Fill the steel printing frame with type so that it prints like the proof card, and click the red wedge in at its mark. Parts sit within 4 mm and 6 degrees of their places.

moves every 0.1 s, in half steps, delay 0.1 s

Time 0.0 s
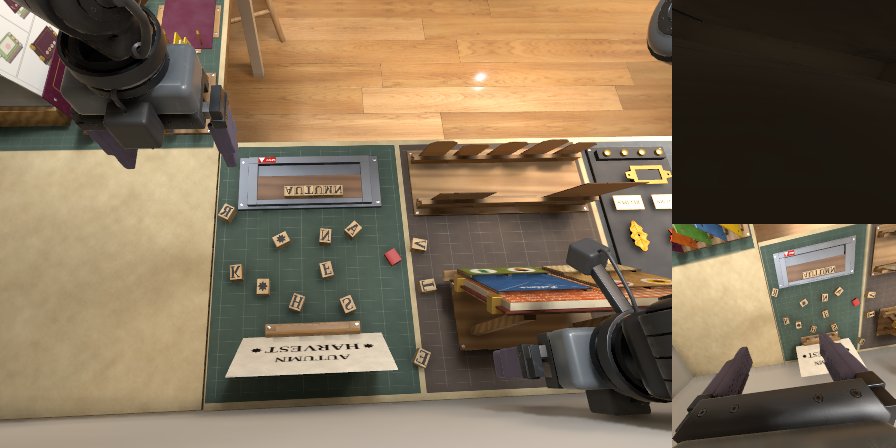C568 R463595307500600500600500503094e430493366 L564619255500600500400500497094e594567328

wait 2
R496498500
R488496500
R480496500498502498500
R474494502496504498500
R466494504498504498500
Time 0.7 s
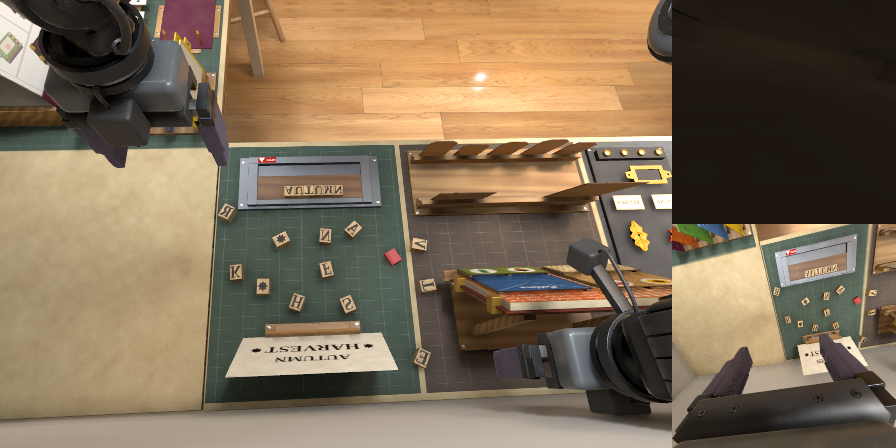C568 R459594307501600499600499502094e427494369 L564619255500600500400500497094e594567328

R462494506498504496500e484504530
R458494508496504496500e480504536
R454494510496504496500e474512540
R452498512496504494500e472520542
R454502516496504492500e472524546
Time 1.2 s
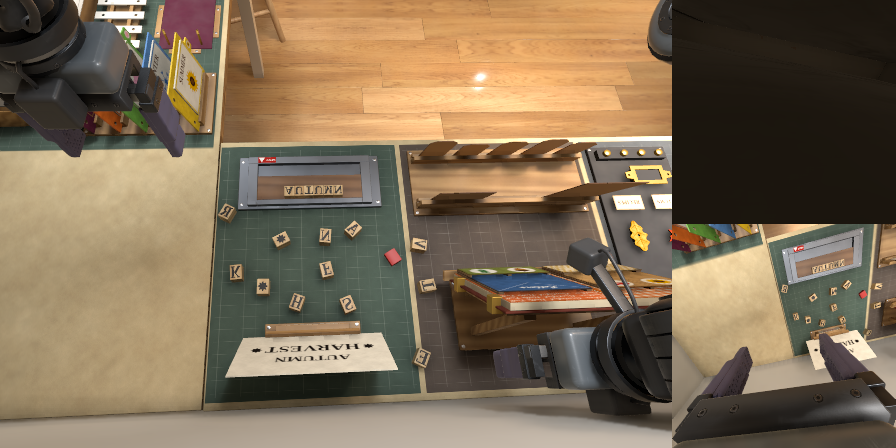C568 R447593309506600495600494498094e420497379 L564619255500600500400500497094e594567328

R456506518496502490500e470530548
R458512520496500488500e468538546
R464518520496500488500e470542544
R472524520494498486500
R482532520494494484500
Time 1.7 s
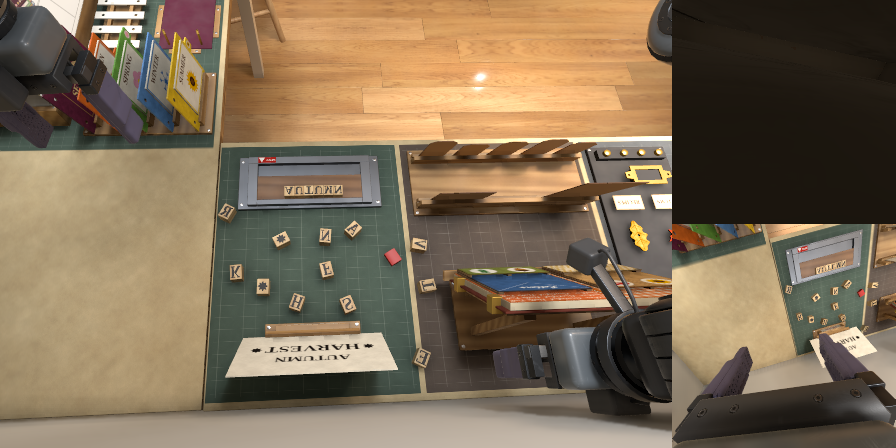C568 R437597314517598491598482498094e412508392 L564619255500600500400500497094e594567328

R494536518496492482500e474562530
R506540512496490480500e476570522
R518546508494486480500e480572516
R528554504494482482500e484576504
R530566498492482484500e490580494
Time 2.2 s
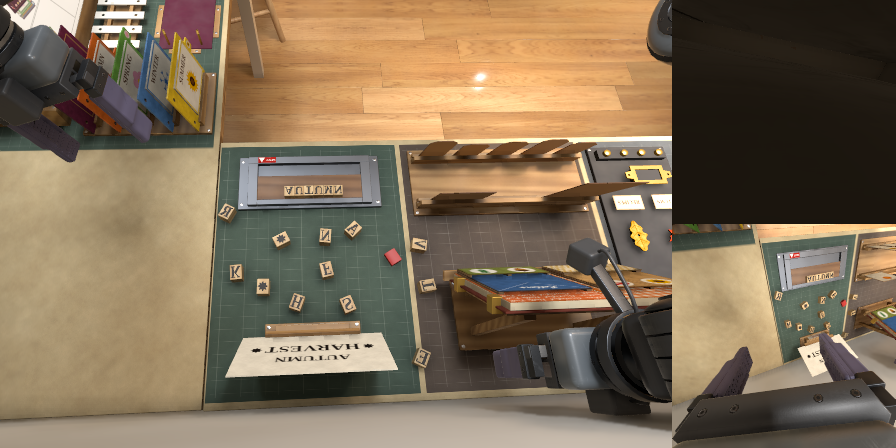C568 R439609317536593490593465511094e406527397 L564619255500600500400500497094e594567328

R536578492492480486500e494582484
R546582486492476490500
R558582485492474492500
R566578483492470494500e510568458
R570572481490466496500e515554446
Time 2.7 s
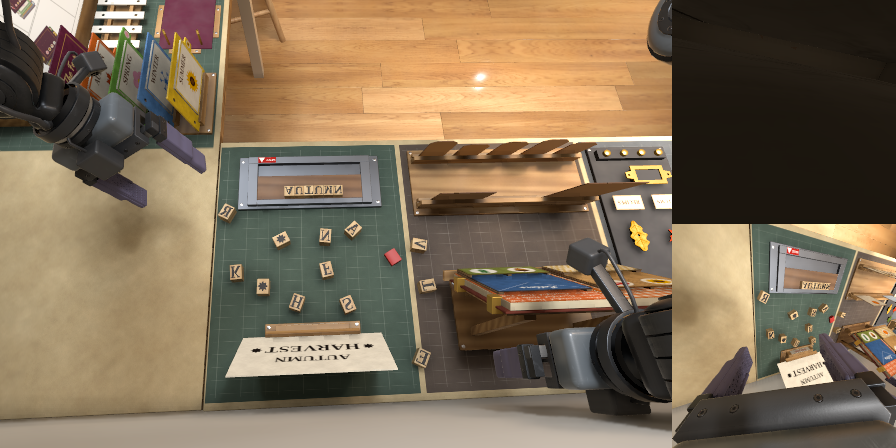C568 R453631314548588493583457535094e406548389 L564619255500600500400500497094e594567328

R574564477490464500500e519542436
R574562481490462502500e523538434
R570554481490460504500e527530434
R564548481490460508500e531522432
R554540481488460510500e533512428
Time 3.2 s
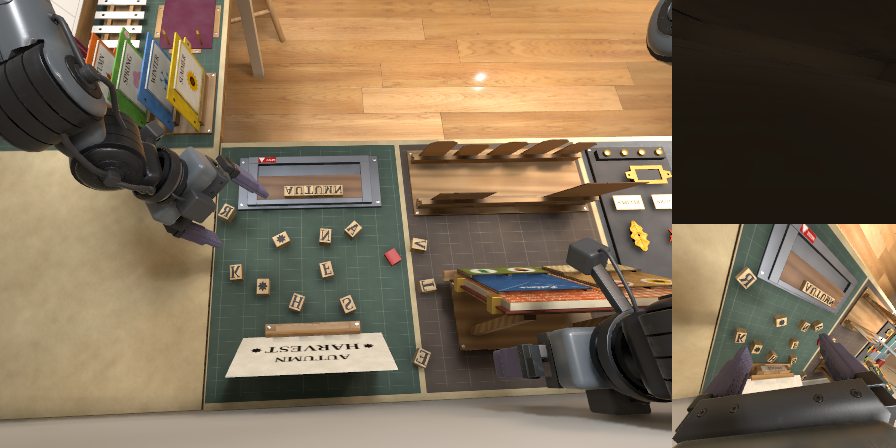C568 R473647308547588502565464567094e413558370 L564619255500600500400500497094e594567328

R544534480488458514500e535500430
R534528478488460516500e535494434
R524524476488462516500e535488438
R514520476490462518500e537480440
R504512474490464520500e537476444
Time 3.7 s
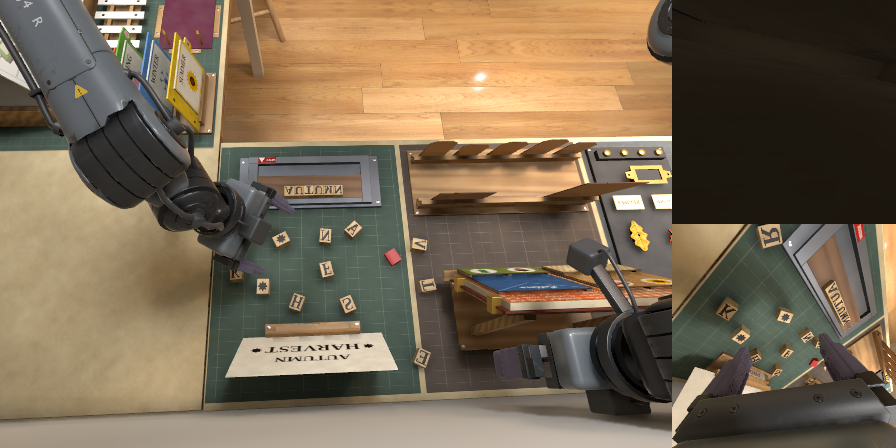C568 R481654302531595508538480590094e423556352 L564619255500600500400500497094e594567328

R496508472488468520500e532472452
R488506472490470520500e532472456
R484500472490472518500e528472462
R482496470490476518500e526470468
R480494474492480518500e522474476
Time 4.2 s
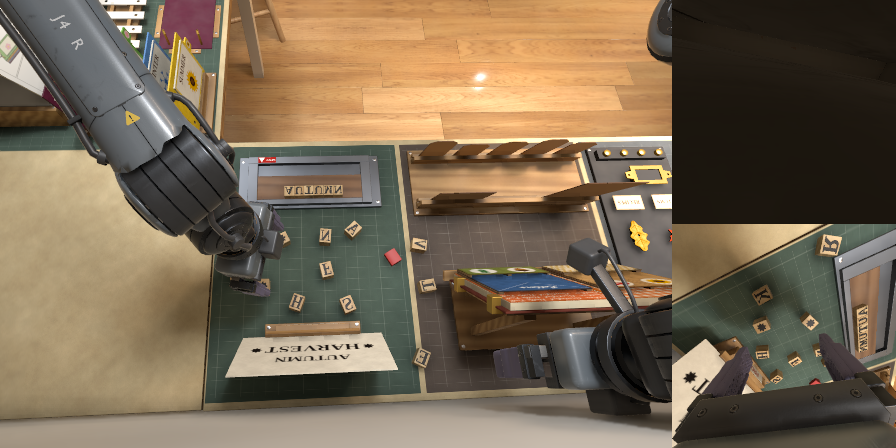C568 R478655294512599504514494599094e431548341 L564619255500600500400500497094e594567328

R482494476494482514500e520480478
R482494480496486512500e518484480
R484492482496488510500e514482486
R488494486496492508500e510486490
R494498494498496506500
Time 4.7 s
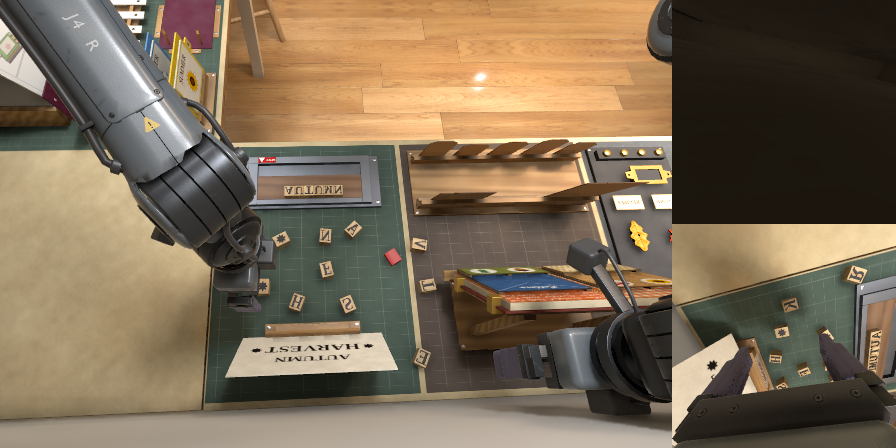C568 R474653289501600500501500600094e436543337 L564619254500600500400500497094e594567328

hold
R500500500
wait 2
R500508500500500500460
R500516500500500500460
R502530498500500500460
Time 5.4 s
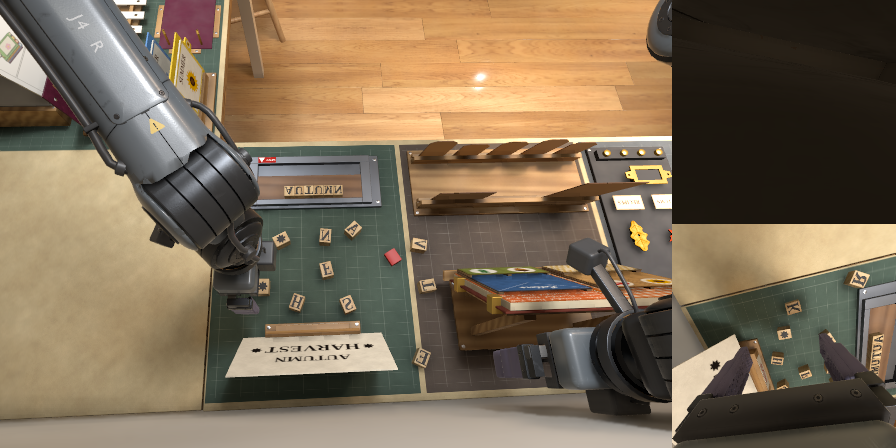C568 R473655289500600500500500600094e436544337 L564619255500600500400500497094e594567328

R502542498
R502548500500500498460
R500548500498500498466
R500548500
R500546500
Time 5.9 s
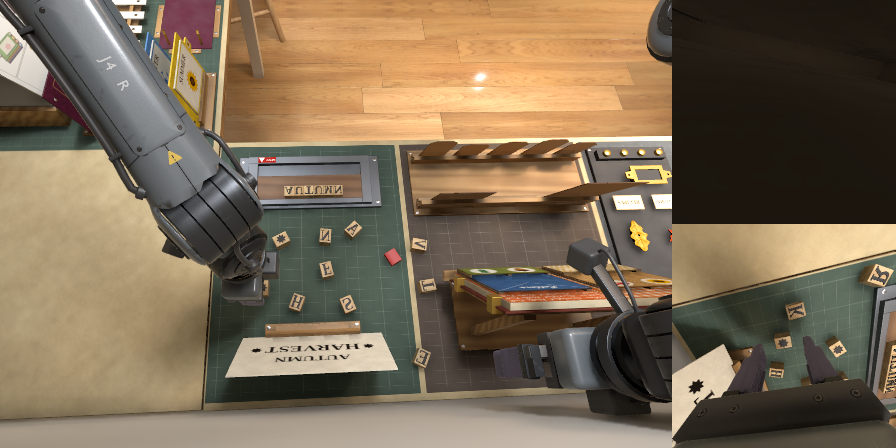C568 R474666288500600500500500600040e440551335 L564619255500600500400500497094e594567328

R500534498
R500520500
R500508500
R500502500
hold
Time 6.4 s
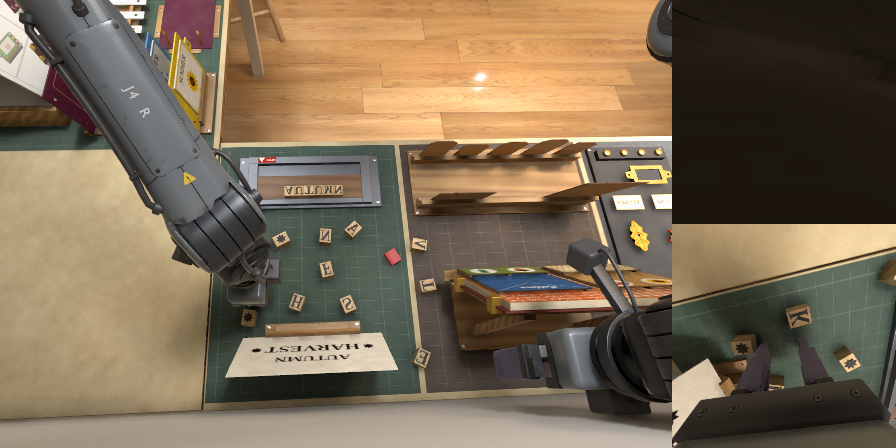C568 R474673288501600499500501600040e441555334 L564619255500600500400500497094e594567328

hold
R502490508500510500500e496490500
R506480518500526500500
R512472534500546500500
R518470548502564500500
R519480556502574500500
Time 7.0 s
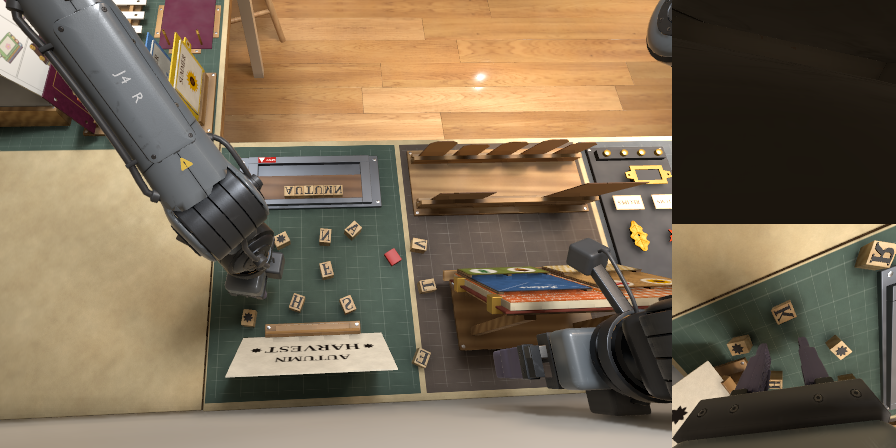C568 R476668294500600499526500597040e436553338 L564619255500600500400500497094e594567328

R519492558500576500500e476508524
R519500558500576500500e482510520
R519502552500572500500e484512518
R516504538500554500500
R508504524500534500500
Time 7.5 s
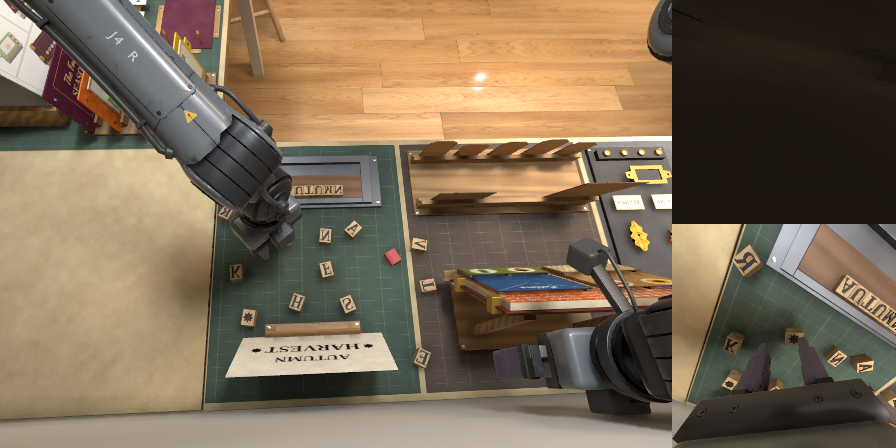C568 R481667309500600499581501558040e431556343 L564620255500600500400500497094e594567328

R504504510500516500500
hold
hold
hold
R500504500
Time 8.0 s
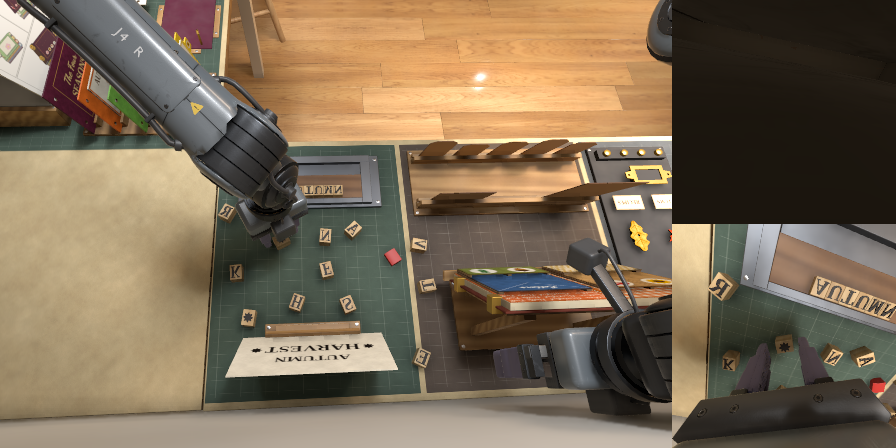C568 R482667311500600499587501549040e431556344 L564619255500600500400500497094e594567328

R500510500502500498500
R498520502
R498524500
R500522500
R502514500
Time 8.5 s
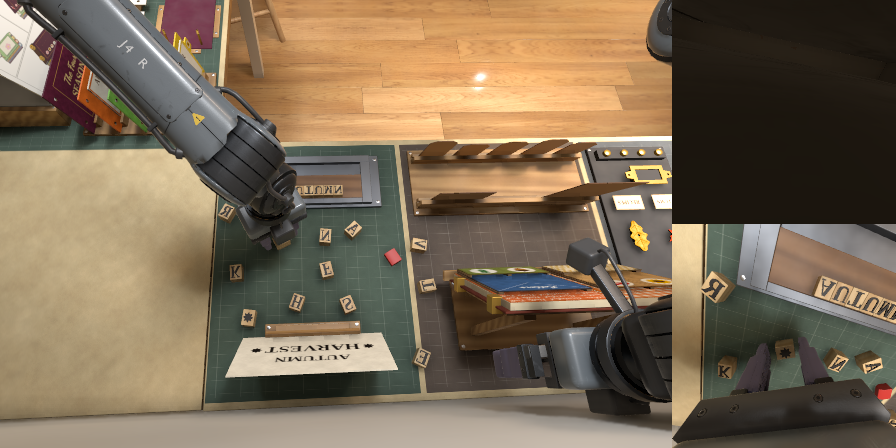C568 R482672311501600500587499549040e432559344 L564619255500600500400500497094e594567328

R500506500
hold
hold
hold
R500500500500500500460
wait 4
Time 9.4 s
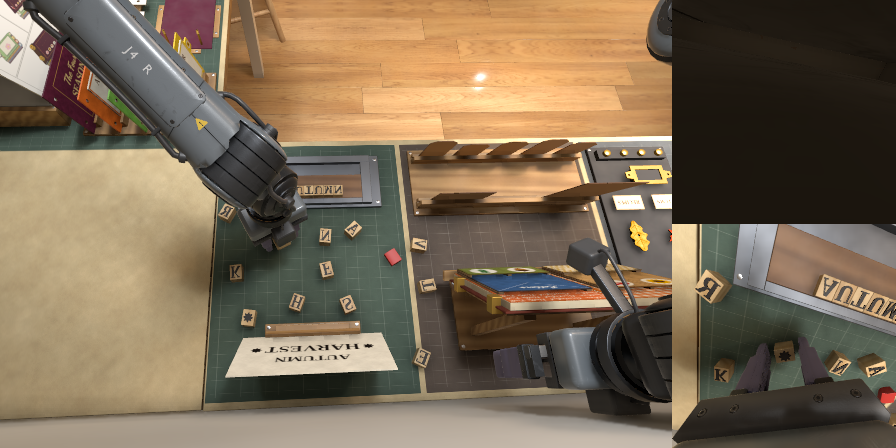C568 R482673311501600500587499549030e432559343 L564619255500600500400500497094e594567328

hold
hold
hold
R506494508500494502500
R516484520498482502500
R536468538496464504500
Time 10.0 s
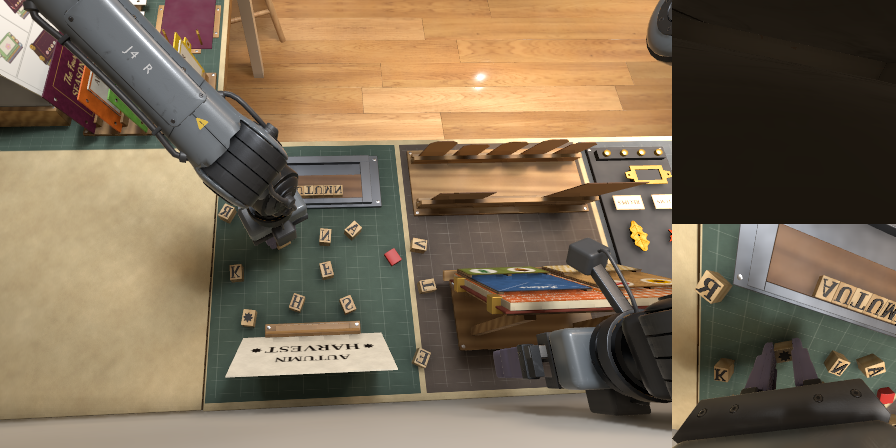C568 R483672312500600500585500552025e432559343 L564619255500600500400500497094e594567328

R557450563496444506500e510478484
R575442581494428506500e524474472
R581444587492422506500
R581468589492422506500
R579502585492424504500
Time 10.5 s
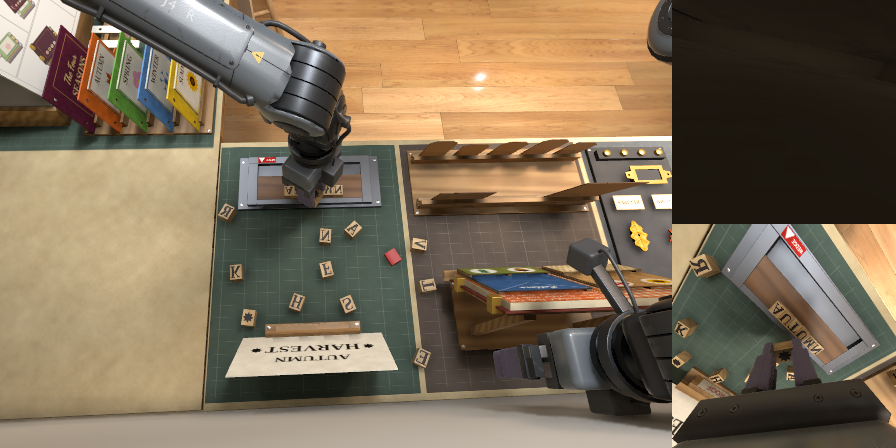C568 R500659331497600492540509591025e439555336 L564619255500600500400500497094e594567328

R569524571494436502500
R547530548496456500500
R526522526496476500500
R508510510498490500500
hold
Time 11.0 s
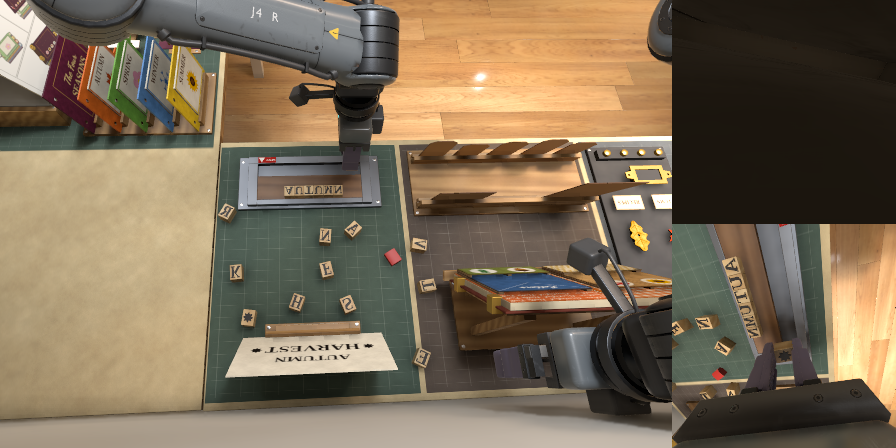C568 R514664346500599486497514599025e451563331 L564619255500600500400500497094e594567328

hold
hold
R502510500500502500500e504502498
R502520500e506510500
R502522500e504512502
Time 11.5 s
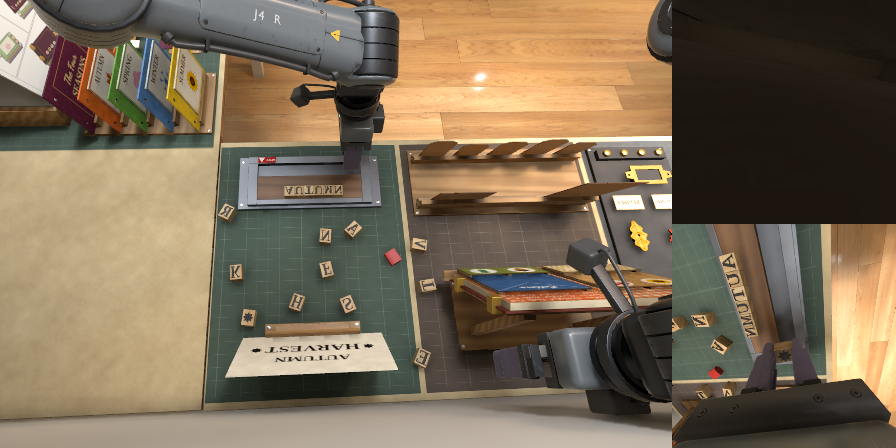C568 R514665346500599486497514599025e451564331 L564619255500600500400500497094e594567328

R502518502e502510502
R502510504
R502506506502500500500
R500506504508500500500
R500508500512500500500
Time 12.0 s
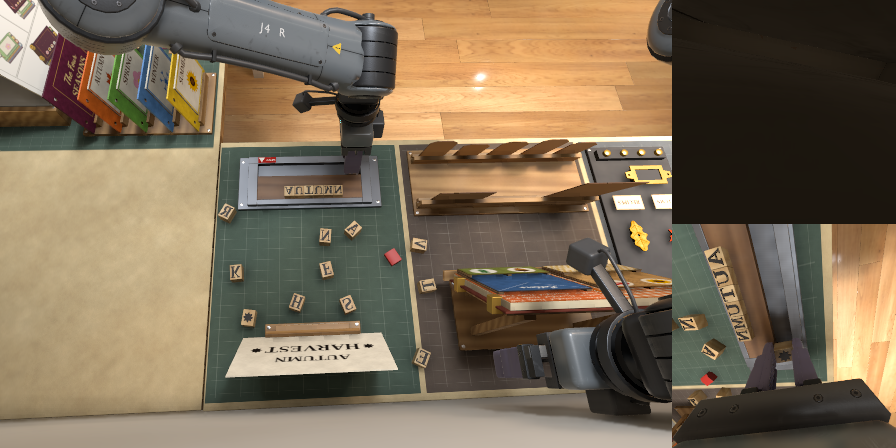C568 R514669346500599487498513599025e452566331 L564619255500600500400500497094e594567328

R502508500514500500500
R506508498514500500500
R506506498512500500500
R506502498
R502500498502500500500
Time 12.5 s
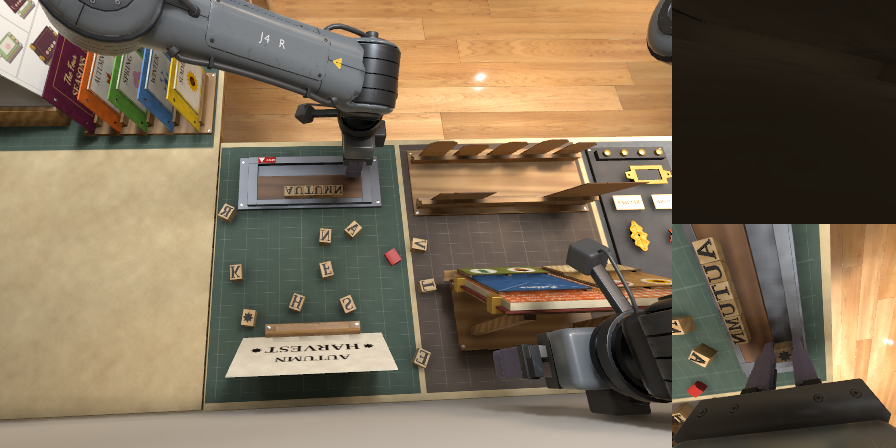C568 R515671346500600500498500600025e452566331 L564619255500600500400500497094e594567328

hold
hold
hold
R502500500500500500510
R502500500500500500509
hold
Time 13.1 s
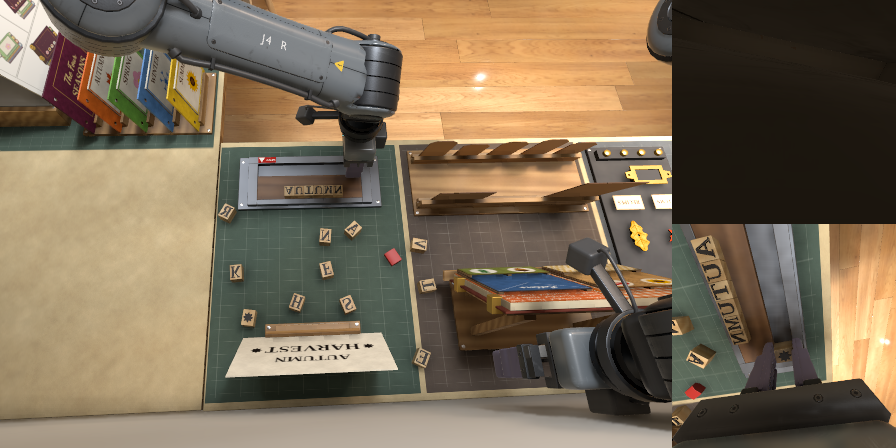C568 R515671346499600500498500600029e452566331 L564619255500600500400500497094e594567328

hold
R500500500 Le496514506
Le486534516
Le482542522
Le484540522
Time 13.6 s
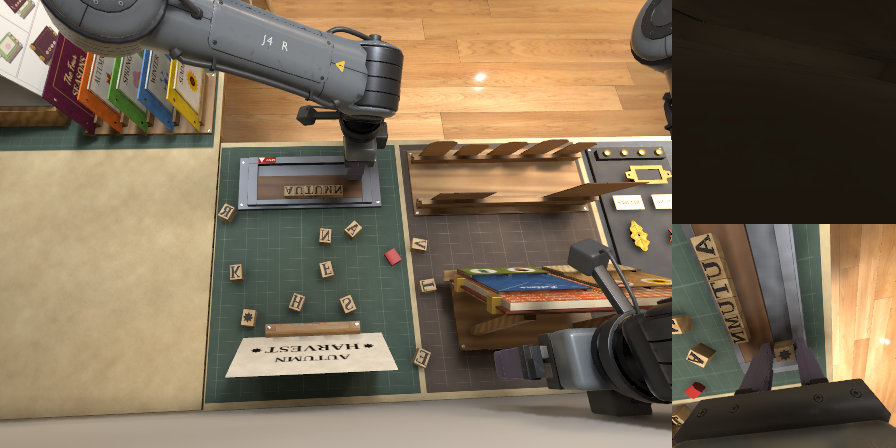C568 R516671346500600500498500600034e452566331 L564619255500600500400500497094e592572330

Le486538522
Le490536520
Le494532518
Le498528516
Le500524514
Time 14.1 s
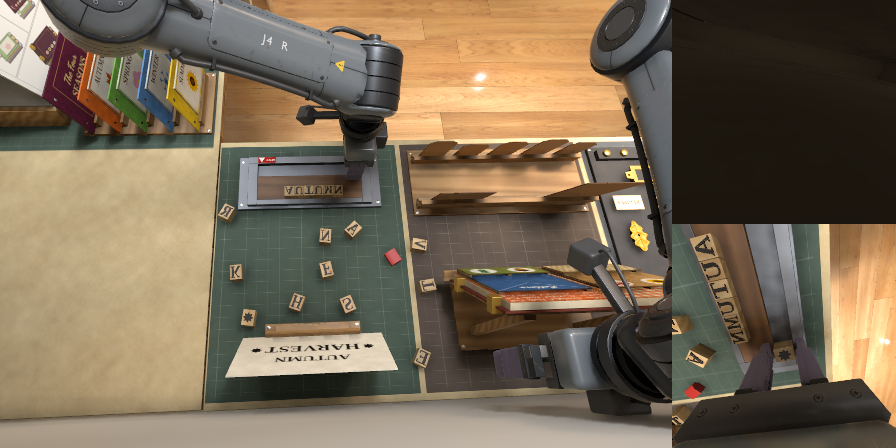C568 R516671346500600500498500600034e452566331 L564619255500600500400500497094e589581336

Le502520512
Le502518510
hold
Le506512506
hold
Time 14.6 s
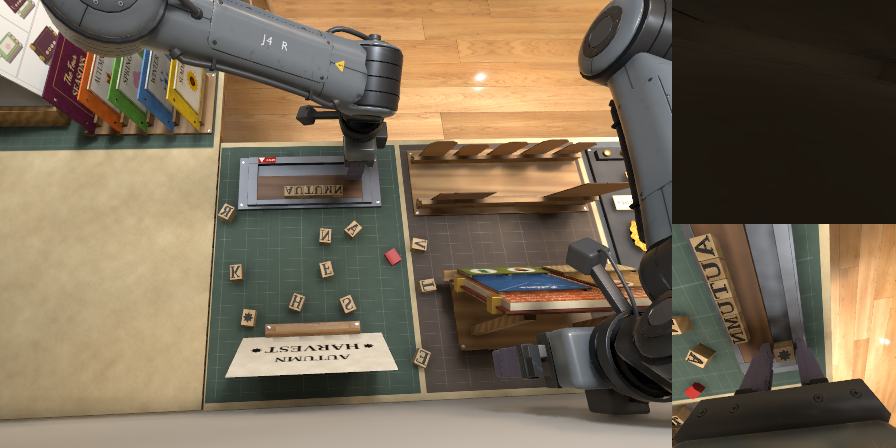C568 R516671346500600500498500600034e452566331 L564619254500600500400500497094e590585338

L502500500
L506498502496498500500
L514494502492496500500
L526490504486494500500e522538520
R500496500 L534486504480494502500
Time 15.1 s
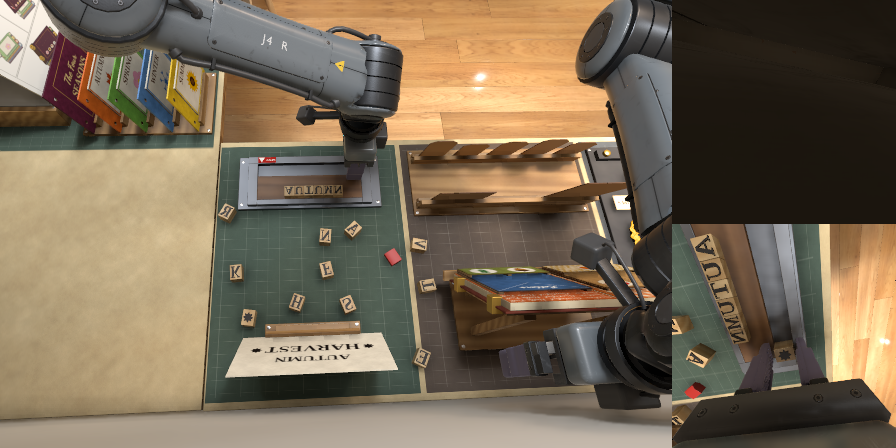C568 R516671346500600500498500600034e452566331 L567618255500600494400500494094e592591341

R500482500 L538484506478492502500
R502472494500500498500 L540484506478492500500
R508474478500498494500 L540482506478492500500
R518482458500496490500 L540482506478490500500
R531490426500496482500e482480504 L542482504478490498500
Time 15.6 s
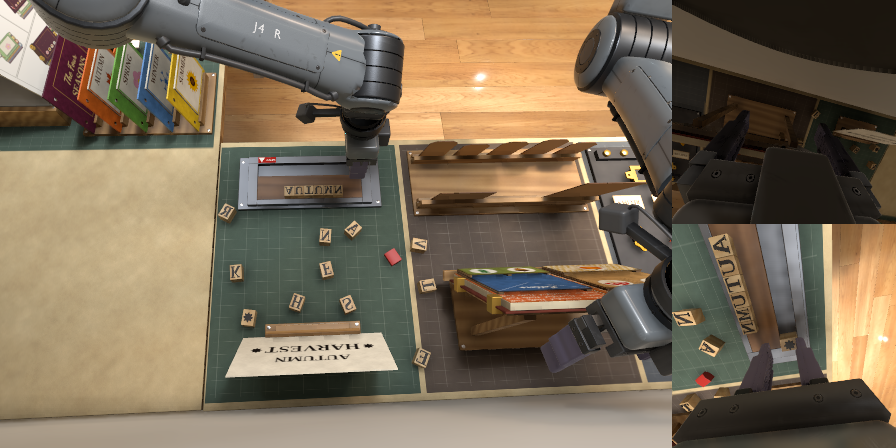C568 R518665341504600500496500600034e450562331 L578613257501596472401497487094e601602349

R545496400502494474500e484484504 L542482504478490498500
R549498385502492470500e494492502 L540482506478492498500
R551498383502492470500e504500498 L540482506478492498500
R551498383502492468500e516504492 L540482506480490498500
R551496385502492468500 L536484506482492498500
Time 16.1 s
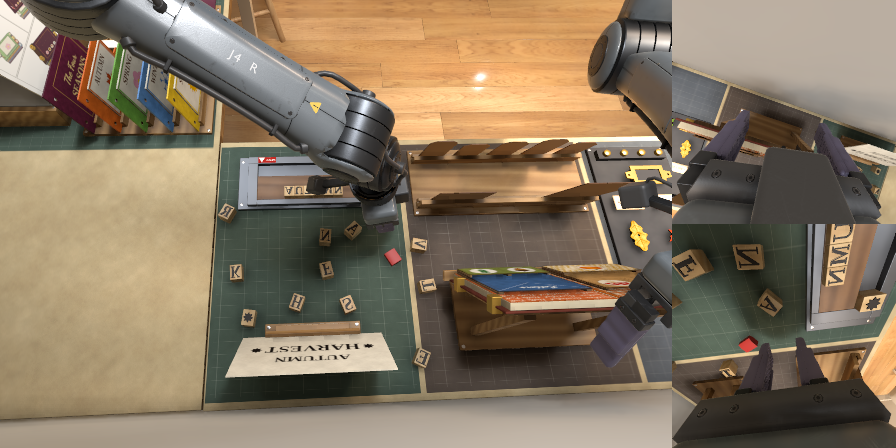C568 R531665311530595504489499599034e450560330 L589608259506588454402496479094e612609356

R549496387502492470500 L526488504486494498500
R543498402502494474500 L516494502492496500500
R531498428502496482500
R518498456502498490500
R508498480500500494500
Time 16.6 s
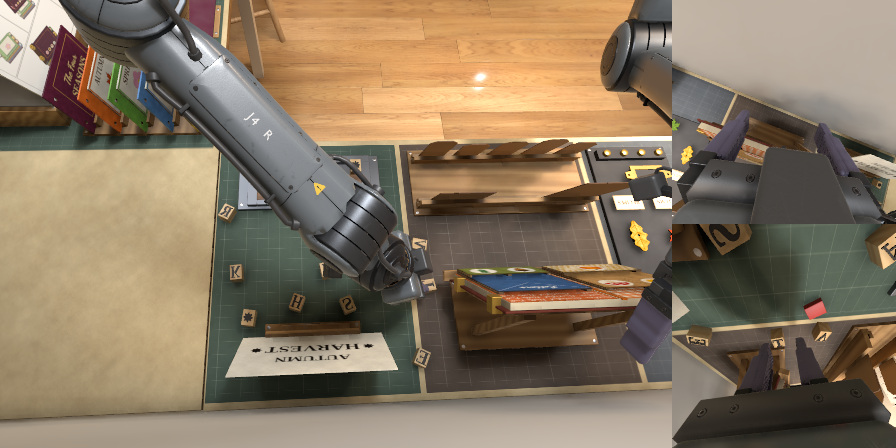C568 R541664288549587509484499599034e461564326 L593606259508585447403495476094e617610358

hold
hold
hold
R504508500
R508518502
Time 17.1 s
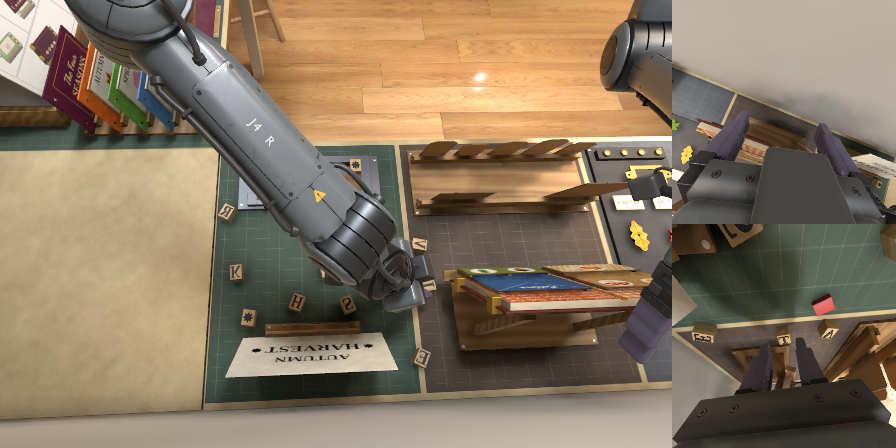C568 R541664287550586508484500599034e461564326 L593606259508585447403495476094e617610358

R516532504
R522540504
R520534502
R512522502
R504510500
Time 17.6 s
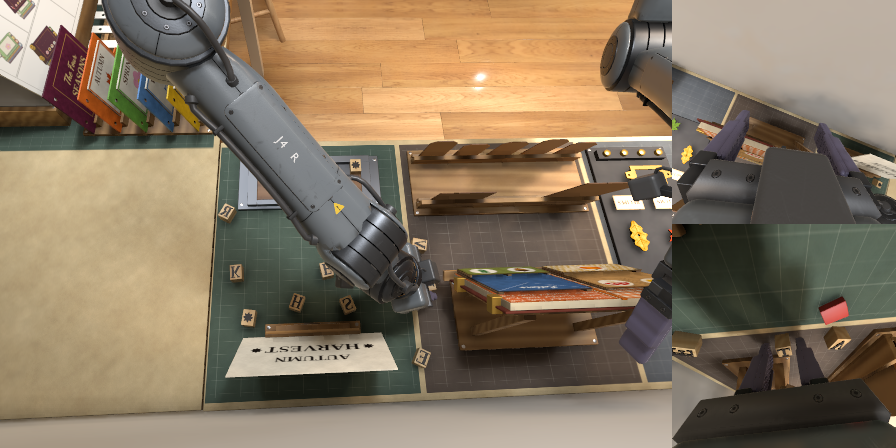C568 R546673288550586508484500599034e467570326 L593606259508585448403495476094e617610358

hold
hold
hold
R500500500500498500466
hold
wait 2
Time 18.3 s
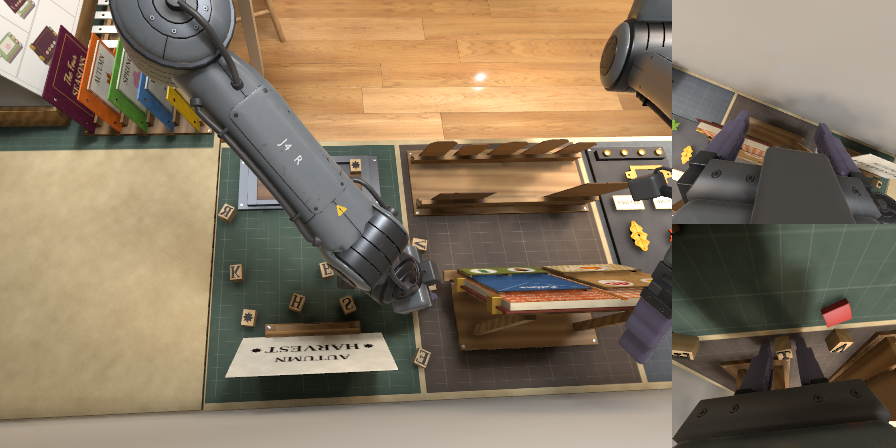C568 R546673288549586509483500599024e467570326 L593606259508585447403495476094e617610358

hold
hold
R498494500
R492484498
R484472496e480474498
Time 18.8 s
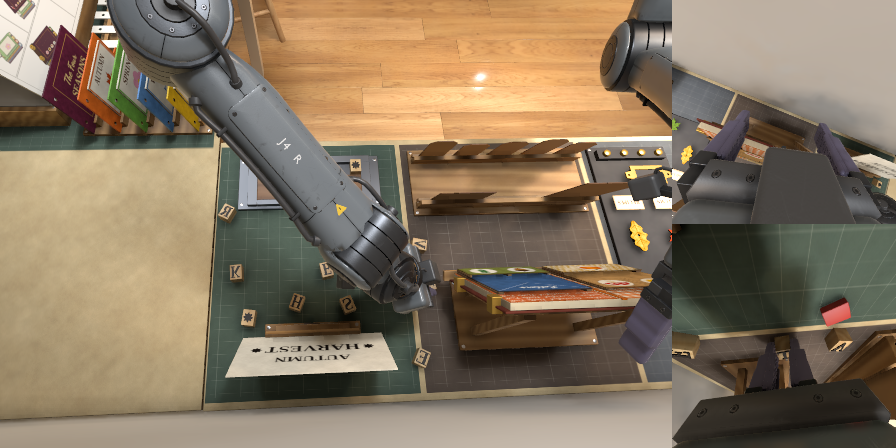C568 R545672288549587509483500599019e466569326 L593606259508585448403495476094e617610358

R478462496
R480462502500494500500
R486474512500482500500
R490486528500464502500
R490490544500442500500
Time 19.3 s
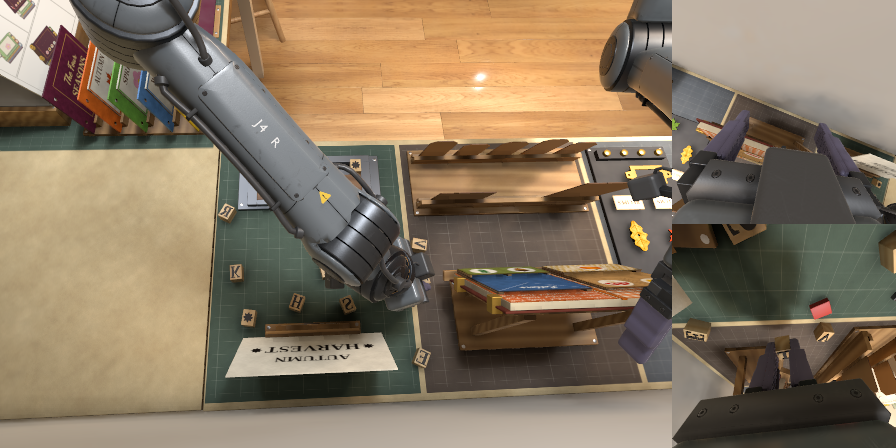C568 R541664291547587515469500595019e463562325 L593606259508585448403495476094e617610358

R483494556500426500500
R479498560502420500500
R479500560502418502500
R477500558500416502500
R475502556500418500500e566478487
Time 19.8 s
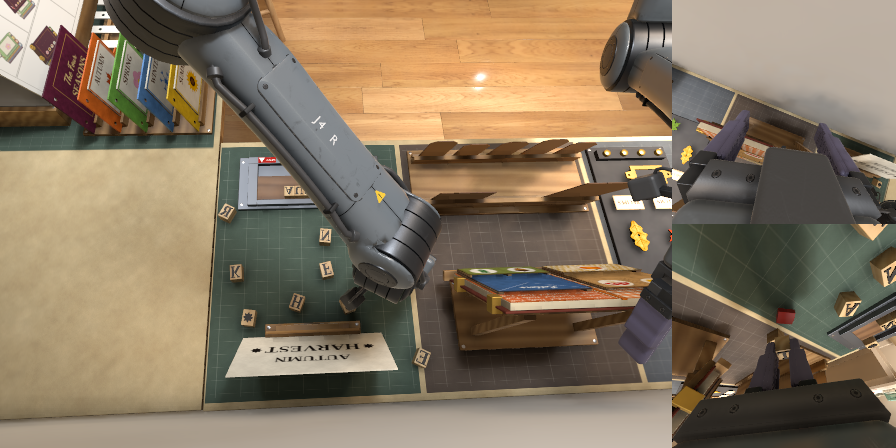C568 R535663307524587544412500548019e478553320 L593606259508585447403495476094e617610358

R475506554500420500500e558496495
R480510544500434500500e546510496
R488514530500454500500e536512498
R492514516500474500500e522514500
R498508506500490500500
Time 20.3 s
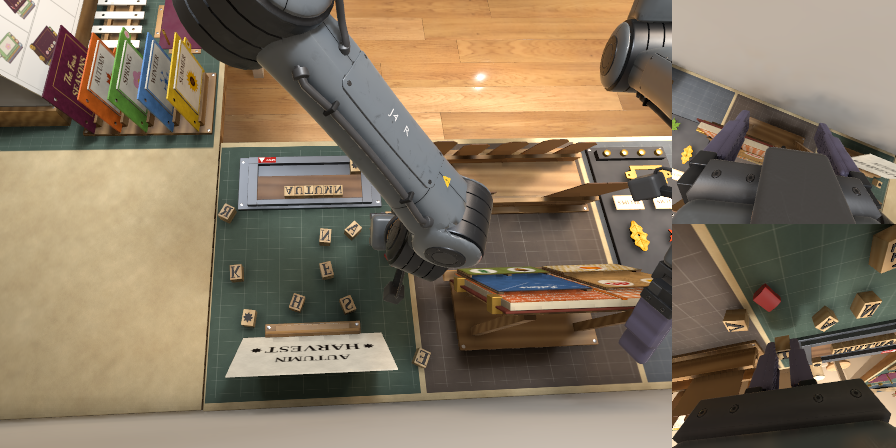C568 R531666317499587550400500498019e488554319 L593606259508585447403495476094e617610358

L500500500
hold
hold
R500506500
R500514500
R500524500e506524504
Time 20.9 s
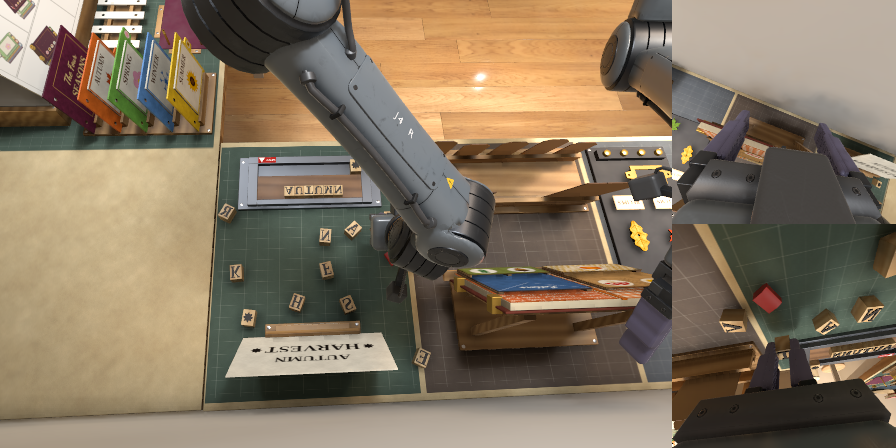C568 R531668317499587550400500497019e489556319 L593606259508585447403495476094e617610358

R500530500e508536506
R500526500e510530504
R500518500
hold
hold
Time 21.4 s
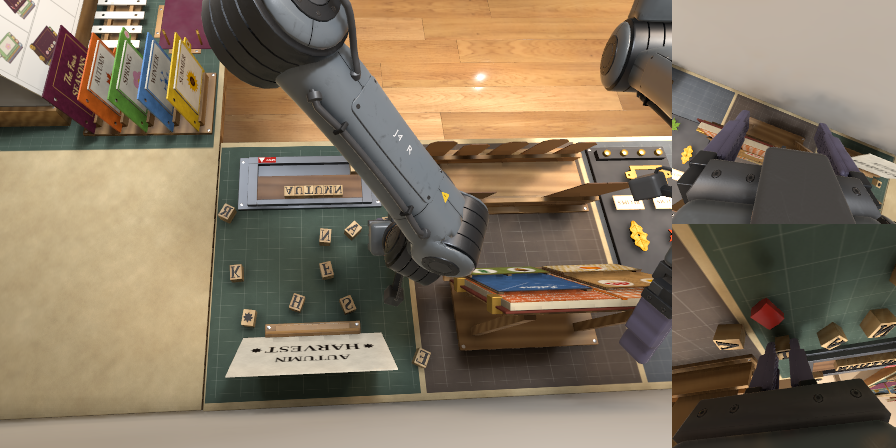C568 R531673317499587550400500497019e491562320 L593606259508585447403495476094e617610358

hold
R500500500500500502521
hold
R500500500500500500500
hold
hold
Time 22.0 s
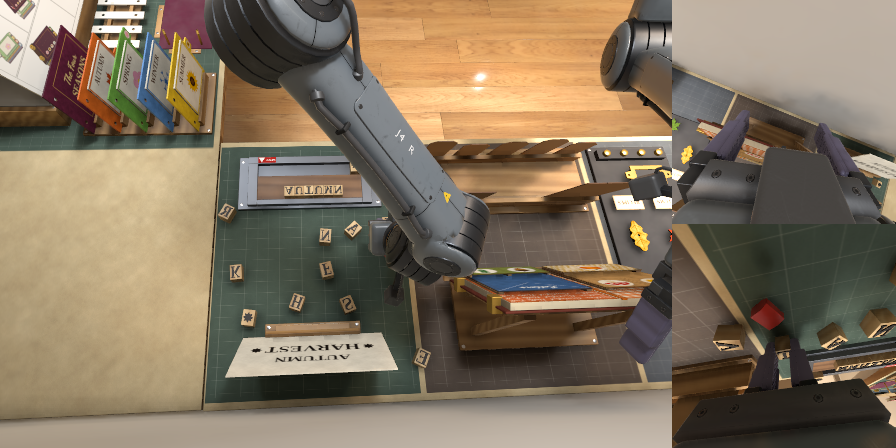C568 R530673317498587550400500497034e491562320 L593606259508585448403495476094e617610358

hold
hold
hold
R500492500
R500480500
R500468500498506500500
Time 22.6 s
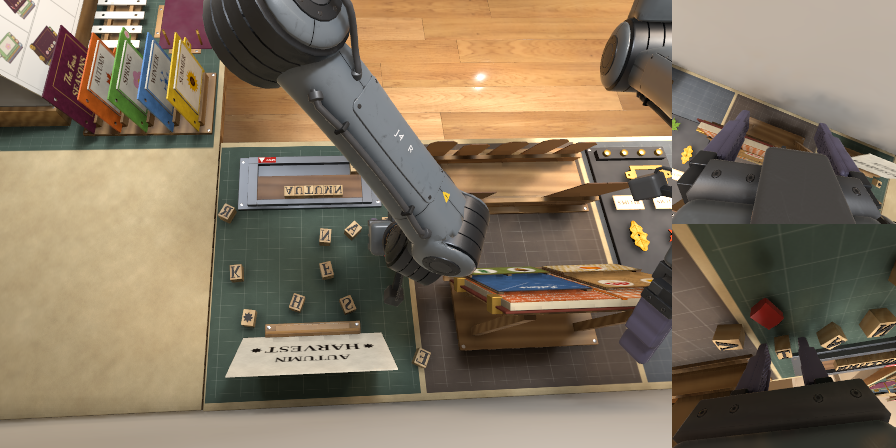C568 R530672317498587550400500497040e490560320 L593606259508585448403495476094e617610358

R502464500496516500500
R502472500490532502500
R502486500482552504500
R502494500478566506500
R502500498478572508500
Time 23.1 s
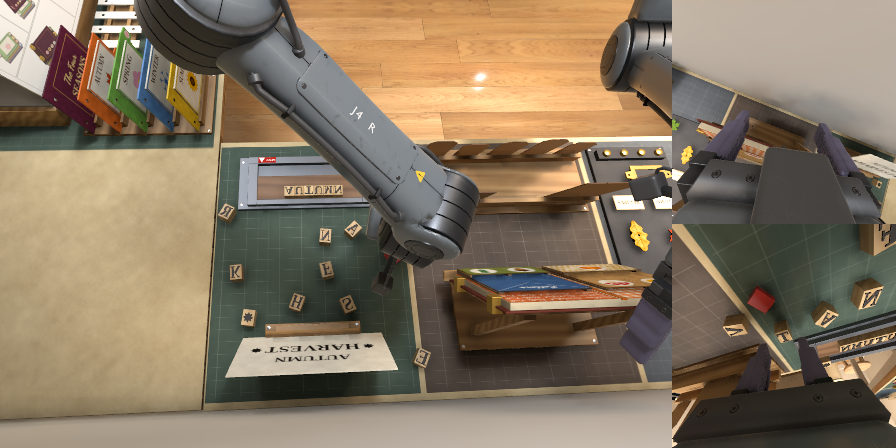C568 R531665317510592539404499528040e470558322 L593606259508585447403494476094e617610358

R502502496478574510500
R500502498480576514500
R496500500484576518500e472510514
R494502500486574520500
R494502500488574522500
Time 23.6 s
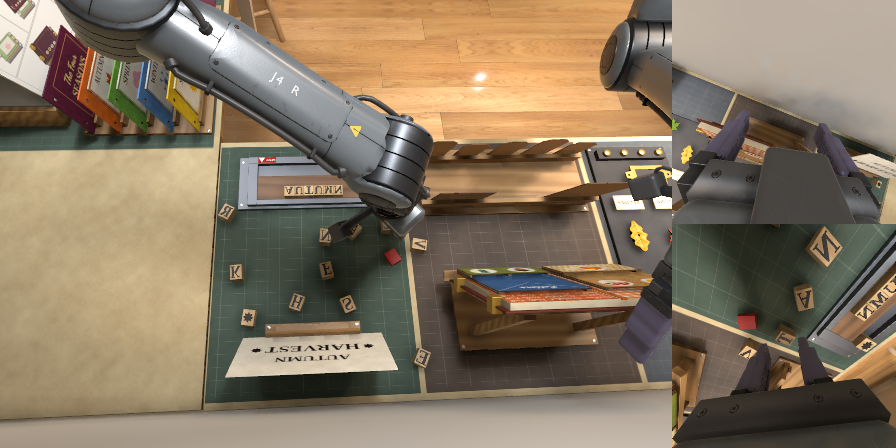C568 R531665316515598510445499584040e458562327 L593606259508585448403495476094e617610358

R494504502492572522500
R494506502496560518500e528510492
R494510502498540514500
R496508502500522508500
R500504502500508504500
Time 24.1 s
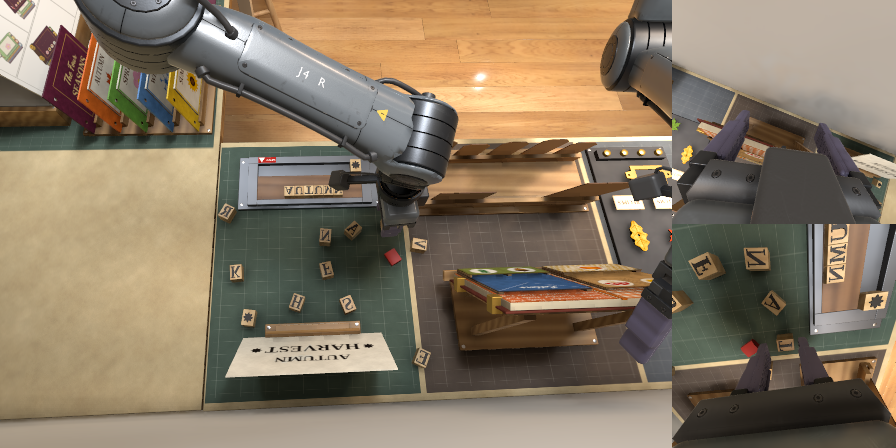C568 R529667316501600500495500600040e464565326 L593606259508585447403495476094e617610358

R500502500500502502500
R500500500
hold
R498502500
R498508500
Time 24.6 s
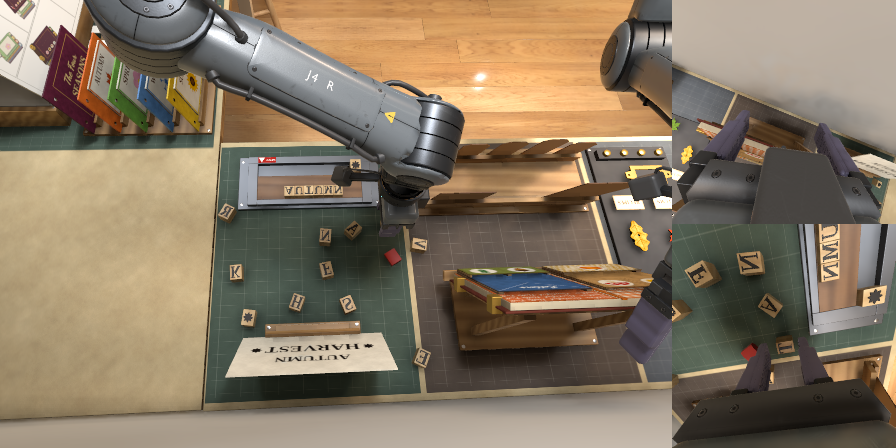C568 R529667317500600500497500600040e464565326 L593606259508585447403495476094e617610358

R500516502
R500522502
R500522500
R500518500500500498500
R502510500
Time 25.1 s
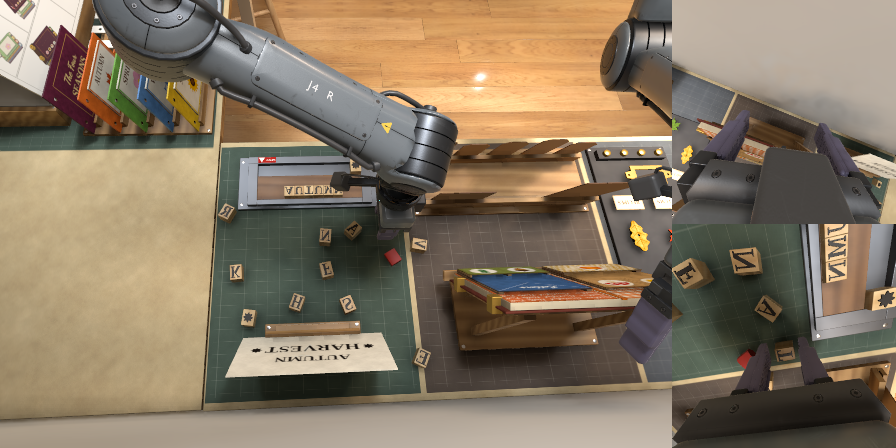C568 R529672317500600500497500600040e465568326 L593606259508585448403495476094e617610358

R500504500
hold
hold
R500500500500500500460
hold
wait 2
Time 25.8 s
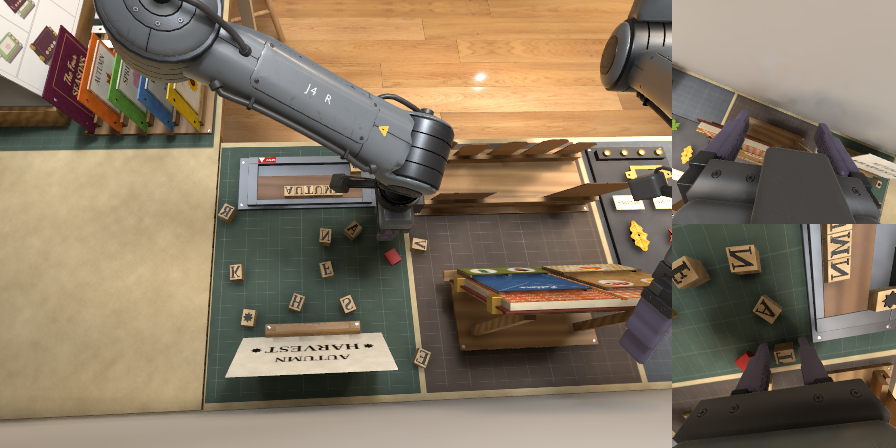C568 R529673317500600500497500600030e465569327 L593606259508585447403495476094e617610358

hold
hold
R500498500
R494488510498500500500
R484478524496500500500
R468464544494500500500
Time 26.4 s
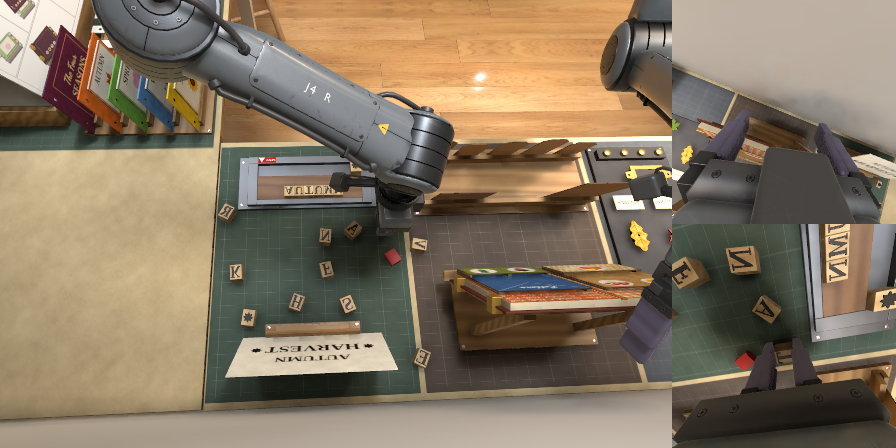C568 R528671319500600499497501600025e462567327 L593606259508585447403495476094e617610358

R455454562492500500500
R449464571490500500500e444478519
R447480573490500500500e448490525
R449494571492500500500e452502529
R453502568492500500500
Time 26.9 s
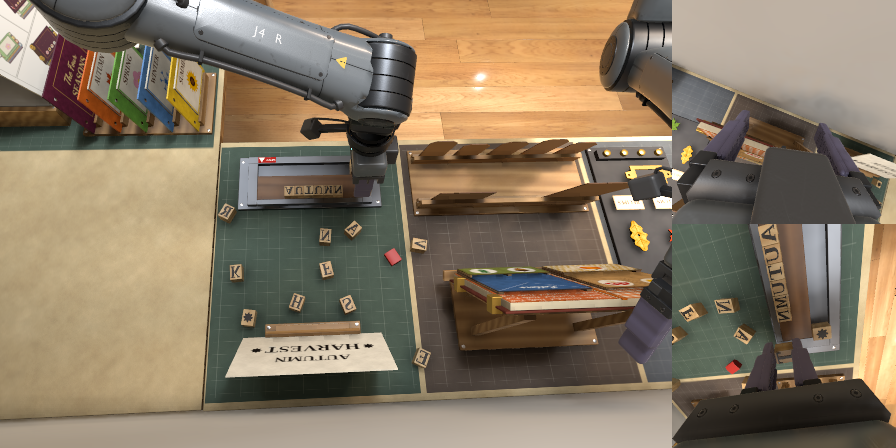C568 R515663336501600490497510600025e446564334 L593606259508585448403495476094e617610358

R467504550494500500500
R480506532496500500500
R490506514
R496502504
hold
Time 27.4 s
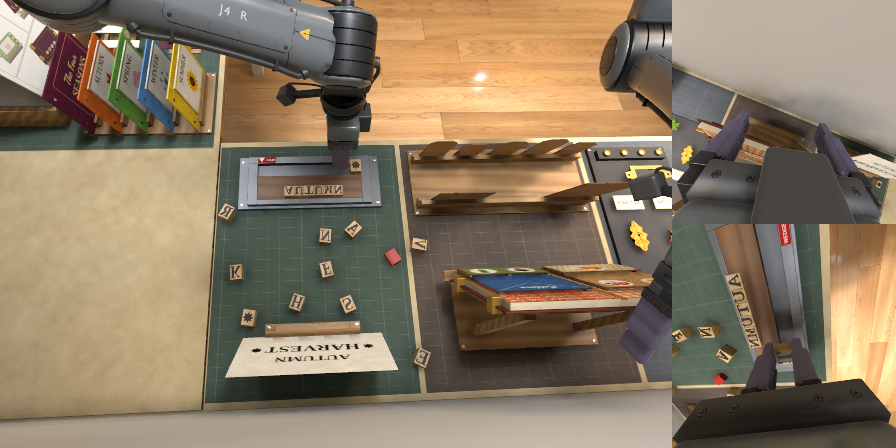C568 R508664346501599486498514599025e441566338 L593606259508585448403495476094e617610358

hold
R502512498
R502524498500500502500
R504524500
R502518502
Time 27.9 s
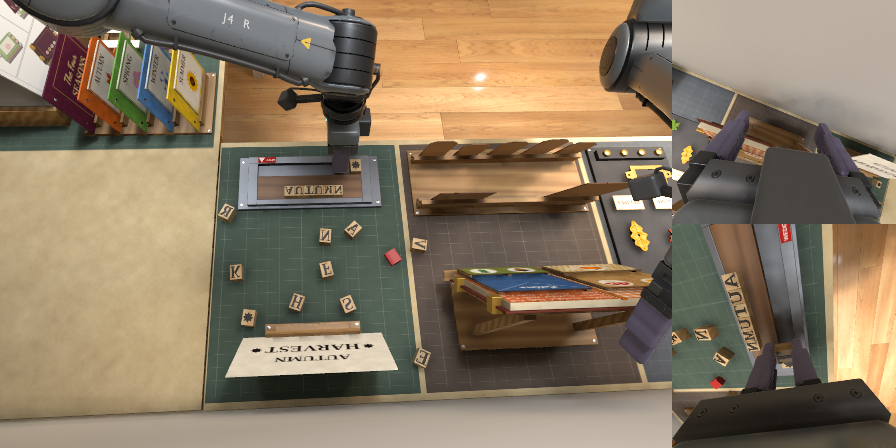C568 R509668346500599486497514599025e442568338 L593606259508585448403495476094e617610358

R500510504
R500504506502500500500
R502506504508500500500
R502508500512500500500
R502508500514498500500
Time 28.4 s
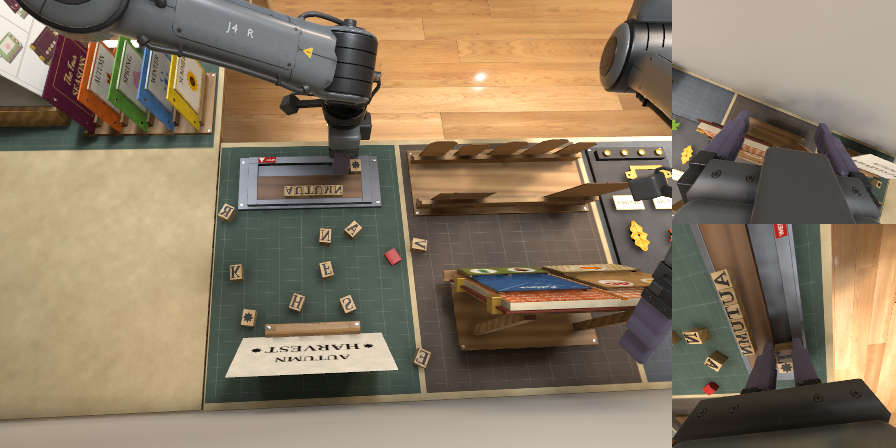C568 R509670346500600491497509600025e443569338 L593606259508585447403495476094e617610358

R504508498514498500500
R506506498510500500500
R506502498506500500500
R504502498
hold
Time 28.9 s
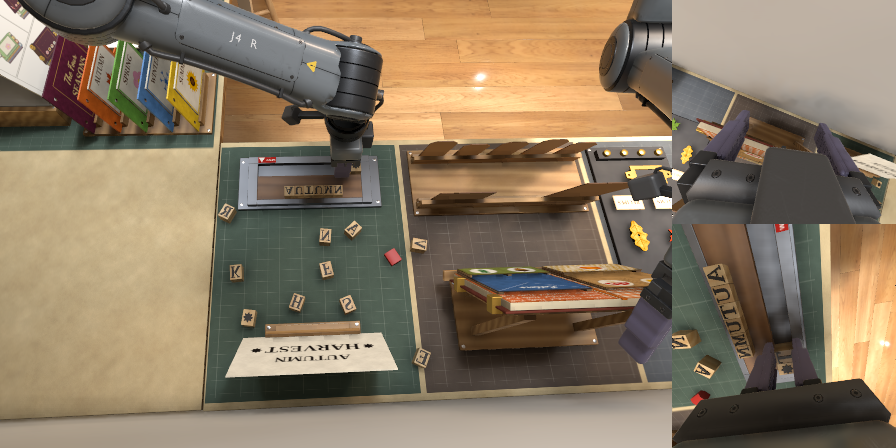C568 R510671346499600500497500600025e444569337 L593606259508585447403495476094e617610358

hold
R504502498500502498510
hold
hold
hold
hold
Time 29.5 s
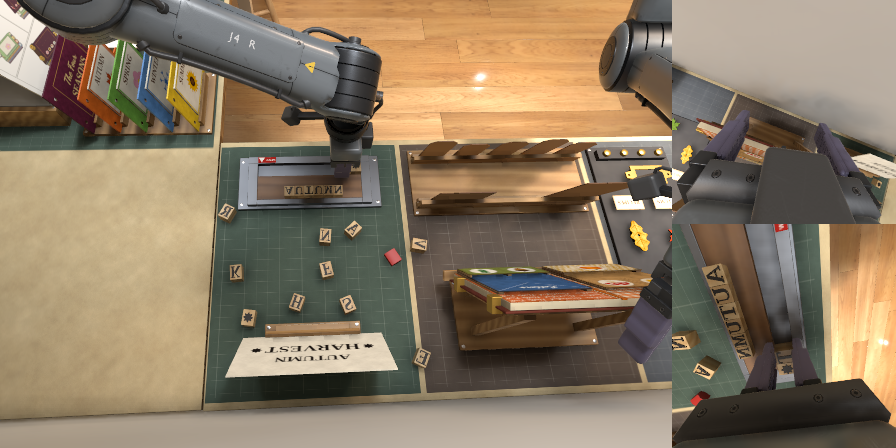C568 R510671346500600500497500600027e444569337 L593606259508585448403495476094e617610358

hold
R498492500
R498478500
R500474492500504500500
R500480476500512500500
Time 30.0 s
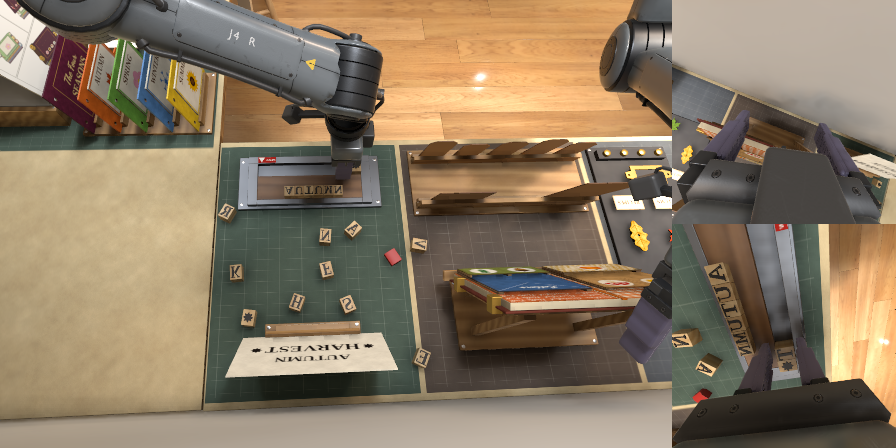C568 R510668345500600500498500600035e443567337 L593606259508585448403495476094e617610358

R500490452500524502500e506484490
R501496424500540502500e510486488
R503500404500550500500e510492490
R501500396500556500500e514494488
R501500394500558500500e520492484
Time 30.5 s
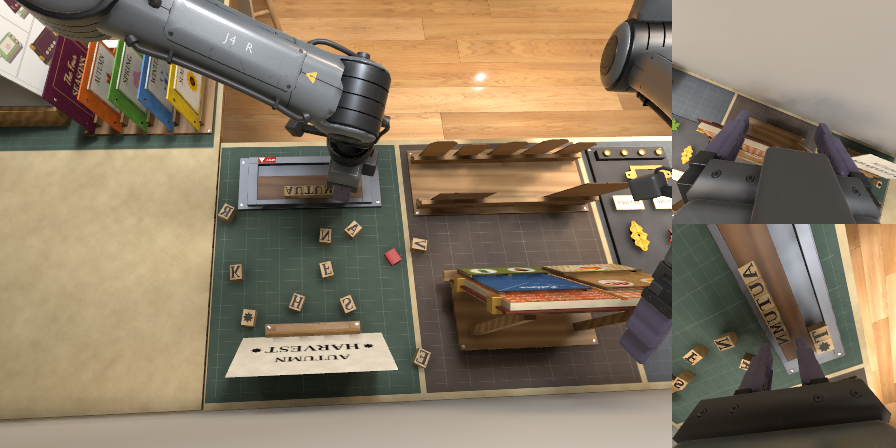C568 R511666327500600500531500595035e446564334 L593606259508585447403495476094e617610358

R503500392500558500500
R503500392498558500500
R501500394498556500500
R501500396500556500500
R501500400500554500500
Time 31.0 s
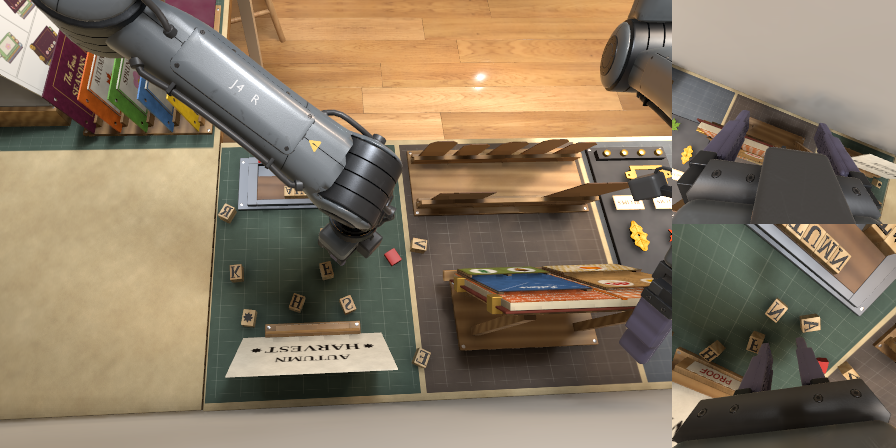C568 R511666297500600500577500564035e456565329 L593606259508585447403495476094e617610358

R501502416498544500500
R501506442498530500500
R500508470500518500500
R500504488
hold
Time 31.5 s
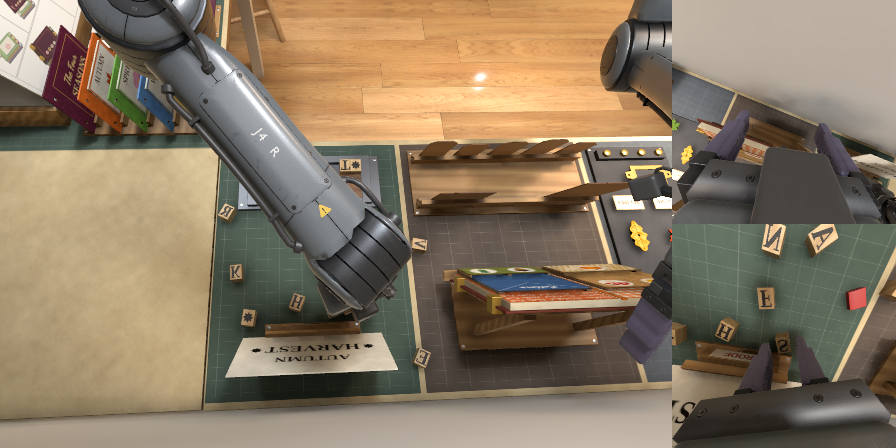C568 R512668281500600501593499537035e464567326 L593606259508585447403495476094e617610358

hold
hold
R498504500498500500500
R498510500
R498520500500502500500e508504498
R500526500
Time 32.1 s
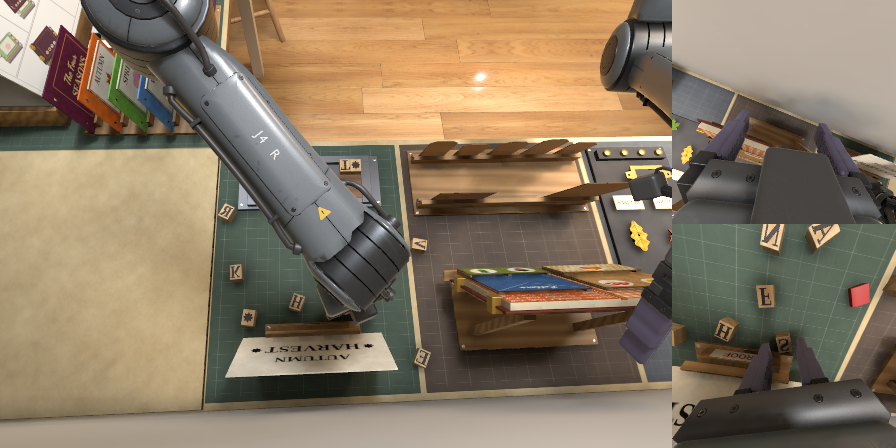C568 R511669281500600500593500537035e465567326 L593606259508585448403495476094e617610358

R500520500
R500514500
hold
hold
hold
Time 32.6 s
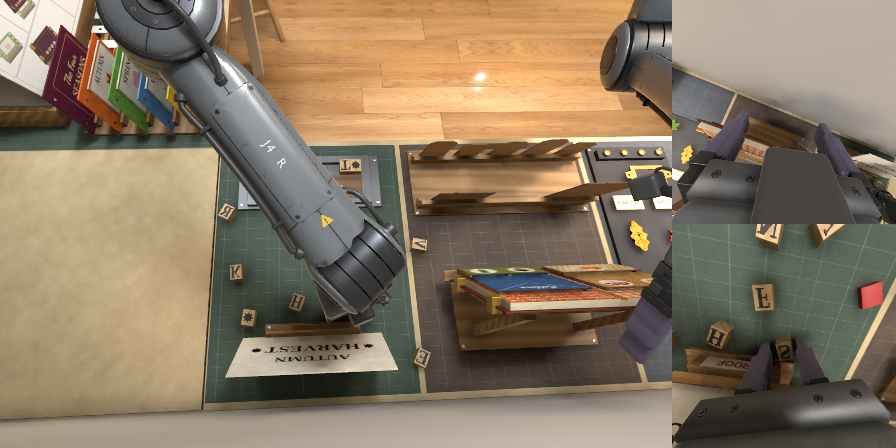C568 R511673280500600500593500537035e466569326 L593606259508585448403495476094e617610358

hold
R500500500498500500465
hold
hold
hold
hold
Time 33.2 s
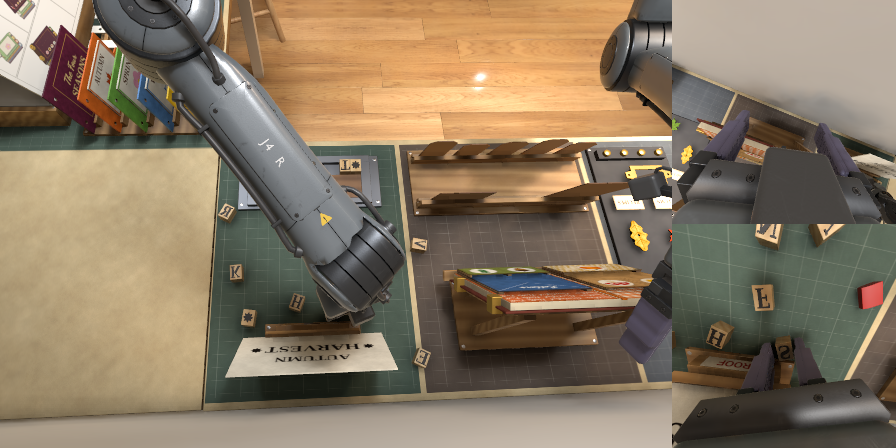C568 R511673280500600499593500537019e465569327 L593606259508585448403495476094e617610358

hold
R502496504500496502500
R504486506500490502500
R506470512500480500500
R508456520502468500500
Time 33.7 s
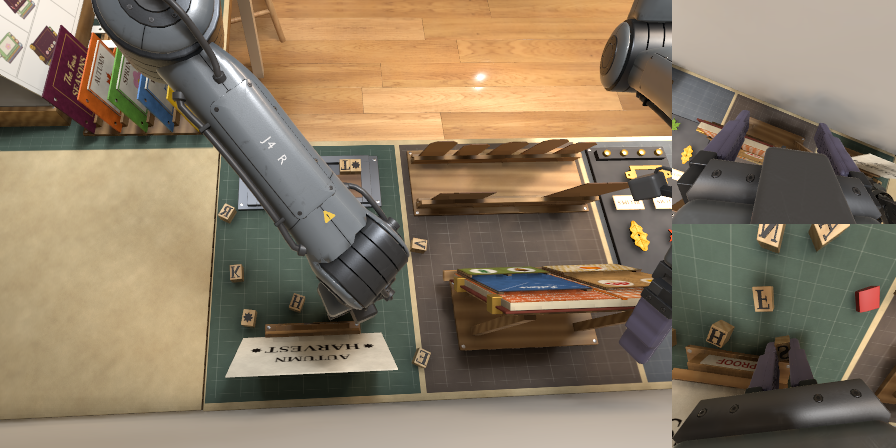C568 R512671282499600499591501542019e464567326 L593606259508585448403495476094e617610358

R512458524502460500500
R514478526500458500500
R512498522500464500500
R506512516500476500500
R506512508500488500500
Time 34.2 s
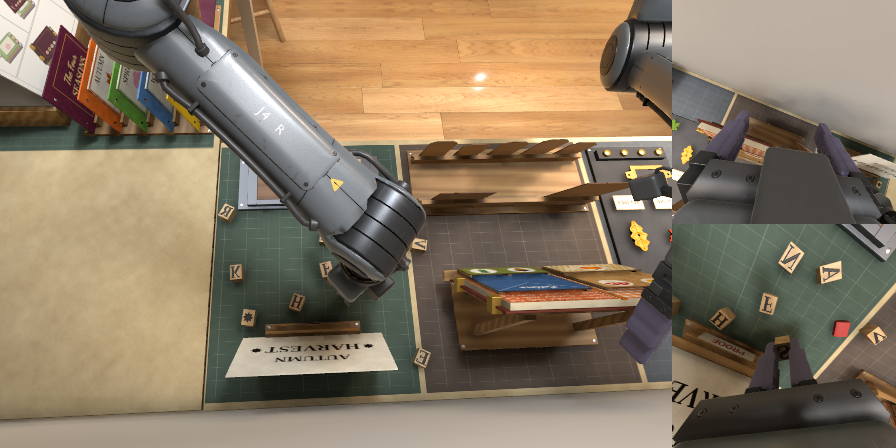C568 R515665288500600499571501570019e461564326 L593606259508585448403495476094e617610358

R502508504
R500502500500498500500
hold
R500500500
R500504500
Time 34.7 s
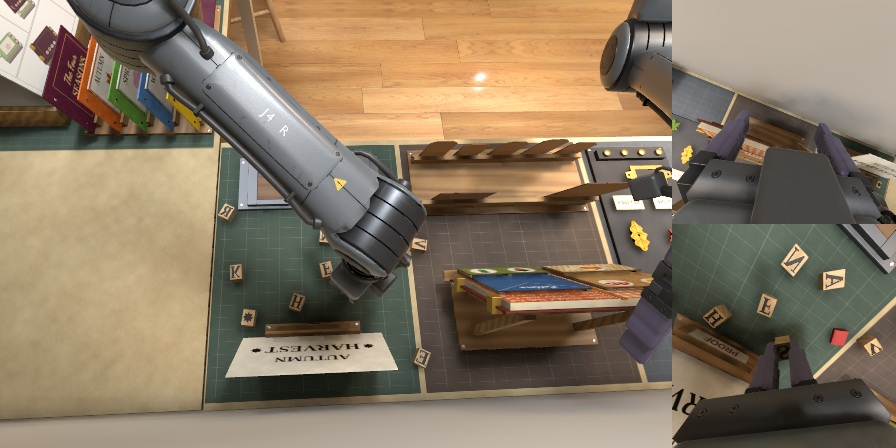C568 R515666288500600499568501573019e462564326 L593606259508585447403495476094e617610358

R500510500
R500518500
R500528500e512510498
R502528500e512508498
R502520500502500498500
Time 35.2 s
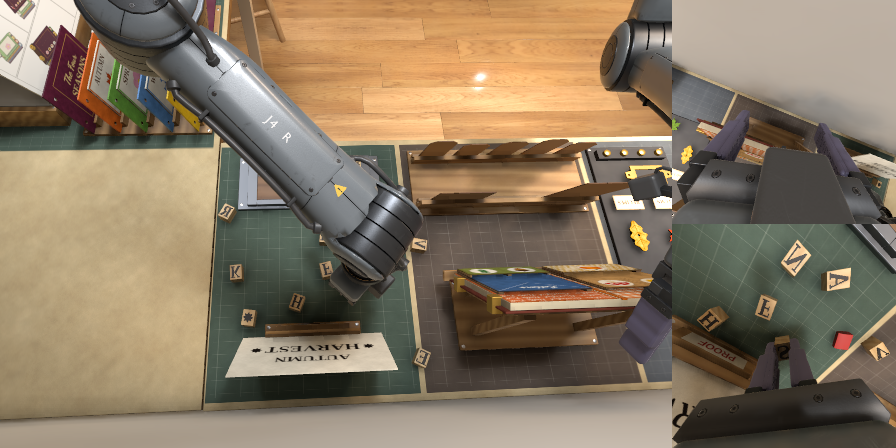C568 R515671288500600499568501573019e464566326 L593606259508585448403495476094e617610358

R500512500
hold
hold
R500500500500500500521
hold
hold
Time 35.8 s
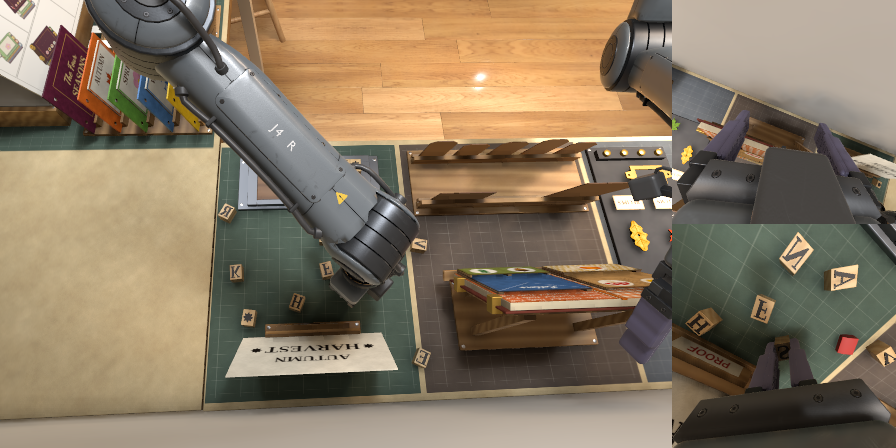C568 R515673288500600500568499573019e464567326 L593606259508585447403495476094e617610358

hold
hold
hold
R500498500
R500486500
R500472500
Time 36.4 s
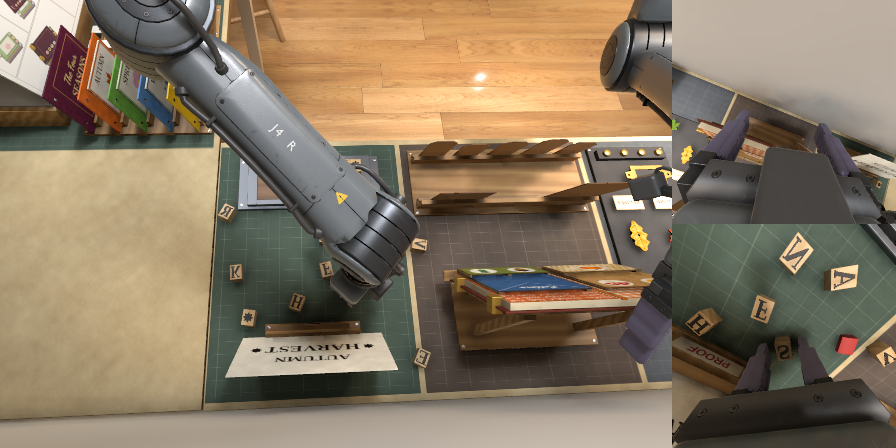C568 R515673288500600500568499573040e464566326 L593606259508585448403495476094e617610358

R498470498500488500500
R498474498500472500500
R500484500500448500500
R500494500500426500500
R498498498500414500500e508474490
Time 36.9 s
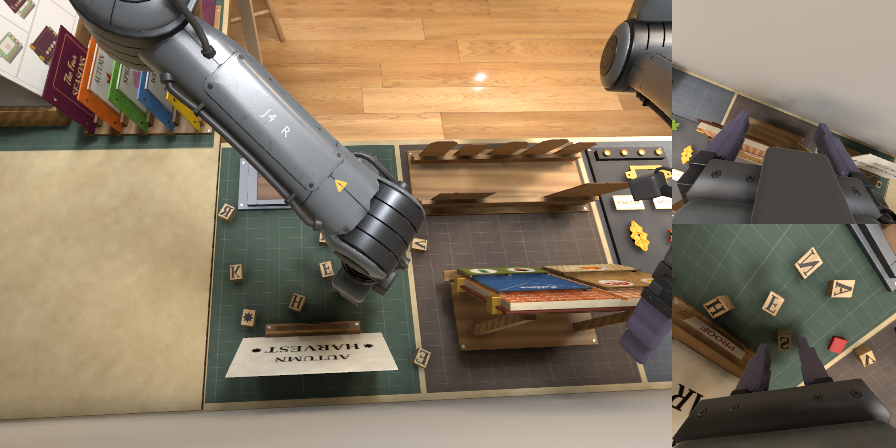C568 R515666288500600500544500590040e463561325 L593606259508585447403495476094e617610358

R498500498500410500500
R498498496500408500500
R498500498500408500500
R498500498500412500500e514474490
R498502498500418500500
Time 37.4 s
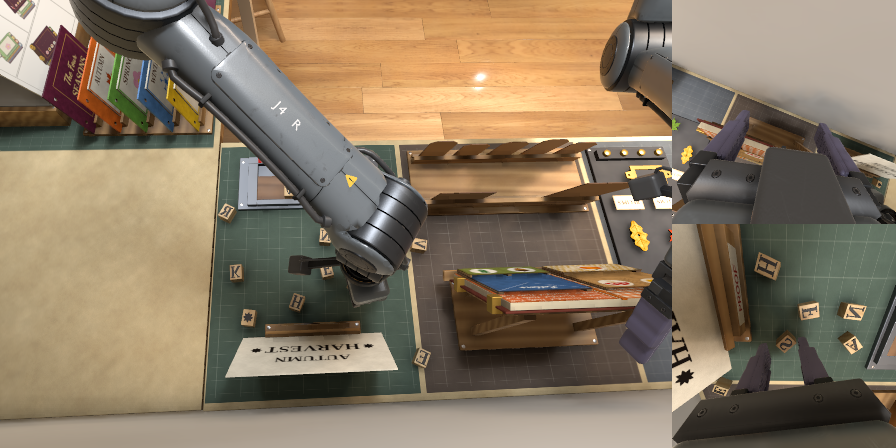C568 R514666288500600501461500592040e465554323 L593606259508585447403495476094e617610358

R498504498498438500500
R498506500500462500500
R498504500500482500500
hold
hold
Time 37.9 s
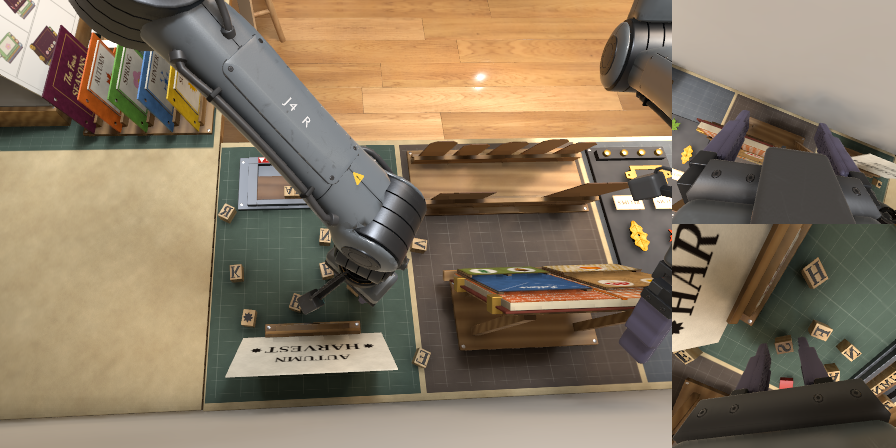C568 R514667287500600500427500568040e467552322 L593606259508585447403495476094e617610358

R502504500
R502510500
R502518500
R502524500
R500522500
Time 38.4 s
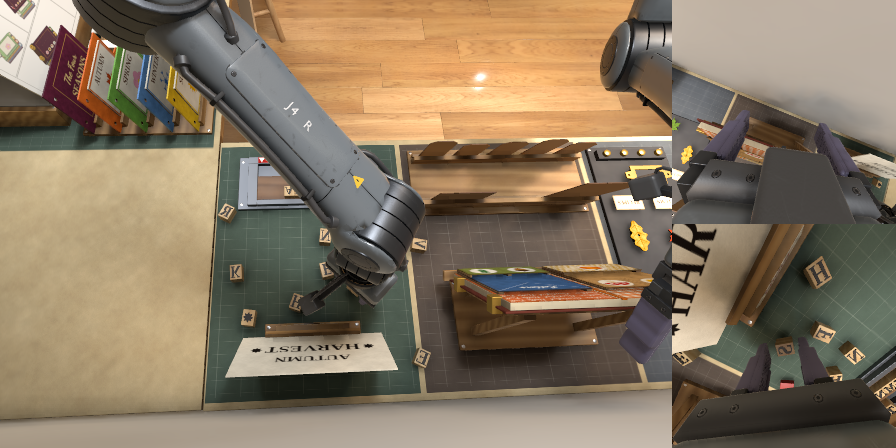C568 R514670287500600500427500569040e468555322 L593606259508585448403495476094e617610358

R500514500
R500506500
hold
hold
R500500500500500500460
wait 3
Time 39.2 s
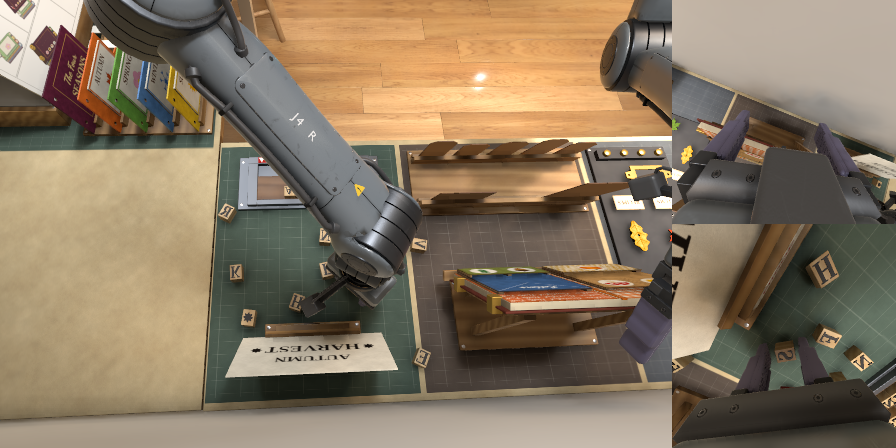C568 R515673287500600500427500569040e469556322 L593606259508585447403495476094e617610358

hold
hold
R498498502500502500500
R496490516498506500500
R494478536498514498500
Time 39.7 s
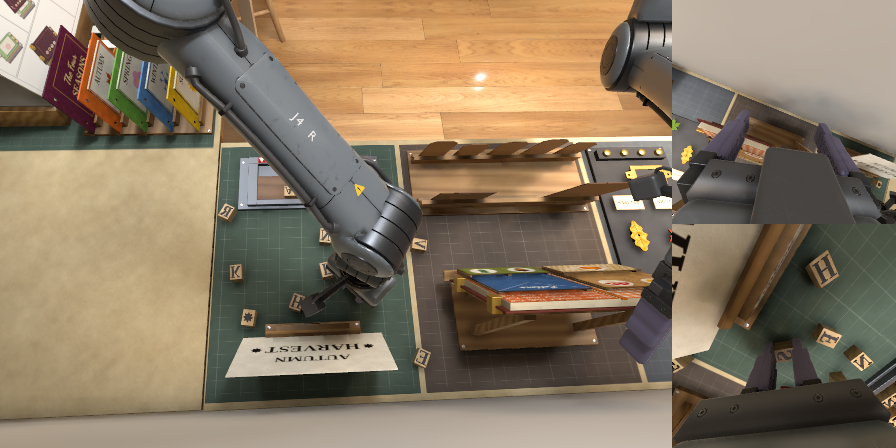C568 R514672288500600500428500570025e467556322 L593606259508585447403495476094e617610358

R487464568496526496500e436476517
R483454596496536496500
R479464612496542496500
R481478618494546496500
R481492620494546496500e446512535
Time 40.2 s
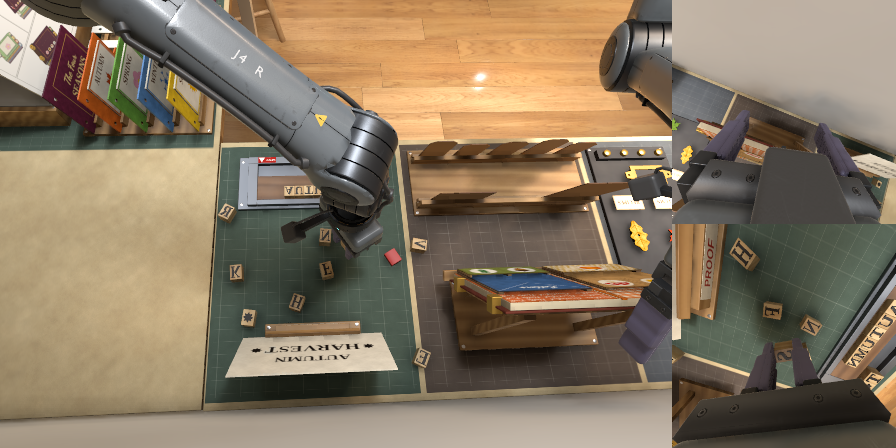C568 R510663311503600495453506588025e447553330 L593606259508585448403494476094e617610358

R479498618494544498500e458518532
R479502614494544498500e468526530
R483504604492540498500e478526522
R487506578494530498500
R491508550498520500500
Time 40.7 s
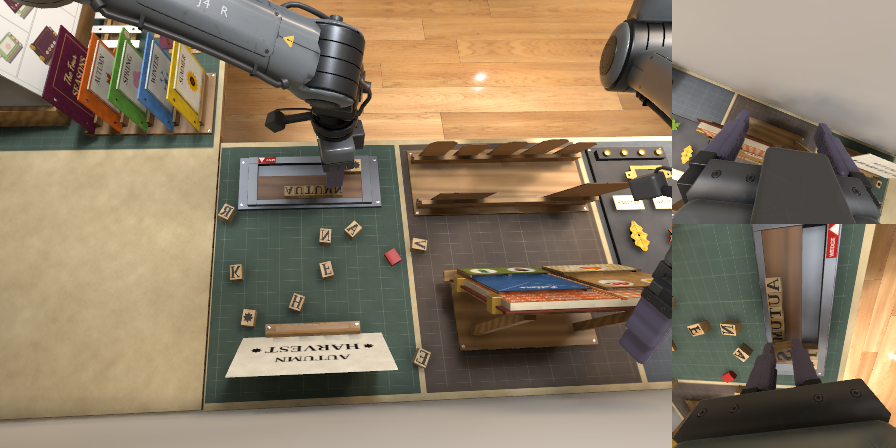C568 R505663341501599487491513599025e439558337 L593606259508585448403494476094e617610358

R494506524
R498502506500502500500
hold
hold
R504512500
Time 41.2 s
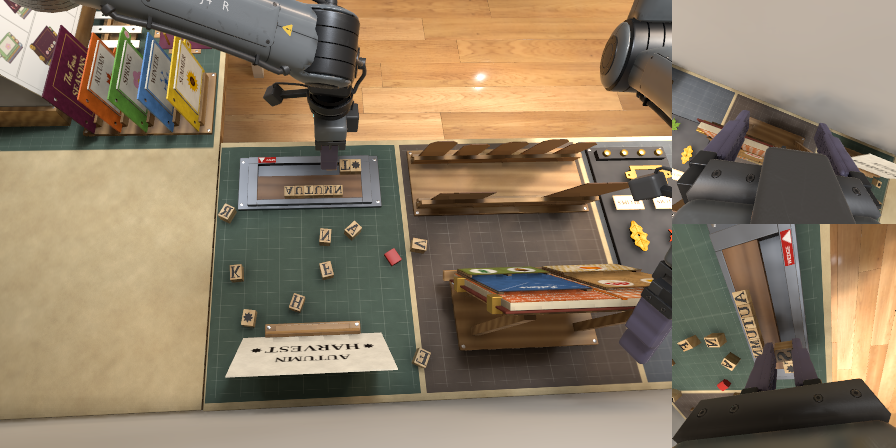C568 R504664346500599486497514599025e438560338 L593606259508585448403495476094e617610358

R504522500
R504524500
R502518500
R500510504
R500506506502500500500
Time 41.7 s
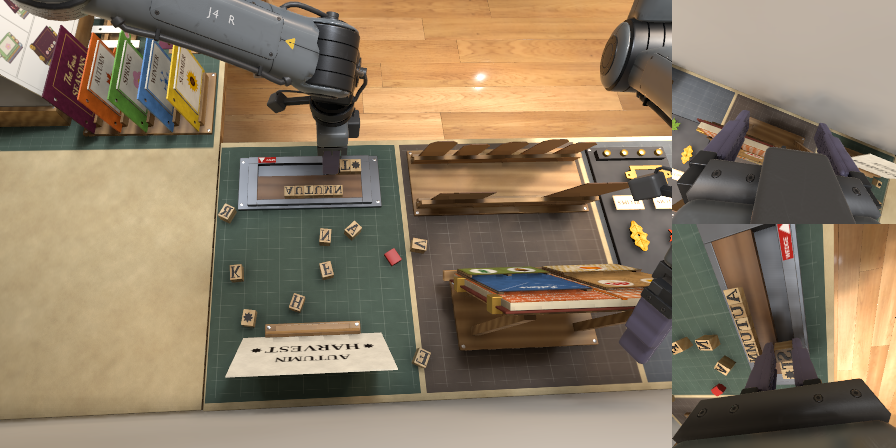C568 R504668346500599486497514599025e440563338 L593606259508585448403495476094e617610358

R500506504508500500500
R502506500514500500500
R504508500516500500500
R504508498514500500500
R506506498510500500500
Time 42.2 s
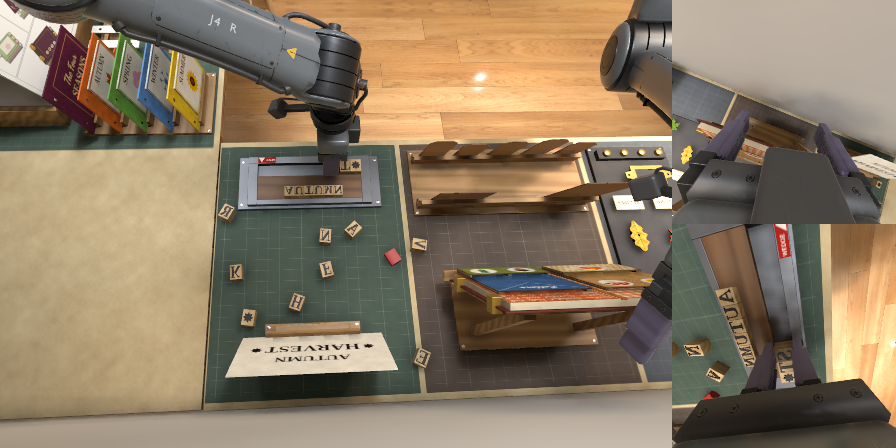C568 R505670346500600496497504600025e441563337 L593606259508585447403495476094e617610358

R506504498506500500500
hold
hold
R504502498500500500512
hold
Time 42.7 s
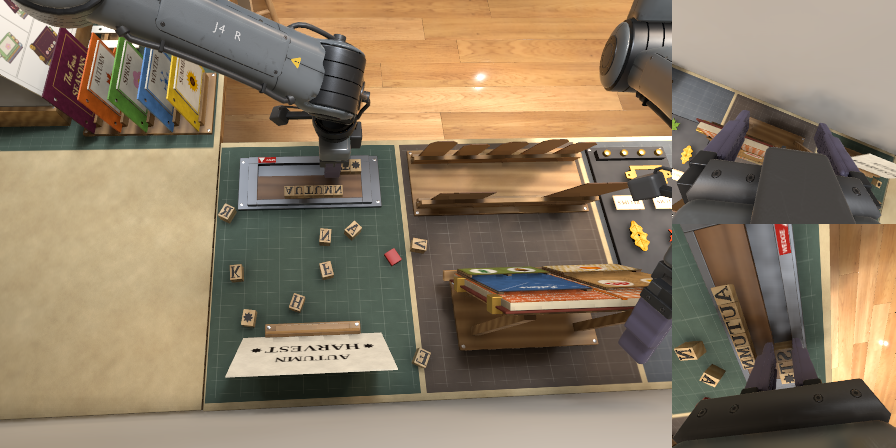C568 R505671346500600500497500600025e442563336 L593606259508585447403495476094e617610358

hold
hold
R502502500
hold
R498496500
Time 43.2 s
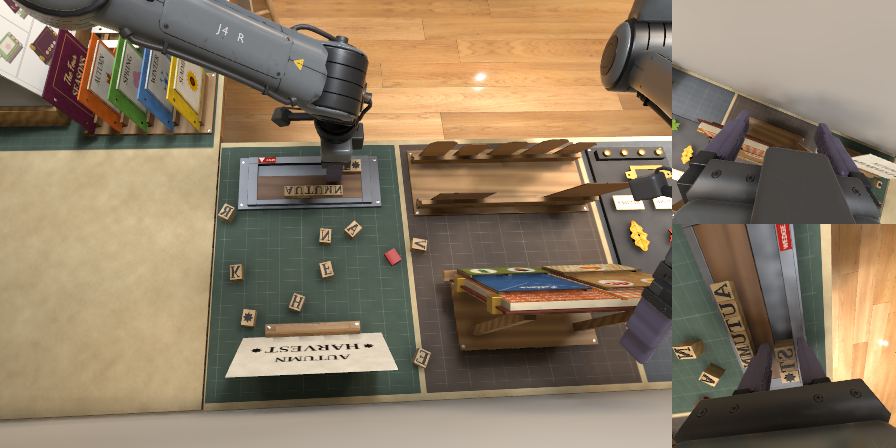C568 R506671346500600500497500600037e442563336 L593606259508585448403495476094e617610358

R500484500
R500472498e500476492
R506462484500498500500e500470488
R514458468500496498500e504470488
R522466454500496498500
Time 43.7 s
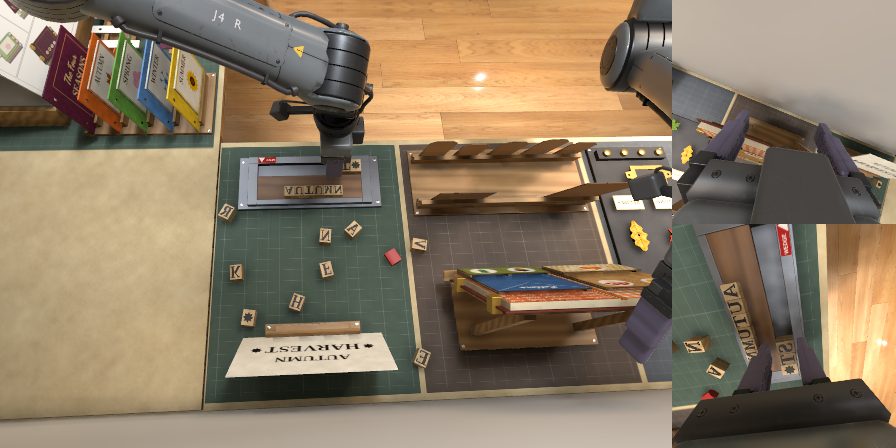C568 R507664343501600500496500600037e442558334 L593606259508585448403495476094e617610358

R529478442500494496500
R533490428502492496500
R535496420502492494500
R541498412502494494500
R543500406500494494500e544492474
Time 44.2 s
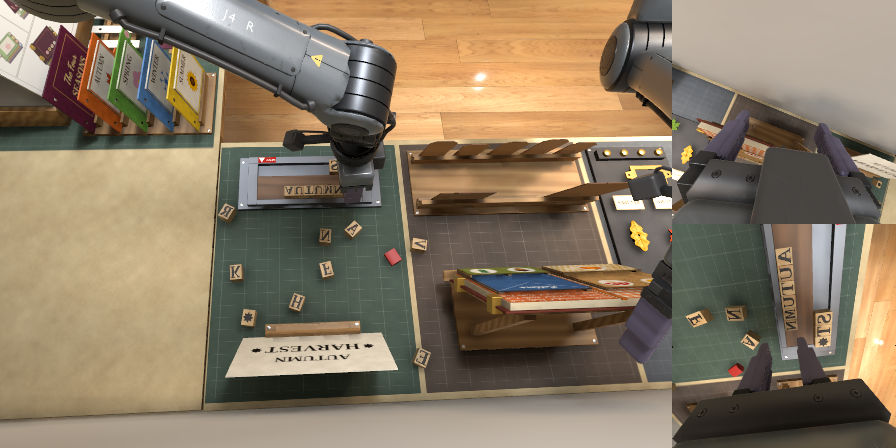C568 R515660325505600502490499599037e449555329 L593606259508585447403495476094e617610358

R547500402500496494500e548492475
R545500400500498492500e550496477
R545500400502500492500
R545500402500502494500
R545498404500504494500
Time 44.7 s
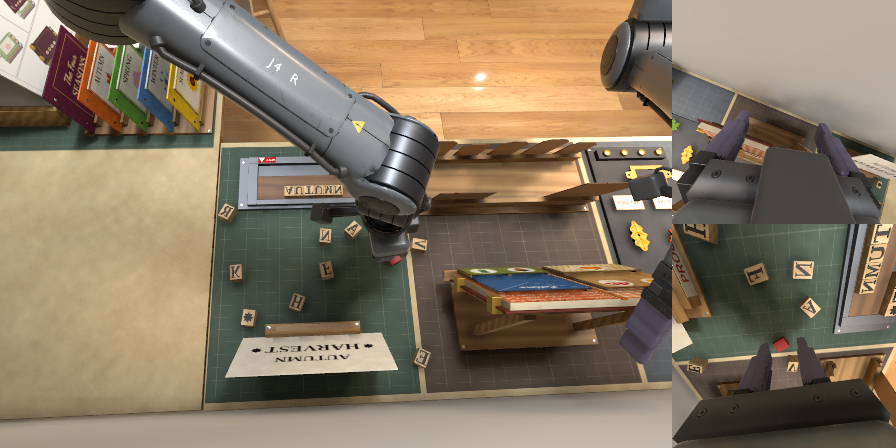C568 R528660298511599504487498599037e465554323 L593606259508585448403495476094e617610358

R541498408500508494500
R537500414498514494500
R535502422498518494500
R531514428498522496500
R529526432496528498500
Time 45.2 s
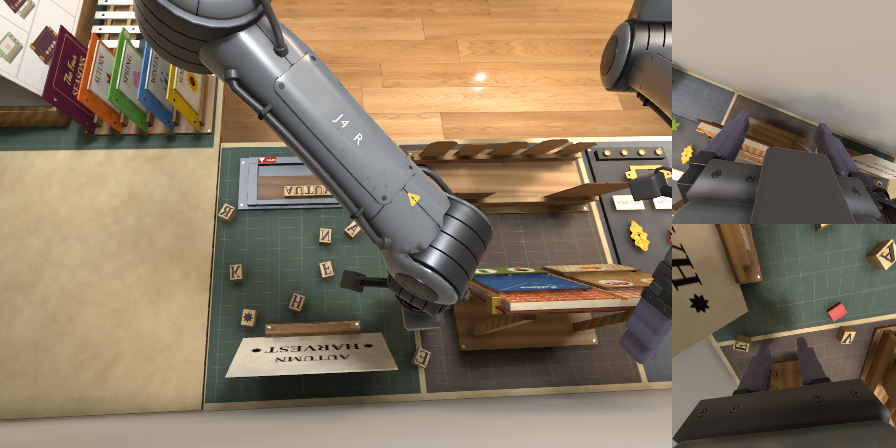C568 R539660274517599502499498600037e483559320 L593606259508585447403495476094e617610358

R525532440496536500500
R519528446496542502500
R508516454496546504500
R498506464496546504500
R494500478496530502500
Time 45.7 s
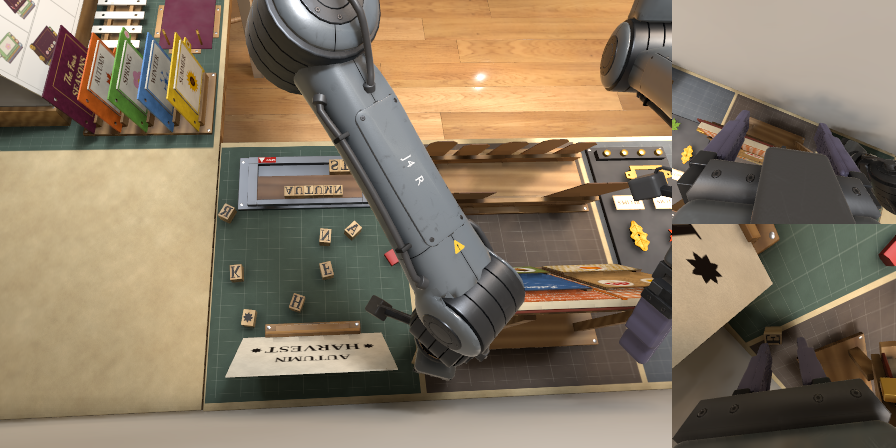C568 R544667260515599493535501594037e501566322 L593606259508585448403495476094e617610358

R496500492498510502500
hold
hold
R500506500500500500500
R500512500
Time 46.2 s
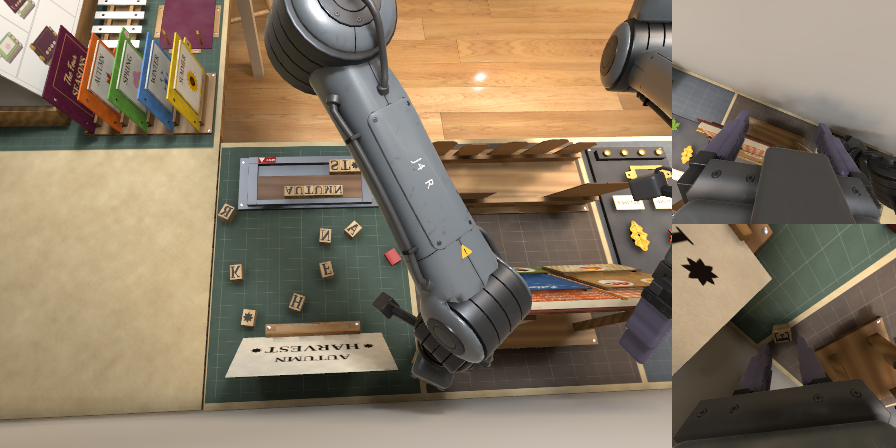C568 R543667258513599491543503590037e502566323 L593606259508585447403495476094e617610358

R502520500500502500500
R502524498
R500520498
R500514500
hold
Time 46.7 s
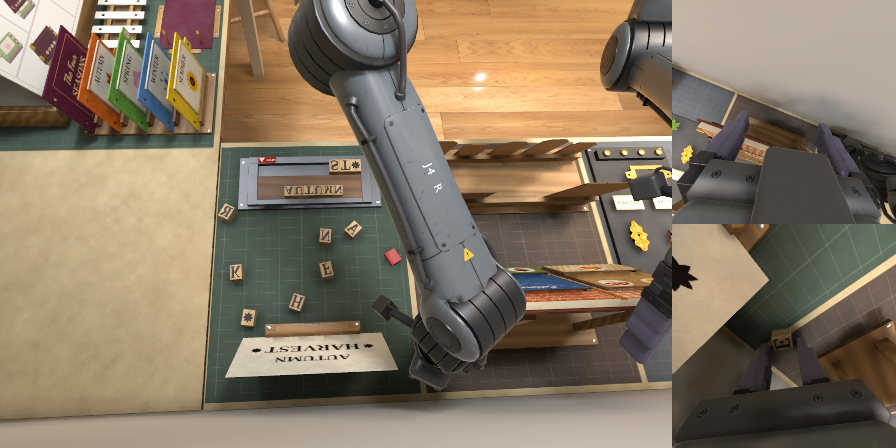C568 R543672258513599491544503590037e508570325 L593606259508585448403495476094e617610358

hold
hold
R500500500500500500463
hold
hold
hold
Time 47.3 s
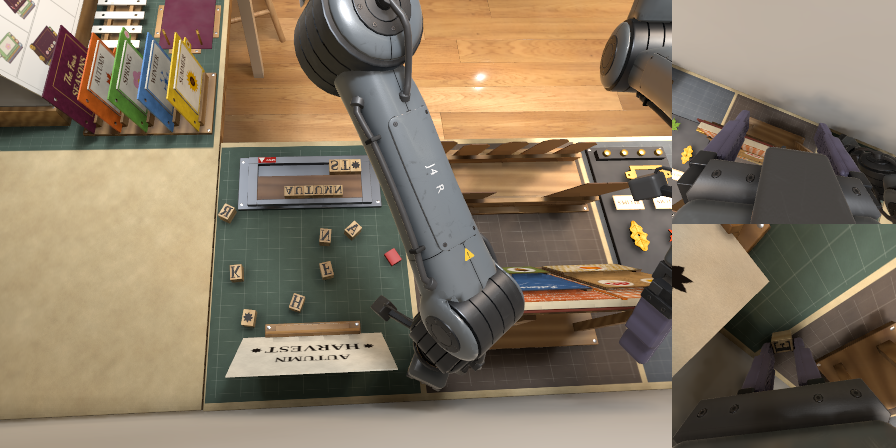C568 R543672258513599491544503590025e508570325 L593606259508585447403495476094e617610358

hold
hold
R500494502500496500500
R500482508500488500500
R498468516500474500500
R496460528502458500500e436458479
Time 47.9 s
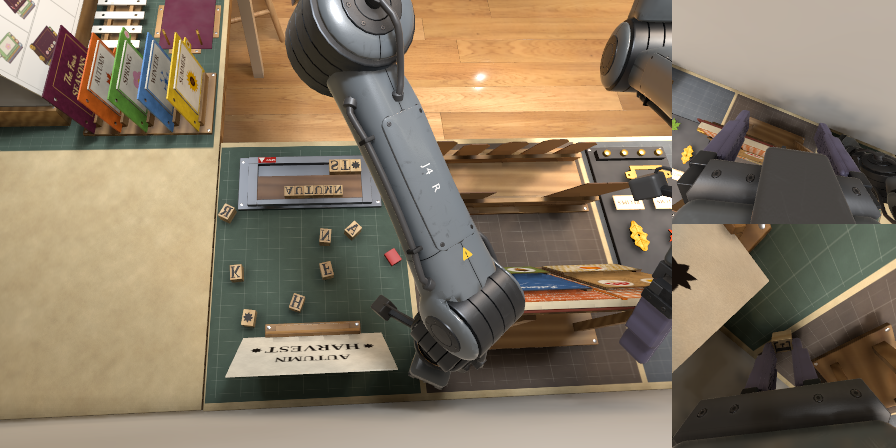C568 R543670259513599491538503592025e501567323 L593606259508585448403495476094e617610358

R492462542502446498500e432454479
R483474554502440498500
R475486564504436498500
R471494572504436500500
R467498576504434500500
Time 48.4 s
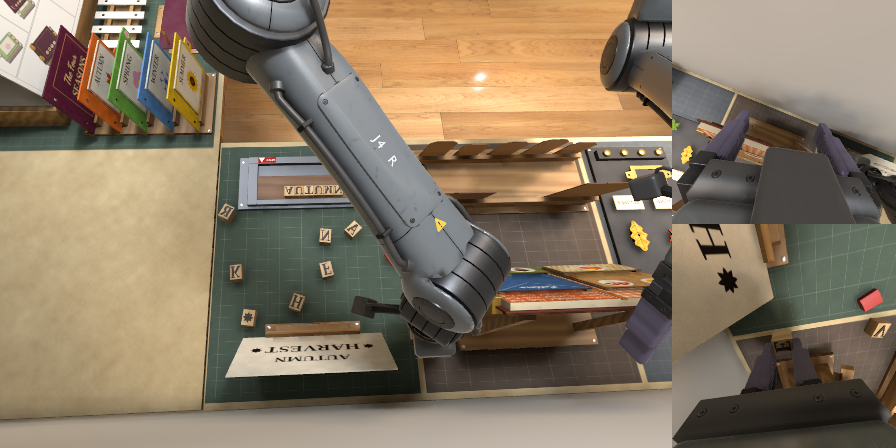C568 R539662273516599501485501599025e482557320 L593606259508585447403494476094e617610358

R463500580504432500500
R461500584504426502500
R457500588504418502500e472462500
R455500590504412504500
R451500589504406504500
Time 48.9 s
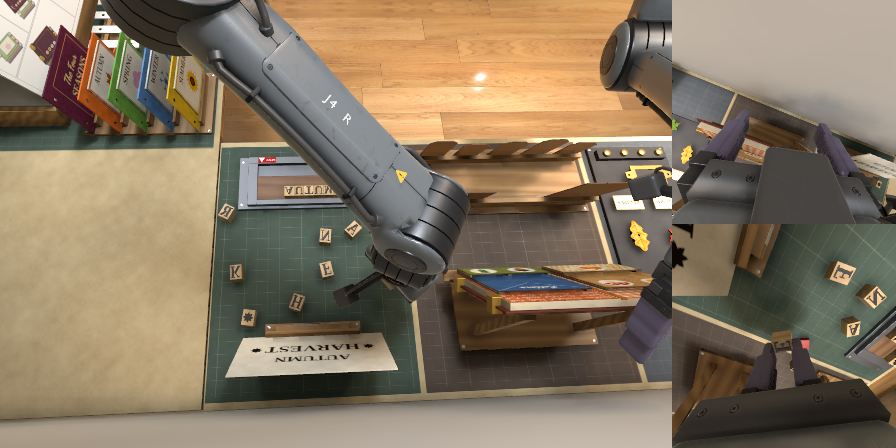C568 R528662296509599514423498564025e472548320 L593606259508585447403495476094e617610358

R451500587504404504500e482478504
R449500585502402504500e480490504
R449500585500400506500e474502508
R451500581498398506500e466522512
R453502576498400504500e468522512
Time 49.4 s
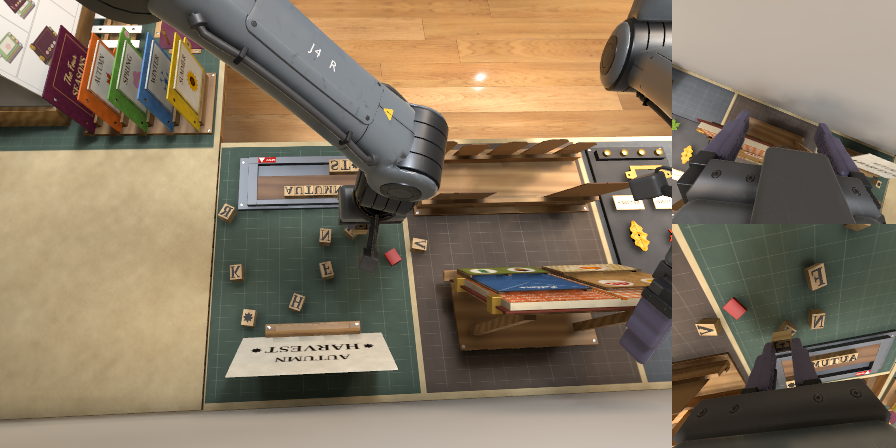C568 R514662319490598514403494477025e465547322 L593606259508585447403495476094e617610358

R455500570498402504500e484504506
R459500564498404504500e478510508
R463500560498410502500
R467500554498418502500e476512510
R474502544498426500500e472520516
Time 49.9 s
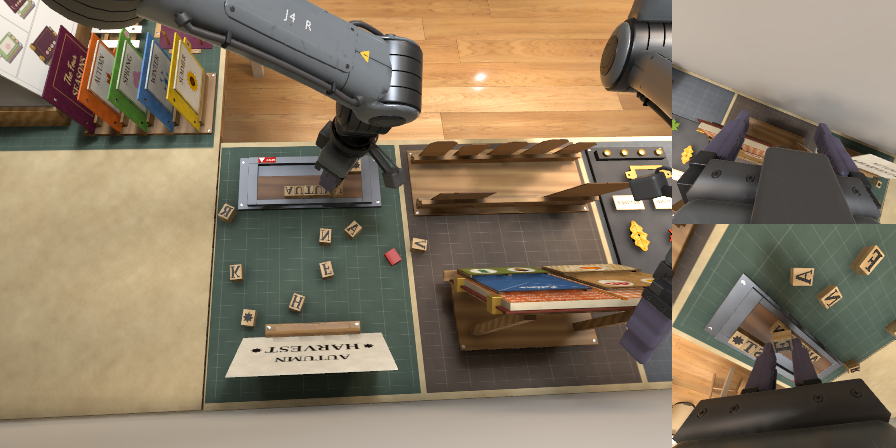C568 R503662338482598498458490410025e459550324 L593606259508585448403495476094e617610358

R480504538498438500500e474522516
R484506530498452500500e472524518
R490506518500468500500e474524518
Re486516512
hold
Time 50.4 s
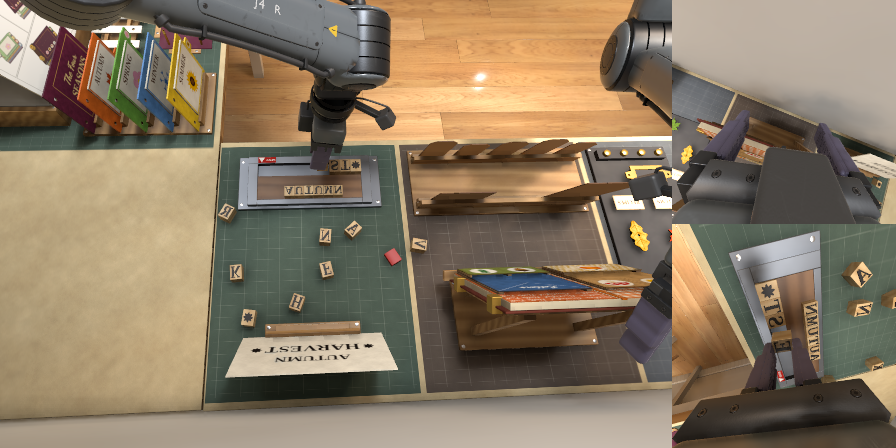C568 R498663346485598488503489401025e452555328 L593606259508585448403495476094e617610358

hold
hold
R502512502
R502522500
R502524500
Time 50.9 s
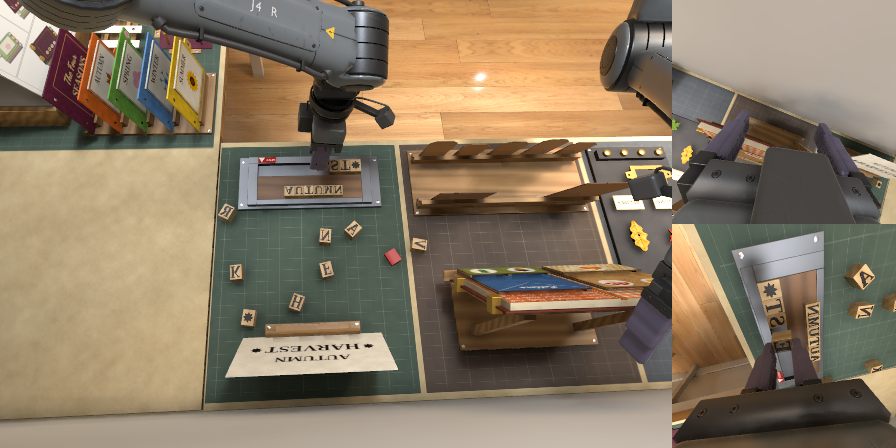C568 R499665346485598489503489401025e452557328 L593606259508585447403495476094e617610358

R502518502e496522508
R502510504e490524512
R500506506502500500500e490516510
R500506504506500500500e494508506
R500508502512500500500
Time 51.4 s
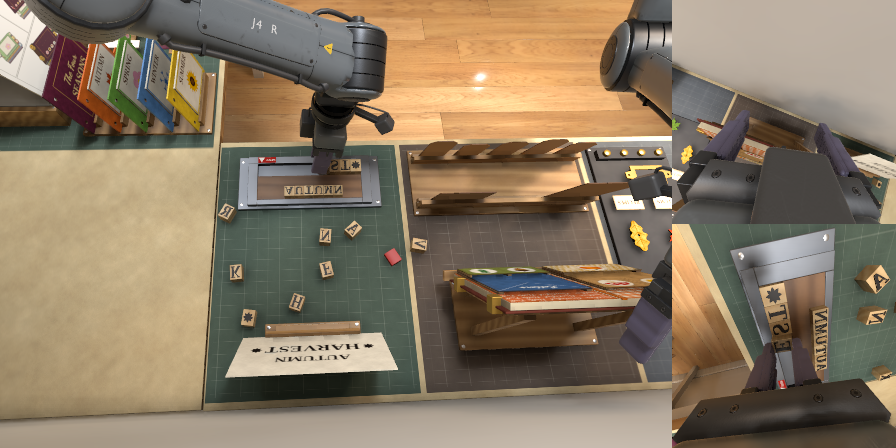C568 R499669346485598489503490401025e450562330 L593606259508585447403495476094e617610358

R502508500516500500500
R504508500516498500500
R506506498510500500500
R506504498506500500500
hold
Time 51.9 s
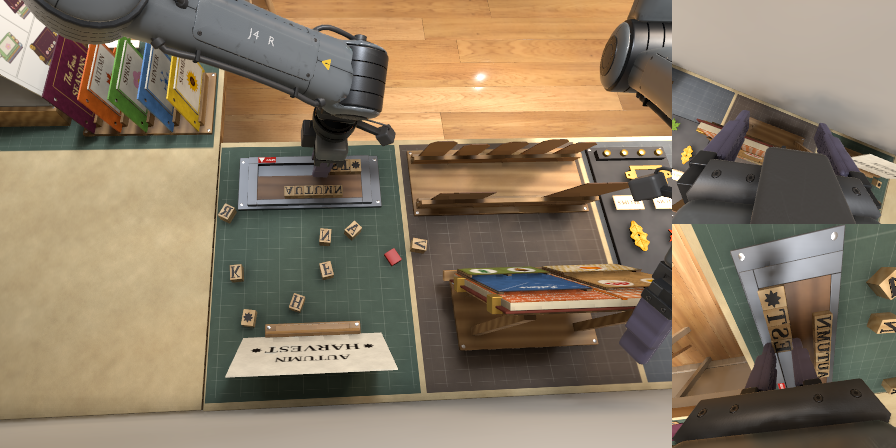C568 R499670346484599501503502400025e451561330 L593606259508585447403495476094e617610358

R506502500
hold
hold
R506502500500500498515
hold
hold
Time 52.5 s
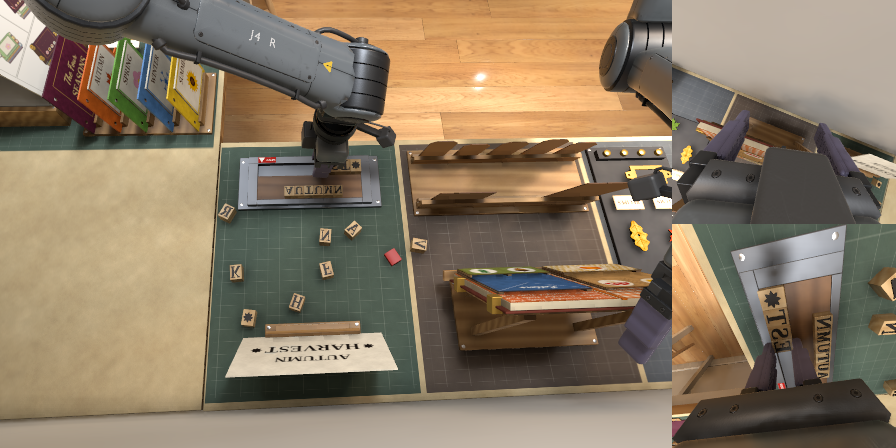C568 R499670346484599502503503400025e451561330 L593606259508585447403494476094e617610358

hold
hold
hold
hold
hold
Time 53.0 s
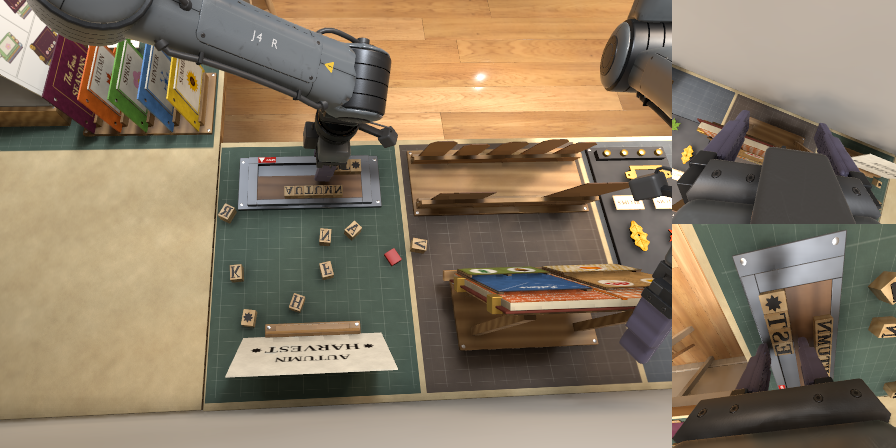C568 R500671346485599502503503400040e451561330 L593606259508585448403495476094e617610358

R500492500
R500478500
R504474494500506500500
R514482486500518500500
R532490472498538498500
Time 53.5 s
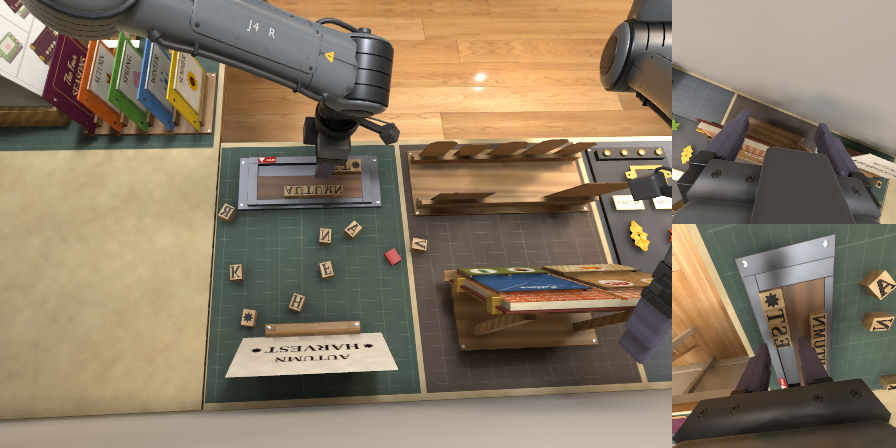C568 R502666344485599503497503400040e451559329 L593606259508585447403495476094e617610358

R552496455498560496500
R567500443496576494500
R573500437496582492500
R573500435494584494500
R573500433494586496500
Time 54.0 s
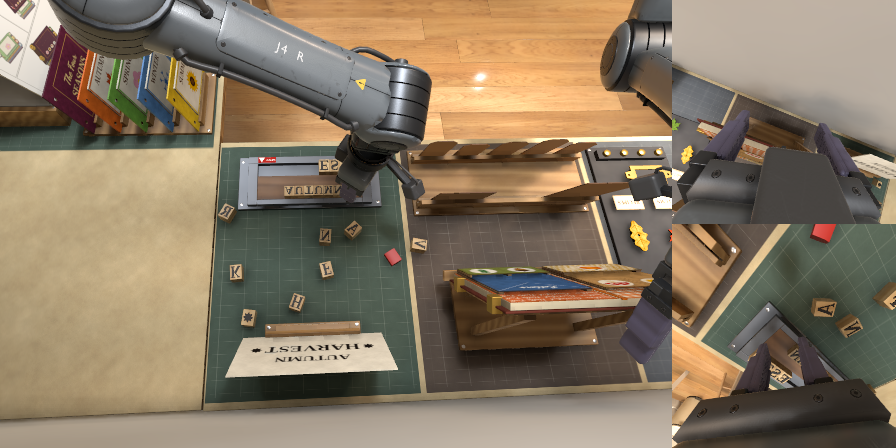C568 R519666329494600507433501425040e459563327 L593606259508585448403495476094e617610358

R575500435492584496500
R573500433492584496500e550516489
R569502435492584498500e556514489
R567502437492582500500
R557504447492568500500
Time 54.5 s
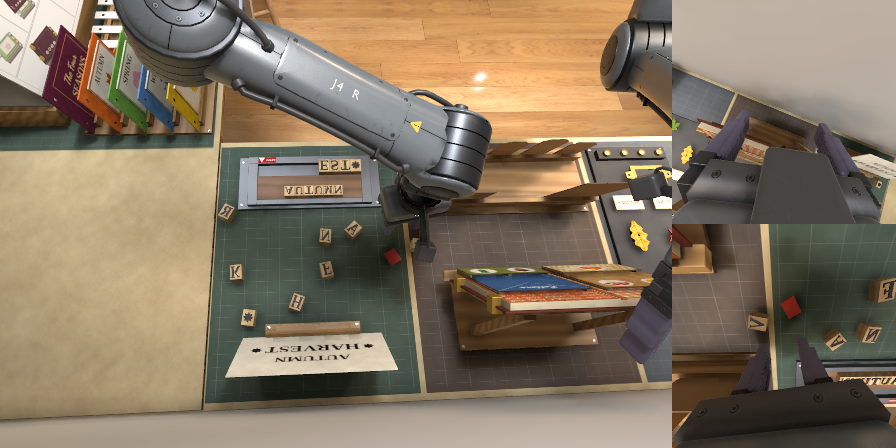C568 R539666311500600503400500496040e474567324 L593606259508585447403495476094e617610358

R536508464494546500500
R518508480498526502500
hold
hold
R500500500
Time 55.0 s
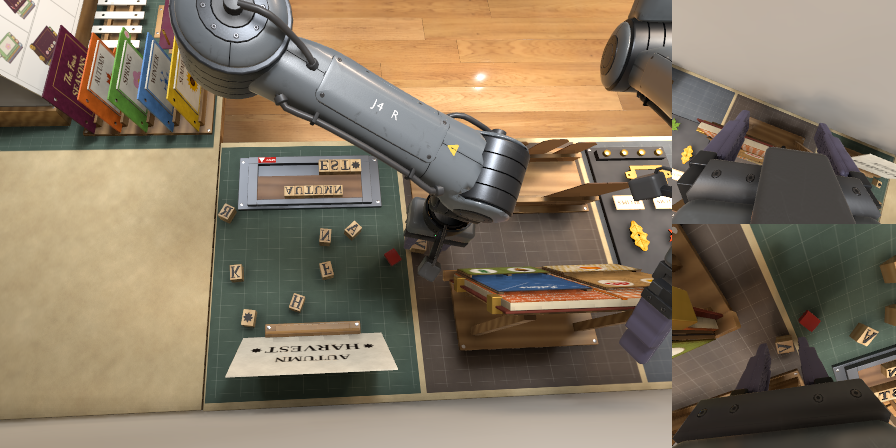C568 R544667306499600501402499519040e480570324 L593606259508585447403495476094e617610358

R500500500
R500502500
R500508500498500498500
R500516500
R498522500
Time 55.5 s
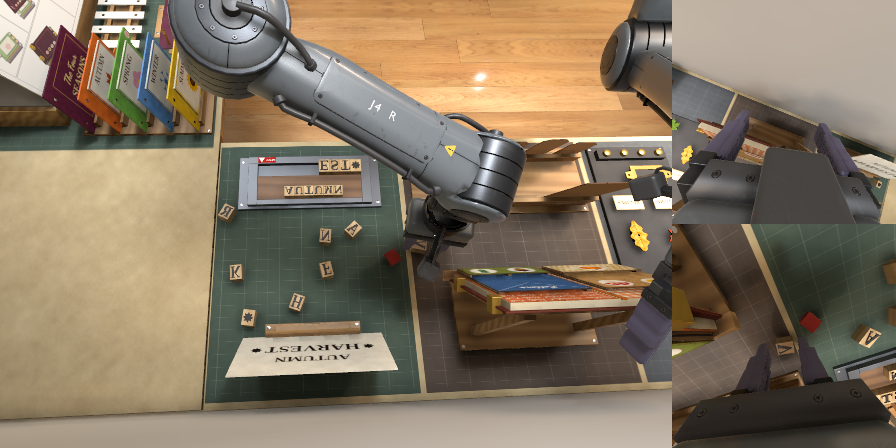C568 R544669306500600500402500519040e480571324 L593606259508585448403495476094e617610358

R500522500
R500518500
R500510500
R500504500
hold
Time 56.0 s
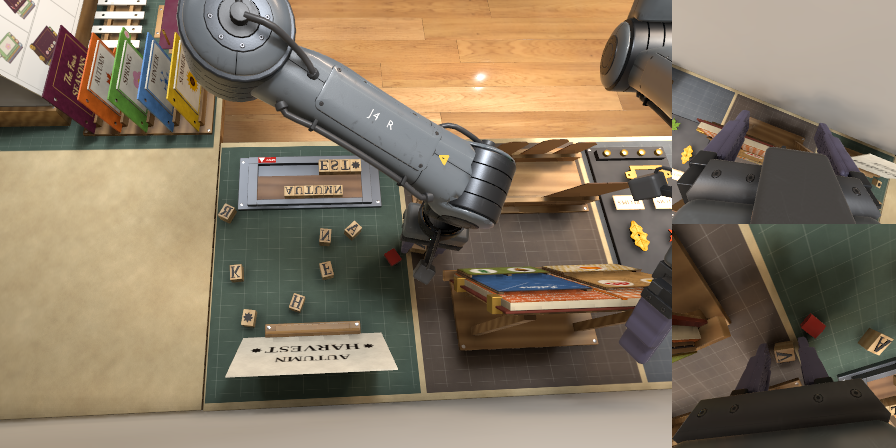C568 R544673306500600500402500519040e481573325 L593606259508585447403495476094e617610358

hold
R500500500500500500460
hold
hold
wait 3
R494494504500504500500
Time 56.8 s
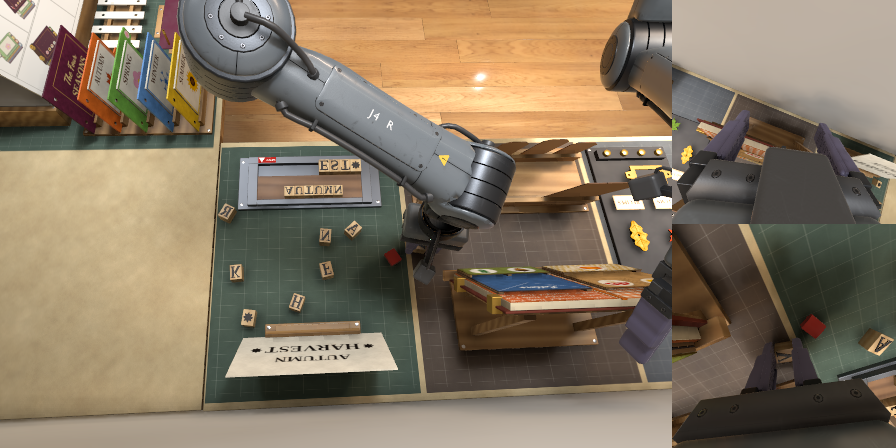C568 R544673306500600500402500519025e481573325 L593606259508585448403495476094e617610358

R484484514500512498500
R464470530498528496500
R440458547498546496500
R425458559498556496500e400488525
R419472565498562494500e400478529
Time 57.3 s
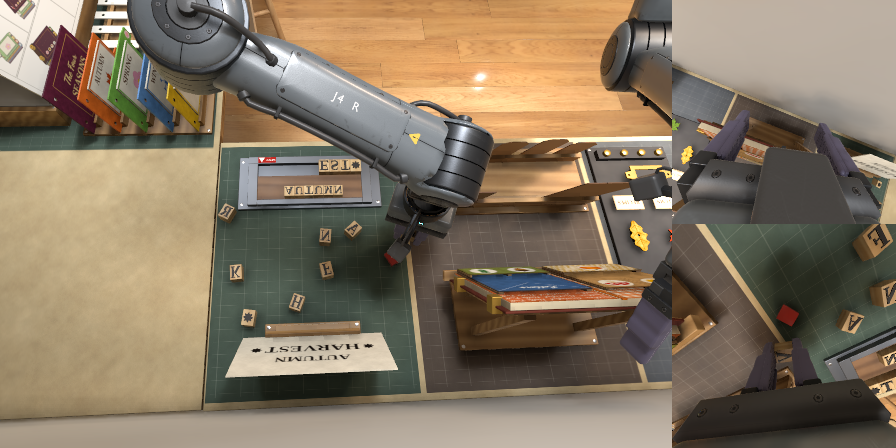C568 R534665313503600498410503544025e462571328 L593606259508585447403494476094e617610358

R419486565498564494500e404482537
R417496567496564496500e407498551
R417500567496564496500e413502559
R417502565496564496500
R417502563494564498500
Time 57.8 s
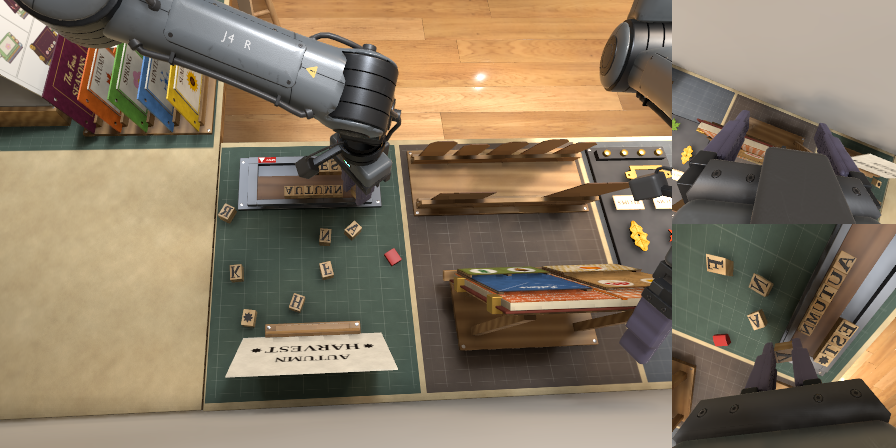C568 R512663332504600491452510587025e437569343 L593606259508585448403495476094e617610358

R421502561494560498500
R435504551496550498500
R454508536498536500500
R474506520498520502500
hold
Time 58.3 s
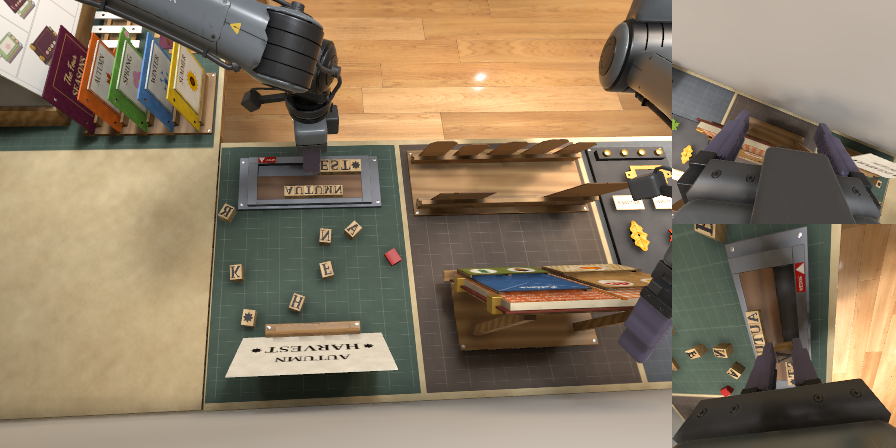C568 R494664345500599486496514599025e424568357 L593606259508585448403494476094e617610358

hold
R500502498
hold
hold
R502510500500500498500
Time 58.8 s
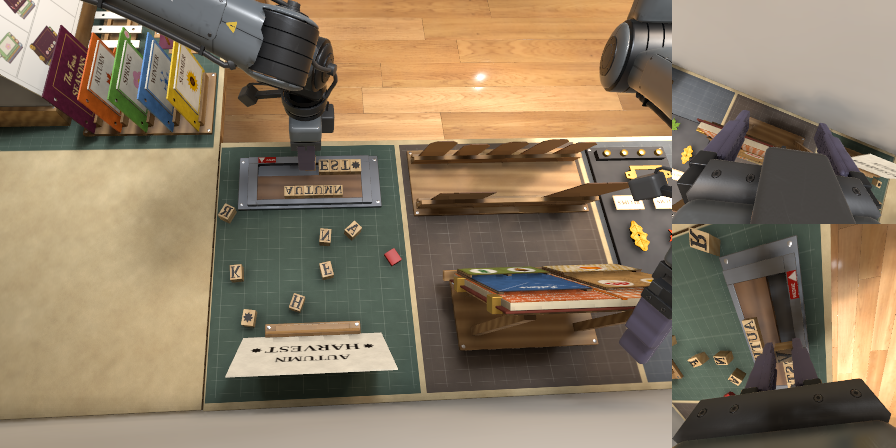C568 R494664345500599486497514599025e424568357 L593606259508585448403495476094e617610358

R502522500
R502524502
R502518502
R502510504502500500500
R502504506
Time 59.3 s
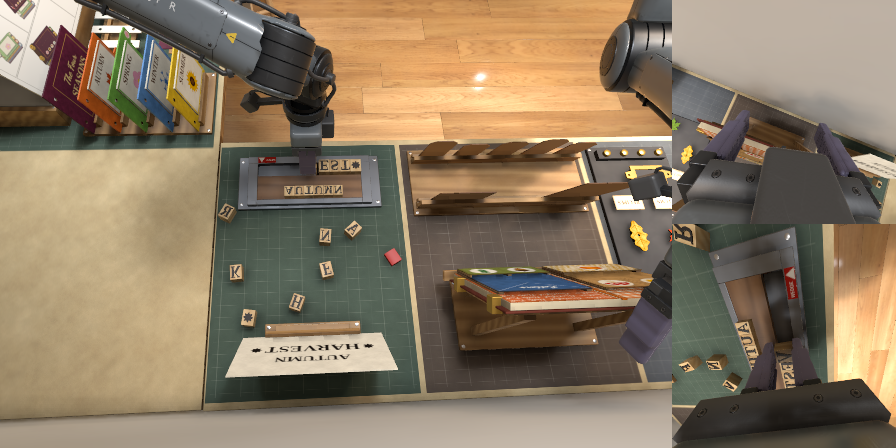C568 R494669346500599486497514599025e424570358 L593606259508585448403495476094e617610358

R502504504506500500500
R502508502512500500500
R502510500516500500500
R504510500516500500500
R506506500512500500500
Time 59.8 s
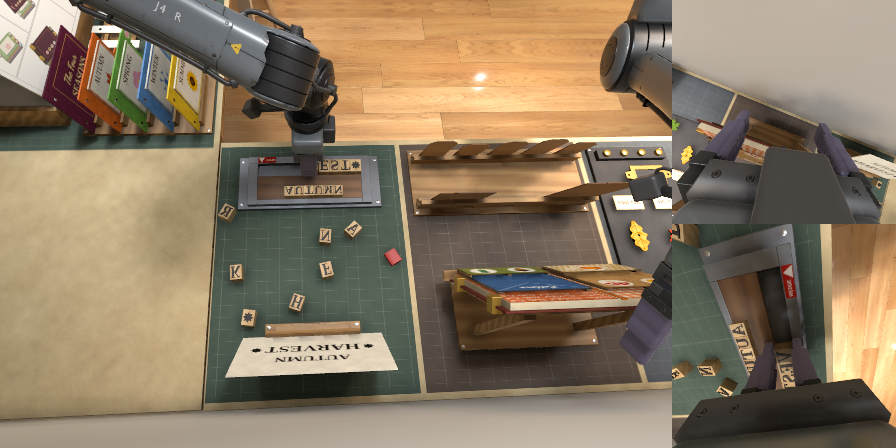C568 R495670346500600495497505600025e427571355 L593606259508585447403495476094e617610358

R506502500506500500500
R504502500502500500500
hold
hold
R502502500500500500515
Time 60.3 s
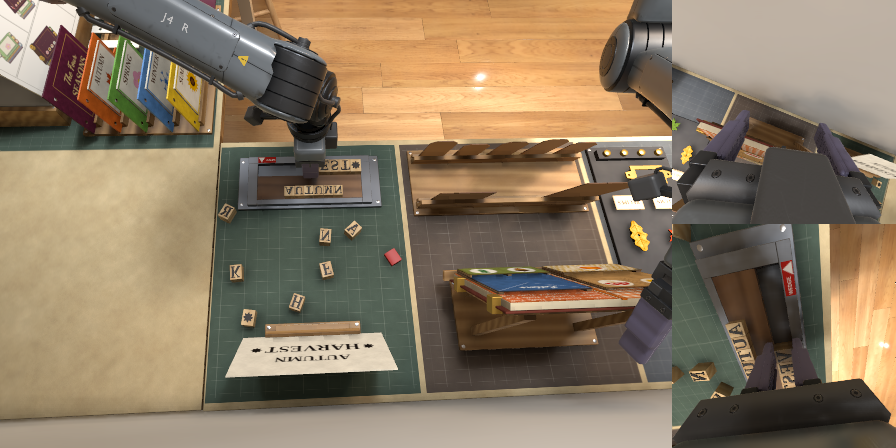C568 R495671345500600500497500600025e428572353 L593606259508585447403495476094e617610358

hold
hold
hold
hold
hold
R500492498
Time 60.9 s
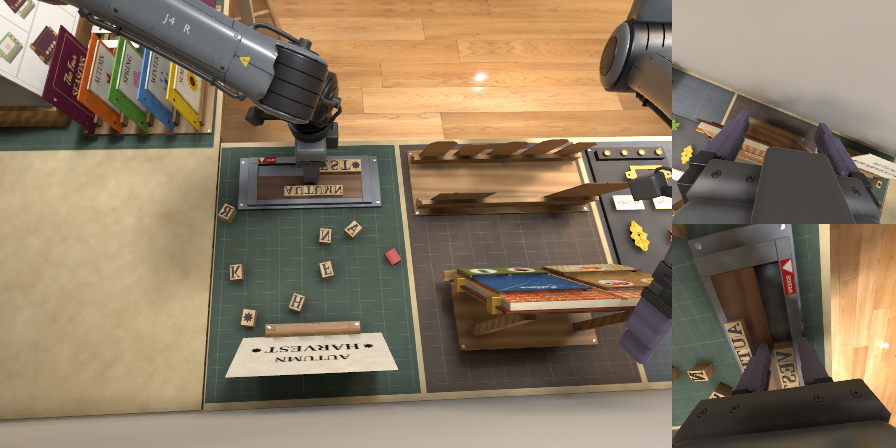C568 R496671346500600500497500600040e428572353 L593606259508585448403495476094e617610358

R500478498
R492474494500502500500
R480480488500508500500
R458490476500516500500
R432498457500526500500
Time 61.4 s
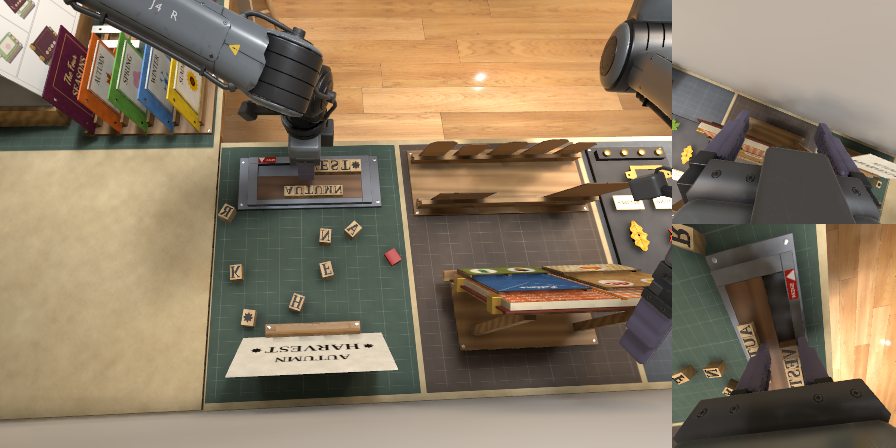C568 R491666342500600500503500600040e424568356 L593606259508585447403495476094e617610358

R413500445500532500500
R407498441500534498500
R407500443500534498500
R409502443500534500500
R424502453500528500500
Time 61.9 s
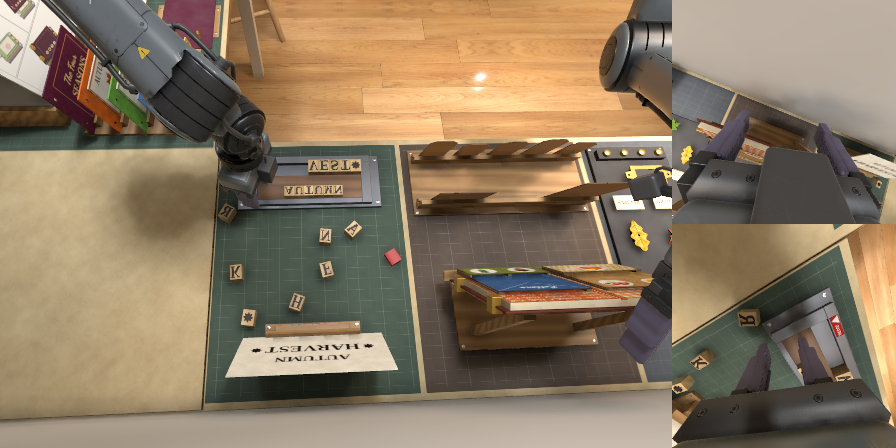C568 R466666327500600500535500594040e416560366 L593606259508585447403494476094e617610358

R448504467500520500500
R472506482500512502500
hold
hold
hold
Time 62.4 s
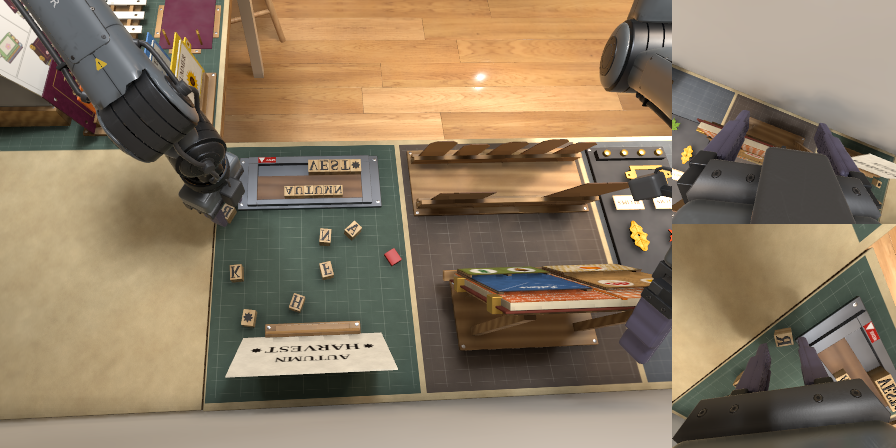C568 R459667322500600500544500590040e415560367 L593606259508585448403495476094e617610358

hold
R500506500
R500512500
R500518500
R500524500
R500520500
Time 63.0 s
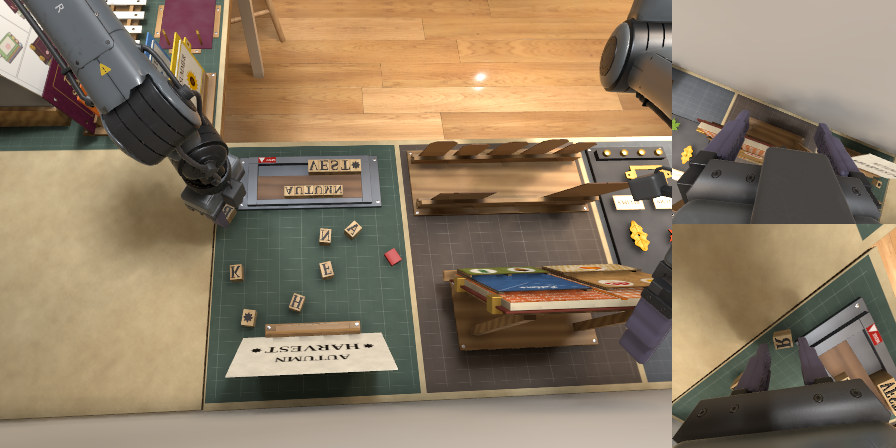C568 R459670322500600500544500590040e416561366 L593606259508585448403495476094e617610358

R500514502
hold
hold
R500500498
hold
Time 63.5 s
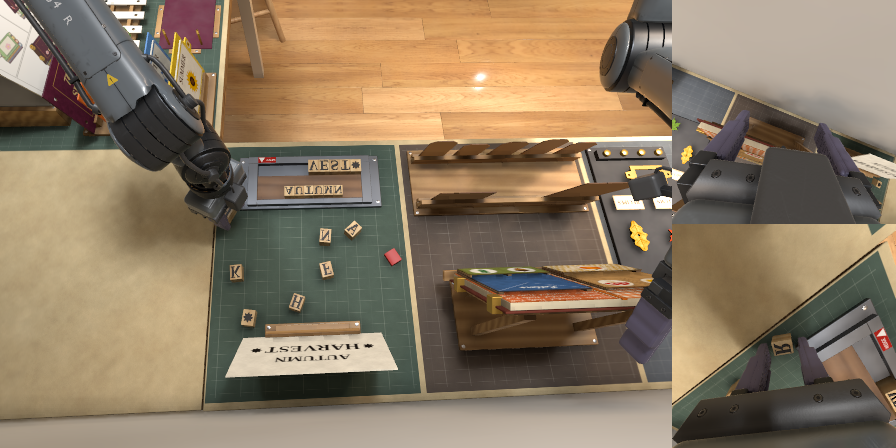C568 R459673322500600500544500590040e416562366 L593606259508585447403495476094e617610358

R500500500500498498460
hold
R500500500500500500500
hold
hold
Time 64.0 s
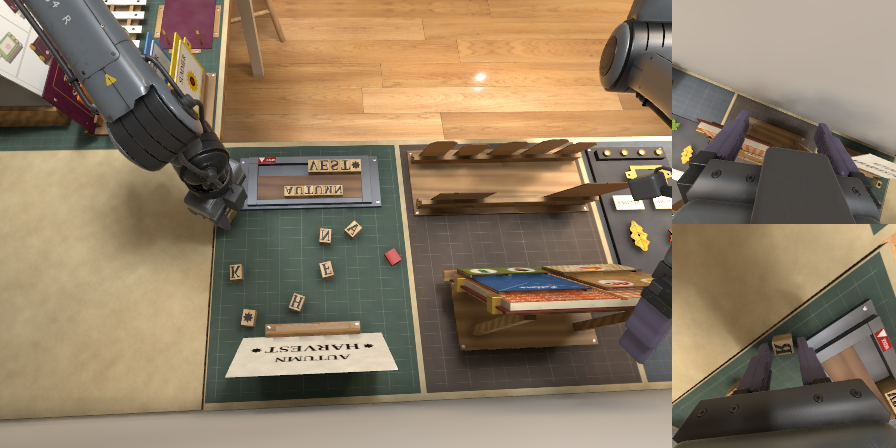C568 R459673322500600500543500590026e416562366 L593606259508585447403495476094e617610358

hold
R500498500500498500500
R502490504500488500500e498488498
R502478508500472500500
R504462512502448500500
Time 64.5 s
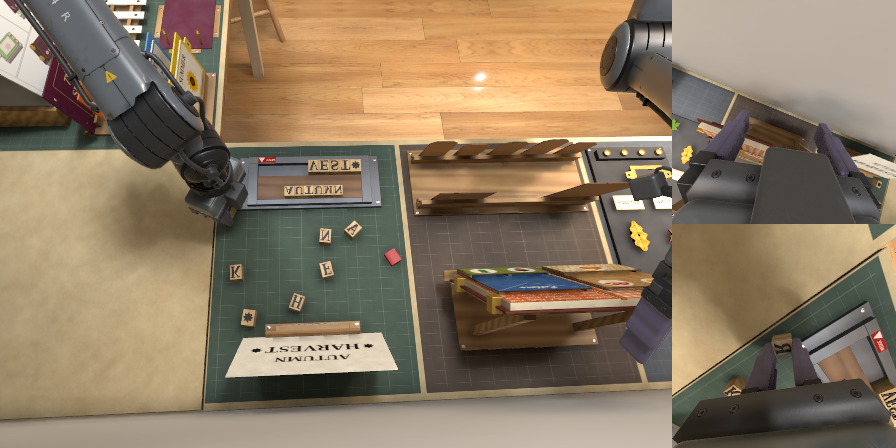C568 R459671323500600500533500594025e416560366 L593606259508585447403495476094e617610358

R506454518504428500500
R506464520504416500500
R502480522504412500500
R502492522504410500500
R502498522504410502500
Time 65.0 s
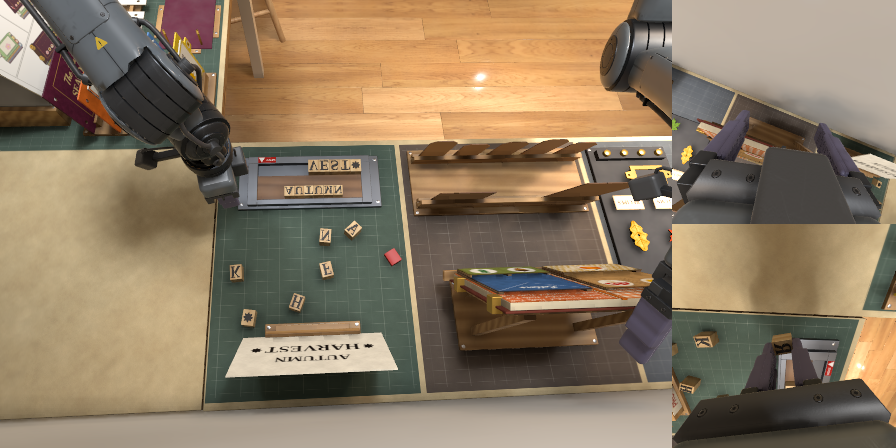C568 R460663328499600503457497590025e414556368 L593606259508585448403495476094e617610358

R506500520502410502500e502494494
R508500518502410502500
R512500518502410504500
R518500520502410504500
R526500520502410504500
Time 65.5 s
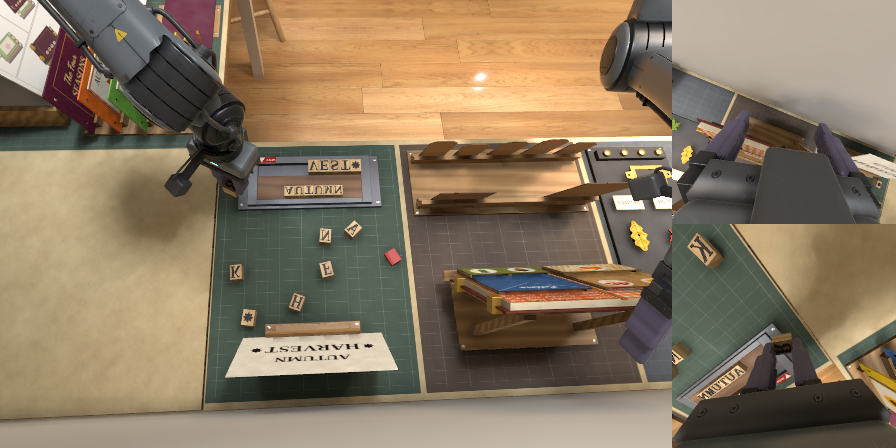C568 R463663334493600502404493527025e414556367 L593606259508585448403495476094e617610358

R530500520500410502500
R536500518500410502500e508502484
R540500518500410504500
R544500516498410504500
R548500520498410502500
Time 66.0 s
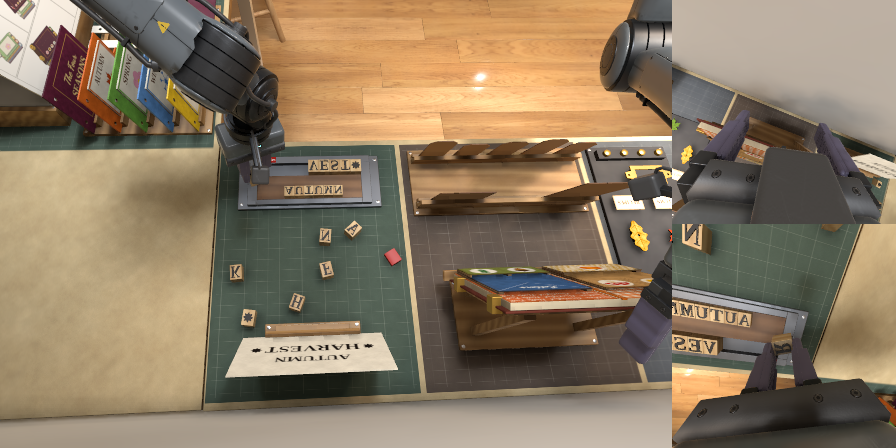C568 R473663339491599495417490445025e417558362 L593606259508585447403495476094e617610358

R550500521498410502500
R550500519498410502500e514508480
R548500518498414500500e510502484
R542502516496420500500
R530506514498440500500
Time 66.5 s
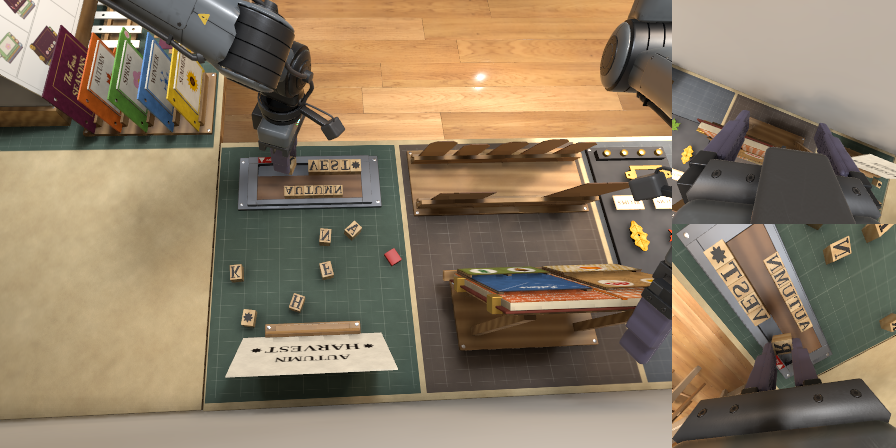C568 R486663344498599487485487402025e420560358 L593606259508585447403495476094e617610358

R520508510498462500500
R510504504500480500500 L500500500
R502500500500494500500
hold
hold
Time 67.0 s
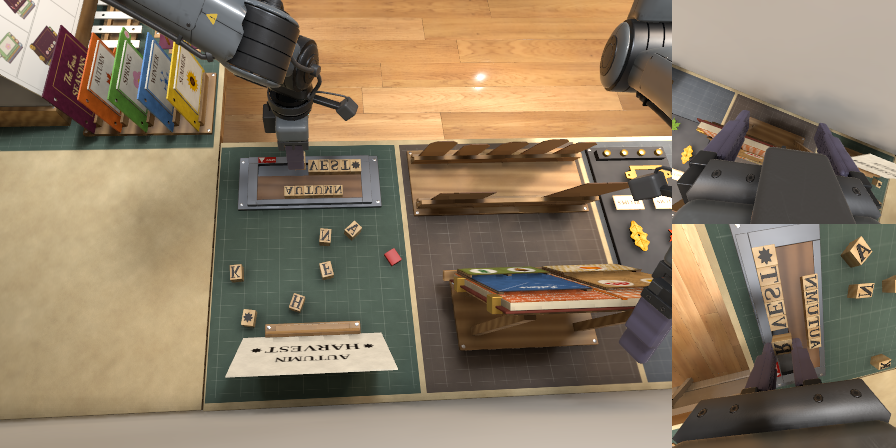C568 R489664345500599486503486401025e421561358 L593606259508585447403495476094e617610358

R502512500
R504524500
R504524500
R502518502
R500510504
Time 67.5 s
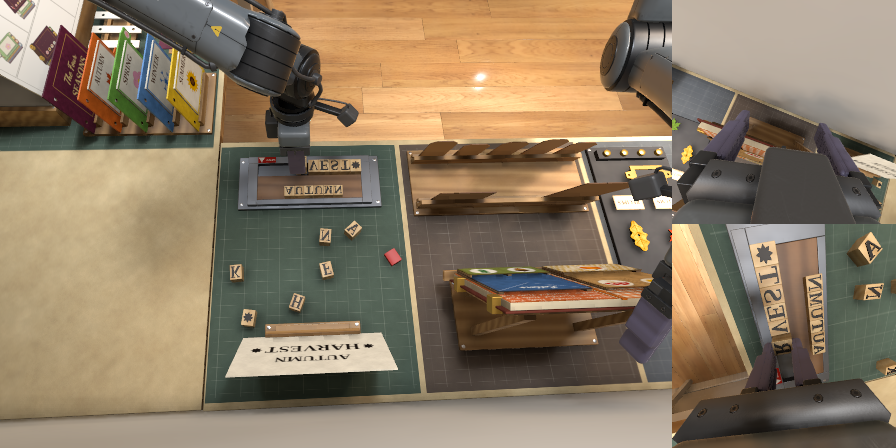C568 R489668345500599486503486401025e422564357 L593606259508585448403495476094e617610358

R500504506502500500500
R502504504508500500500
R502508502514500500500
R504510502516500500500
R504510500514500500500
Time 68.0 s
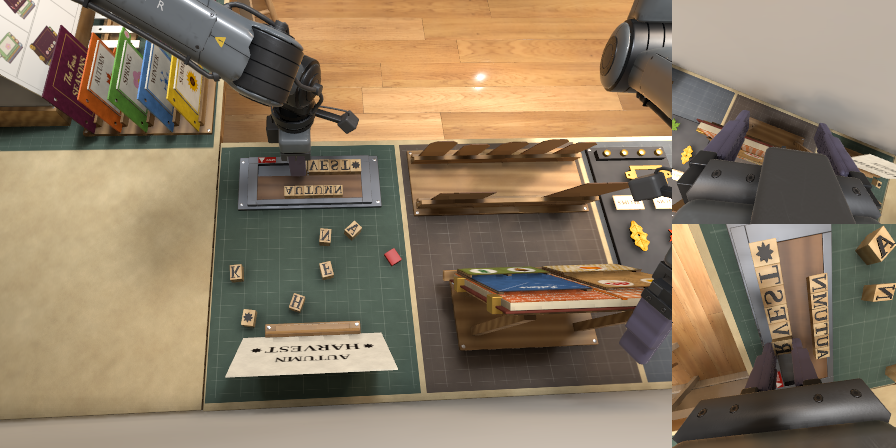C568 R490670345500600494503494400025e424564355 L593606259508585447403495476094e617610358

R504506500510500500500
R504502500506500500500
R504502500504500500500
hold
R504500500
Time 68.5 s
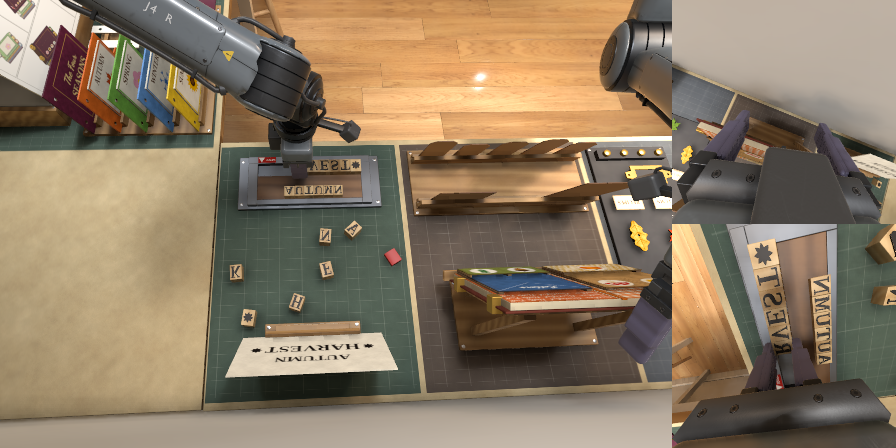C568 R490671345499600500503500400025e426565352 L593606259508585447403495476094e617610358

hold
R504500500500500500515
hold
hold
hold
hold
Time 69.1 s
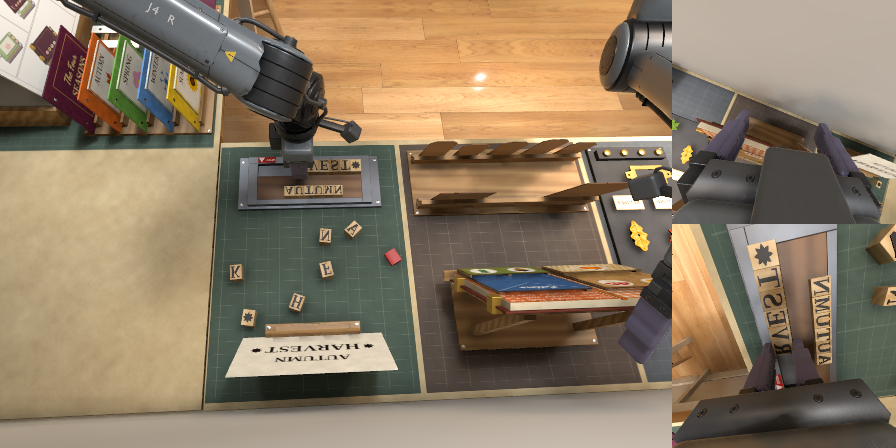C568 R491671345499600500503500400040e426565352 L593606259508585448403495476094e617610358

hold
R498498500
R500486500
R502474498
R508478488500508500500
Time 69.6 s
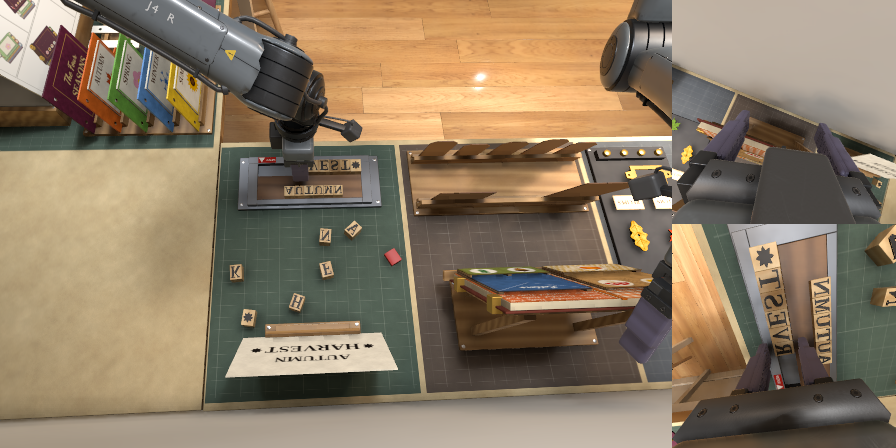C568 R491669345499600500503500400040e426564352 L593606259508585448403495476094e617610358

R520488472500520500500
R539494450500536500500
R555498433500550500500
R563500421500556500500
R565500419500558500500e567510447
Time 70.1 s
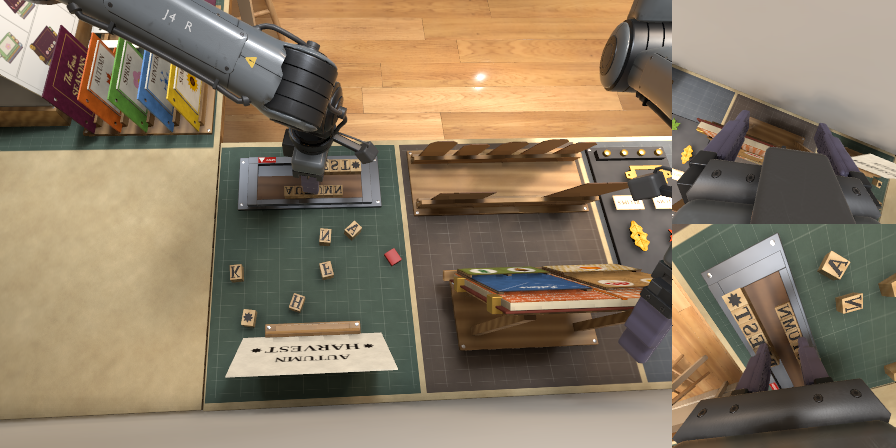C568 R500666333500600500472500404040e437566342 L593606259508585447403495476094e617610358

R563500421500560500500e566510453
R559500427498556500500e562510461
R543504446498540500500
R526506464500526500500
R512504484
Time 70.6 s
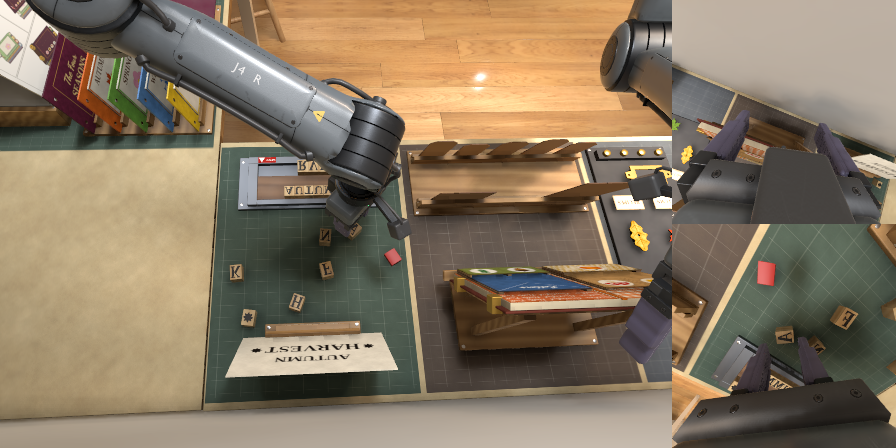C568 R515667315500600500431500427040e451569332 L593606259508585447403495476094e617610358

hold
R500500500498500500500
hold
hold
R498506500
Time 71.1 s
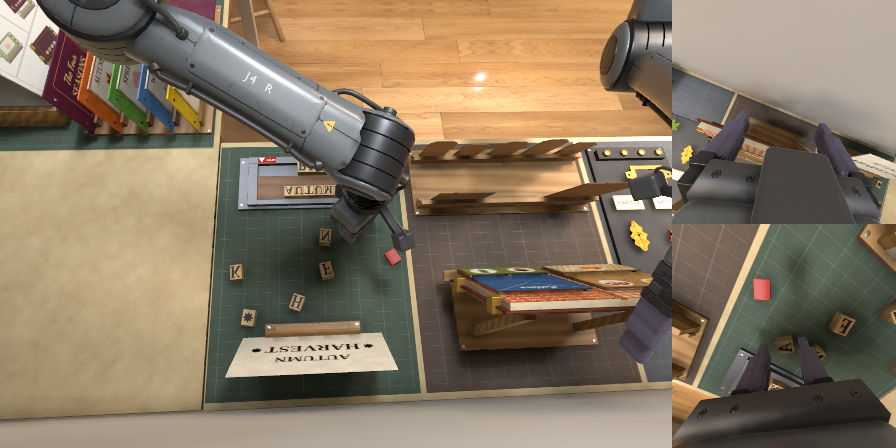C568 R516667313500600500429500430040e452569332 L593606259508585447403495476094e617610358

R498512502500502500500
R500518502
R500524502
R500520500
R500514500
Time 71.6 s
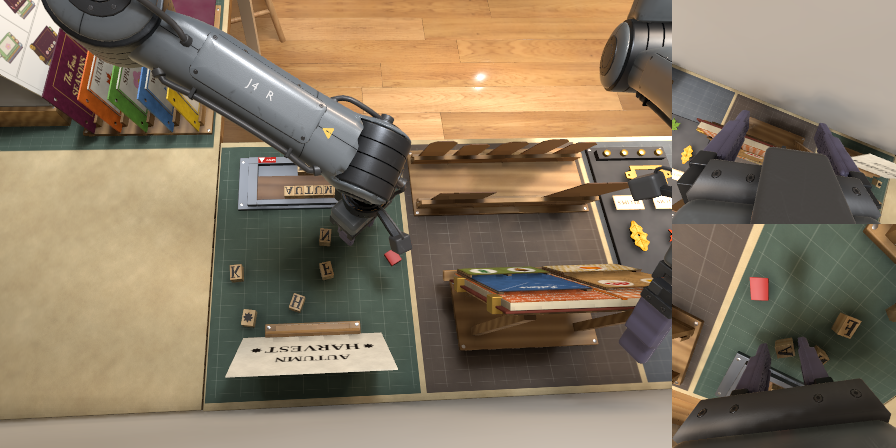C568 R516672314500600500428500430040e453571333 L593606259508585448403495476094e617610358

hold
R500502500
hold
hold
R500500500500500500460
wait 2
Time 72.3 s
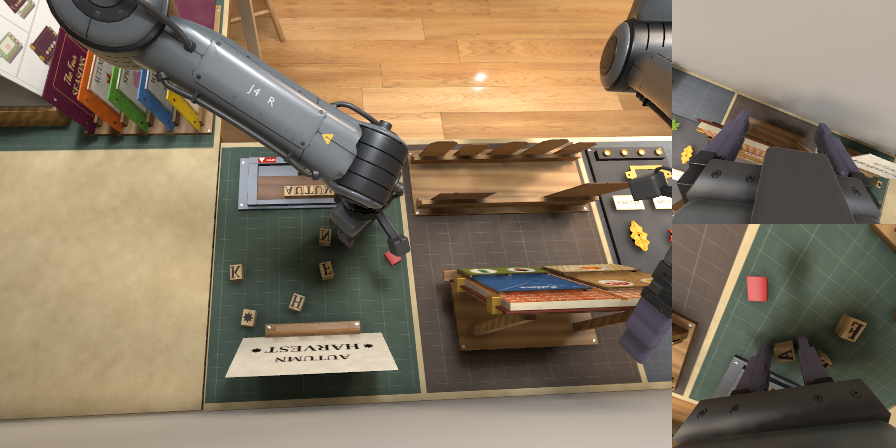C568 R516673314500600500428500430040e453572333 L593606259508585448403495476094e617610358

hold
hold
hold
R500498502500502500500
R494490506502514498500
R486478514502530498500
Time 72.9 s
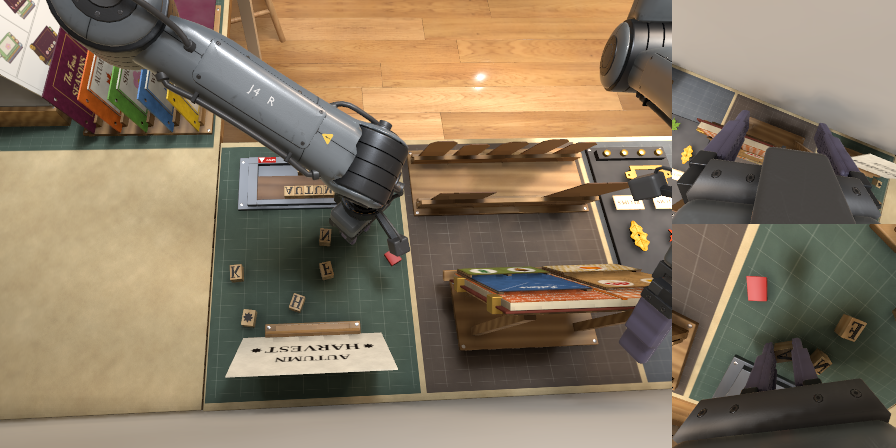C568 R516673314500600500427500432025e452571333 L593606259508585447403495476094e617610358

R474464528502554498500
R466454538502574496500
R458464544502586494500
R456480544502590494500
R458492546500594494500
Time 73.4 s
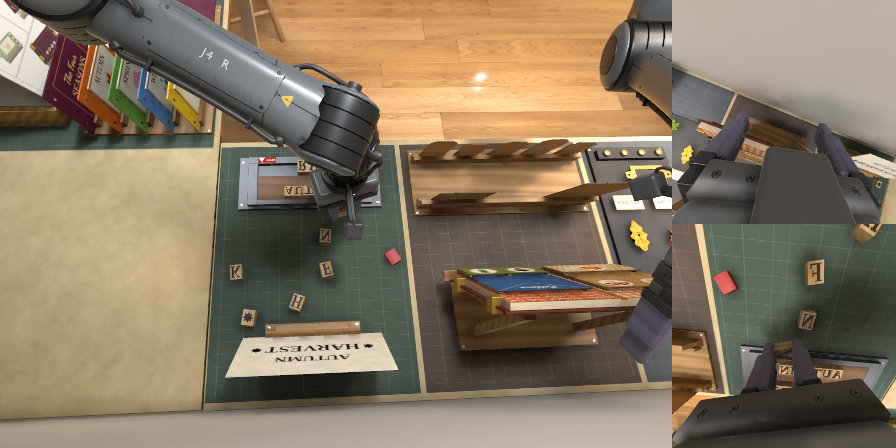C568 R507663323504600500401504488025e436570344 L593606259508585447403494476094e617610358

R458498544498594494500e445494555
R456502544498594494500
R456502544498594494500
R456500544498592496500
R456500542496592496500
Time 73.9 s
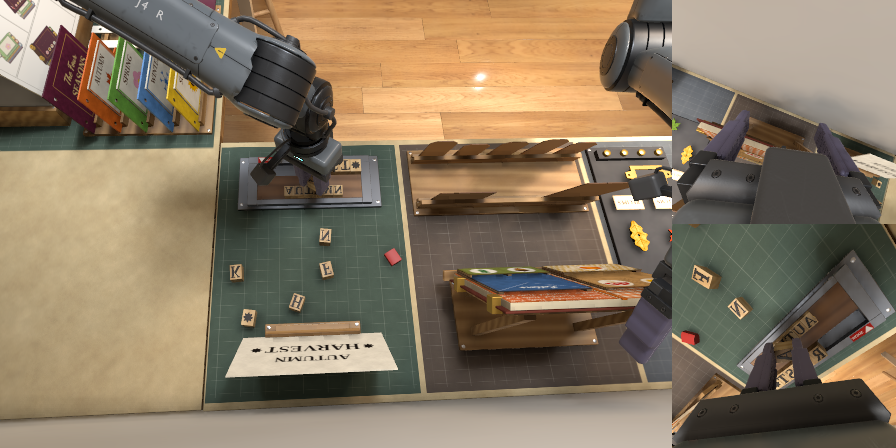C568 R495663335507600493428510569025e422568360 L593606259508585448403494476094e617610358

R454502542496590498500
R458502540496584498500
R470504528496562498500
R480506518498540500500
R490504508500518500500
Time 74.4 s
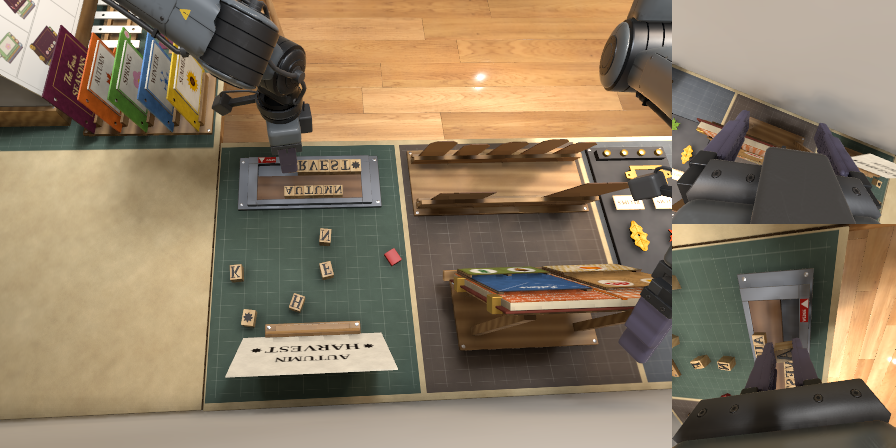C568 R484663344501599486492514599025e415566371 L593606260508585448403494476094e617610358

R498502502500506500500
hold
hold
R502512500
R504522500500498500500
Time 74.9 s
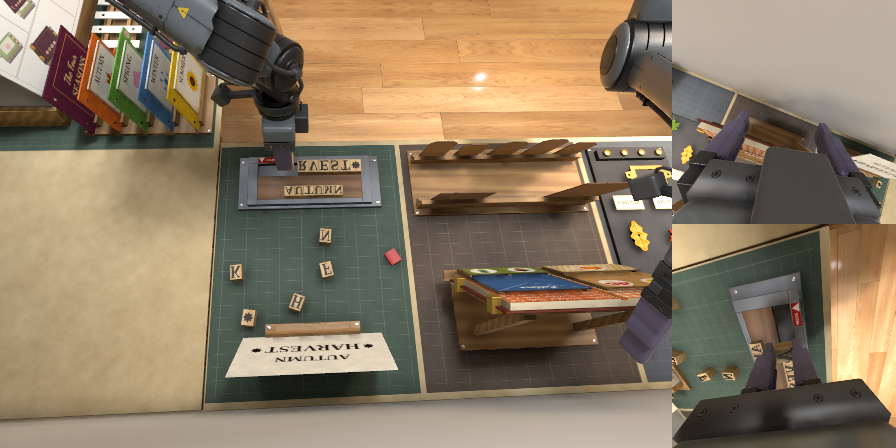C568 R484664345501599486498514599025e415567371 L593606259508585448403495476094e617610358

R504524500e506506492
R502518500
R500510502500500500500
R500506508502500500500
R502506506508500500500
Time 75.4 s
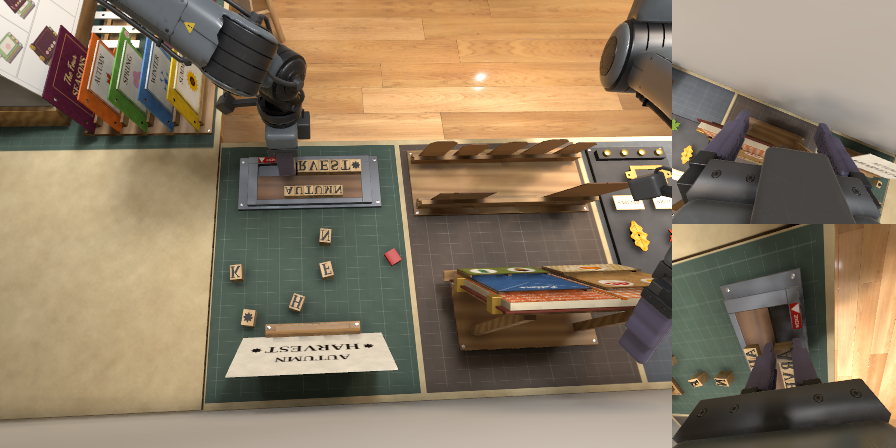C568 R484669346501599486497514599025e416568370 L593606259508585448403495476094e617610358

R502508502512500500500
R504510500516500500500
R504508500516500500500
R504506500510500502500
R504502498506500502500
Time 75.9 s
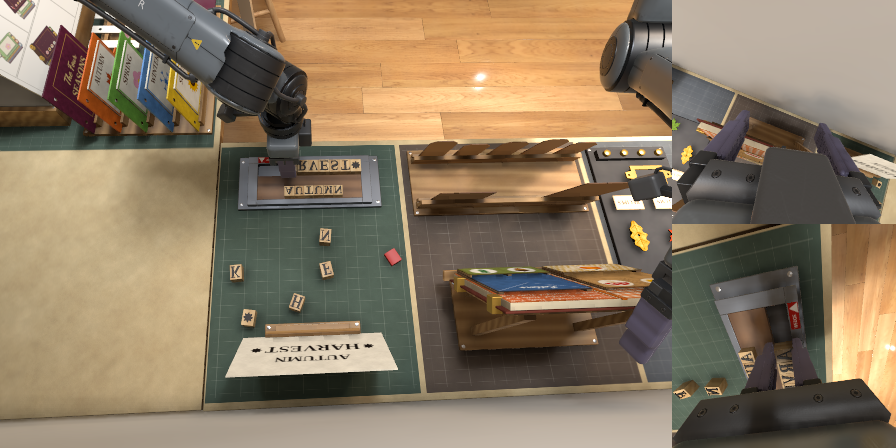C568 R485671345500600498497502600025e420571365 L593606259508585447403495476094e617610358

R504502498
hold
R502502500
hold
R502502500500500500515
hold
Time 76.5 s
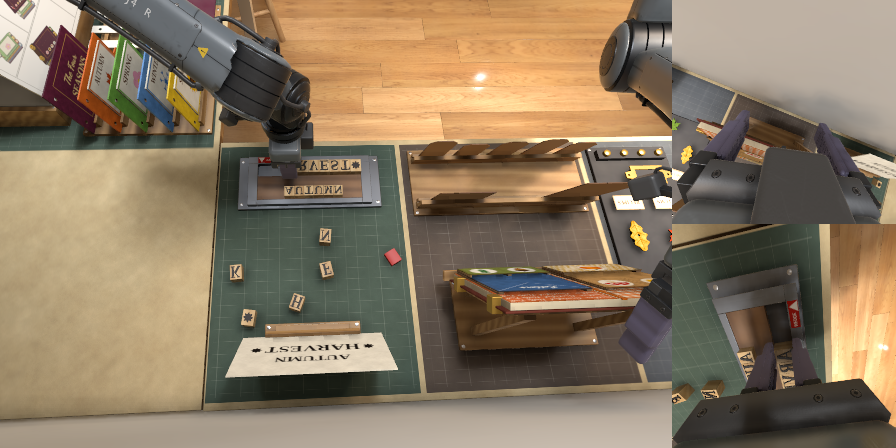C568 R485671345500600500497500600025e421571364 L593606259508585447403495476094e617610358

hold
hold
hold
hold
R500496498
R500486500
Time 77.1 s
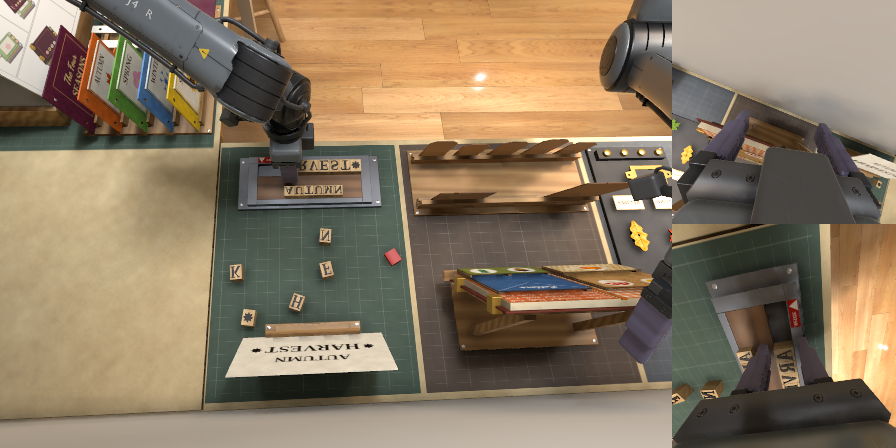C568 R486671345500600500497500600040e421571364 L593606259508585448403495476094e617610358

R500474498
R500476484500502500500
R500486466500506500500
R503494440500510500500
R505498416500512500500
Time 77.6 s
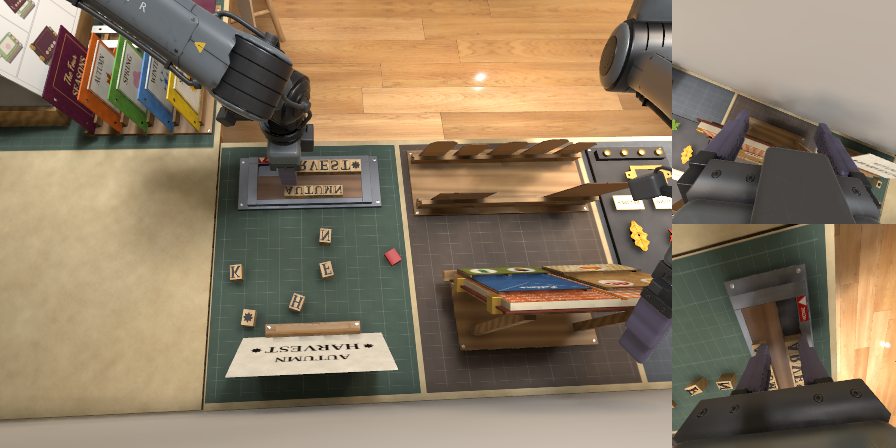C568 R486666338500600500501500600040e422570361 L593606260508585448403495476094e617610358

R505500400500516500500
R505500396500518500500
R505500398500516500500
R505498396498516500500e540498452
R503498396498516500500
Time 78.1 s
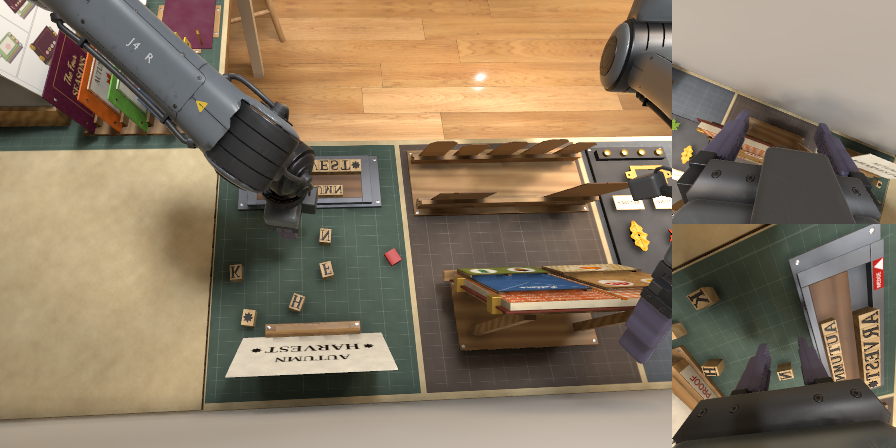C568 R487666310500600500517500599040e432571349 L593606259508585447403495476094e617610358

R503500396500516500500
R505502402500516500500
R505500408498516500500
R503502430498512500500
R500506456500506500500
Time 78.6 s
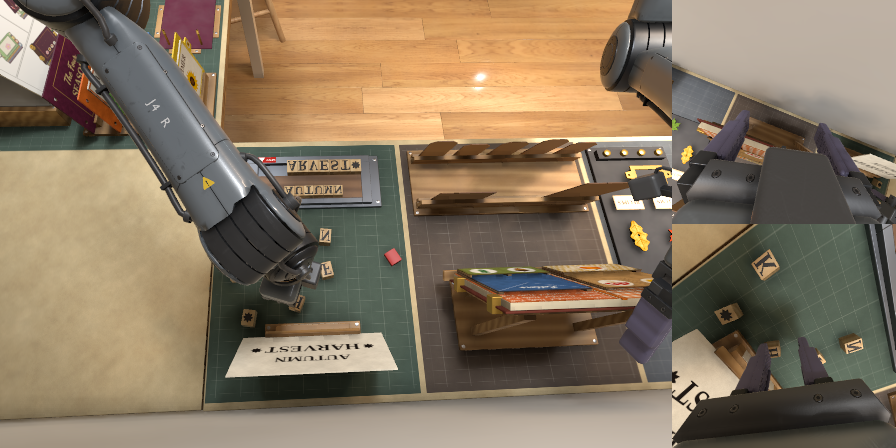C568 R488667285500600500530500595040e445571337 L593606259508585447403495476094e617610358

R500506480
hold
hold
hold
R500504502498502502500
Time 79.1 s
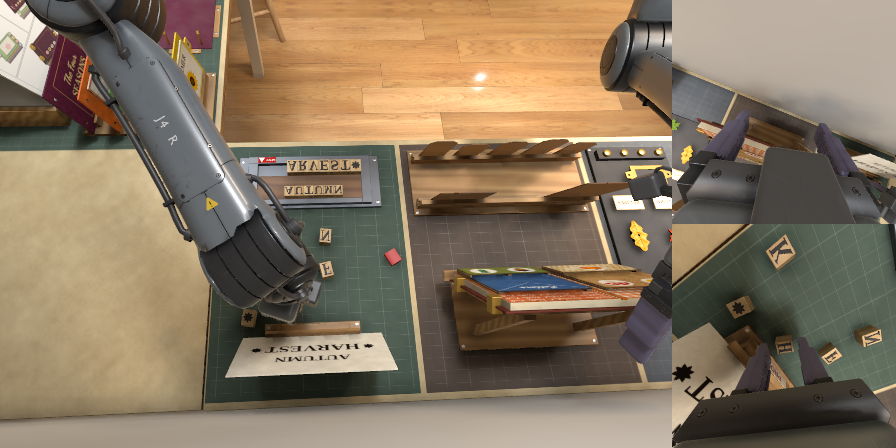C568 R489667282500600500531500595040e448572336 L593606259508585447403495476094e617610358

R500510500
R500520500
R498526500
R500522502500502500500
R500514502
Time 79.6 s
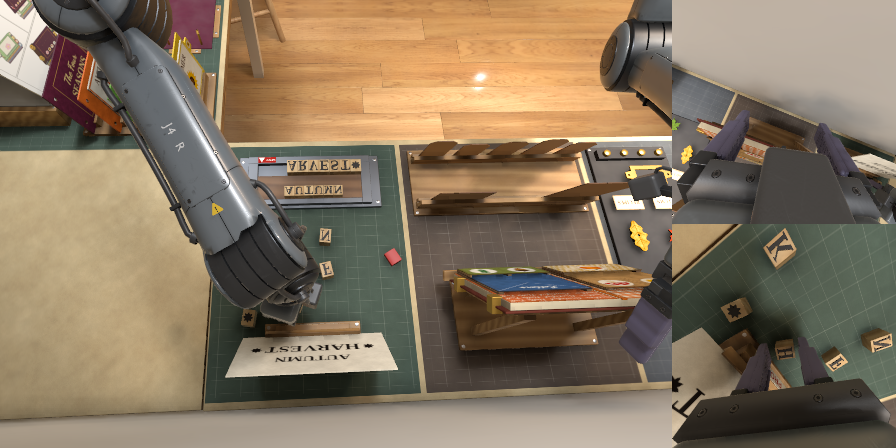C568 R488672282499600500532501595040e449574336 L593606259508585448403495476094e617610358

hold
hold
R500500498
hold
R500500500500500500460
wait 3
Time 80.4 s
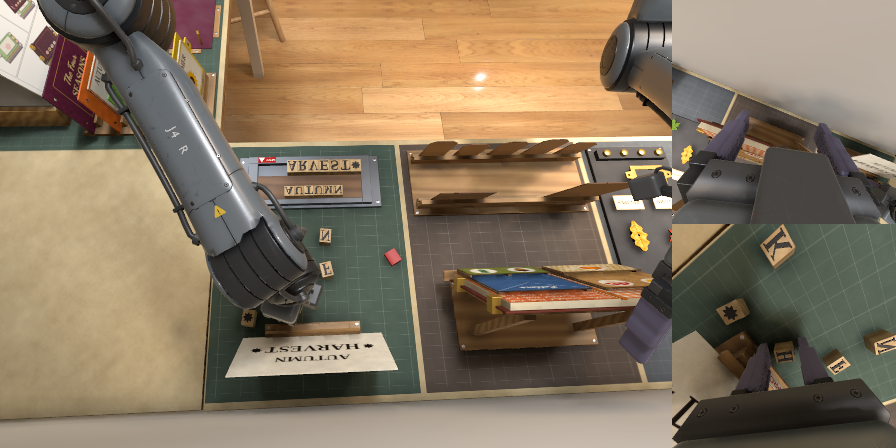C568 R488673282499600500533501594040e449574336 L593606259508585447403495476094e617610358

hold
hold
R500498502
R498488514500498500500
R496478532498494500500
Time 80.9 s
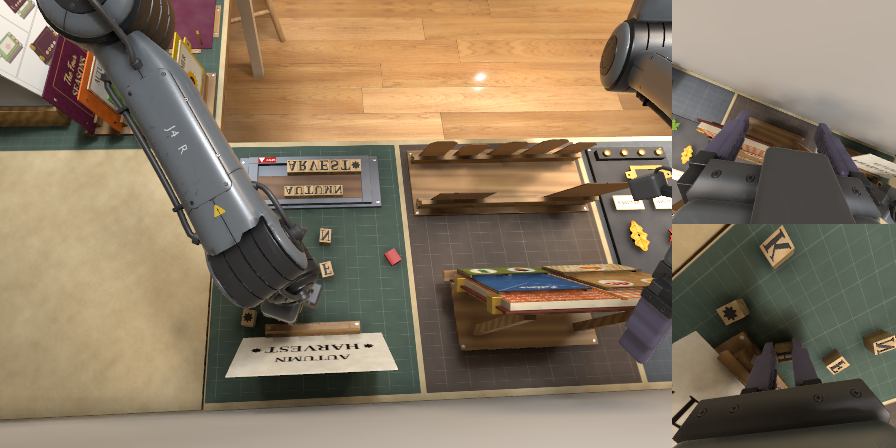C568 R488672283499600499532501595025e448574337 L593606259508585447403495476094e617610358

R489464560496490502500
R485456586496486502500e428474545
R483464600496484500500e425474553
R485480604494482500500
R485492606494482502500
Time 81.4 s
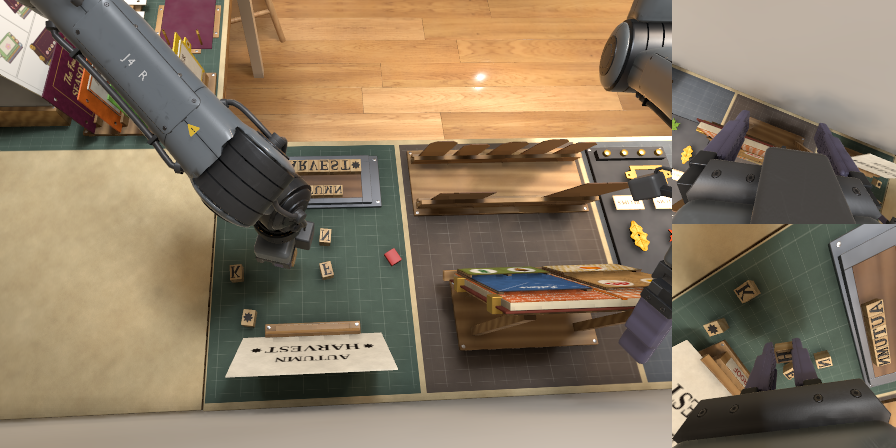C568 R484663306499600494519506598025e429569350 L593606259508585448403494476094e617610358

R485498606494484502500
R485502604494484500500
R485502602496482500500
R485500598496484500500
R487502592494486500500
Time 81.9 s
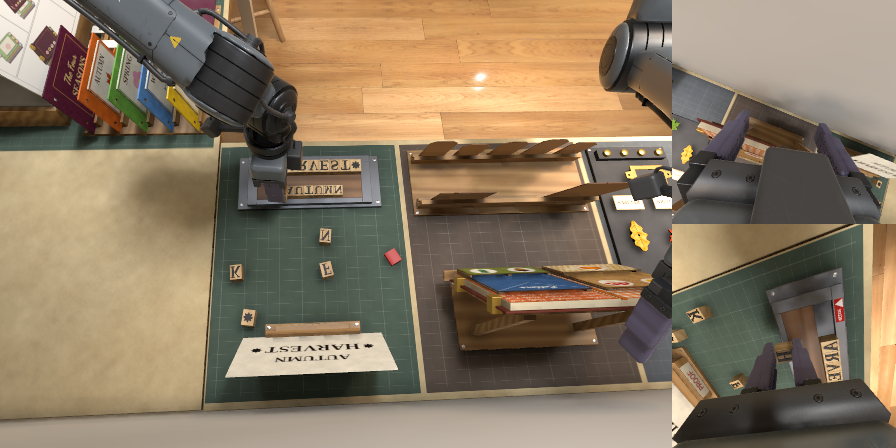C568 R480663334499599488504512599025e417565367 L593606259508585448403495476094e617610358

R491506570496488500500
R494508544498492500500
R498506518
hold
hold
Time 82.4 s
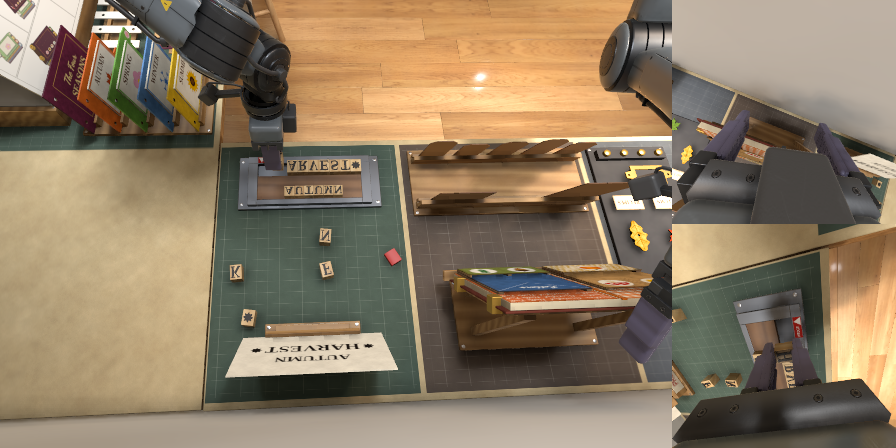C568 R479664345500599486497514599025e413564375 L593606259508585448403495476094e617610358

hold
R500510498
R500522498
R500522500
R500518500500500498500
R502512504e500498498
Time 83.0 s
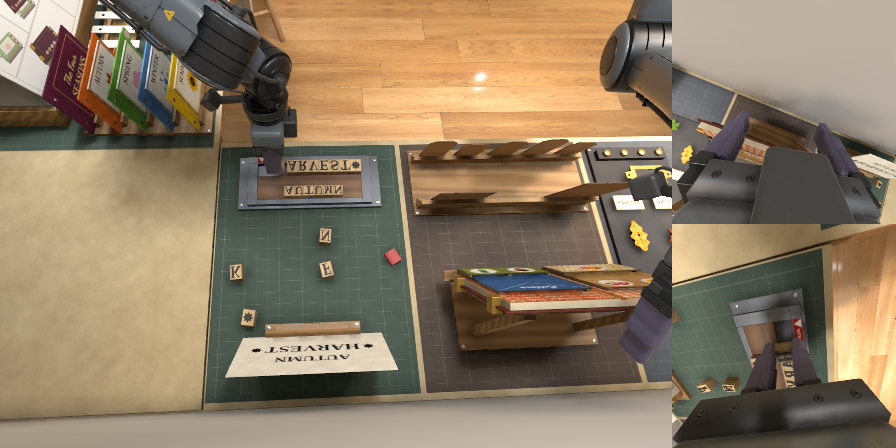C568 R479668345500599486498514599025e413565375 L593606259508585448403495476094e617610358

R500506506502500500500
R502504504506500500500
R502508502512500500500
R504510500516498500500
R504508500516500500500
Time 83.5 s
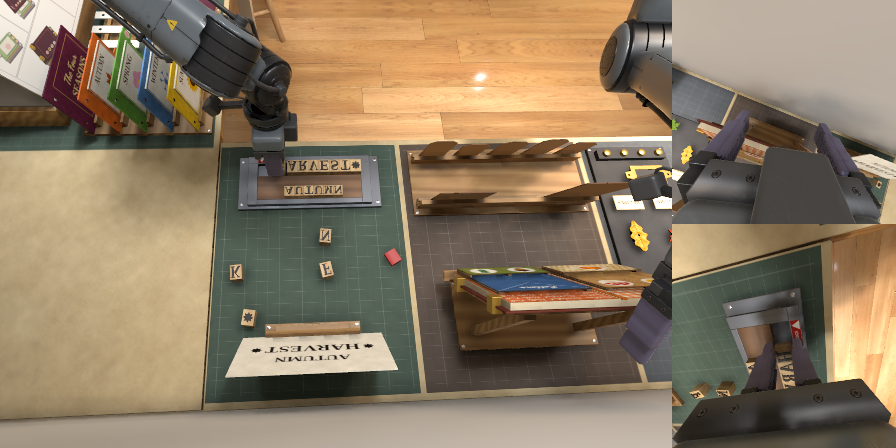C568 R479670345501600492498508600025e415567371 L593606259508585447403495476094e617610358

R506504500512500500500
R504502498
R504502498502500500500
hold
hold
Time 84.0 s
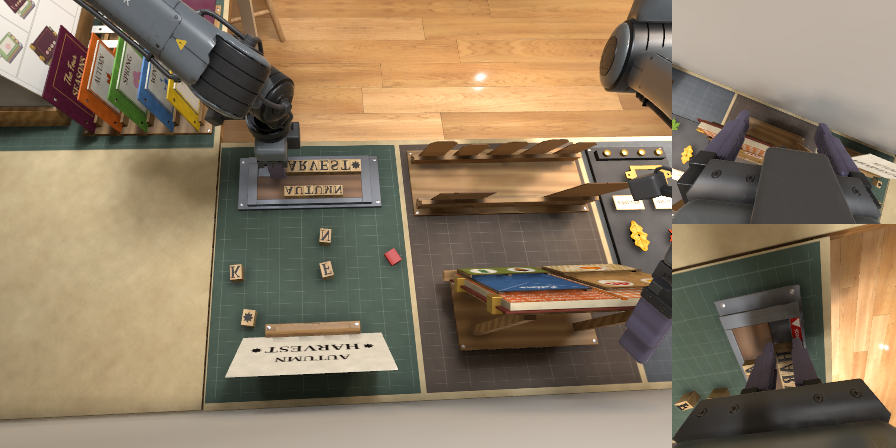C568 R480671345500600500497500600025e417568368 L593606259508585448403495476094e617610358

R500500500500500500510
R500500500500500500508
hold
hold
R500492500
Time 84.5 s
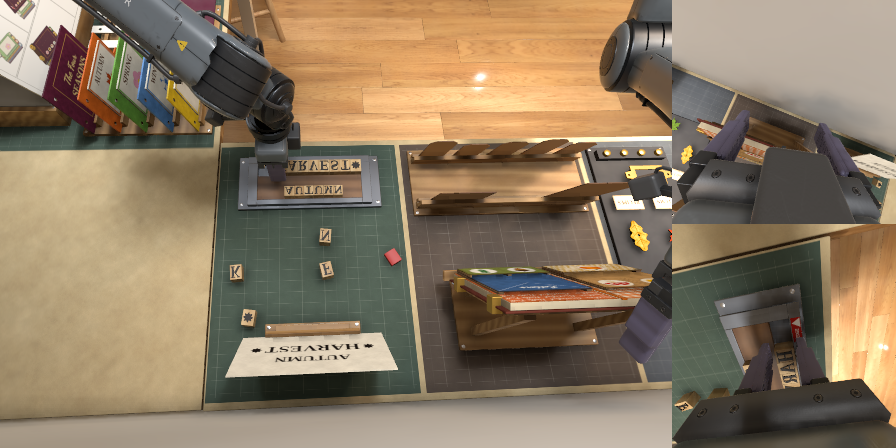C568 R480671345500600500497500600035e417568368 L593606259508585448403495476094e617610358

R500480500
R498470490
R494466476500502498500
R489472450500504492500
R483486420500506488500
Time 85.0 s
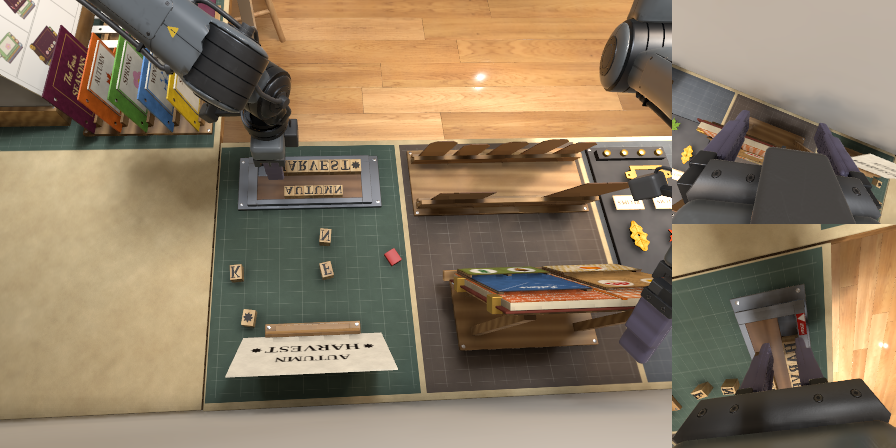C568 R479664339503600500499500600033e416564368 L593606259508585447403495476094e617610358

R479494398500508486500
R477498390500508484500
R475498386498508482500
R475498386498508484500e518498466
R475500386498508484500
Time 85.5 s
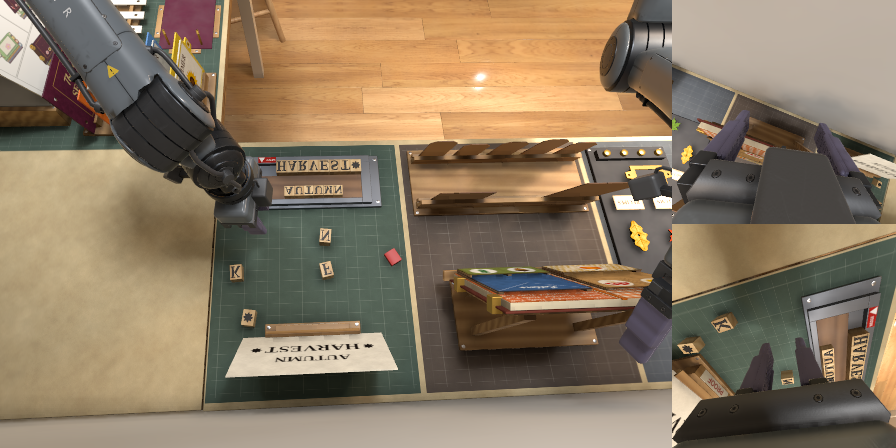C568 R473663309518598499506500600033e419564362 L593606260508585447403495476094e617610358

R477500386498508484500
R475500392498508484500
R477498392498508484500
R479498410498506488500
R485498438498504492500
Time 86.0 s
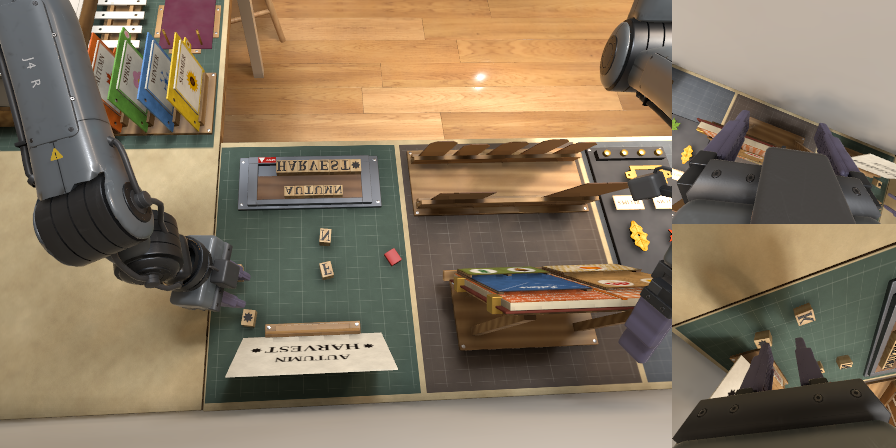C568 R467663280532595496513499599033e430566348 L593606259508585447403495476094e617610358

R490500466
R496502488498502500500
hold
hold
hold
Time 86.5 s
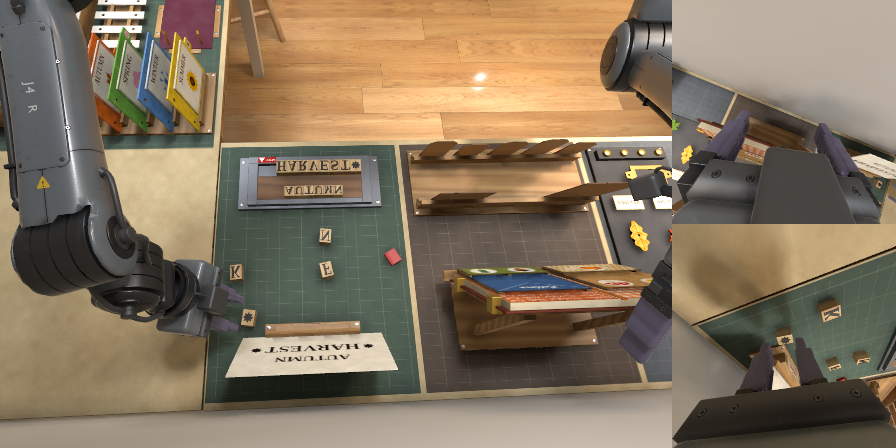C568 R466663276534594495514500599033e432567346 L593606259508585448403495476094e617610358

R502508500500498500500
R504518500500496500500
R508532500500496500500
R512540500500496500500
R512534500
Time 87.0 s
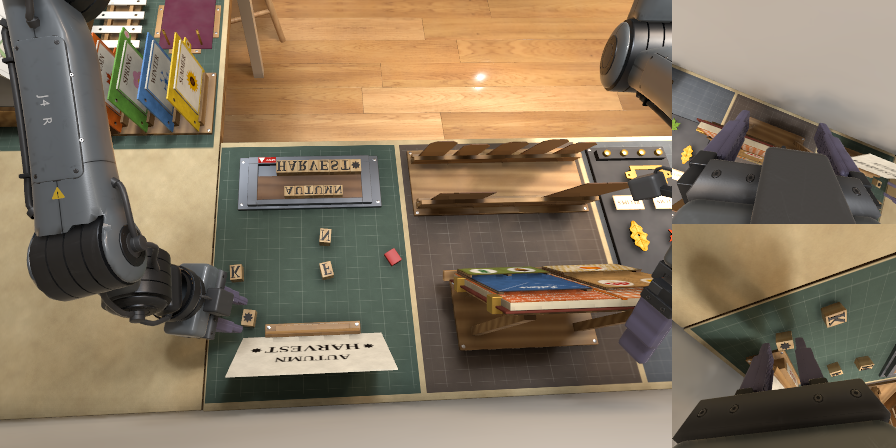C568 R467669276534594496511500599033e436570344 L593606259508585448403495476094e617610358

R508520498500498500500
R502510498
hold
hold
hold
R500500500500500500467
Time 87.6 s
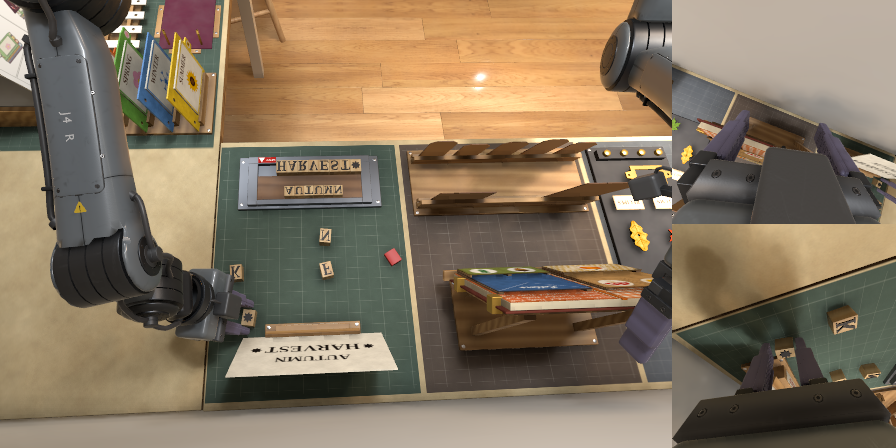C568 R468672275534594496510500599033e438571343 L593606259508585447403495476094e617610358

hold
hold
hold
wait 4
R498494502
R494484502
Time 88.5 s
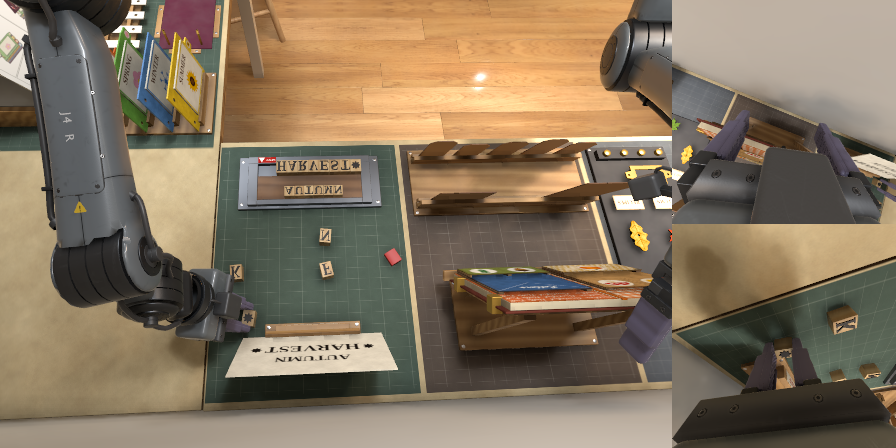C568 R468672275534594496510500599025e438571343 L593606259508585448403495476094e617610358

R488472502
R486462500
R490462508
R498474524
R503486552498498500500e452484545
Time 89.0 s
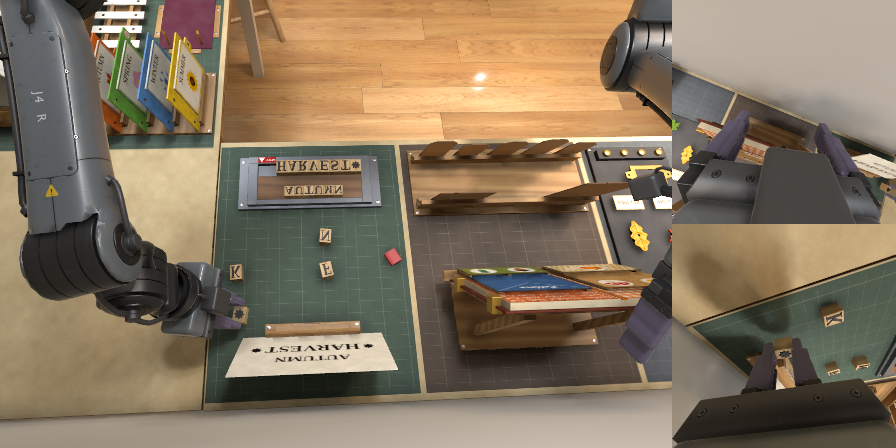C568 R466663277534594496510500599025e431567347 L593606259508585447403494476094e617610358

R509490582496494500500
R513494604494494500500
R515498612494494500500
R515500614494494500500
R515500612494494498500
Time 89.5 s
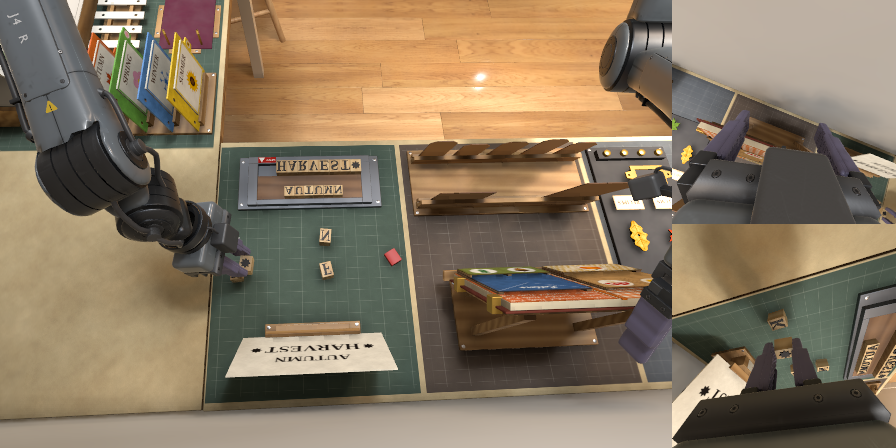C568 R468662302533594493506505600025e415562368 L593606259508585448403495476094e617610358

R515500614494492498500
R515500614494492500500
R515500612494494500500
R515502608494494498500
R511504590494494498500
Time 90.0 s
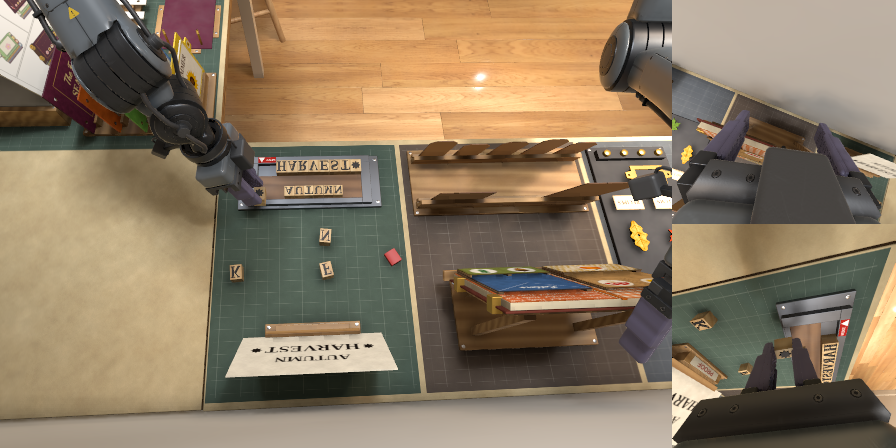C568 R472662333534593489500511599025e407553388 L593606259508585448403495476094e617610358

R507506560
R506506532498498500500
R502502512
hold
hold
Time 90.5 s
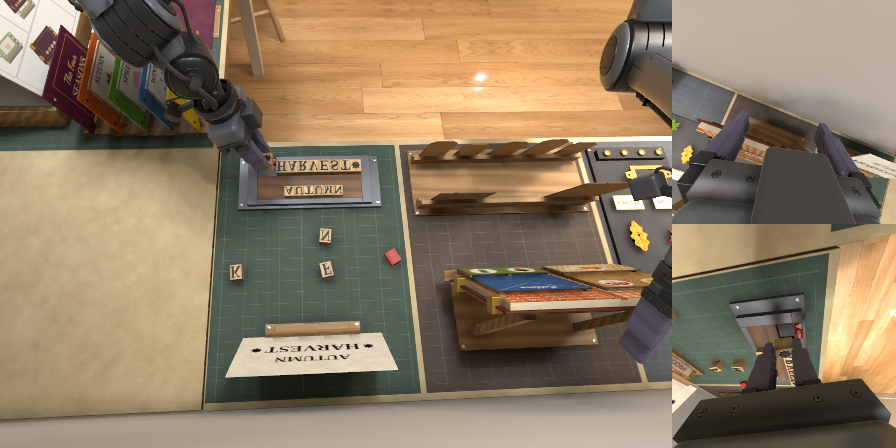C568 R474663345535593488497514599025e406550392 L593606259508585448403495476094e617610358

hold
R502512498
R504524500
R504524500
R500518500
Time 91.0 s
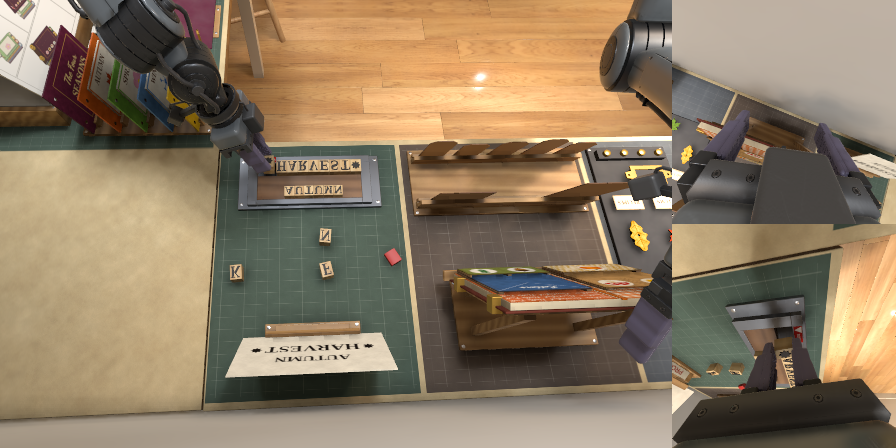C568 R474666345535593488497514599025e407553390 L593606259508585448403495476094e617610358

R500510504
R500506506504502500500
R502506504508500500500
R502508502512500500500
R504508500514500502500
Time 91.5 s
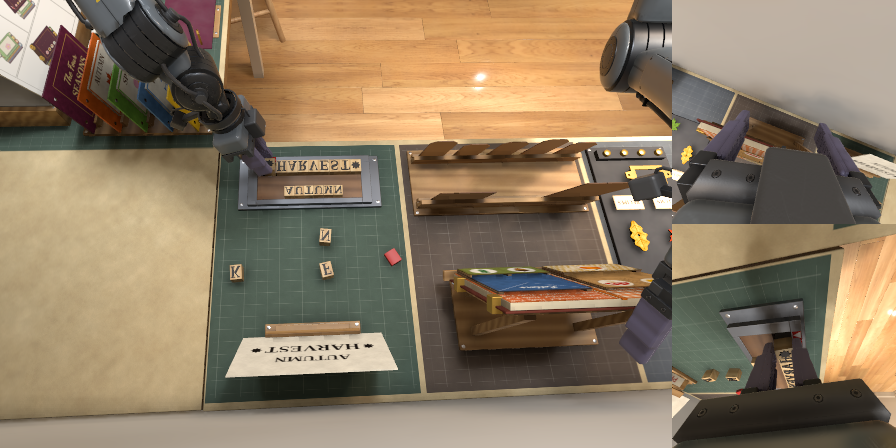C568 R474669345535594492498509600025e407555388 L593606259508585447403495476094e617610358

R504508500516500502500
R506506498512500500500
R506504498506500500500e504504484
R504502500502500500500
hold
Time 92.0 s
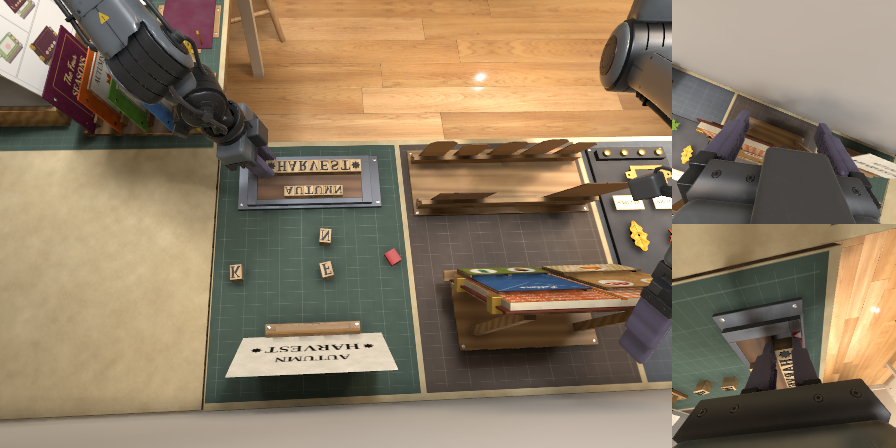C568 R475670345534594501497500600025e409558384 L593606259508585447403494476094e617610358

hold
R502502500500500500514
hold
hold
hold
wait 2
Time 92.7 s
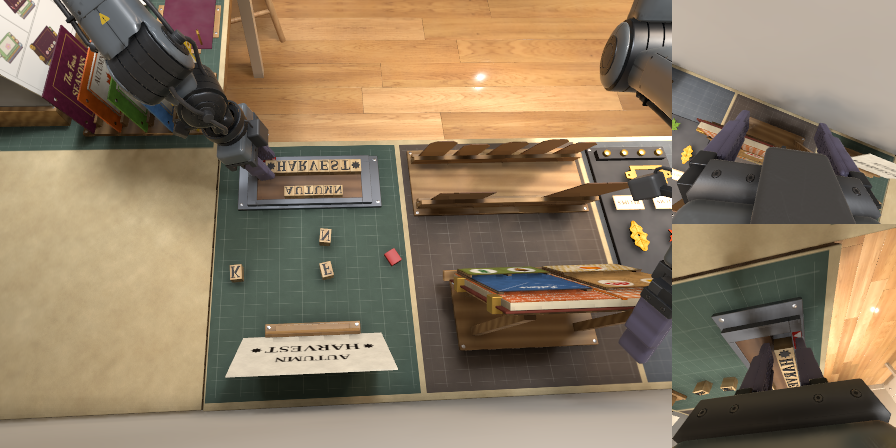C568 R476670345534594501497500600039e409558383 L593606259508585448403495476094e617610358

R500496498
R500484500
R502474498
R512478490500496502500
R530486478500492504500
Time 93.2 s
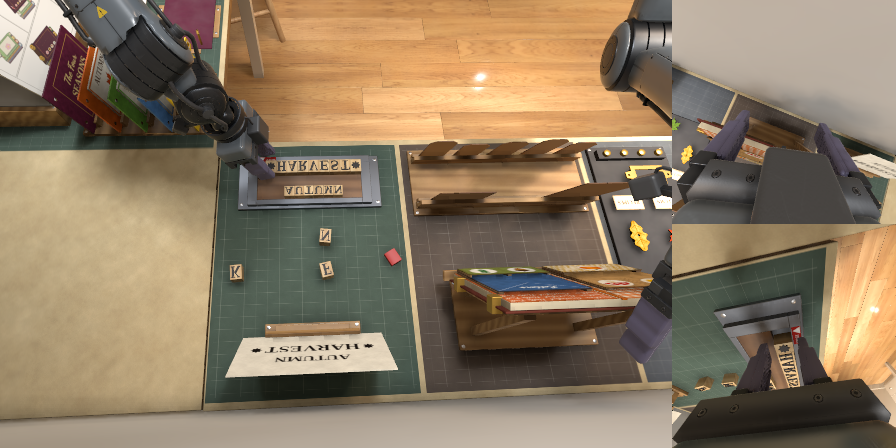C568 R476666345533594501497500600039e409557384 L593606259508585448403495476094e617610358

R556494459500486508500
R577500441498482514500
R591502431498478516500
R593500429498476516500e583550381
R593500429496476518500
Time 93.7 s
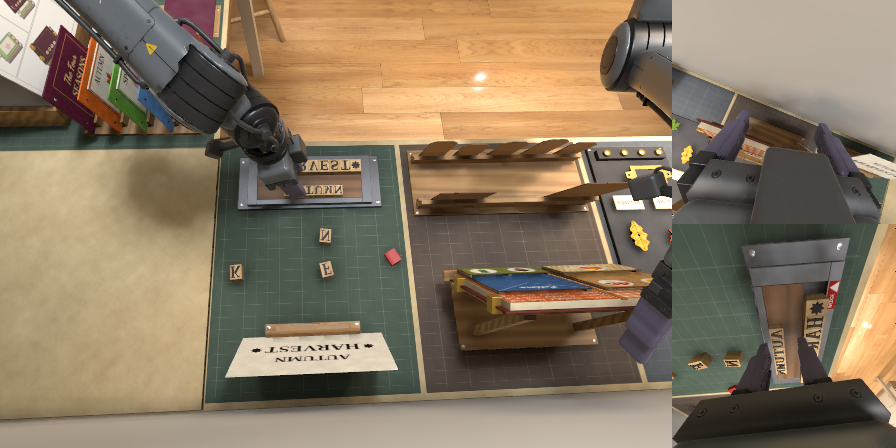C568 R495665331523597505481500598039e423570359 L593606259508585447403495476094e617610358

R591500429494476518500
R595500431496476516500
R595502429496476516500e623496401
R591506431494478514500e625480411
R583512435492480514500e621474429
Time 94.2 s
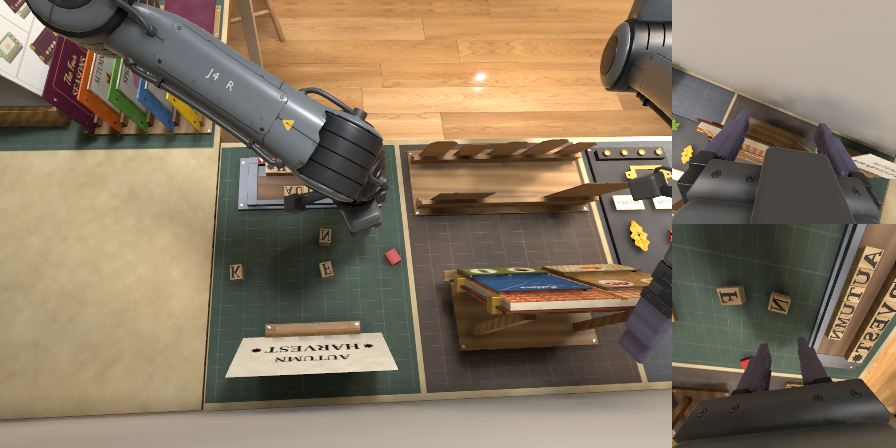C568 R520666311507600504459499591039e455573332 L593606259508585447403495476094e617610358

R562518453494484510500e596484455
R540520470496490506500
R516514488
R504506498498498500500
hold
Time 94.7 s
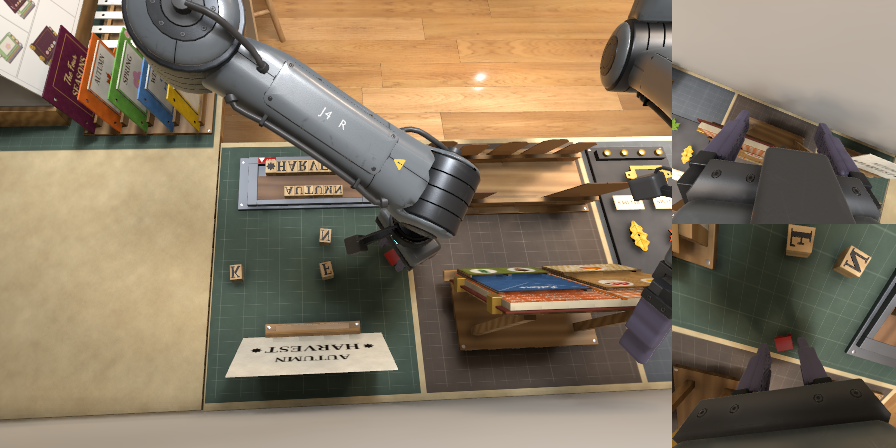C568 R532670302500600500450500587039e470571326 L593606259508585448403495476094e617610358

R500500500500500500500
hold
hold
R500504502
R500510502
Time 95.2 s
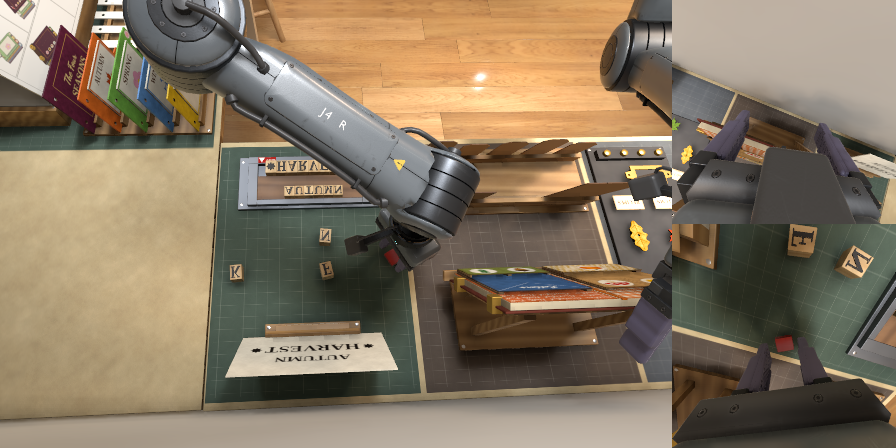C568 R532670302500600500450500586039e470572326 L593606259508585447403495476094e617610358

R502520500
R502524500
R502520500
R500514500
hold
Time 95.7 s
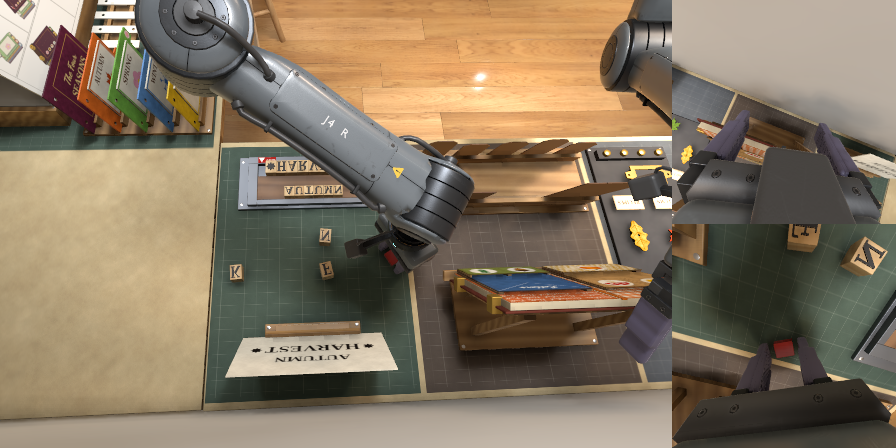C568 R533675302500600500450500586039e472574327 L593606259508585448403495476094e617610358

hold
hold
R500500500500500500461
hold
hold
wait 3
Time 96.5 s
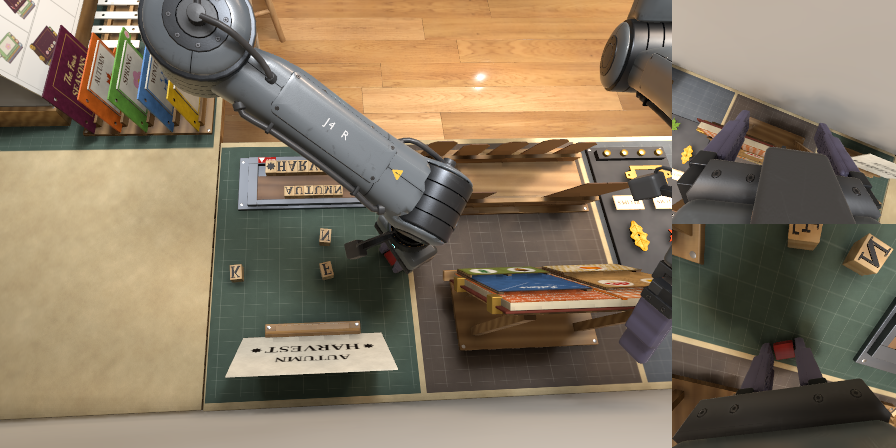C568 R533676302500600500450500586024e472574327 L593606259508585447403495476094e617610358

hold
hold
R490494500500502500500
R476484502500506500500
R448472505500514500500
R418458509500522500500
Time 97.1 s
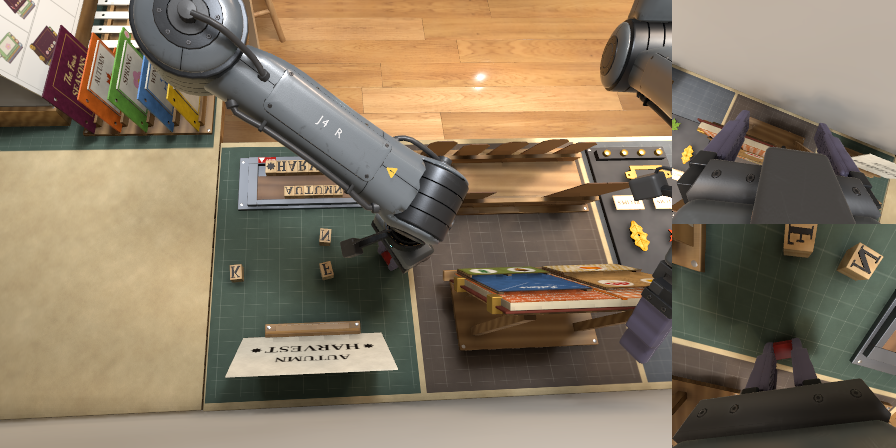C568 R529673302500600500453500588024e466573328 L593606259508585447403495476094e617610358

R396456511502526500500
R388470513502528500500
R386486513500528500500
R386496515500528500500e413480553
R388502513500528500500e423478553
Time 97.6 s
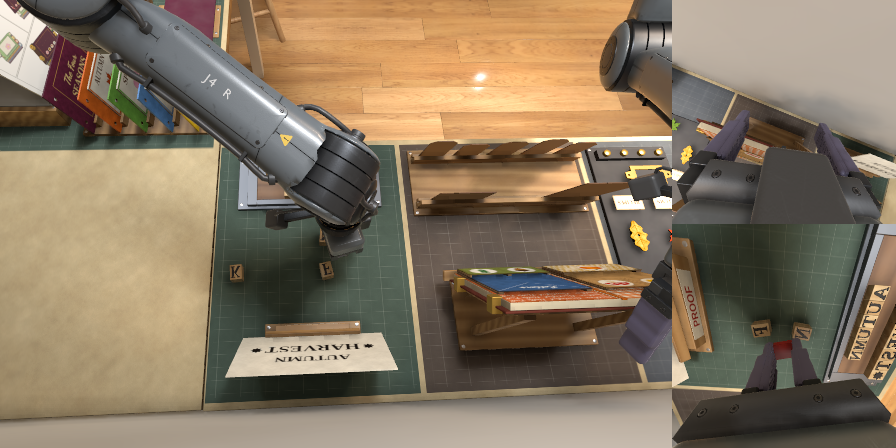C568 R500665305500600500477500597024e439566340 L593606259508585448403494476094e617610358

R392506511500526500500
R410512511500522500500
R440518509500516500500
R468516504500508500500
R488508500500504500500
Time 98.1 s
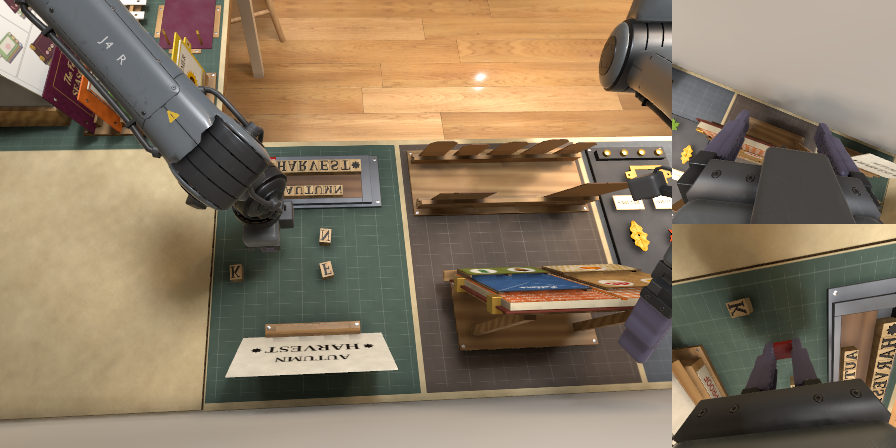C568 R477668308500600500497500600024e427564350 L593606259508585448403494476094e617610358

hold
hold
R500506500
R500512500
R502524500
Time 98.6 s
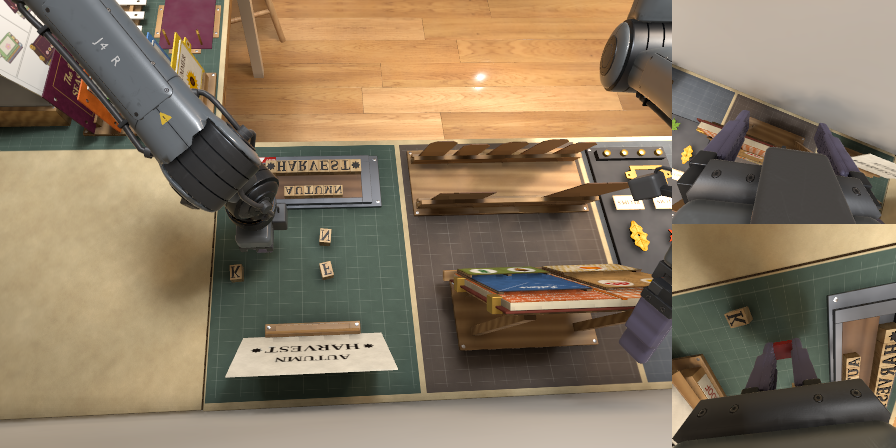C568 R476670308500600500498500600024e427565350 L593606259508585447403495476094e617610358

R502530500
R500526500
R500516500
R500508500
hold
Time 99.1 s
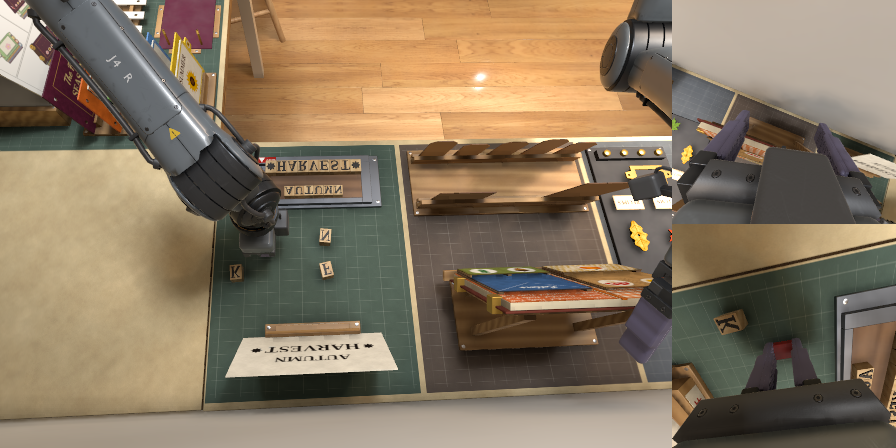C568 R476675308500600500498500600024e429568350 L593606259508585447403495476094e617610358

hold
R500500500500500500515
hold
hold
hold
hold
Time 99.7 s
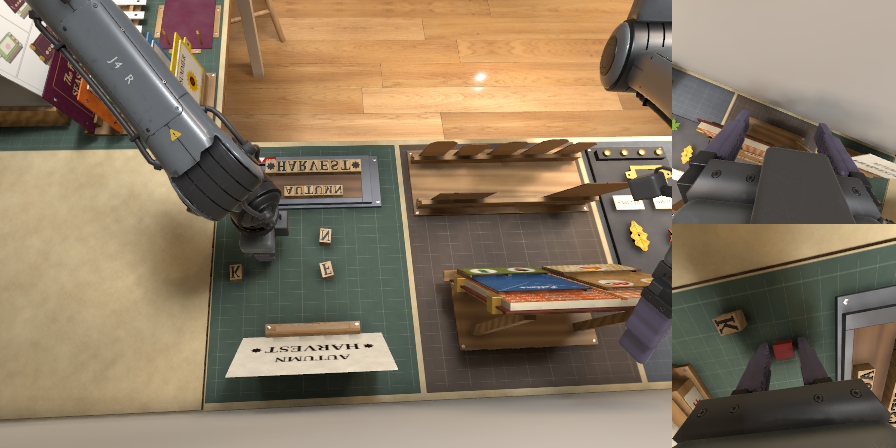C568 R476675308500600500498500600039e429568350 L593606259508585448403495476094e617610358

hold
R500494500
R500480500
R500466500500500506500
R500460500500500514500
R502466500500500526500e530484460
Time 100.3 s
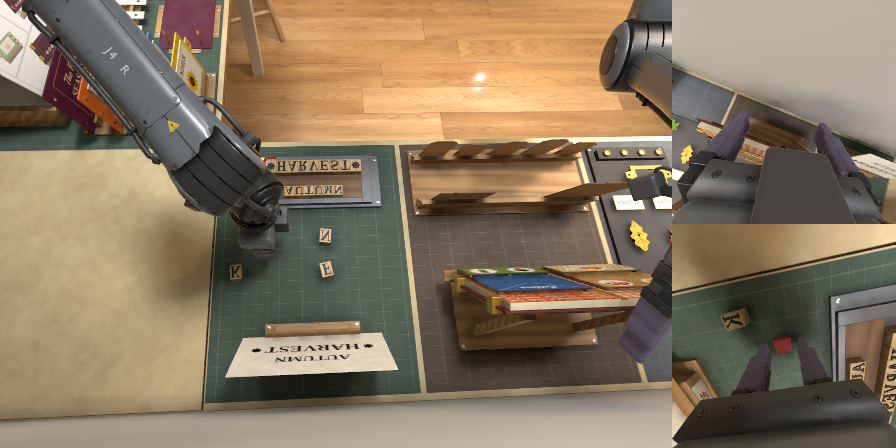C568 R476669308495600500498500600039e429565349 L593606259508585447403495476094e617610358

R504480500500500540500e567484429
R506488498499500552500e603480405
R506492500499500558500e635478399
R504496500499500558500e663472406
R502500500499500556500e685472422
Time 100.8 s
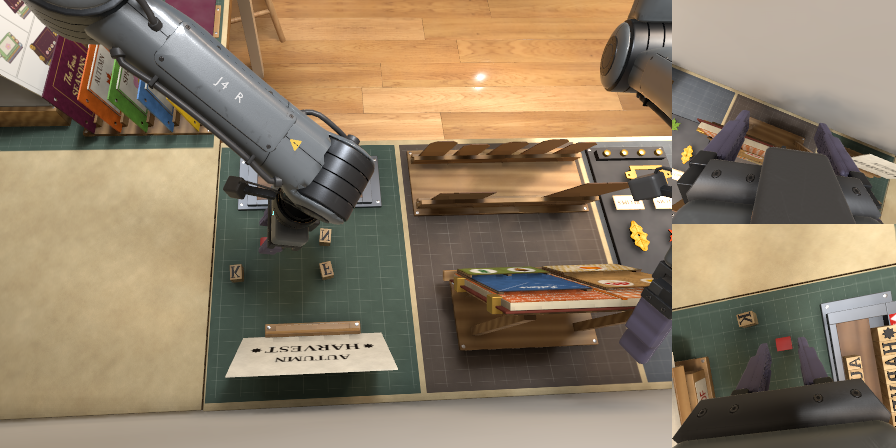C568 R477666309452587499497499600039e458559326 L593606259508585447403495476094e617610358

R500502498497500552500e681488450
R500508496498500538500e638508479
R502512498500500522500e586518497
R500508500500500510500e536512502
Re512504500
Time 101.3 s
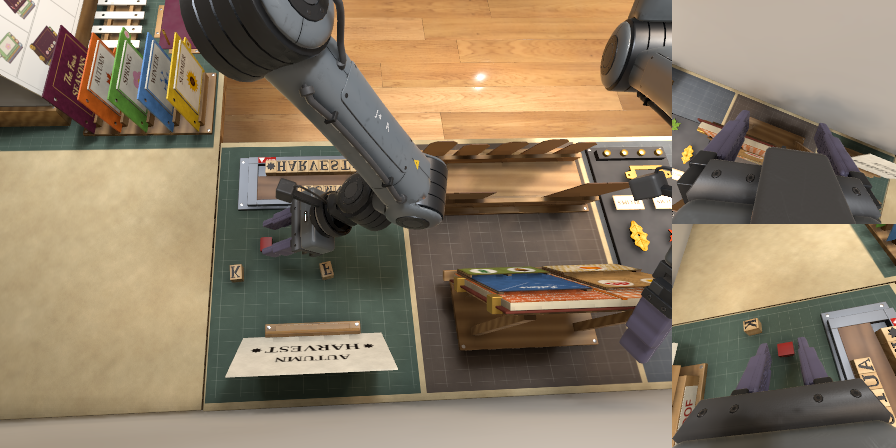C568 R477668308428569498498500600039e489560320 L593606259508585447403495476094e617610358

hold
hold
R500504498
R500512498
R502520500
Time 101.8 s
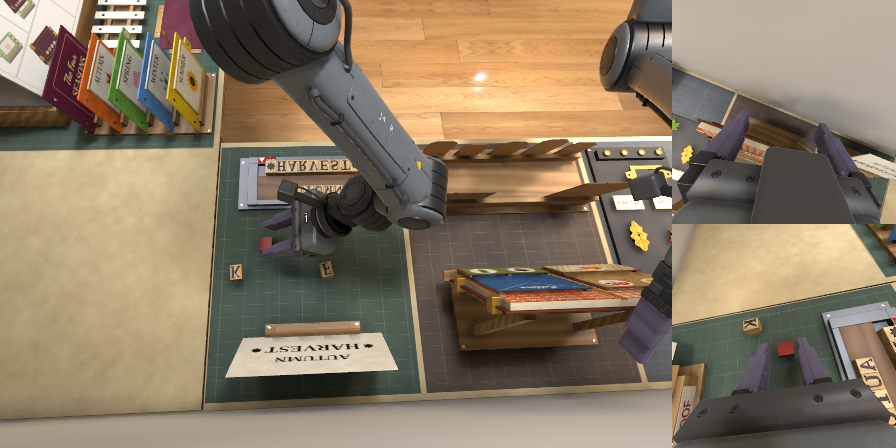C568 R477669308428569498498500600039e490561320 L593606259508585447403495476094e617610358

R502524500
R500522500
R500514500
R500506500
hold
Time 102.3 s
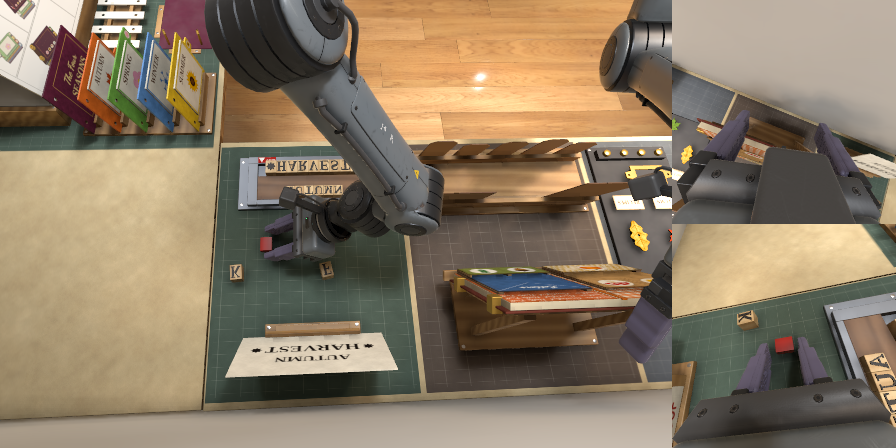C568 R477673308428569498498500600039e491565321 L593606259508585448403495476094e617610358

hold
hold
R500500500500500500461
hold
hold
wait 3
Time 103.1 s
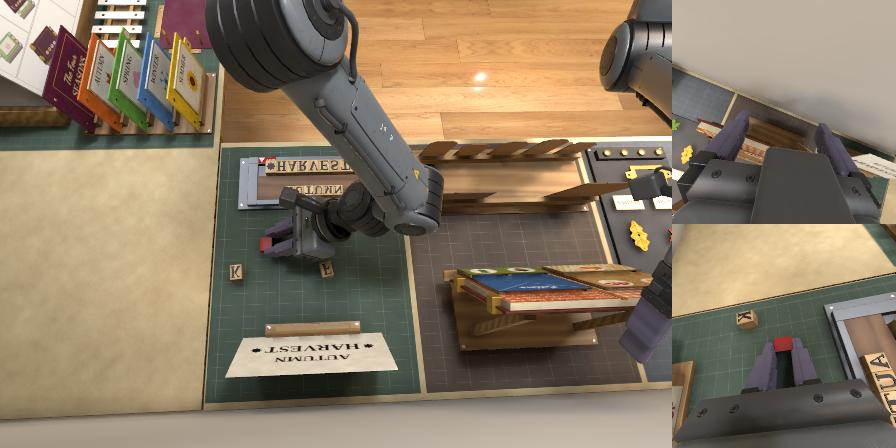C568 R477674308428569498497500600024e491565321 L593606259508585448403495476094e617610358

R498496504500500494500
R498488510498500486500
R492474520498500474500
R488458534498500458500
R488450542497498446500
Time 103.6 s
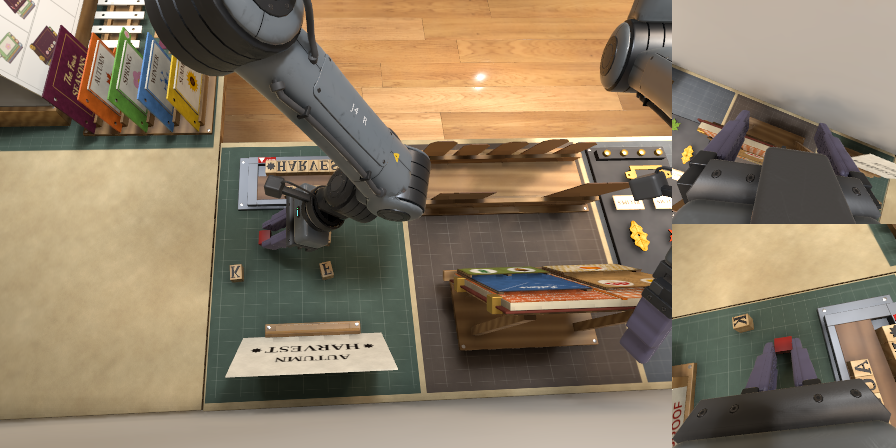C568 R476668313443582497497502600024e473553320 L593606259508585447403495476094e617610358

R490452546497498442500
R494462548497498442500e323436586
R496478548497498442500e333462616
R494490548497496440500e341486642 Le504500498
R493496552497496438500e354506666
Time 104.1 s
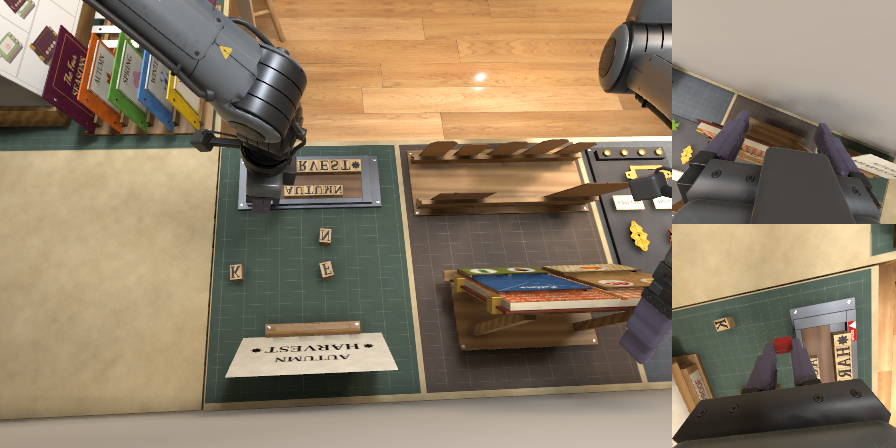C568 R474660326494600493497506600024e427539346 L593607259508585448403494476094e617611358

R494496548495496438500e384518681
R493502550495494438500e414540687
R491498552495492436500e444540671
R487506550495492438500e473524624
R488514546495492442500e491514568
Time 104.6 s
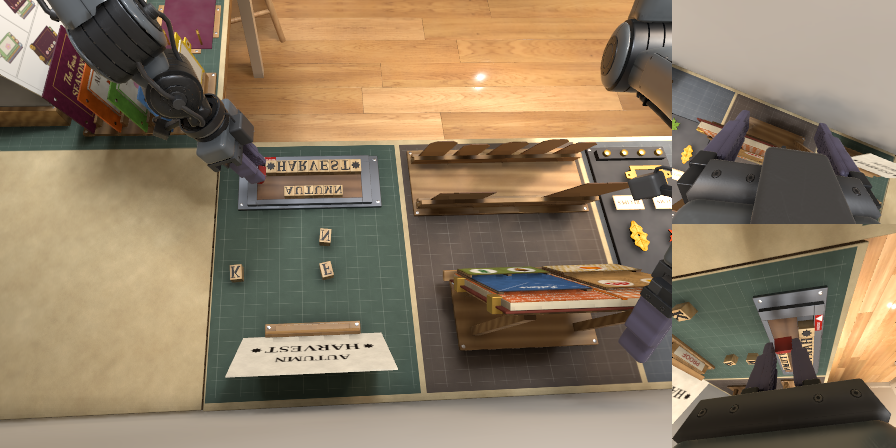C568 R472659339550586491497513599024e406546389 L593606260508585448403494476094e617610358

R490520536494494456500e500510522
R492522524496496472500e504510496
R496514512500498486500e504510494
R500506504e500504498
R500502502500500500500
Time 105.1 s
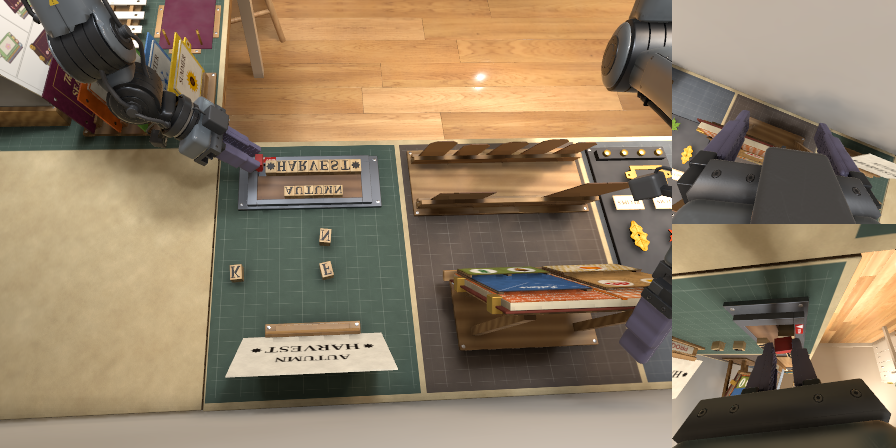C568 R471663345570571491497515599024e406548391 L593606259508585447403495476094e617610358

hold
R500502500
R500510500
R500520502
R502522502
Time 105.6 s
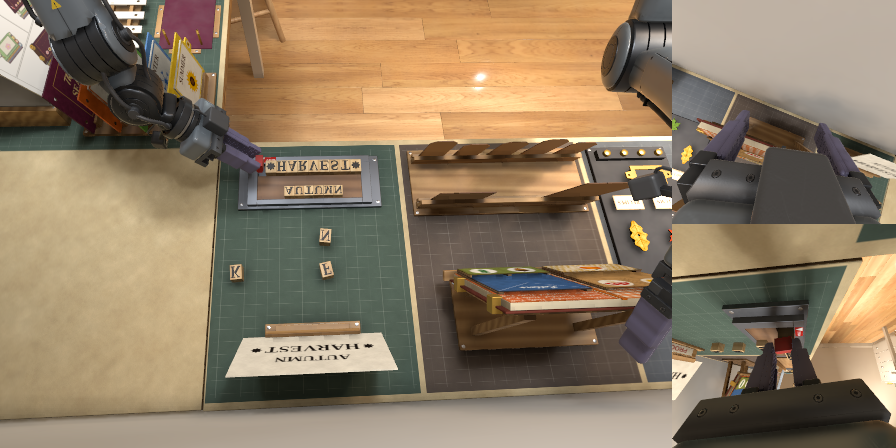C568 R471665345570571491497516599024e406549389 L593606259508585448403495476094e617610358

R500518500
R500510504
R500504508
R500504506504500500500e500504506
R500504504510500500500
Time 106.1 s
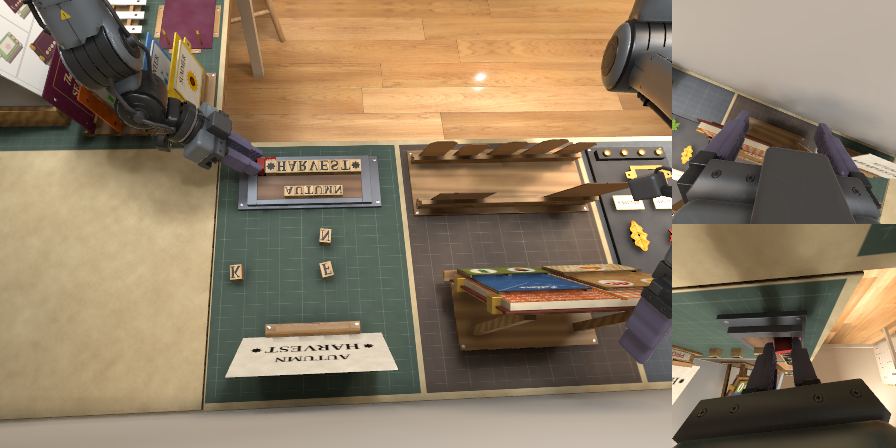C568 R471668345570571491497515599024e407551388 L593606259508585447403495476094e617610358

R500506502516500500500
R500506500518500500500
R500506498516500500500
R500504498514500500500
hold
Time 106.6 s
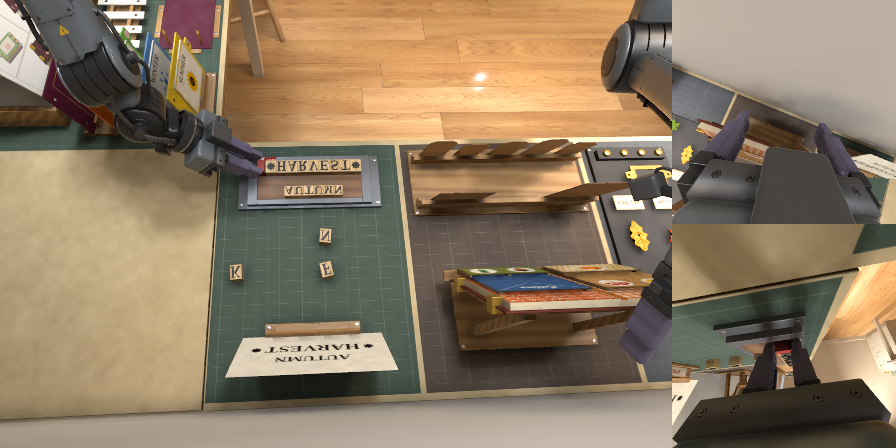C568 R471669345570572501497501600024e408553383 L593606259508585447403495476094e617610358

hold
hold
R500500500500500500511
hold
hold
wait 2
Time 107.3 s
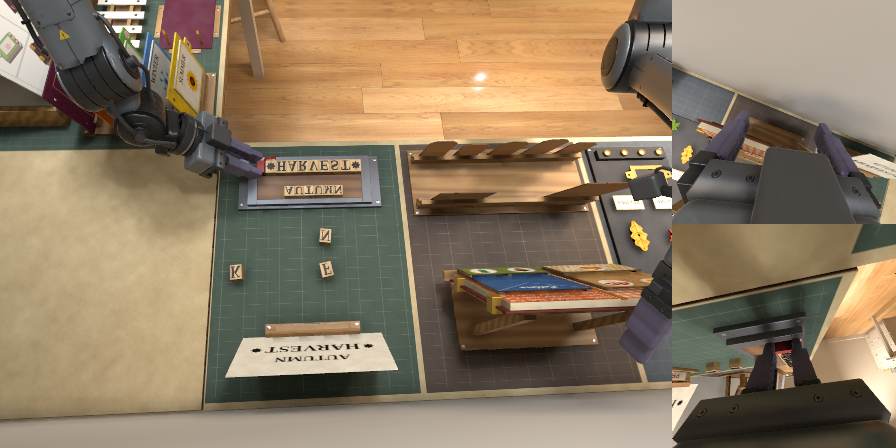C568 R471669345570572502498500600033e408553383 L593606259508585447403495476094e617610358

hold
R500500500500500506500
R500500500500500516500
R500502498500500532500
R500506498499500554500
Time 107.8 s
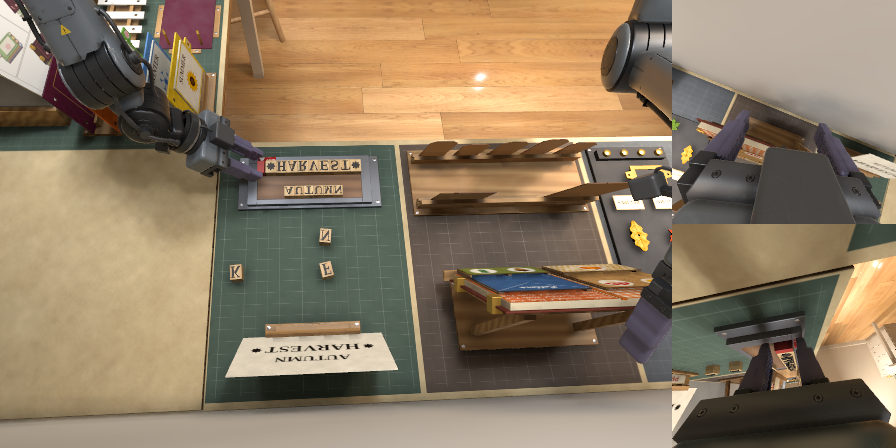C568 R471670345560580501498500600035e408552383 L593606259508585448403495476094e617610358

R500506500499500570500
R498508502499500574500
R496506498497500566500
R498504498498498548500
R498502498500498528500
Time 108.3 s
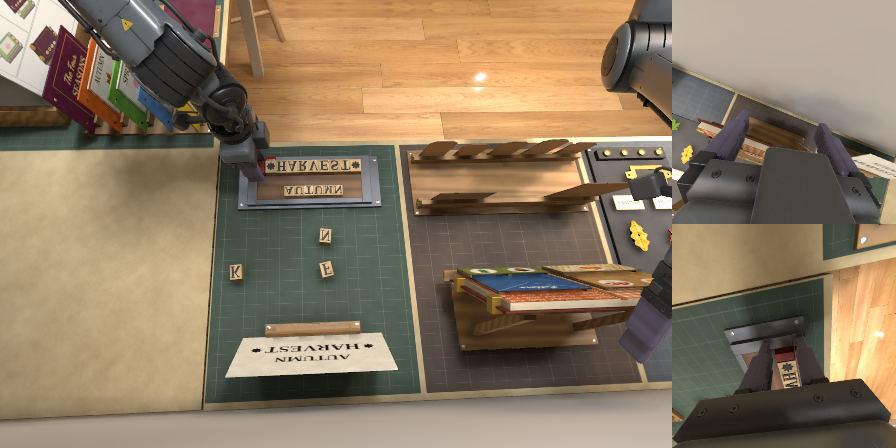C568 R470671345505600500497500600035e413555369 L593606259508585447403495476094e617610358

R500502500500500512500
R500500500
hold
R500500500
R500500500500500500465
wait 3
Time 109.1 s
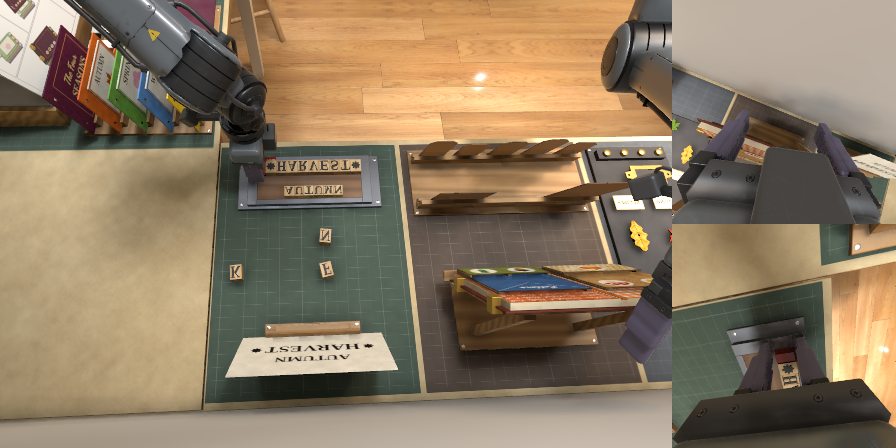C568 R470671345500600500497500600035e415556366 L593606259508585448403495476094e617610358

hold
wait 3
R500502500
R500506500
R500510500
R500518500
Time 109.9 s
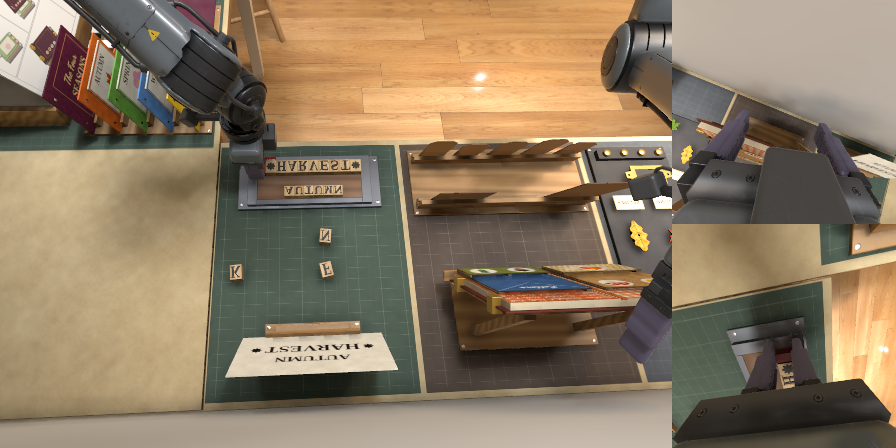C568 R470671345500600500497500600024e415556366 L593606259508585447403494476094e617610358

R500524500
R500528500
R500530500
hold
hold
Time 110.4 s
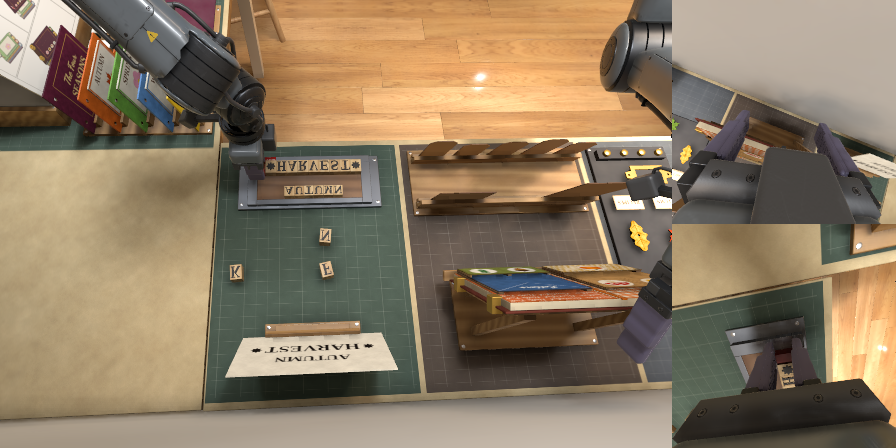C568 R470672345501600500497500600024e415556366 L592606259508585448403494476094e617610358

R500524500
R500518500
R500510500
R500502500
R500496498
R500494498
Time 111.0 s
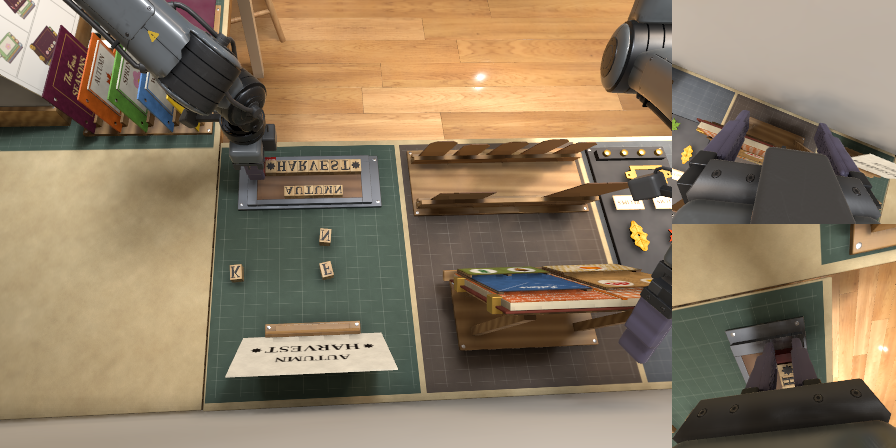C568 R470672345500600500497500600024e415556366 L593606259508585448403495476094e617611358

R500492498
hold
hold
R500492498500500500516
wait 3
R498500502
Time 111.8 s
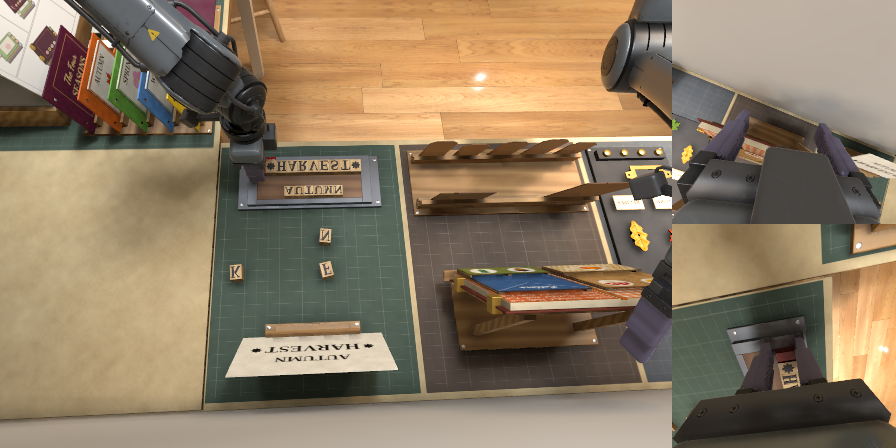C568 R470670344500600499497501600040e414555366 L593606259508585447403495476094e617610358

hold
R498494502
R498480500
R496456494
R490430486e490464516
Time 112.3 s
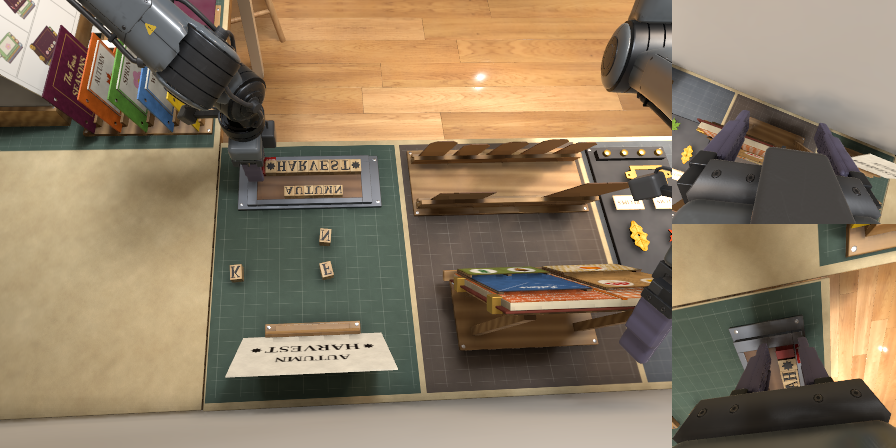C568 R470667344500600500497500600040e413553368 L593606259508585448403495476094e617610358

R480414472
R470410454
R470424454
R476446466
R486472480
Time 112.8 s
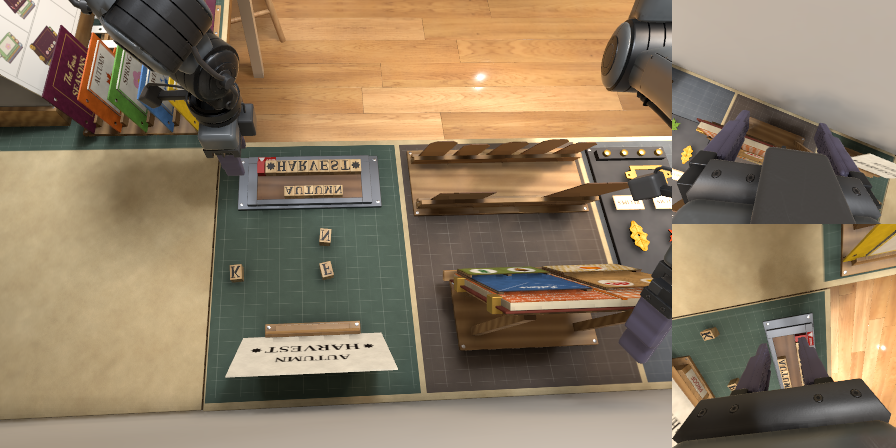C568 R464646335500600499497501600040e410545374 L593606259508585447403494476094e617610358

R496490492
R500498498
hold
hold
hold
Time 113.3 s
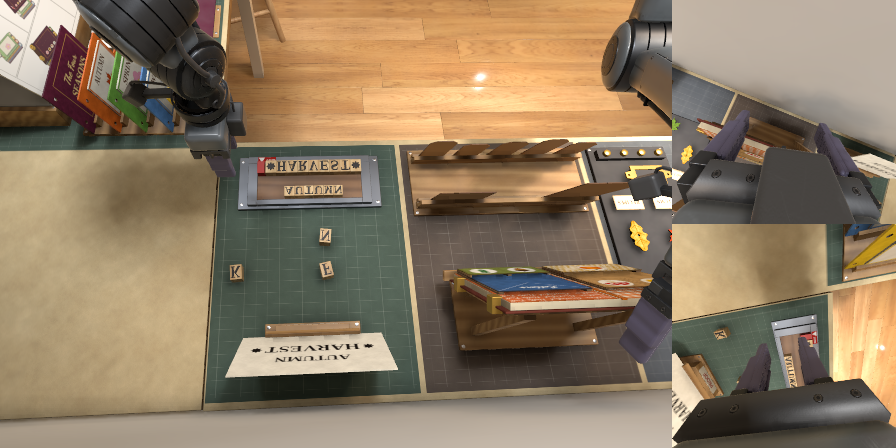C568 R463643333500600500497500600040e410544374 L593606259508585448403495476094e617610358

hold
hold
hold
hold
hold
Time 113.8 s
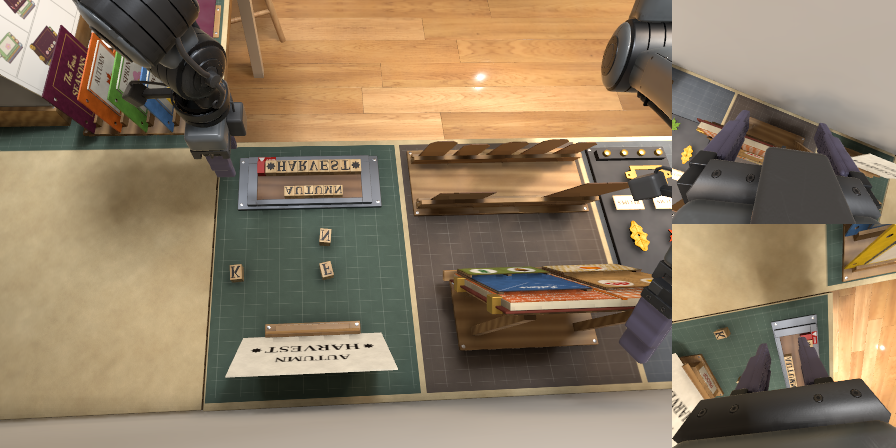C568 R463643333500600500497500600040e410544374 L593606259508585447403495476094e617610358

done
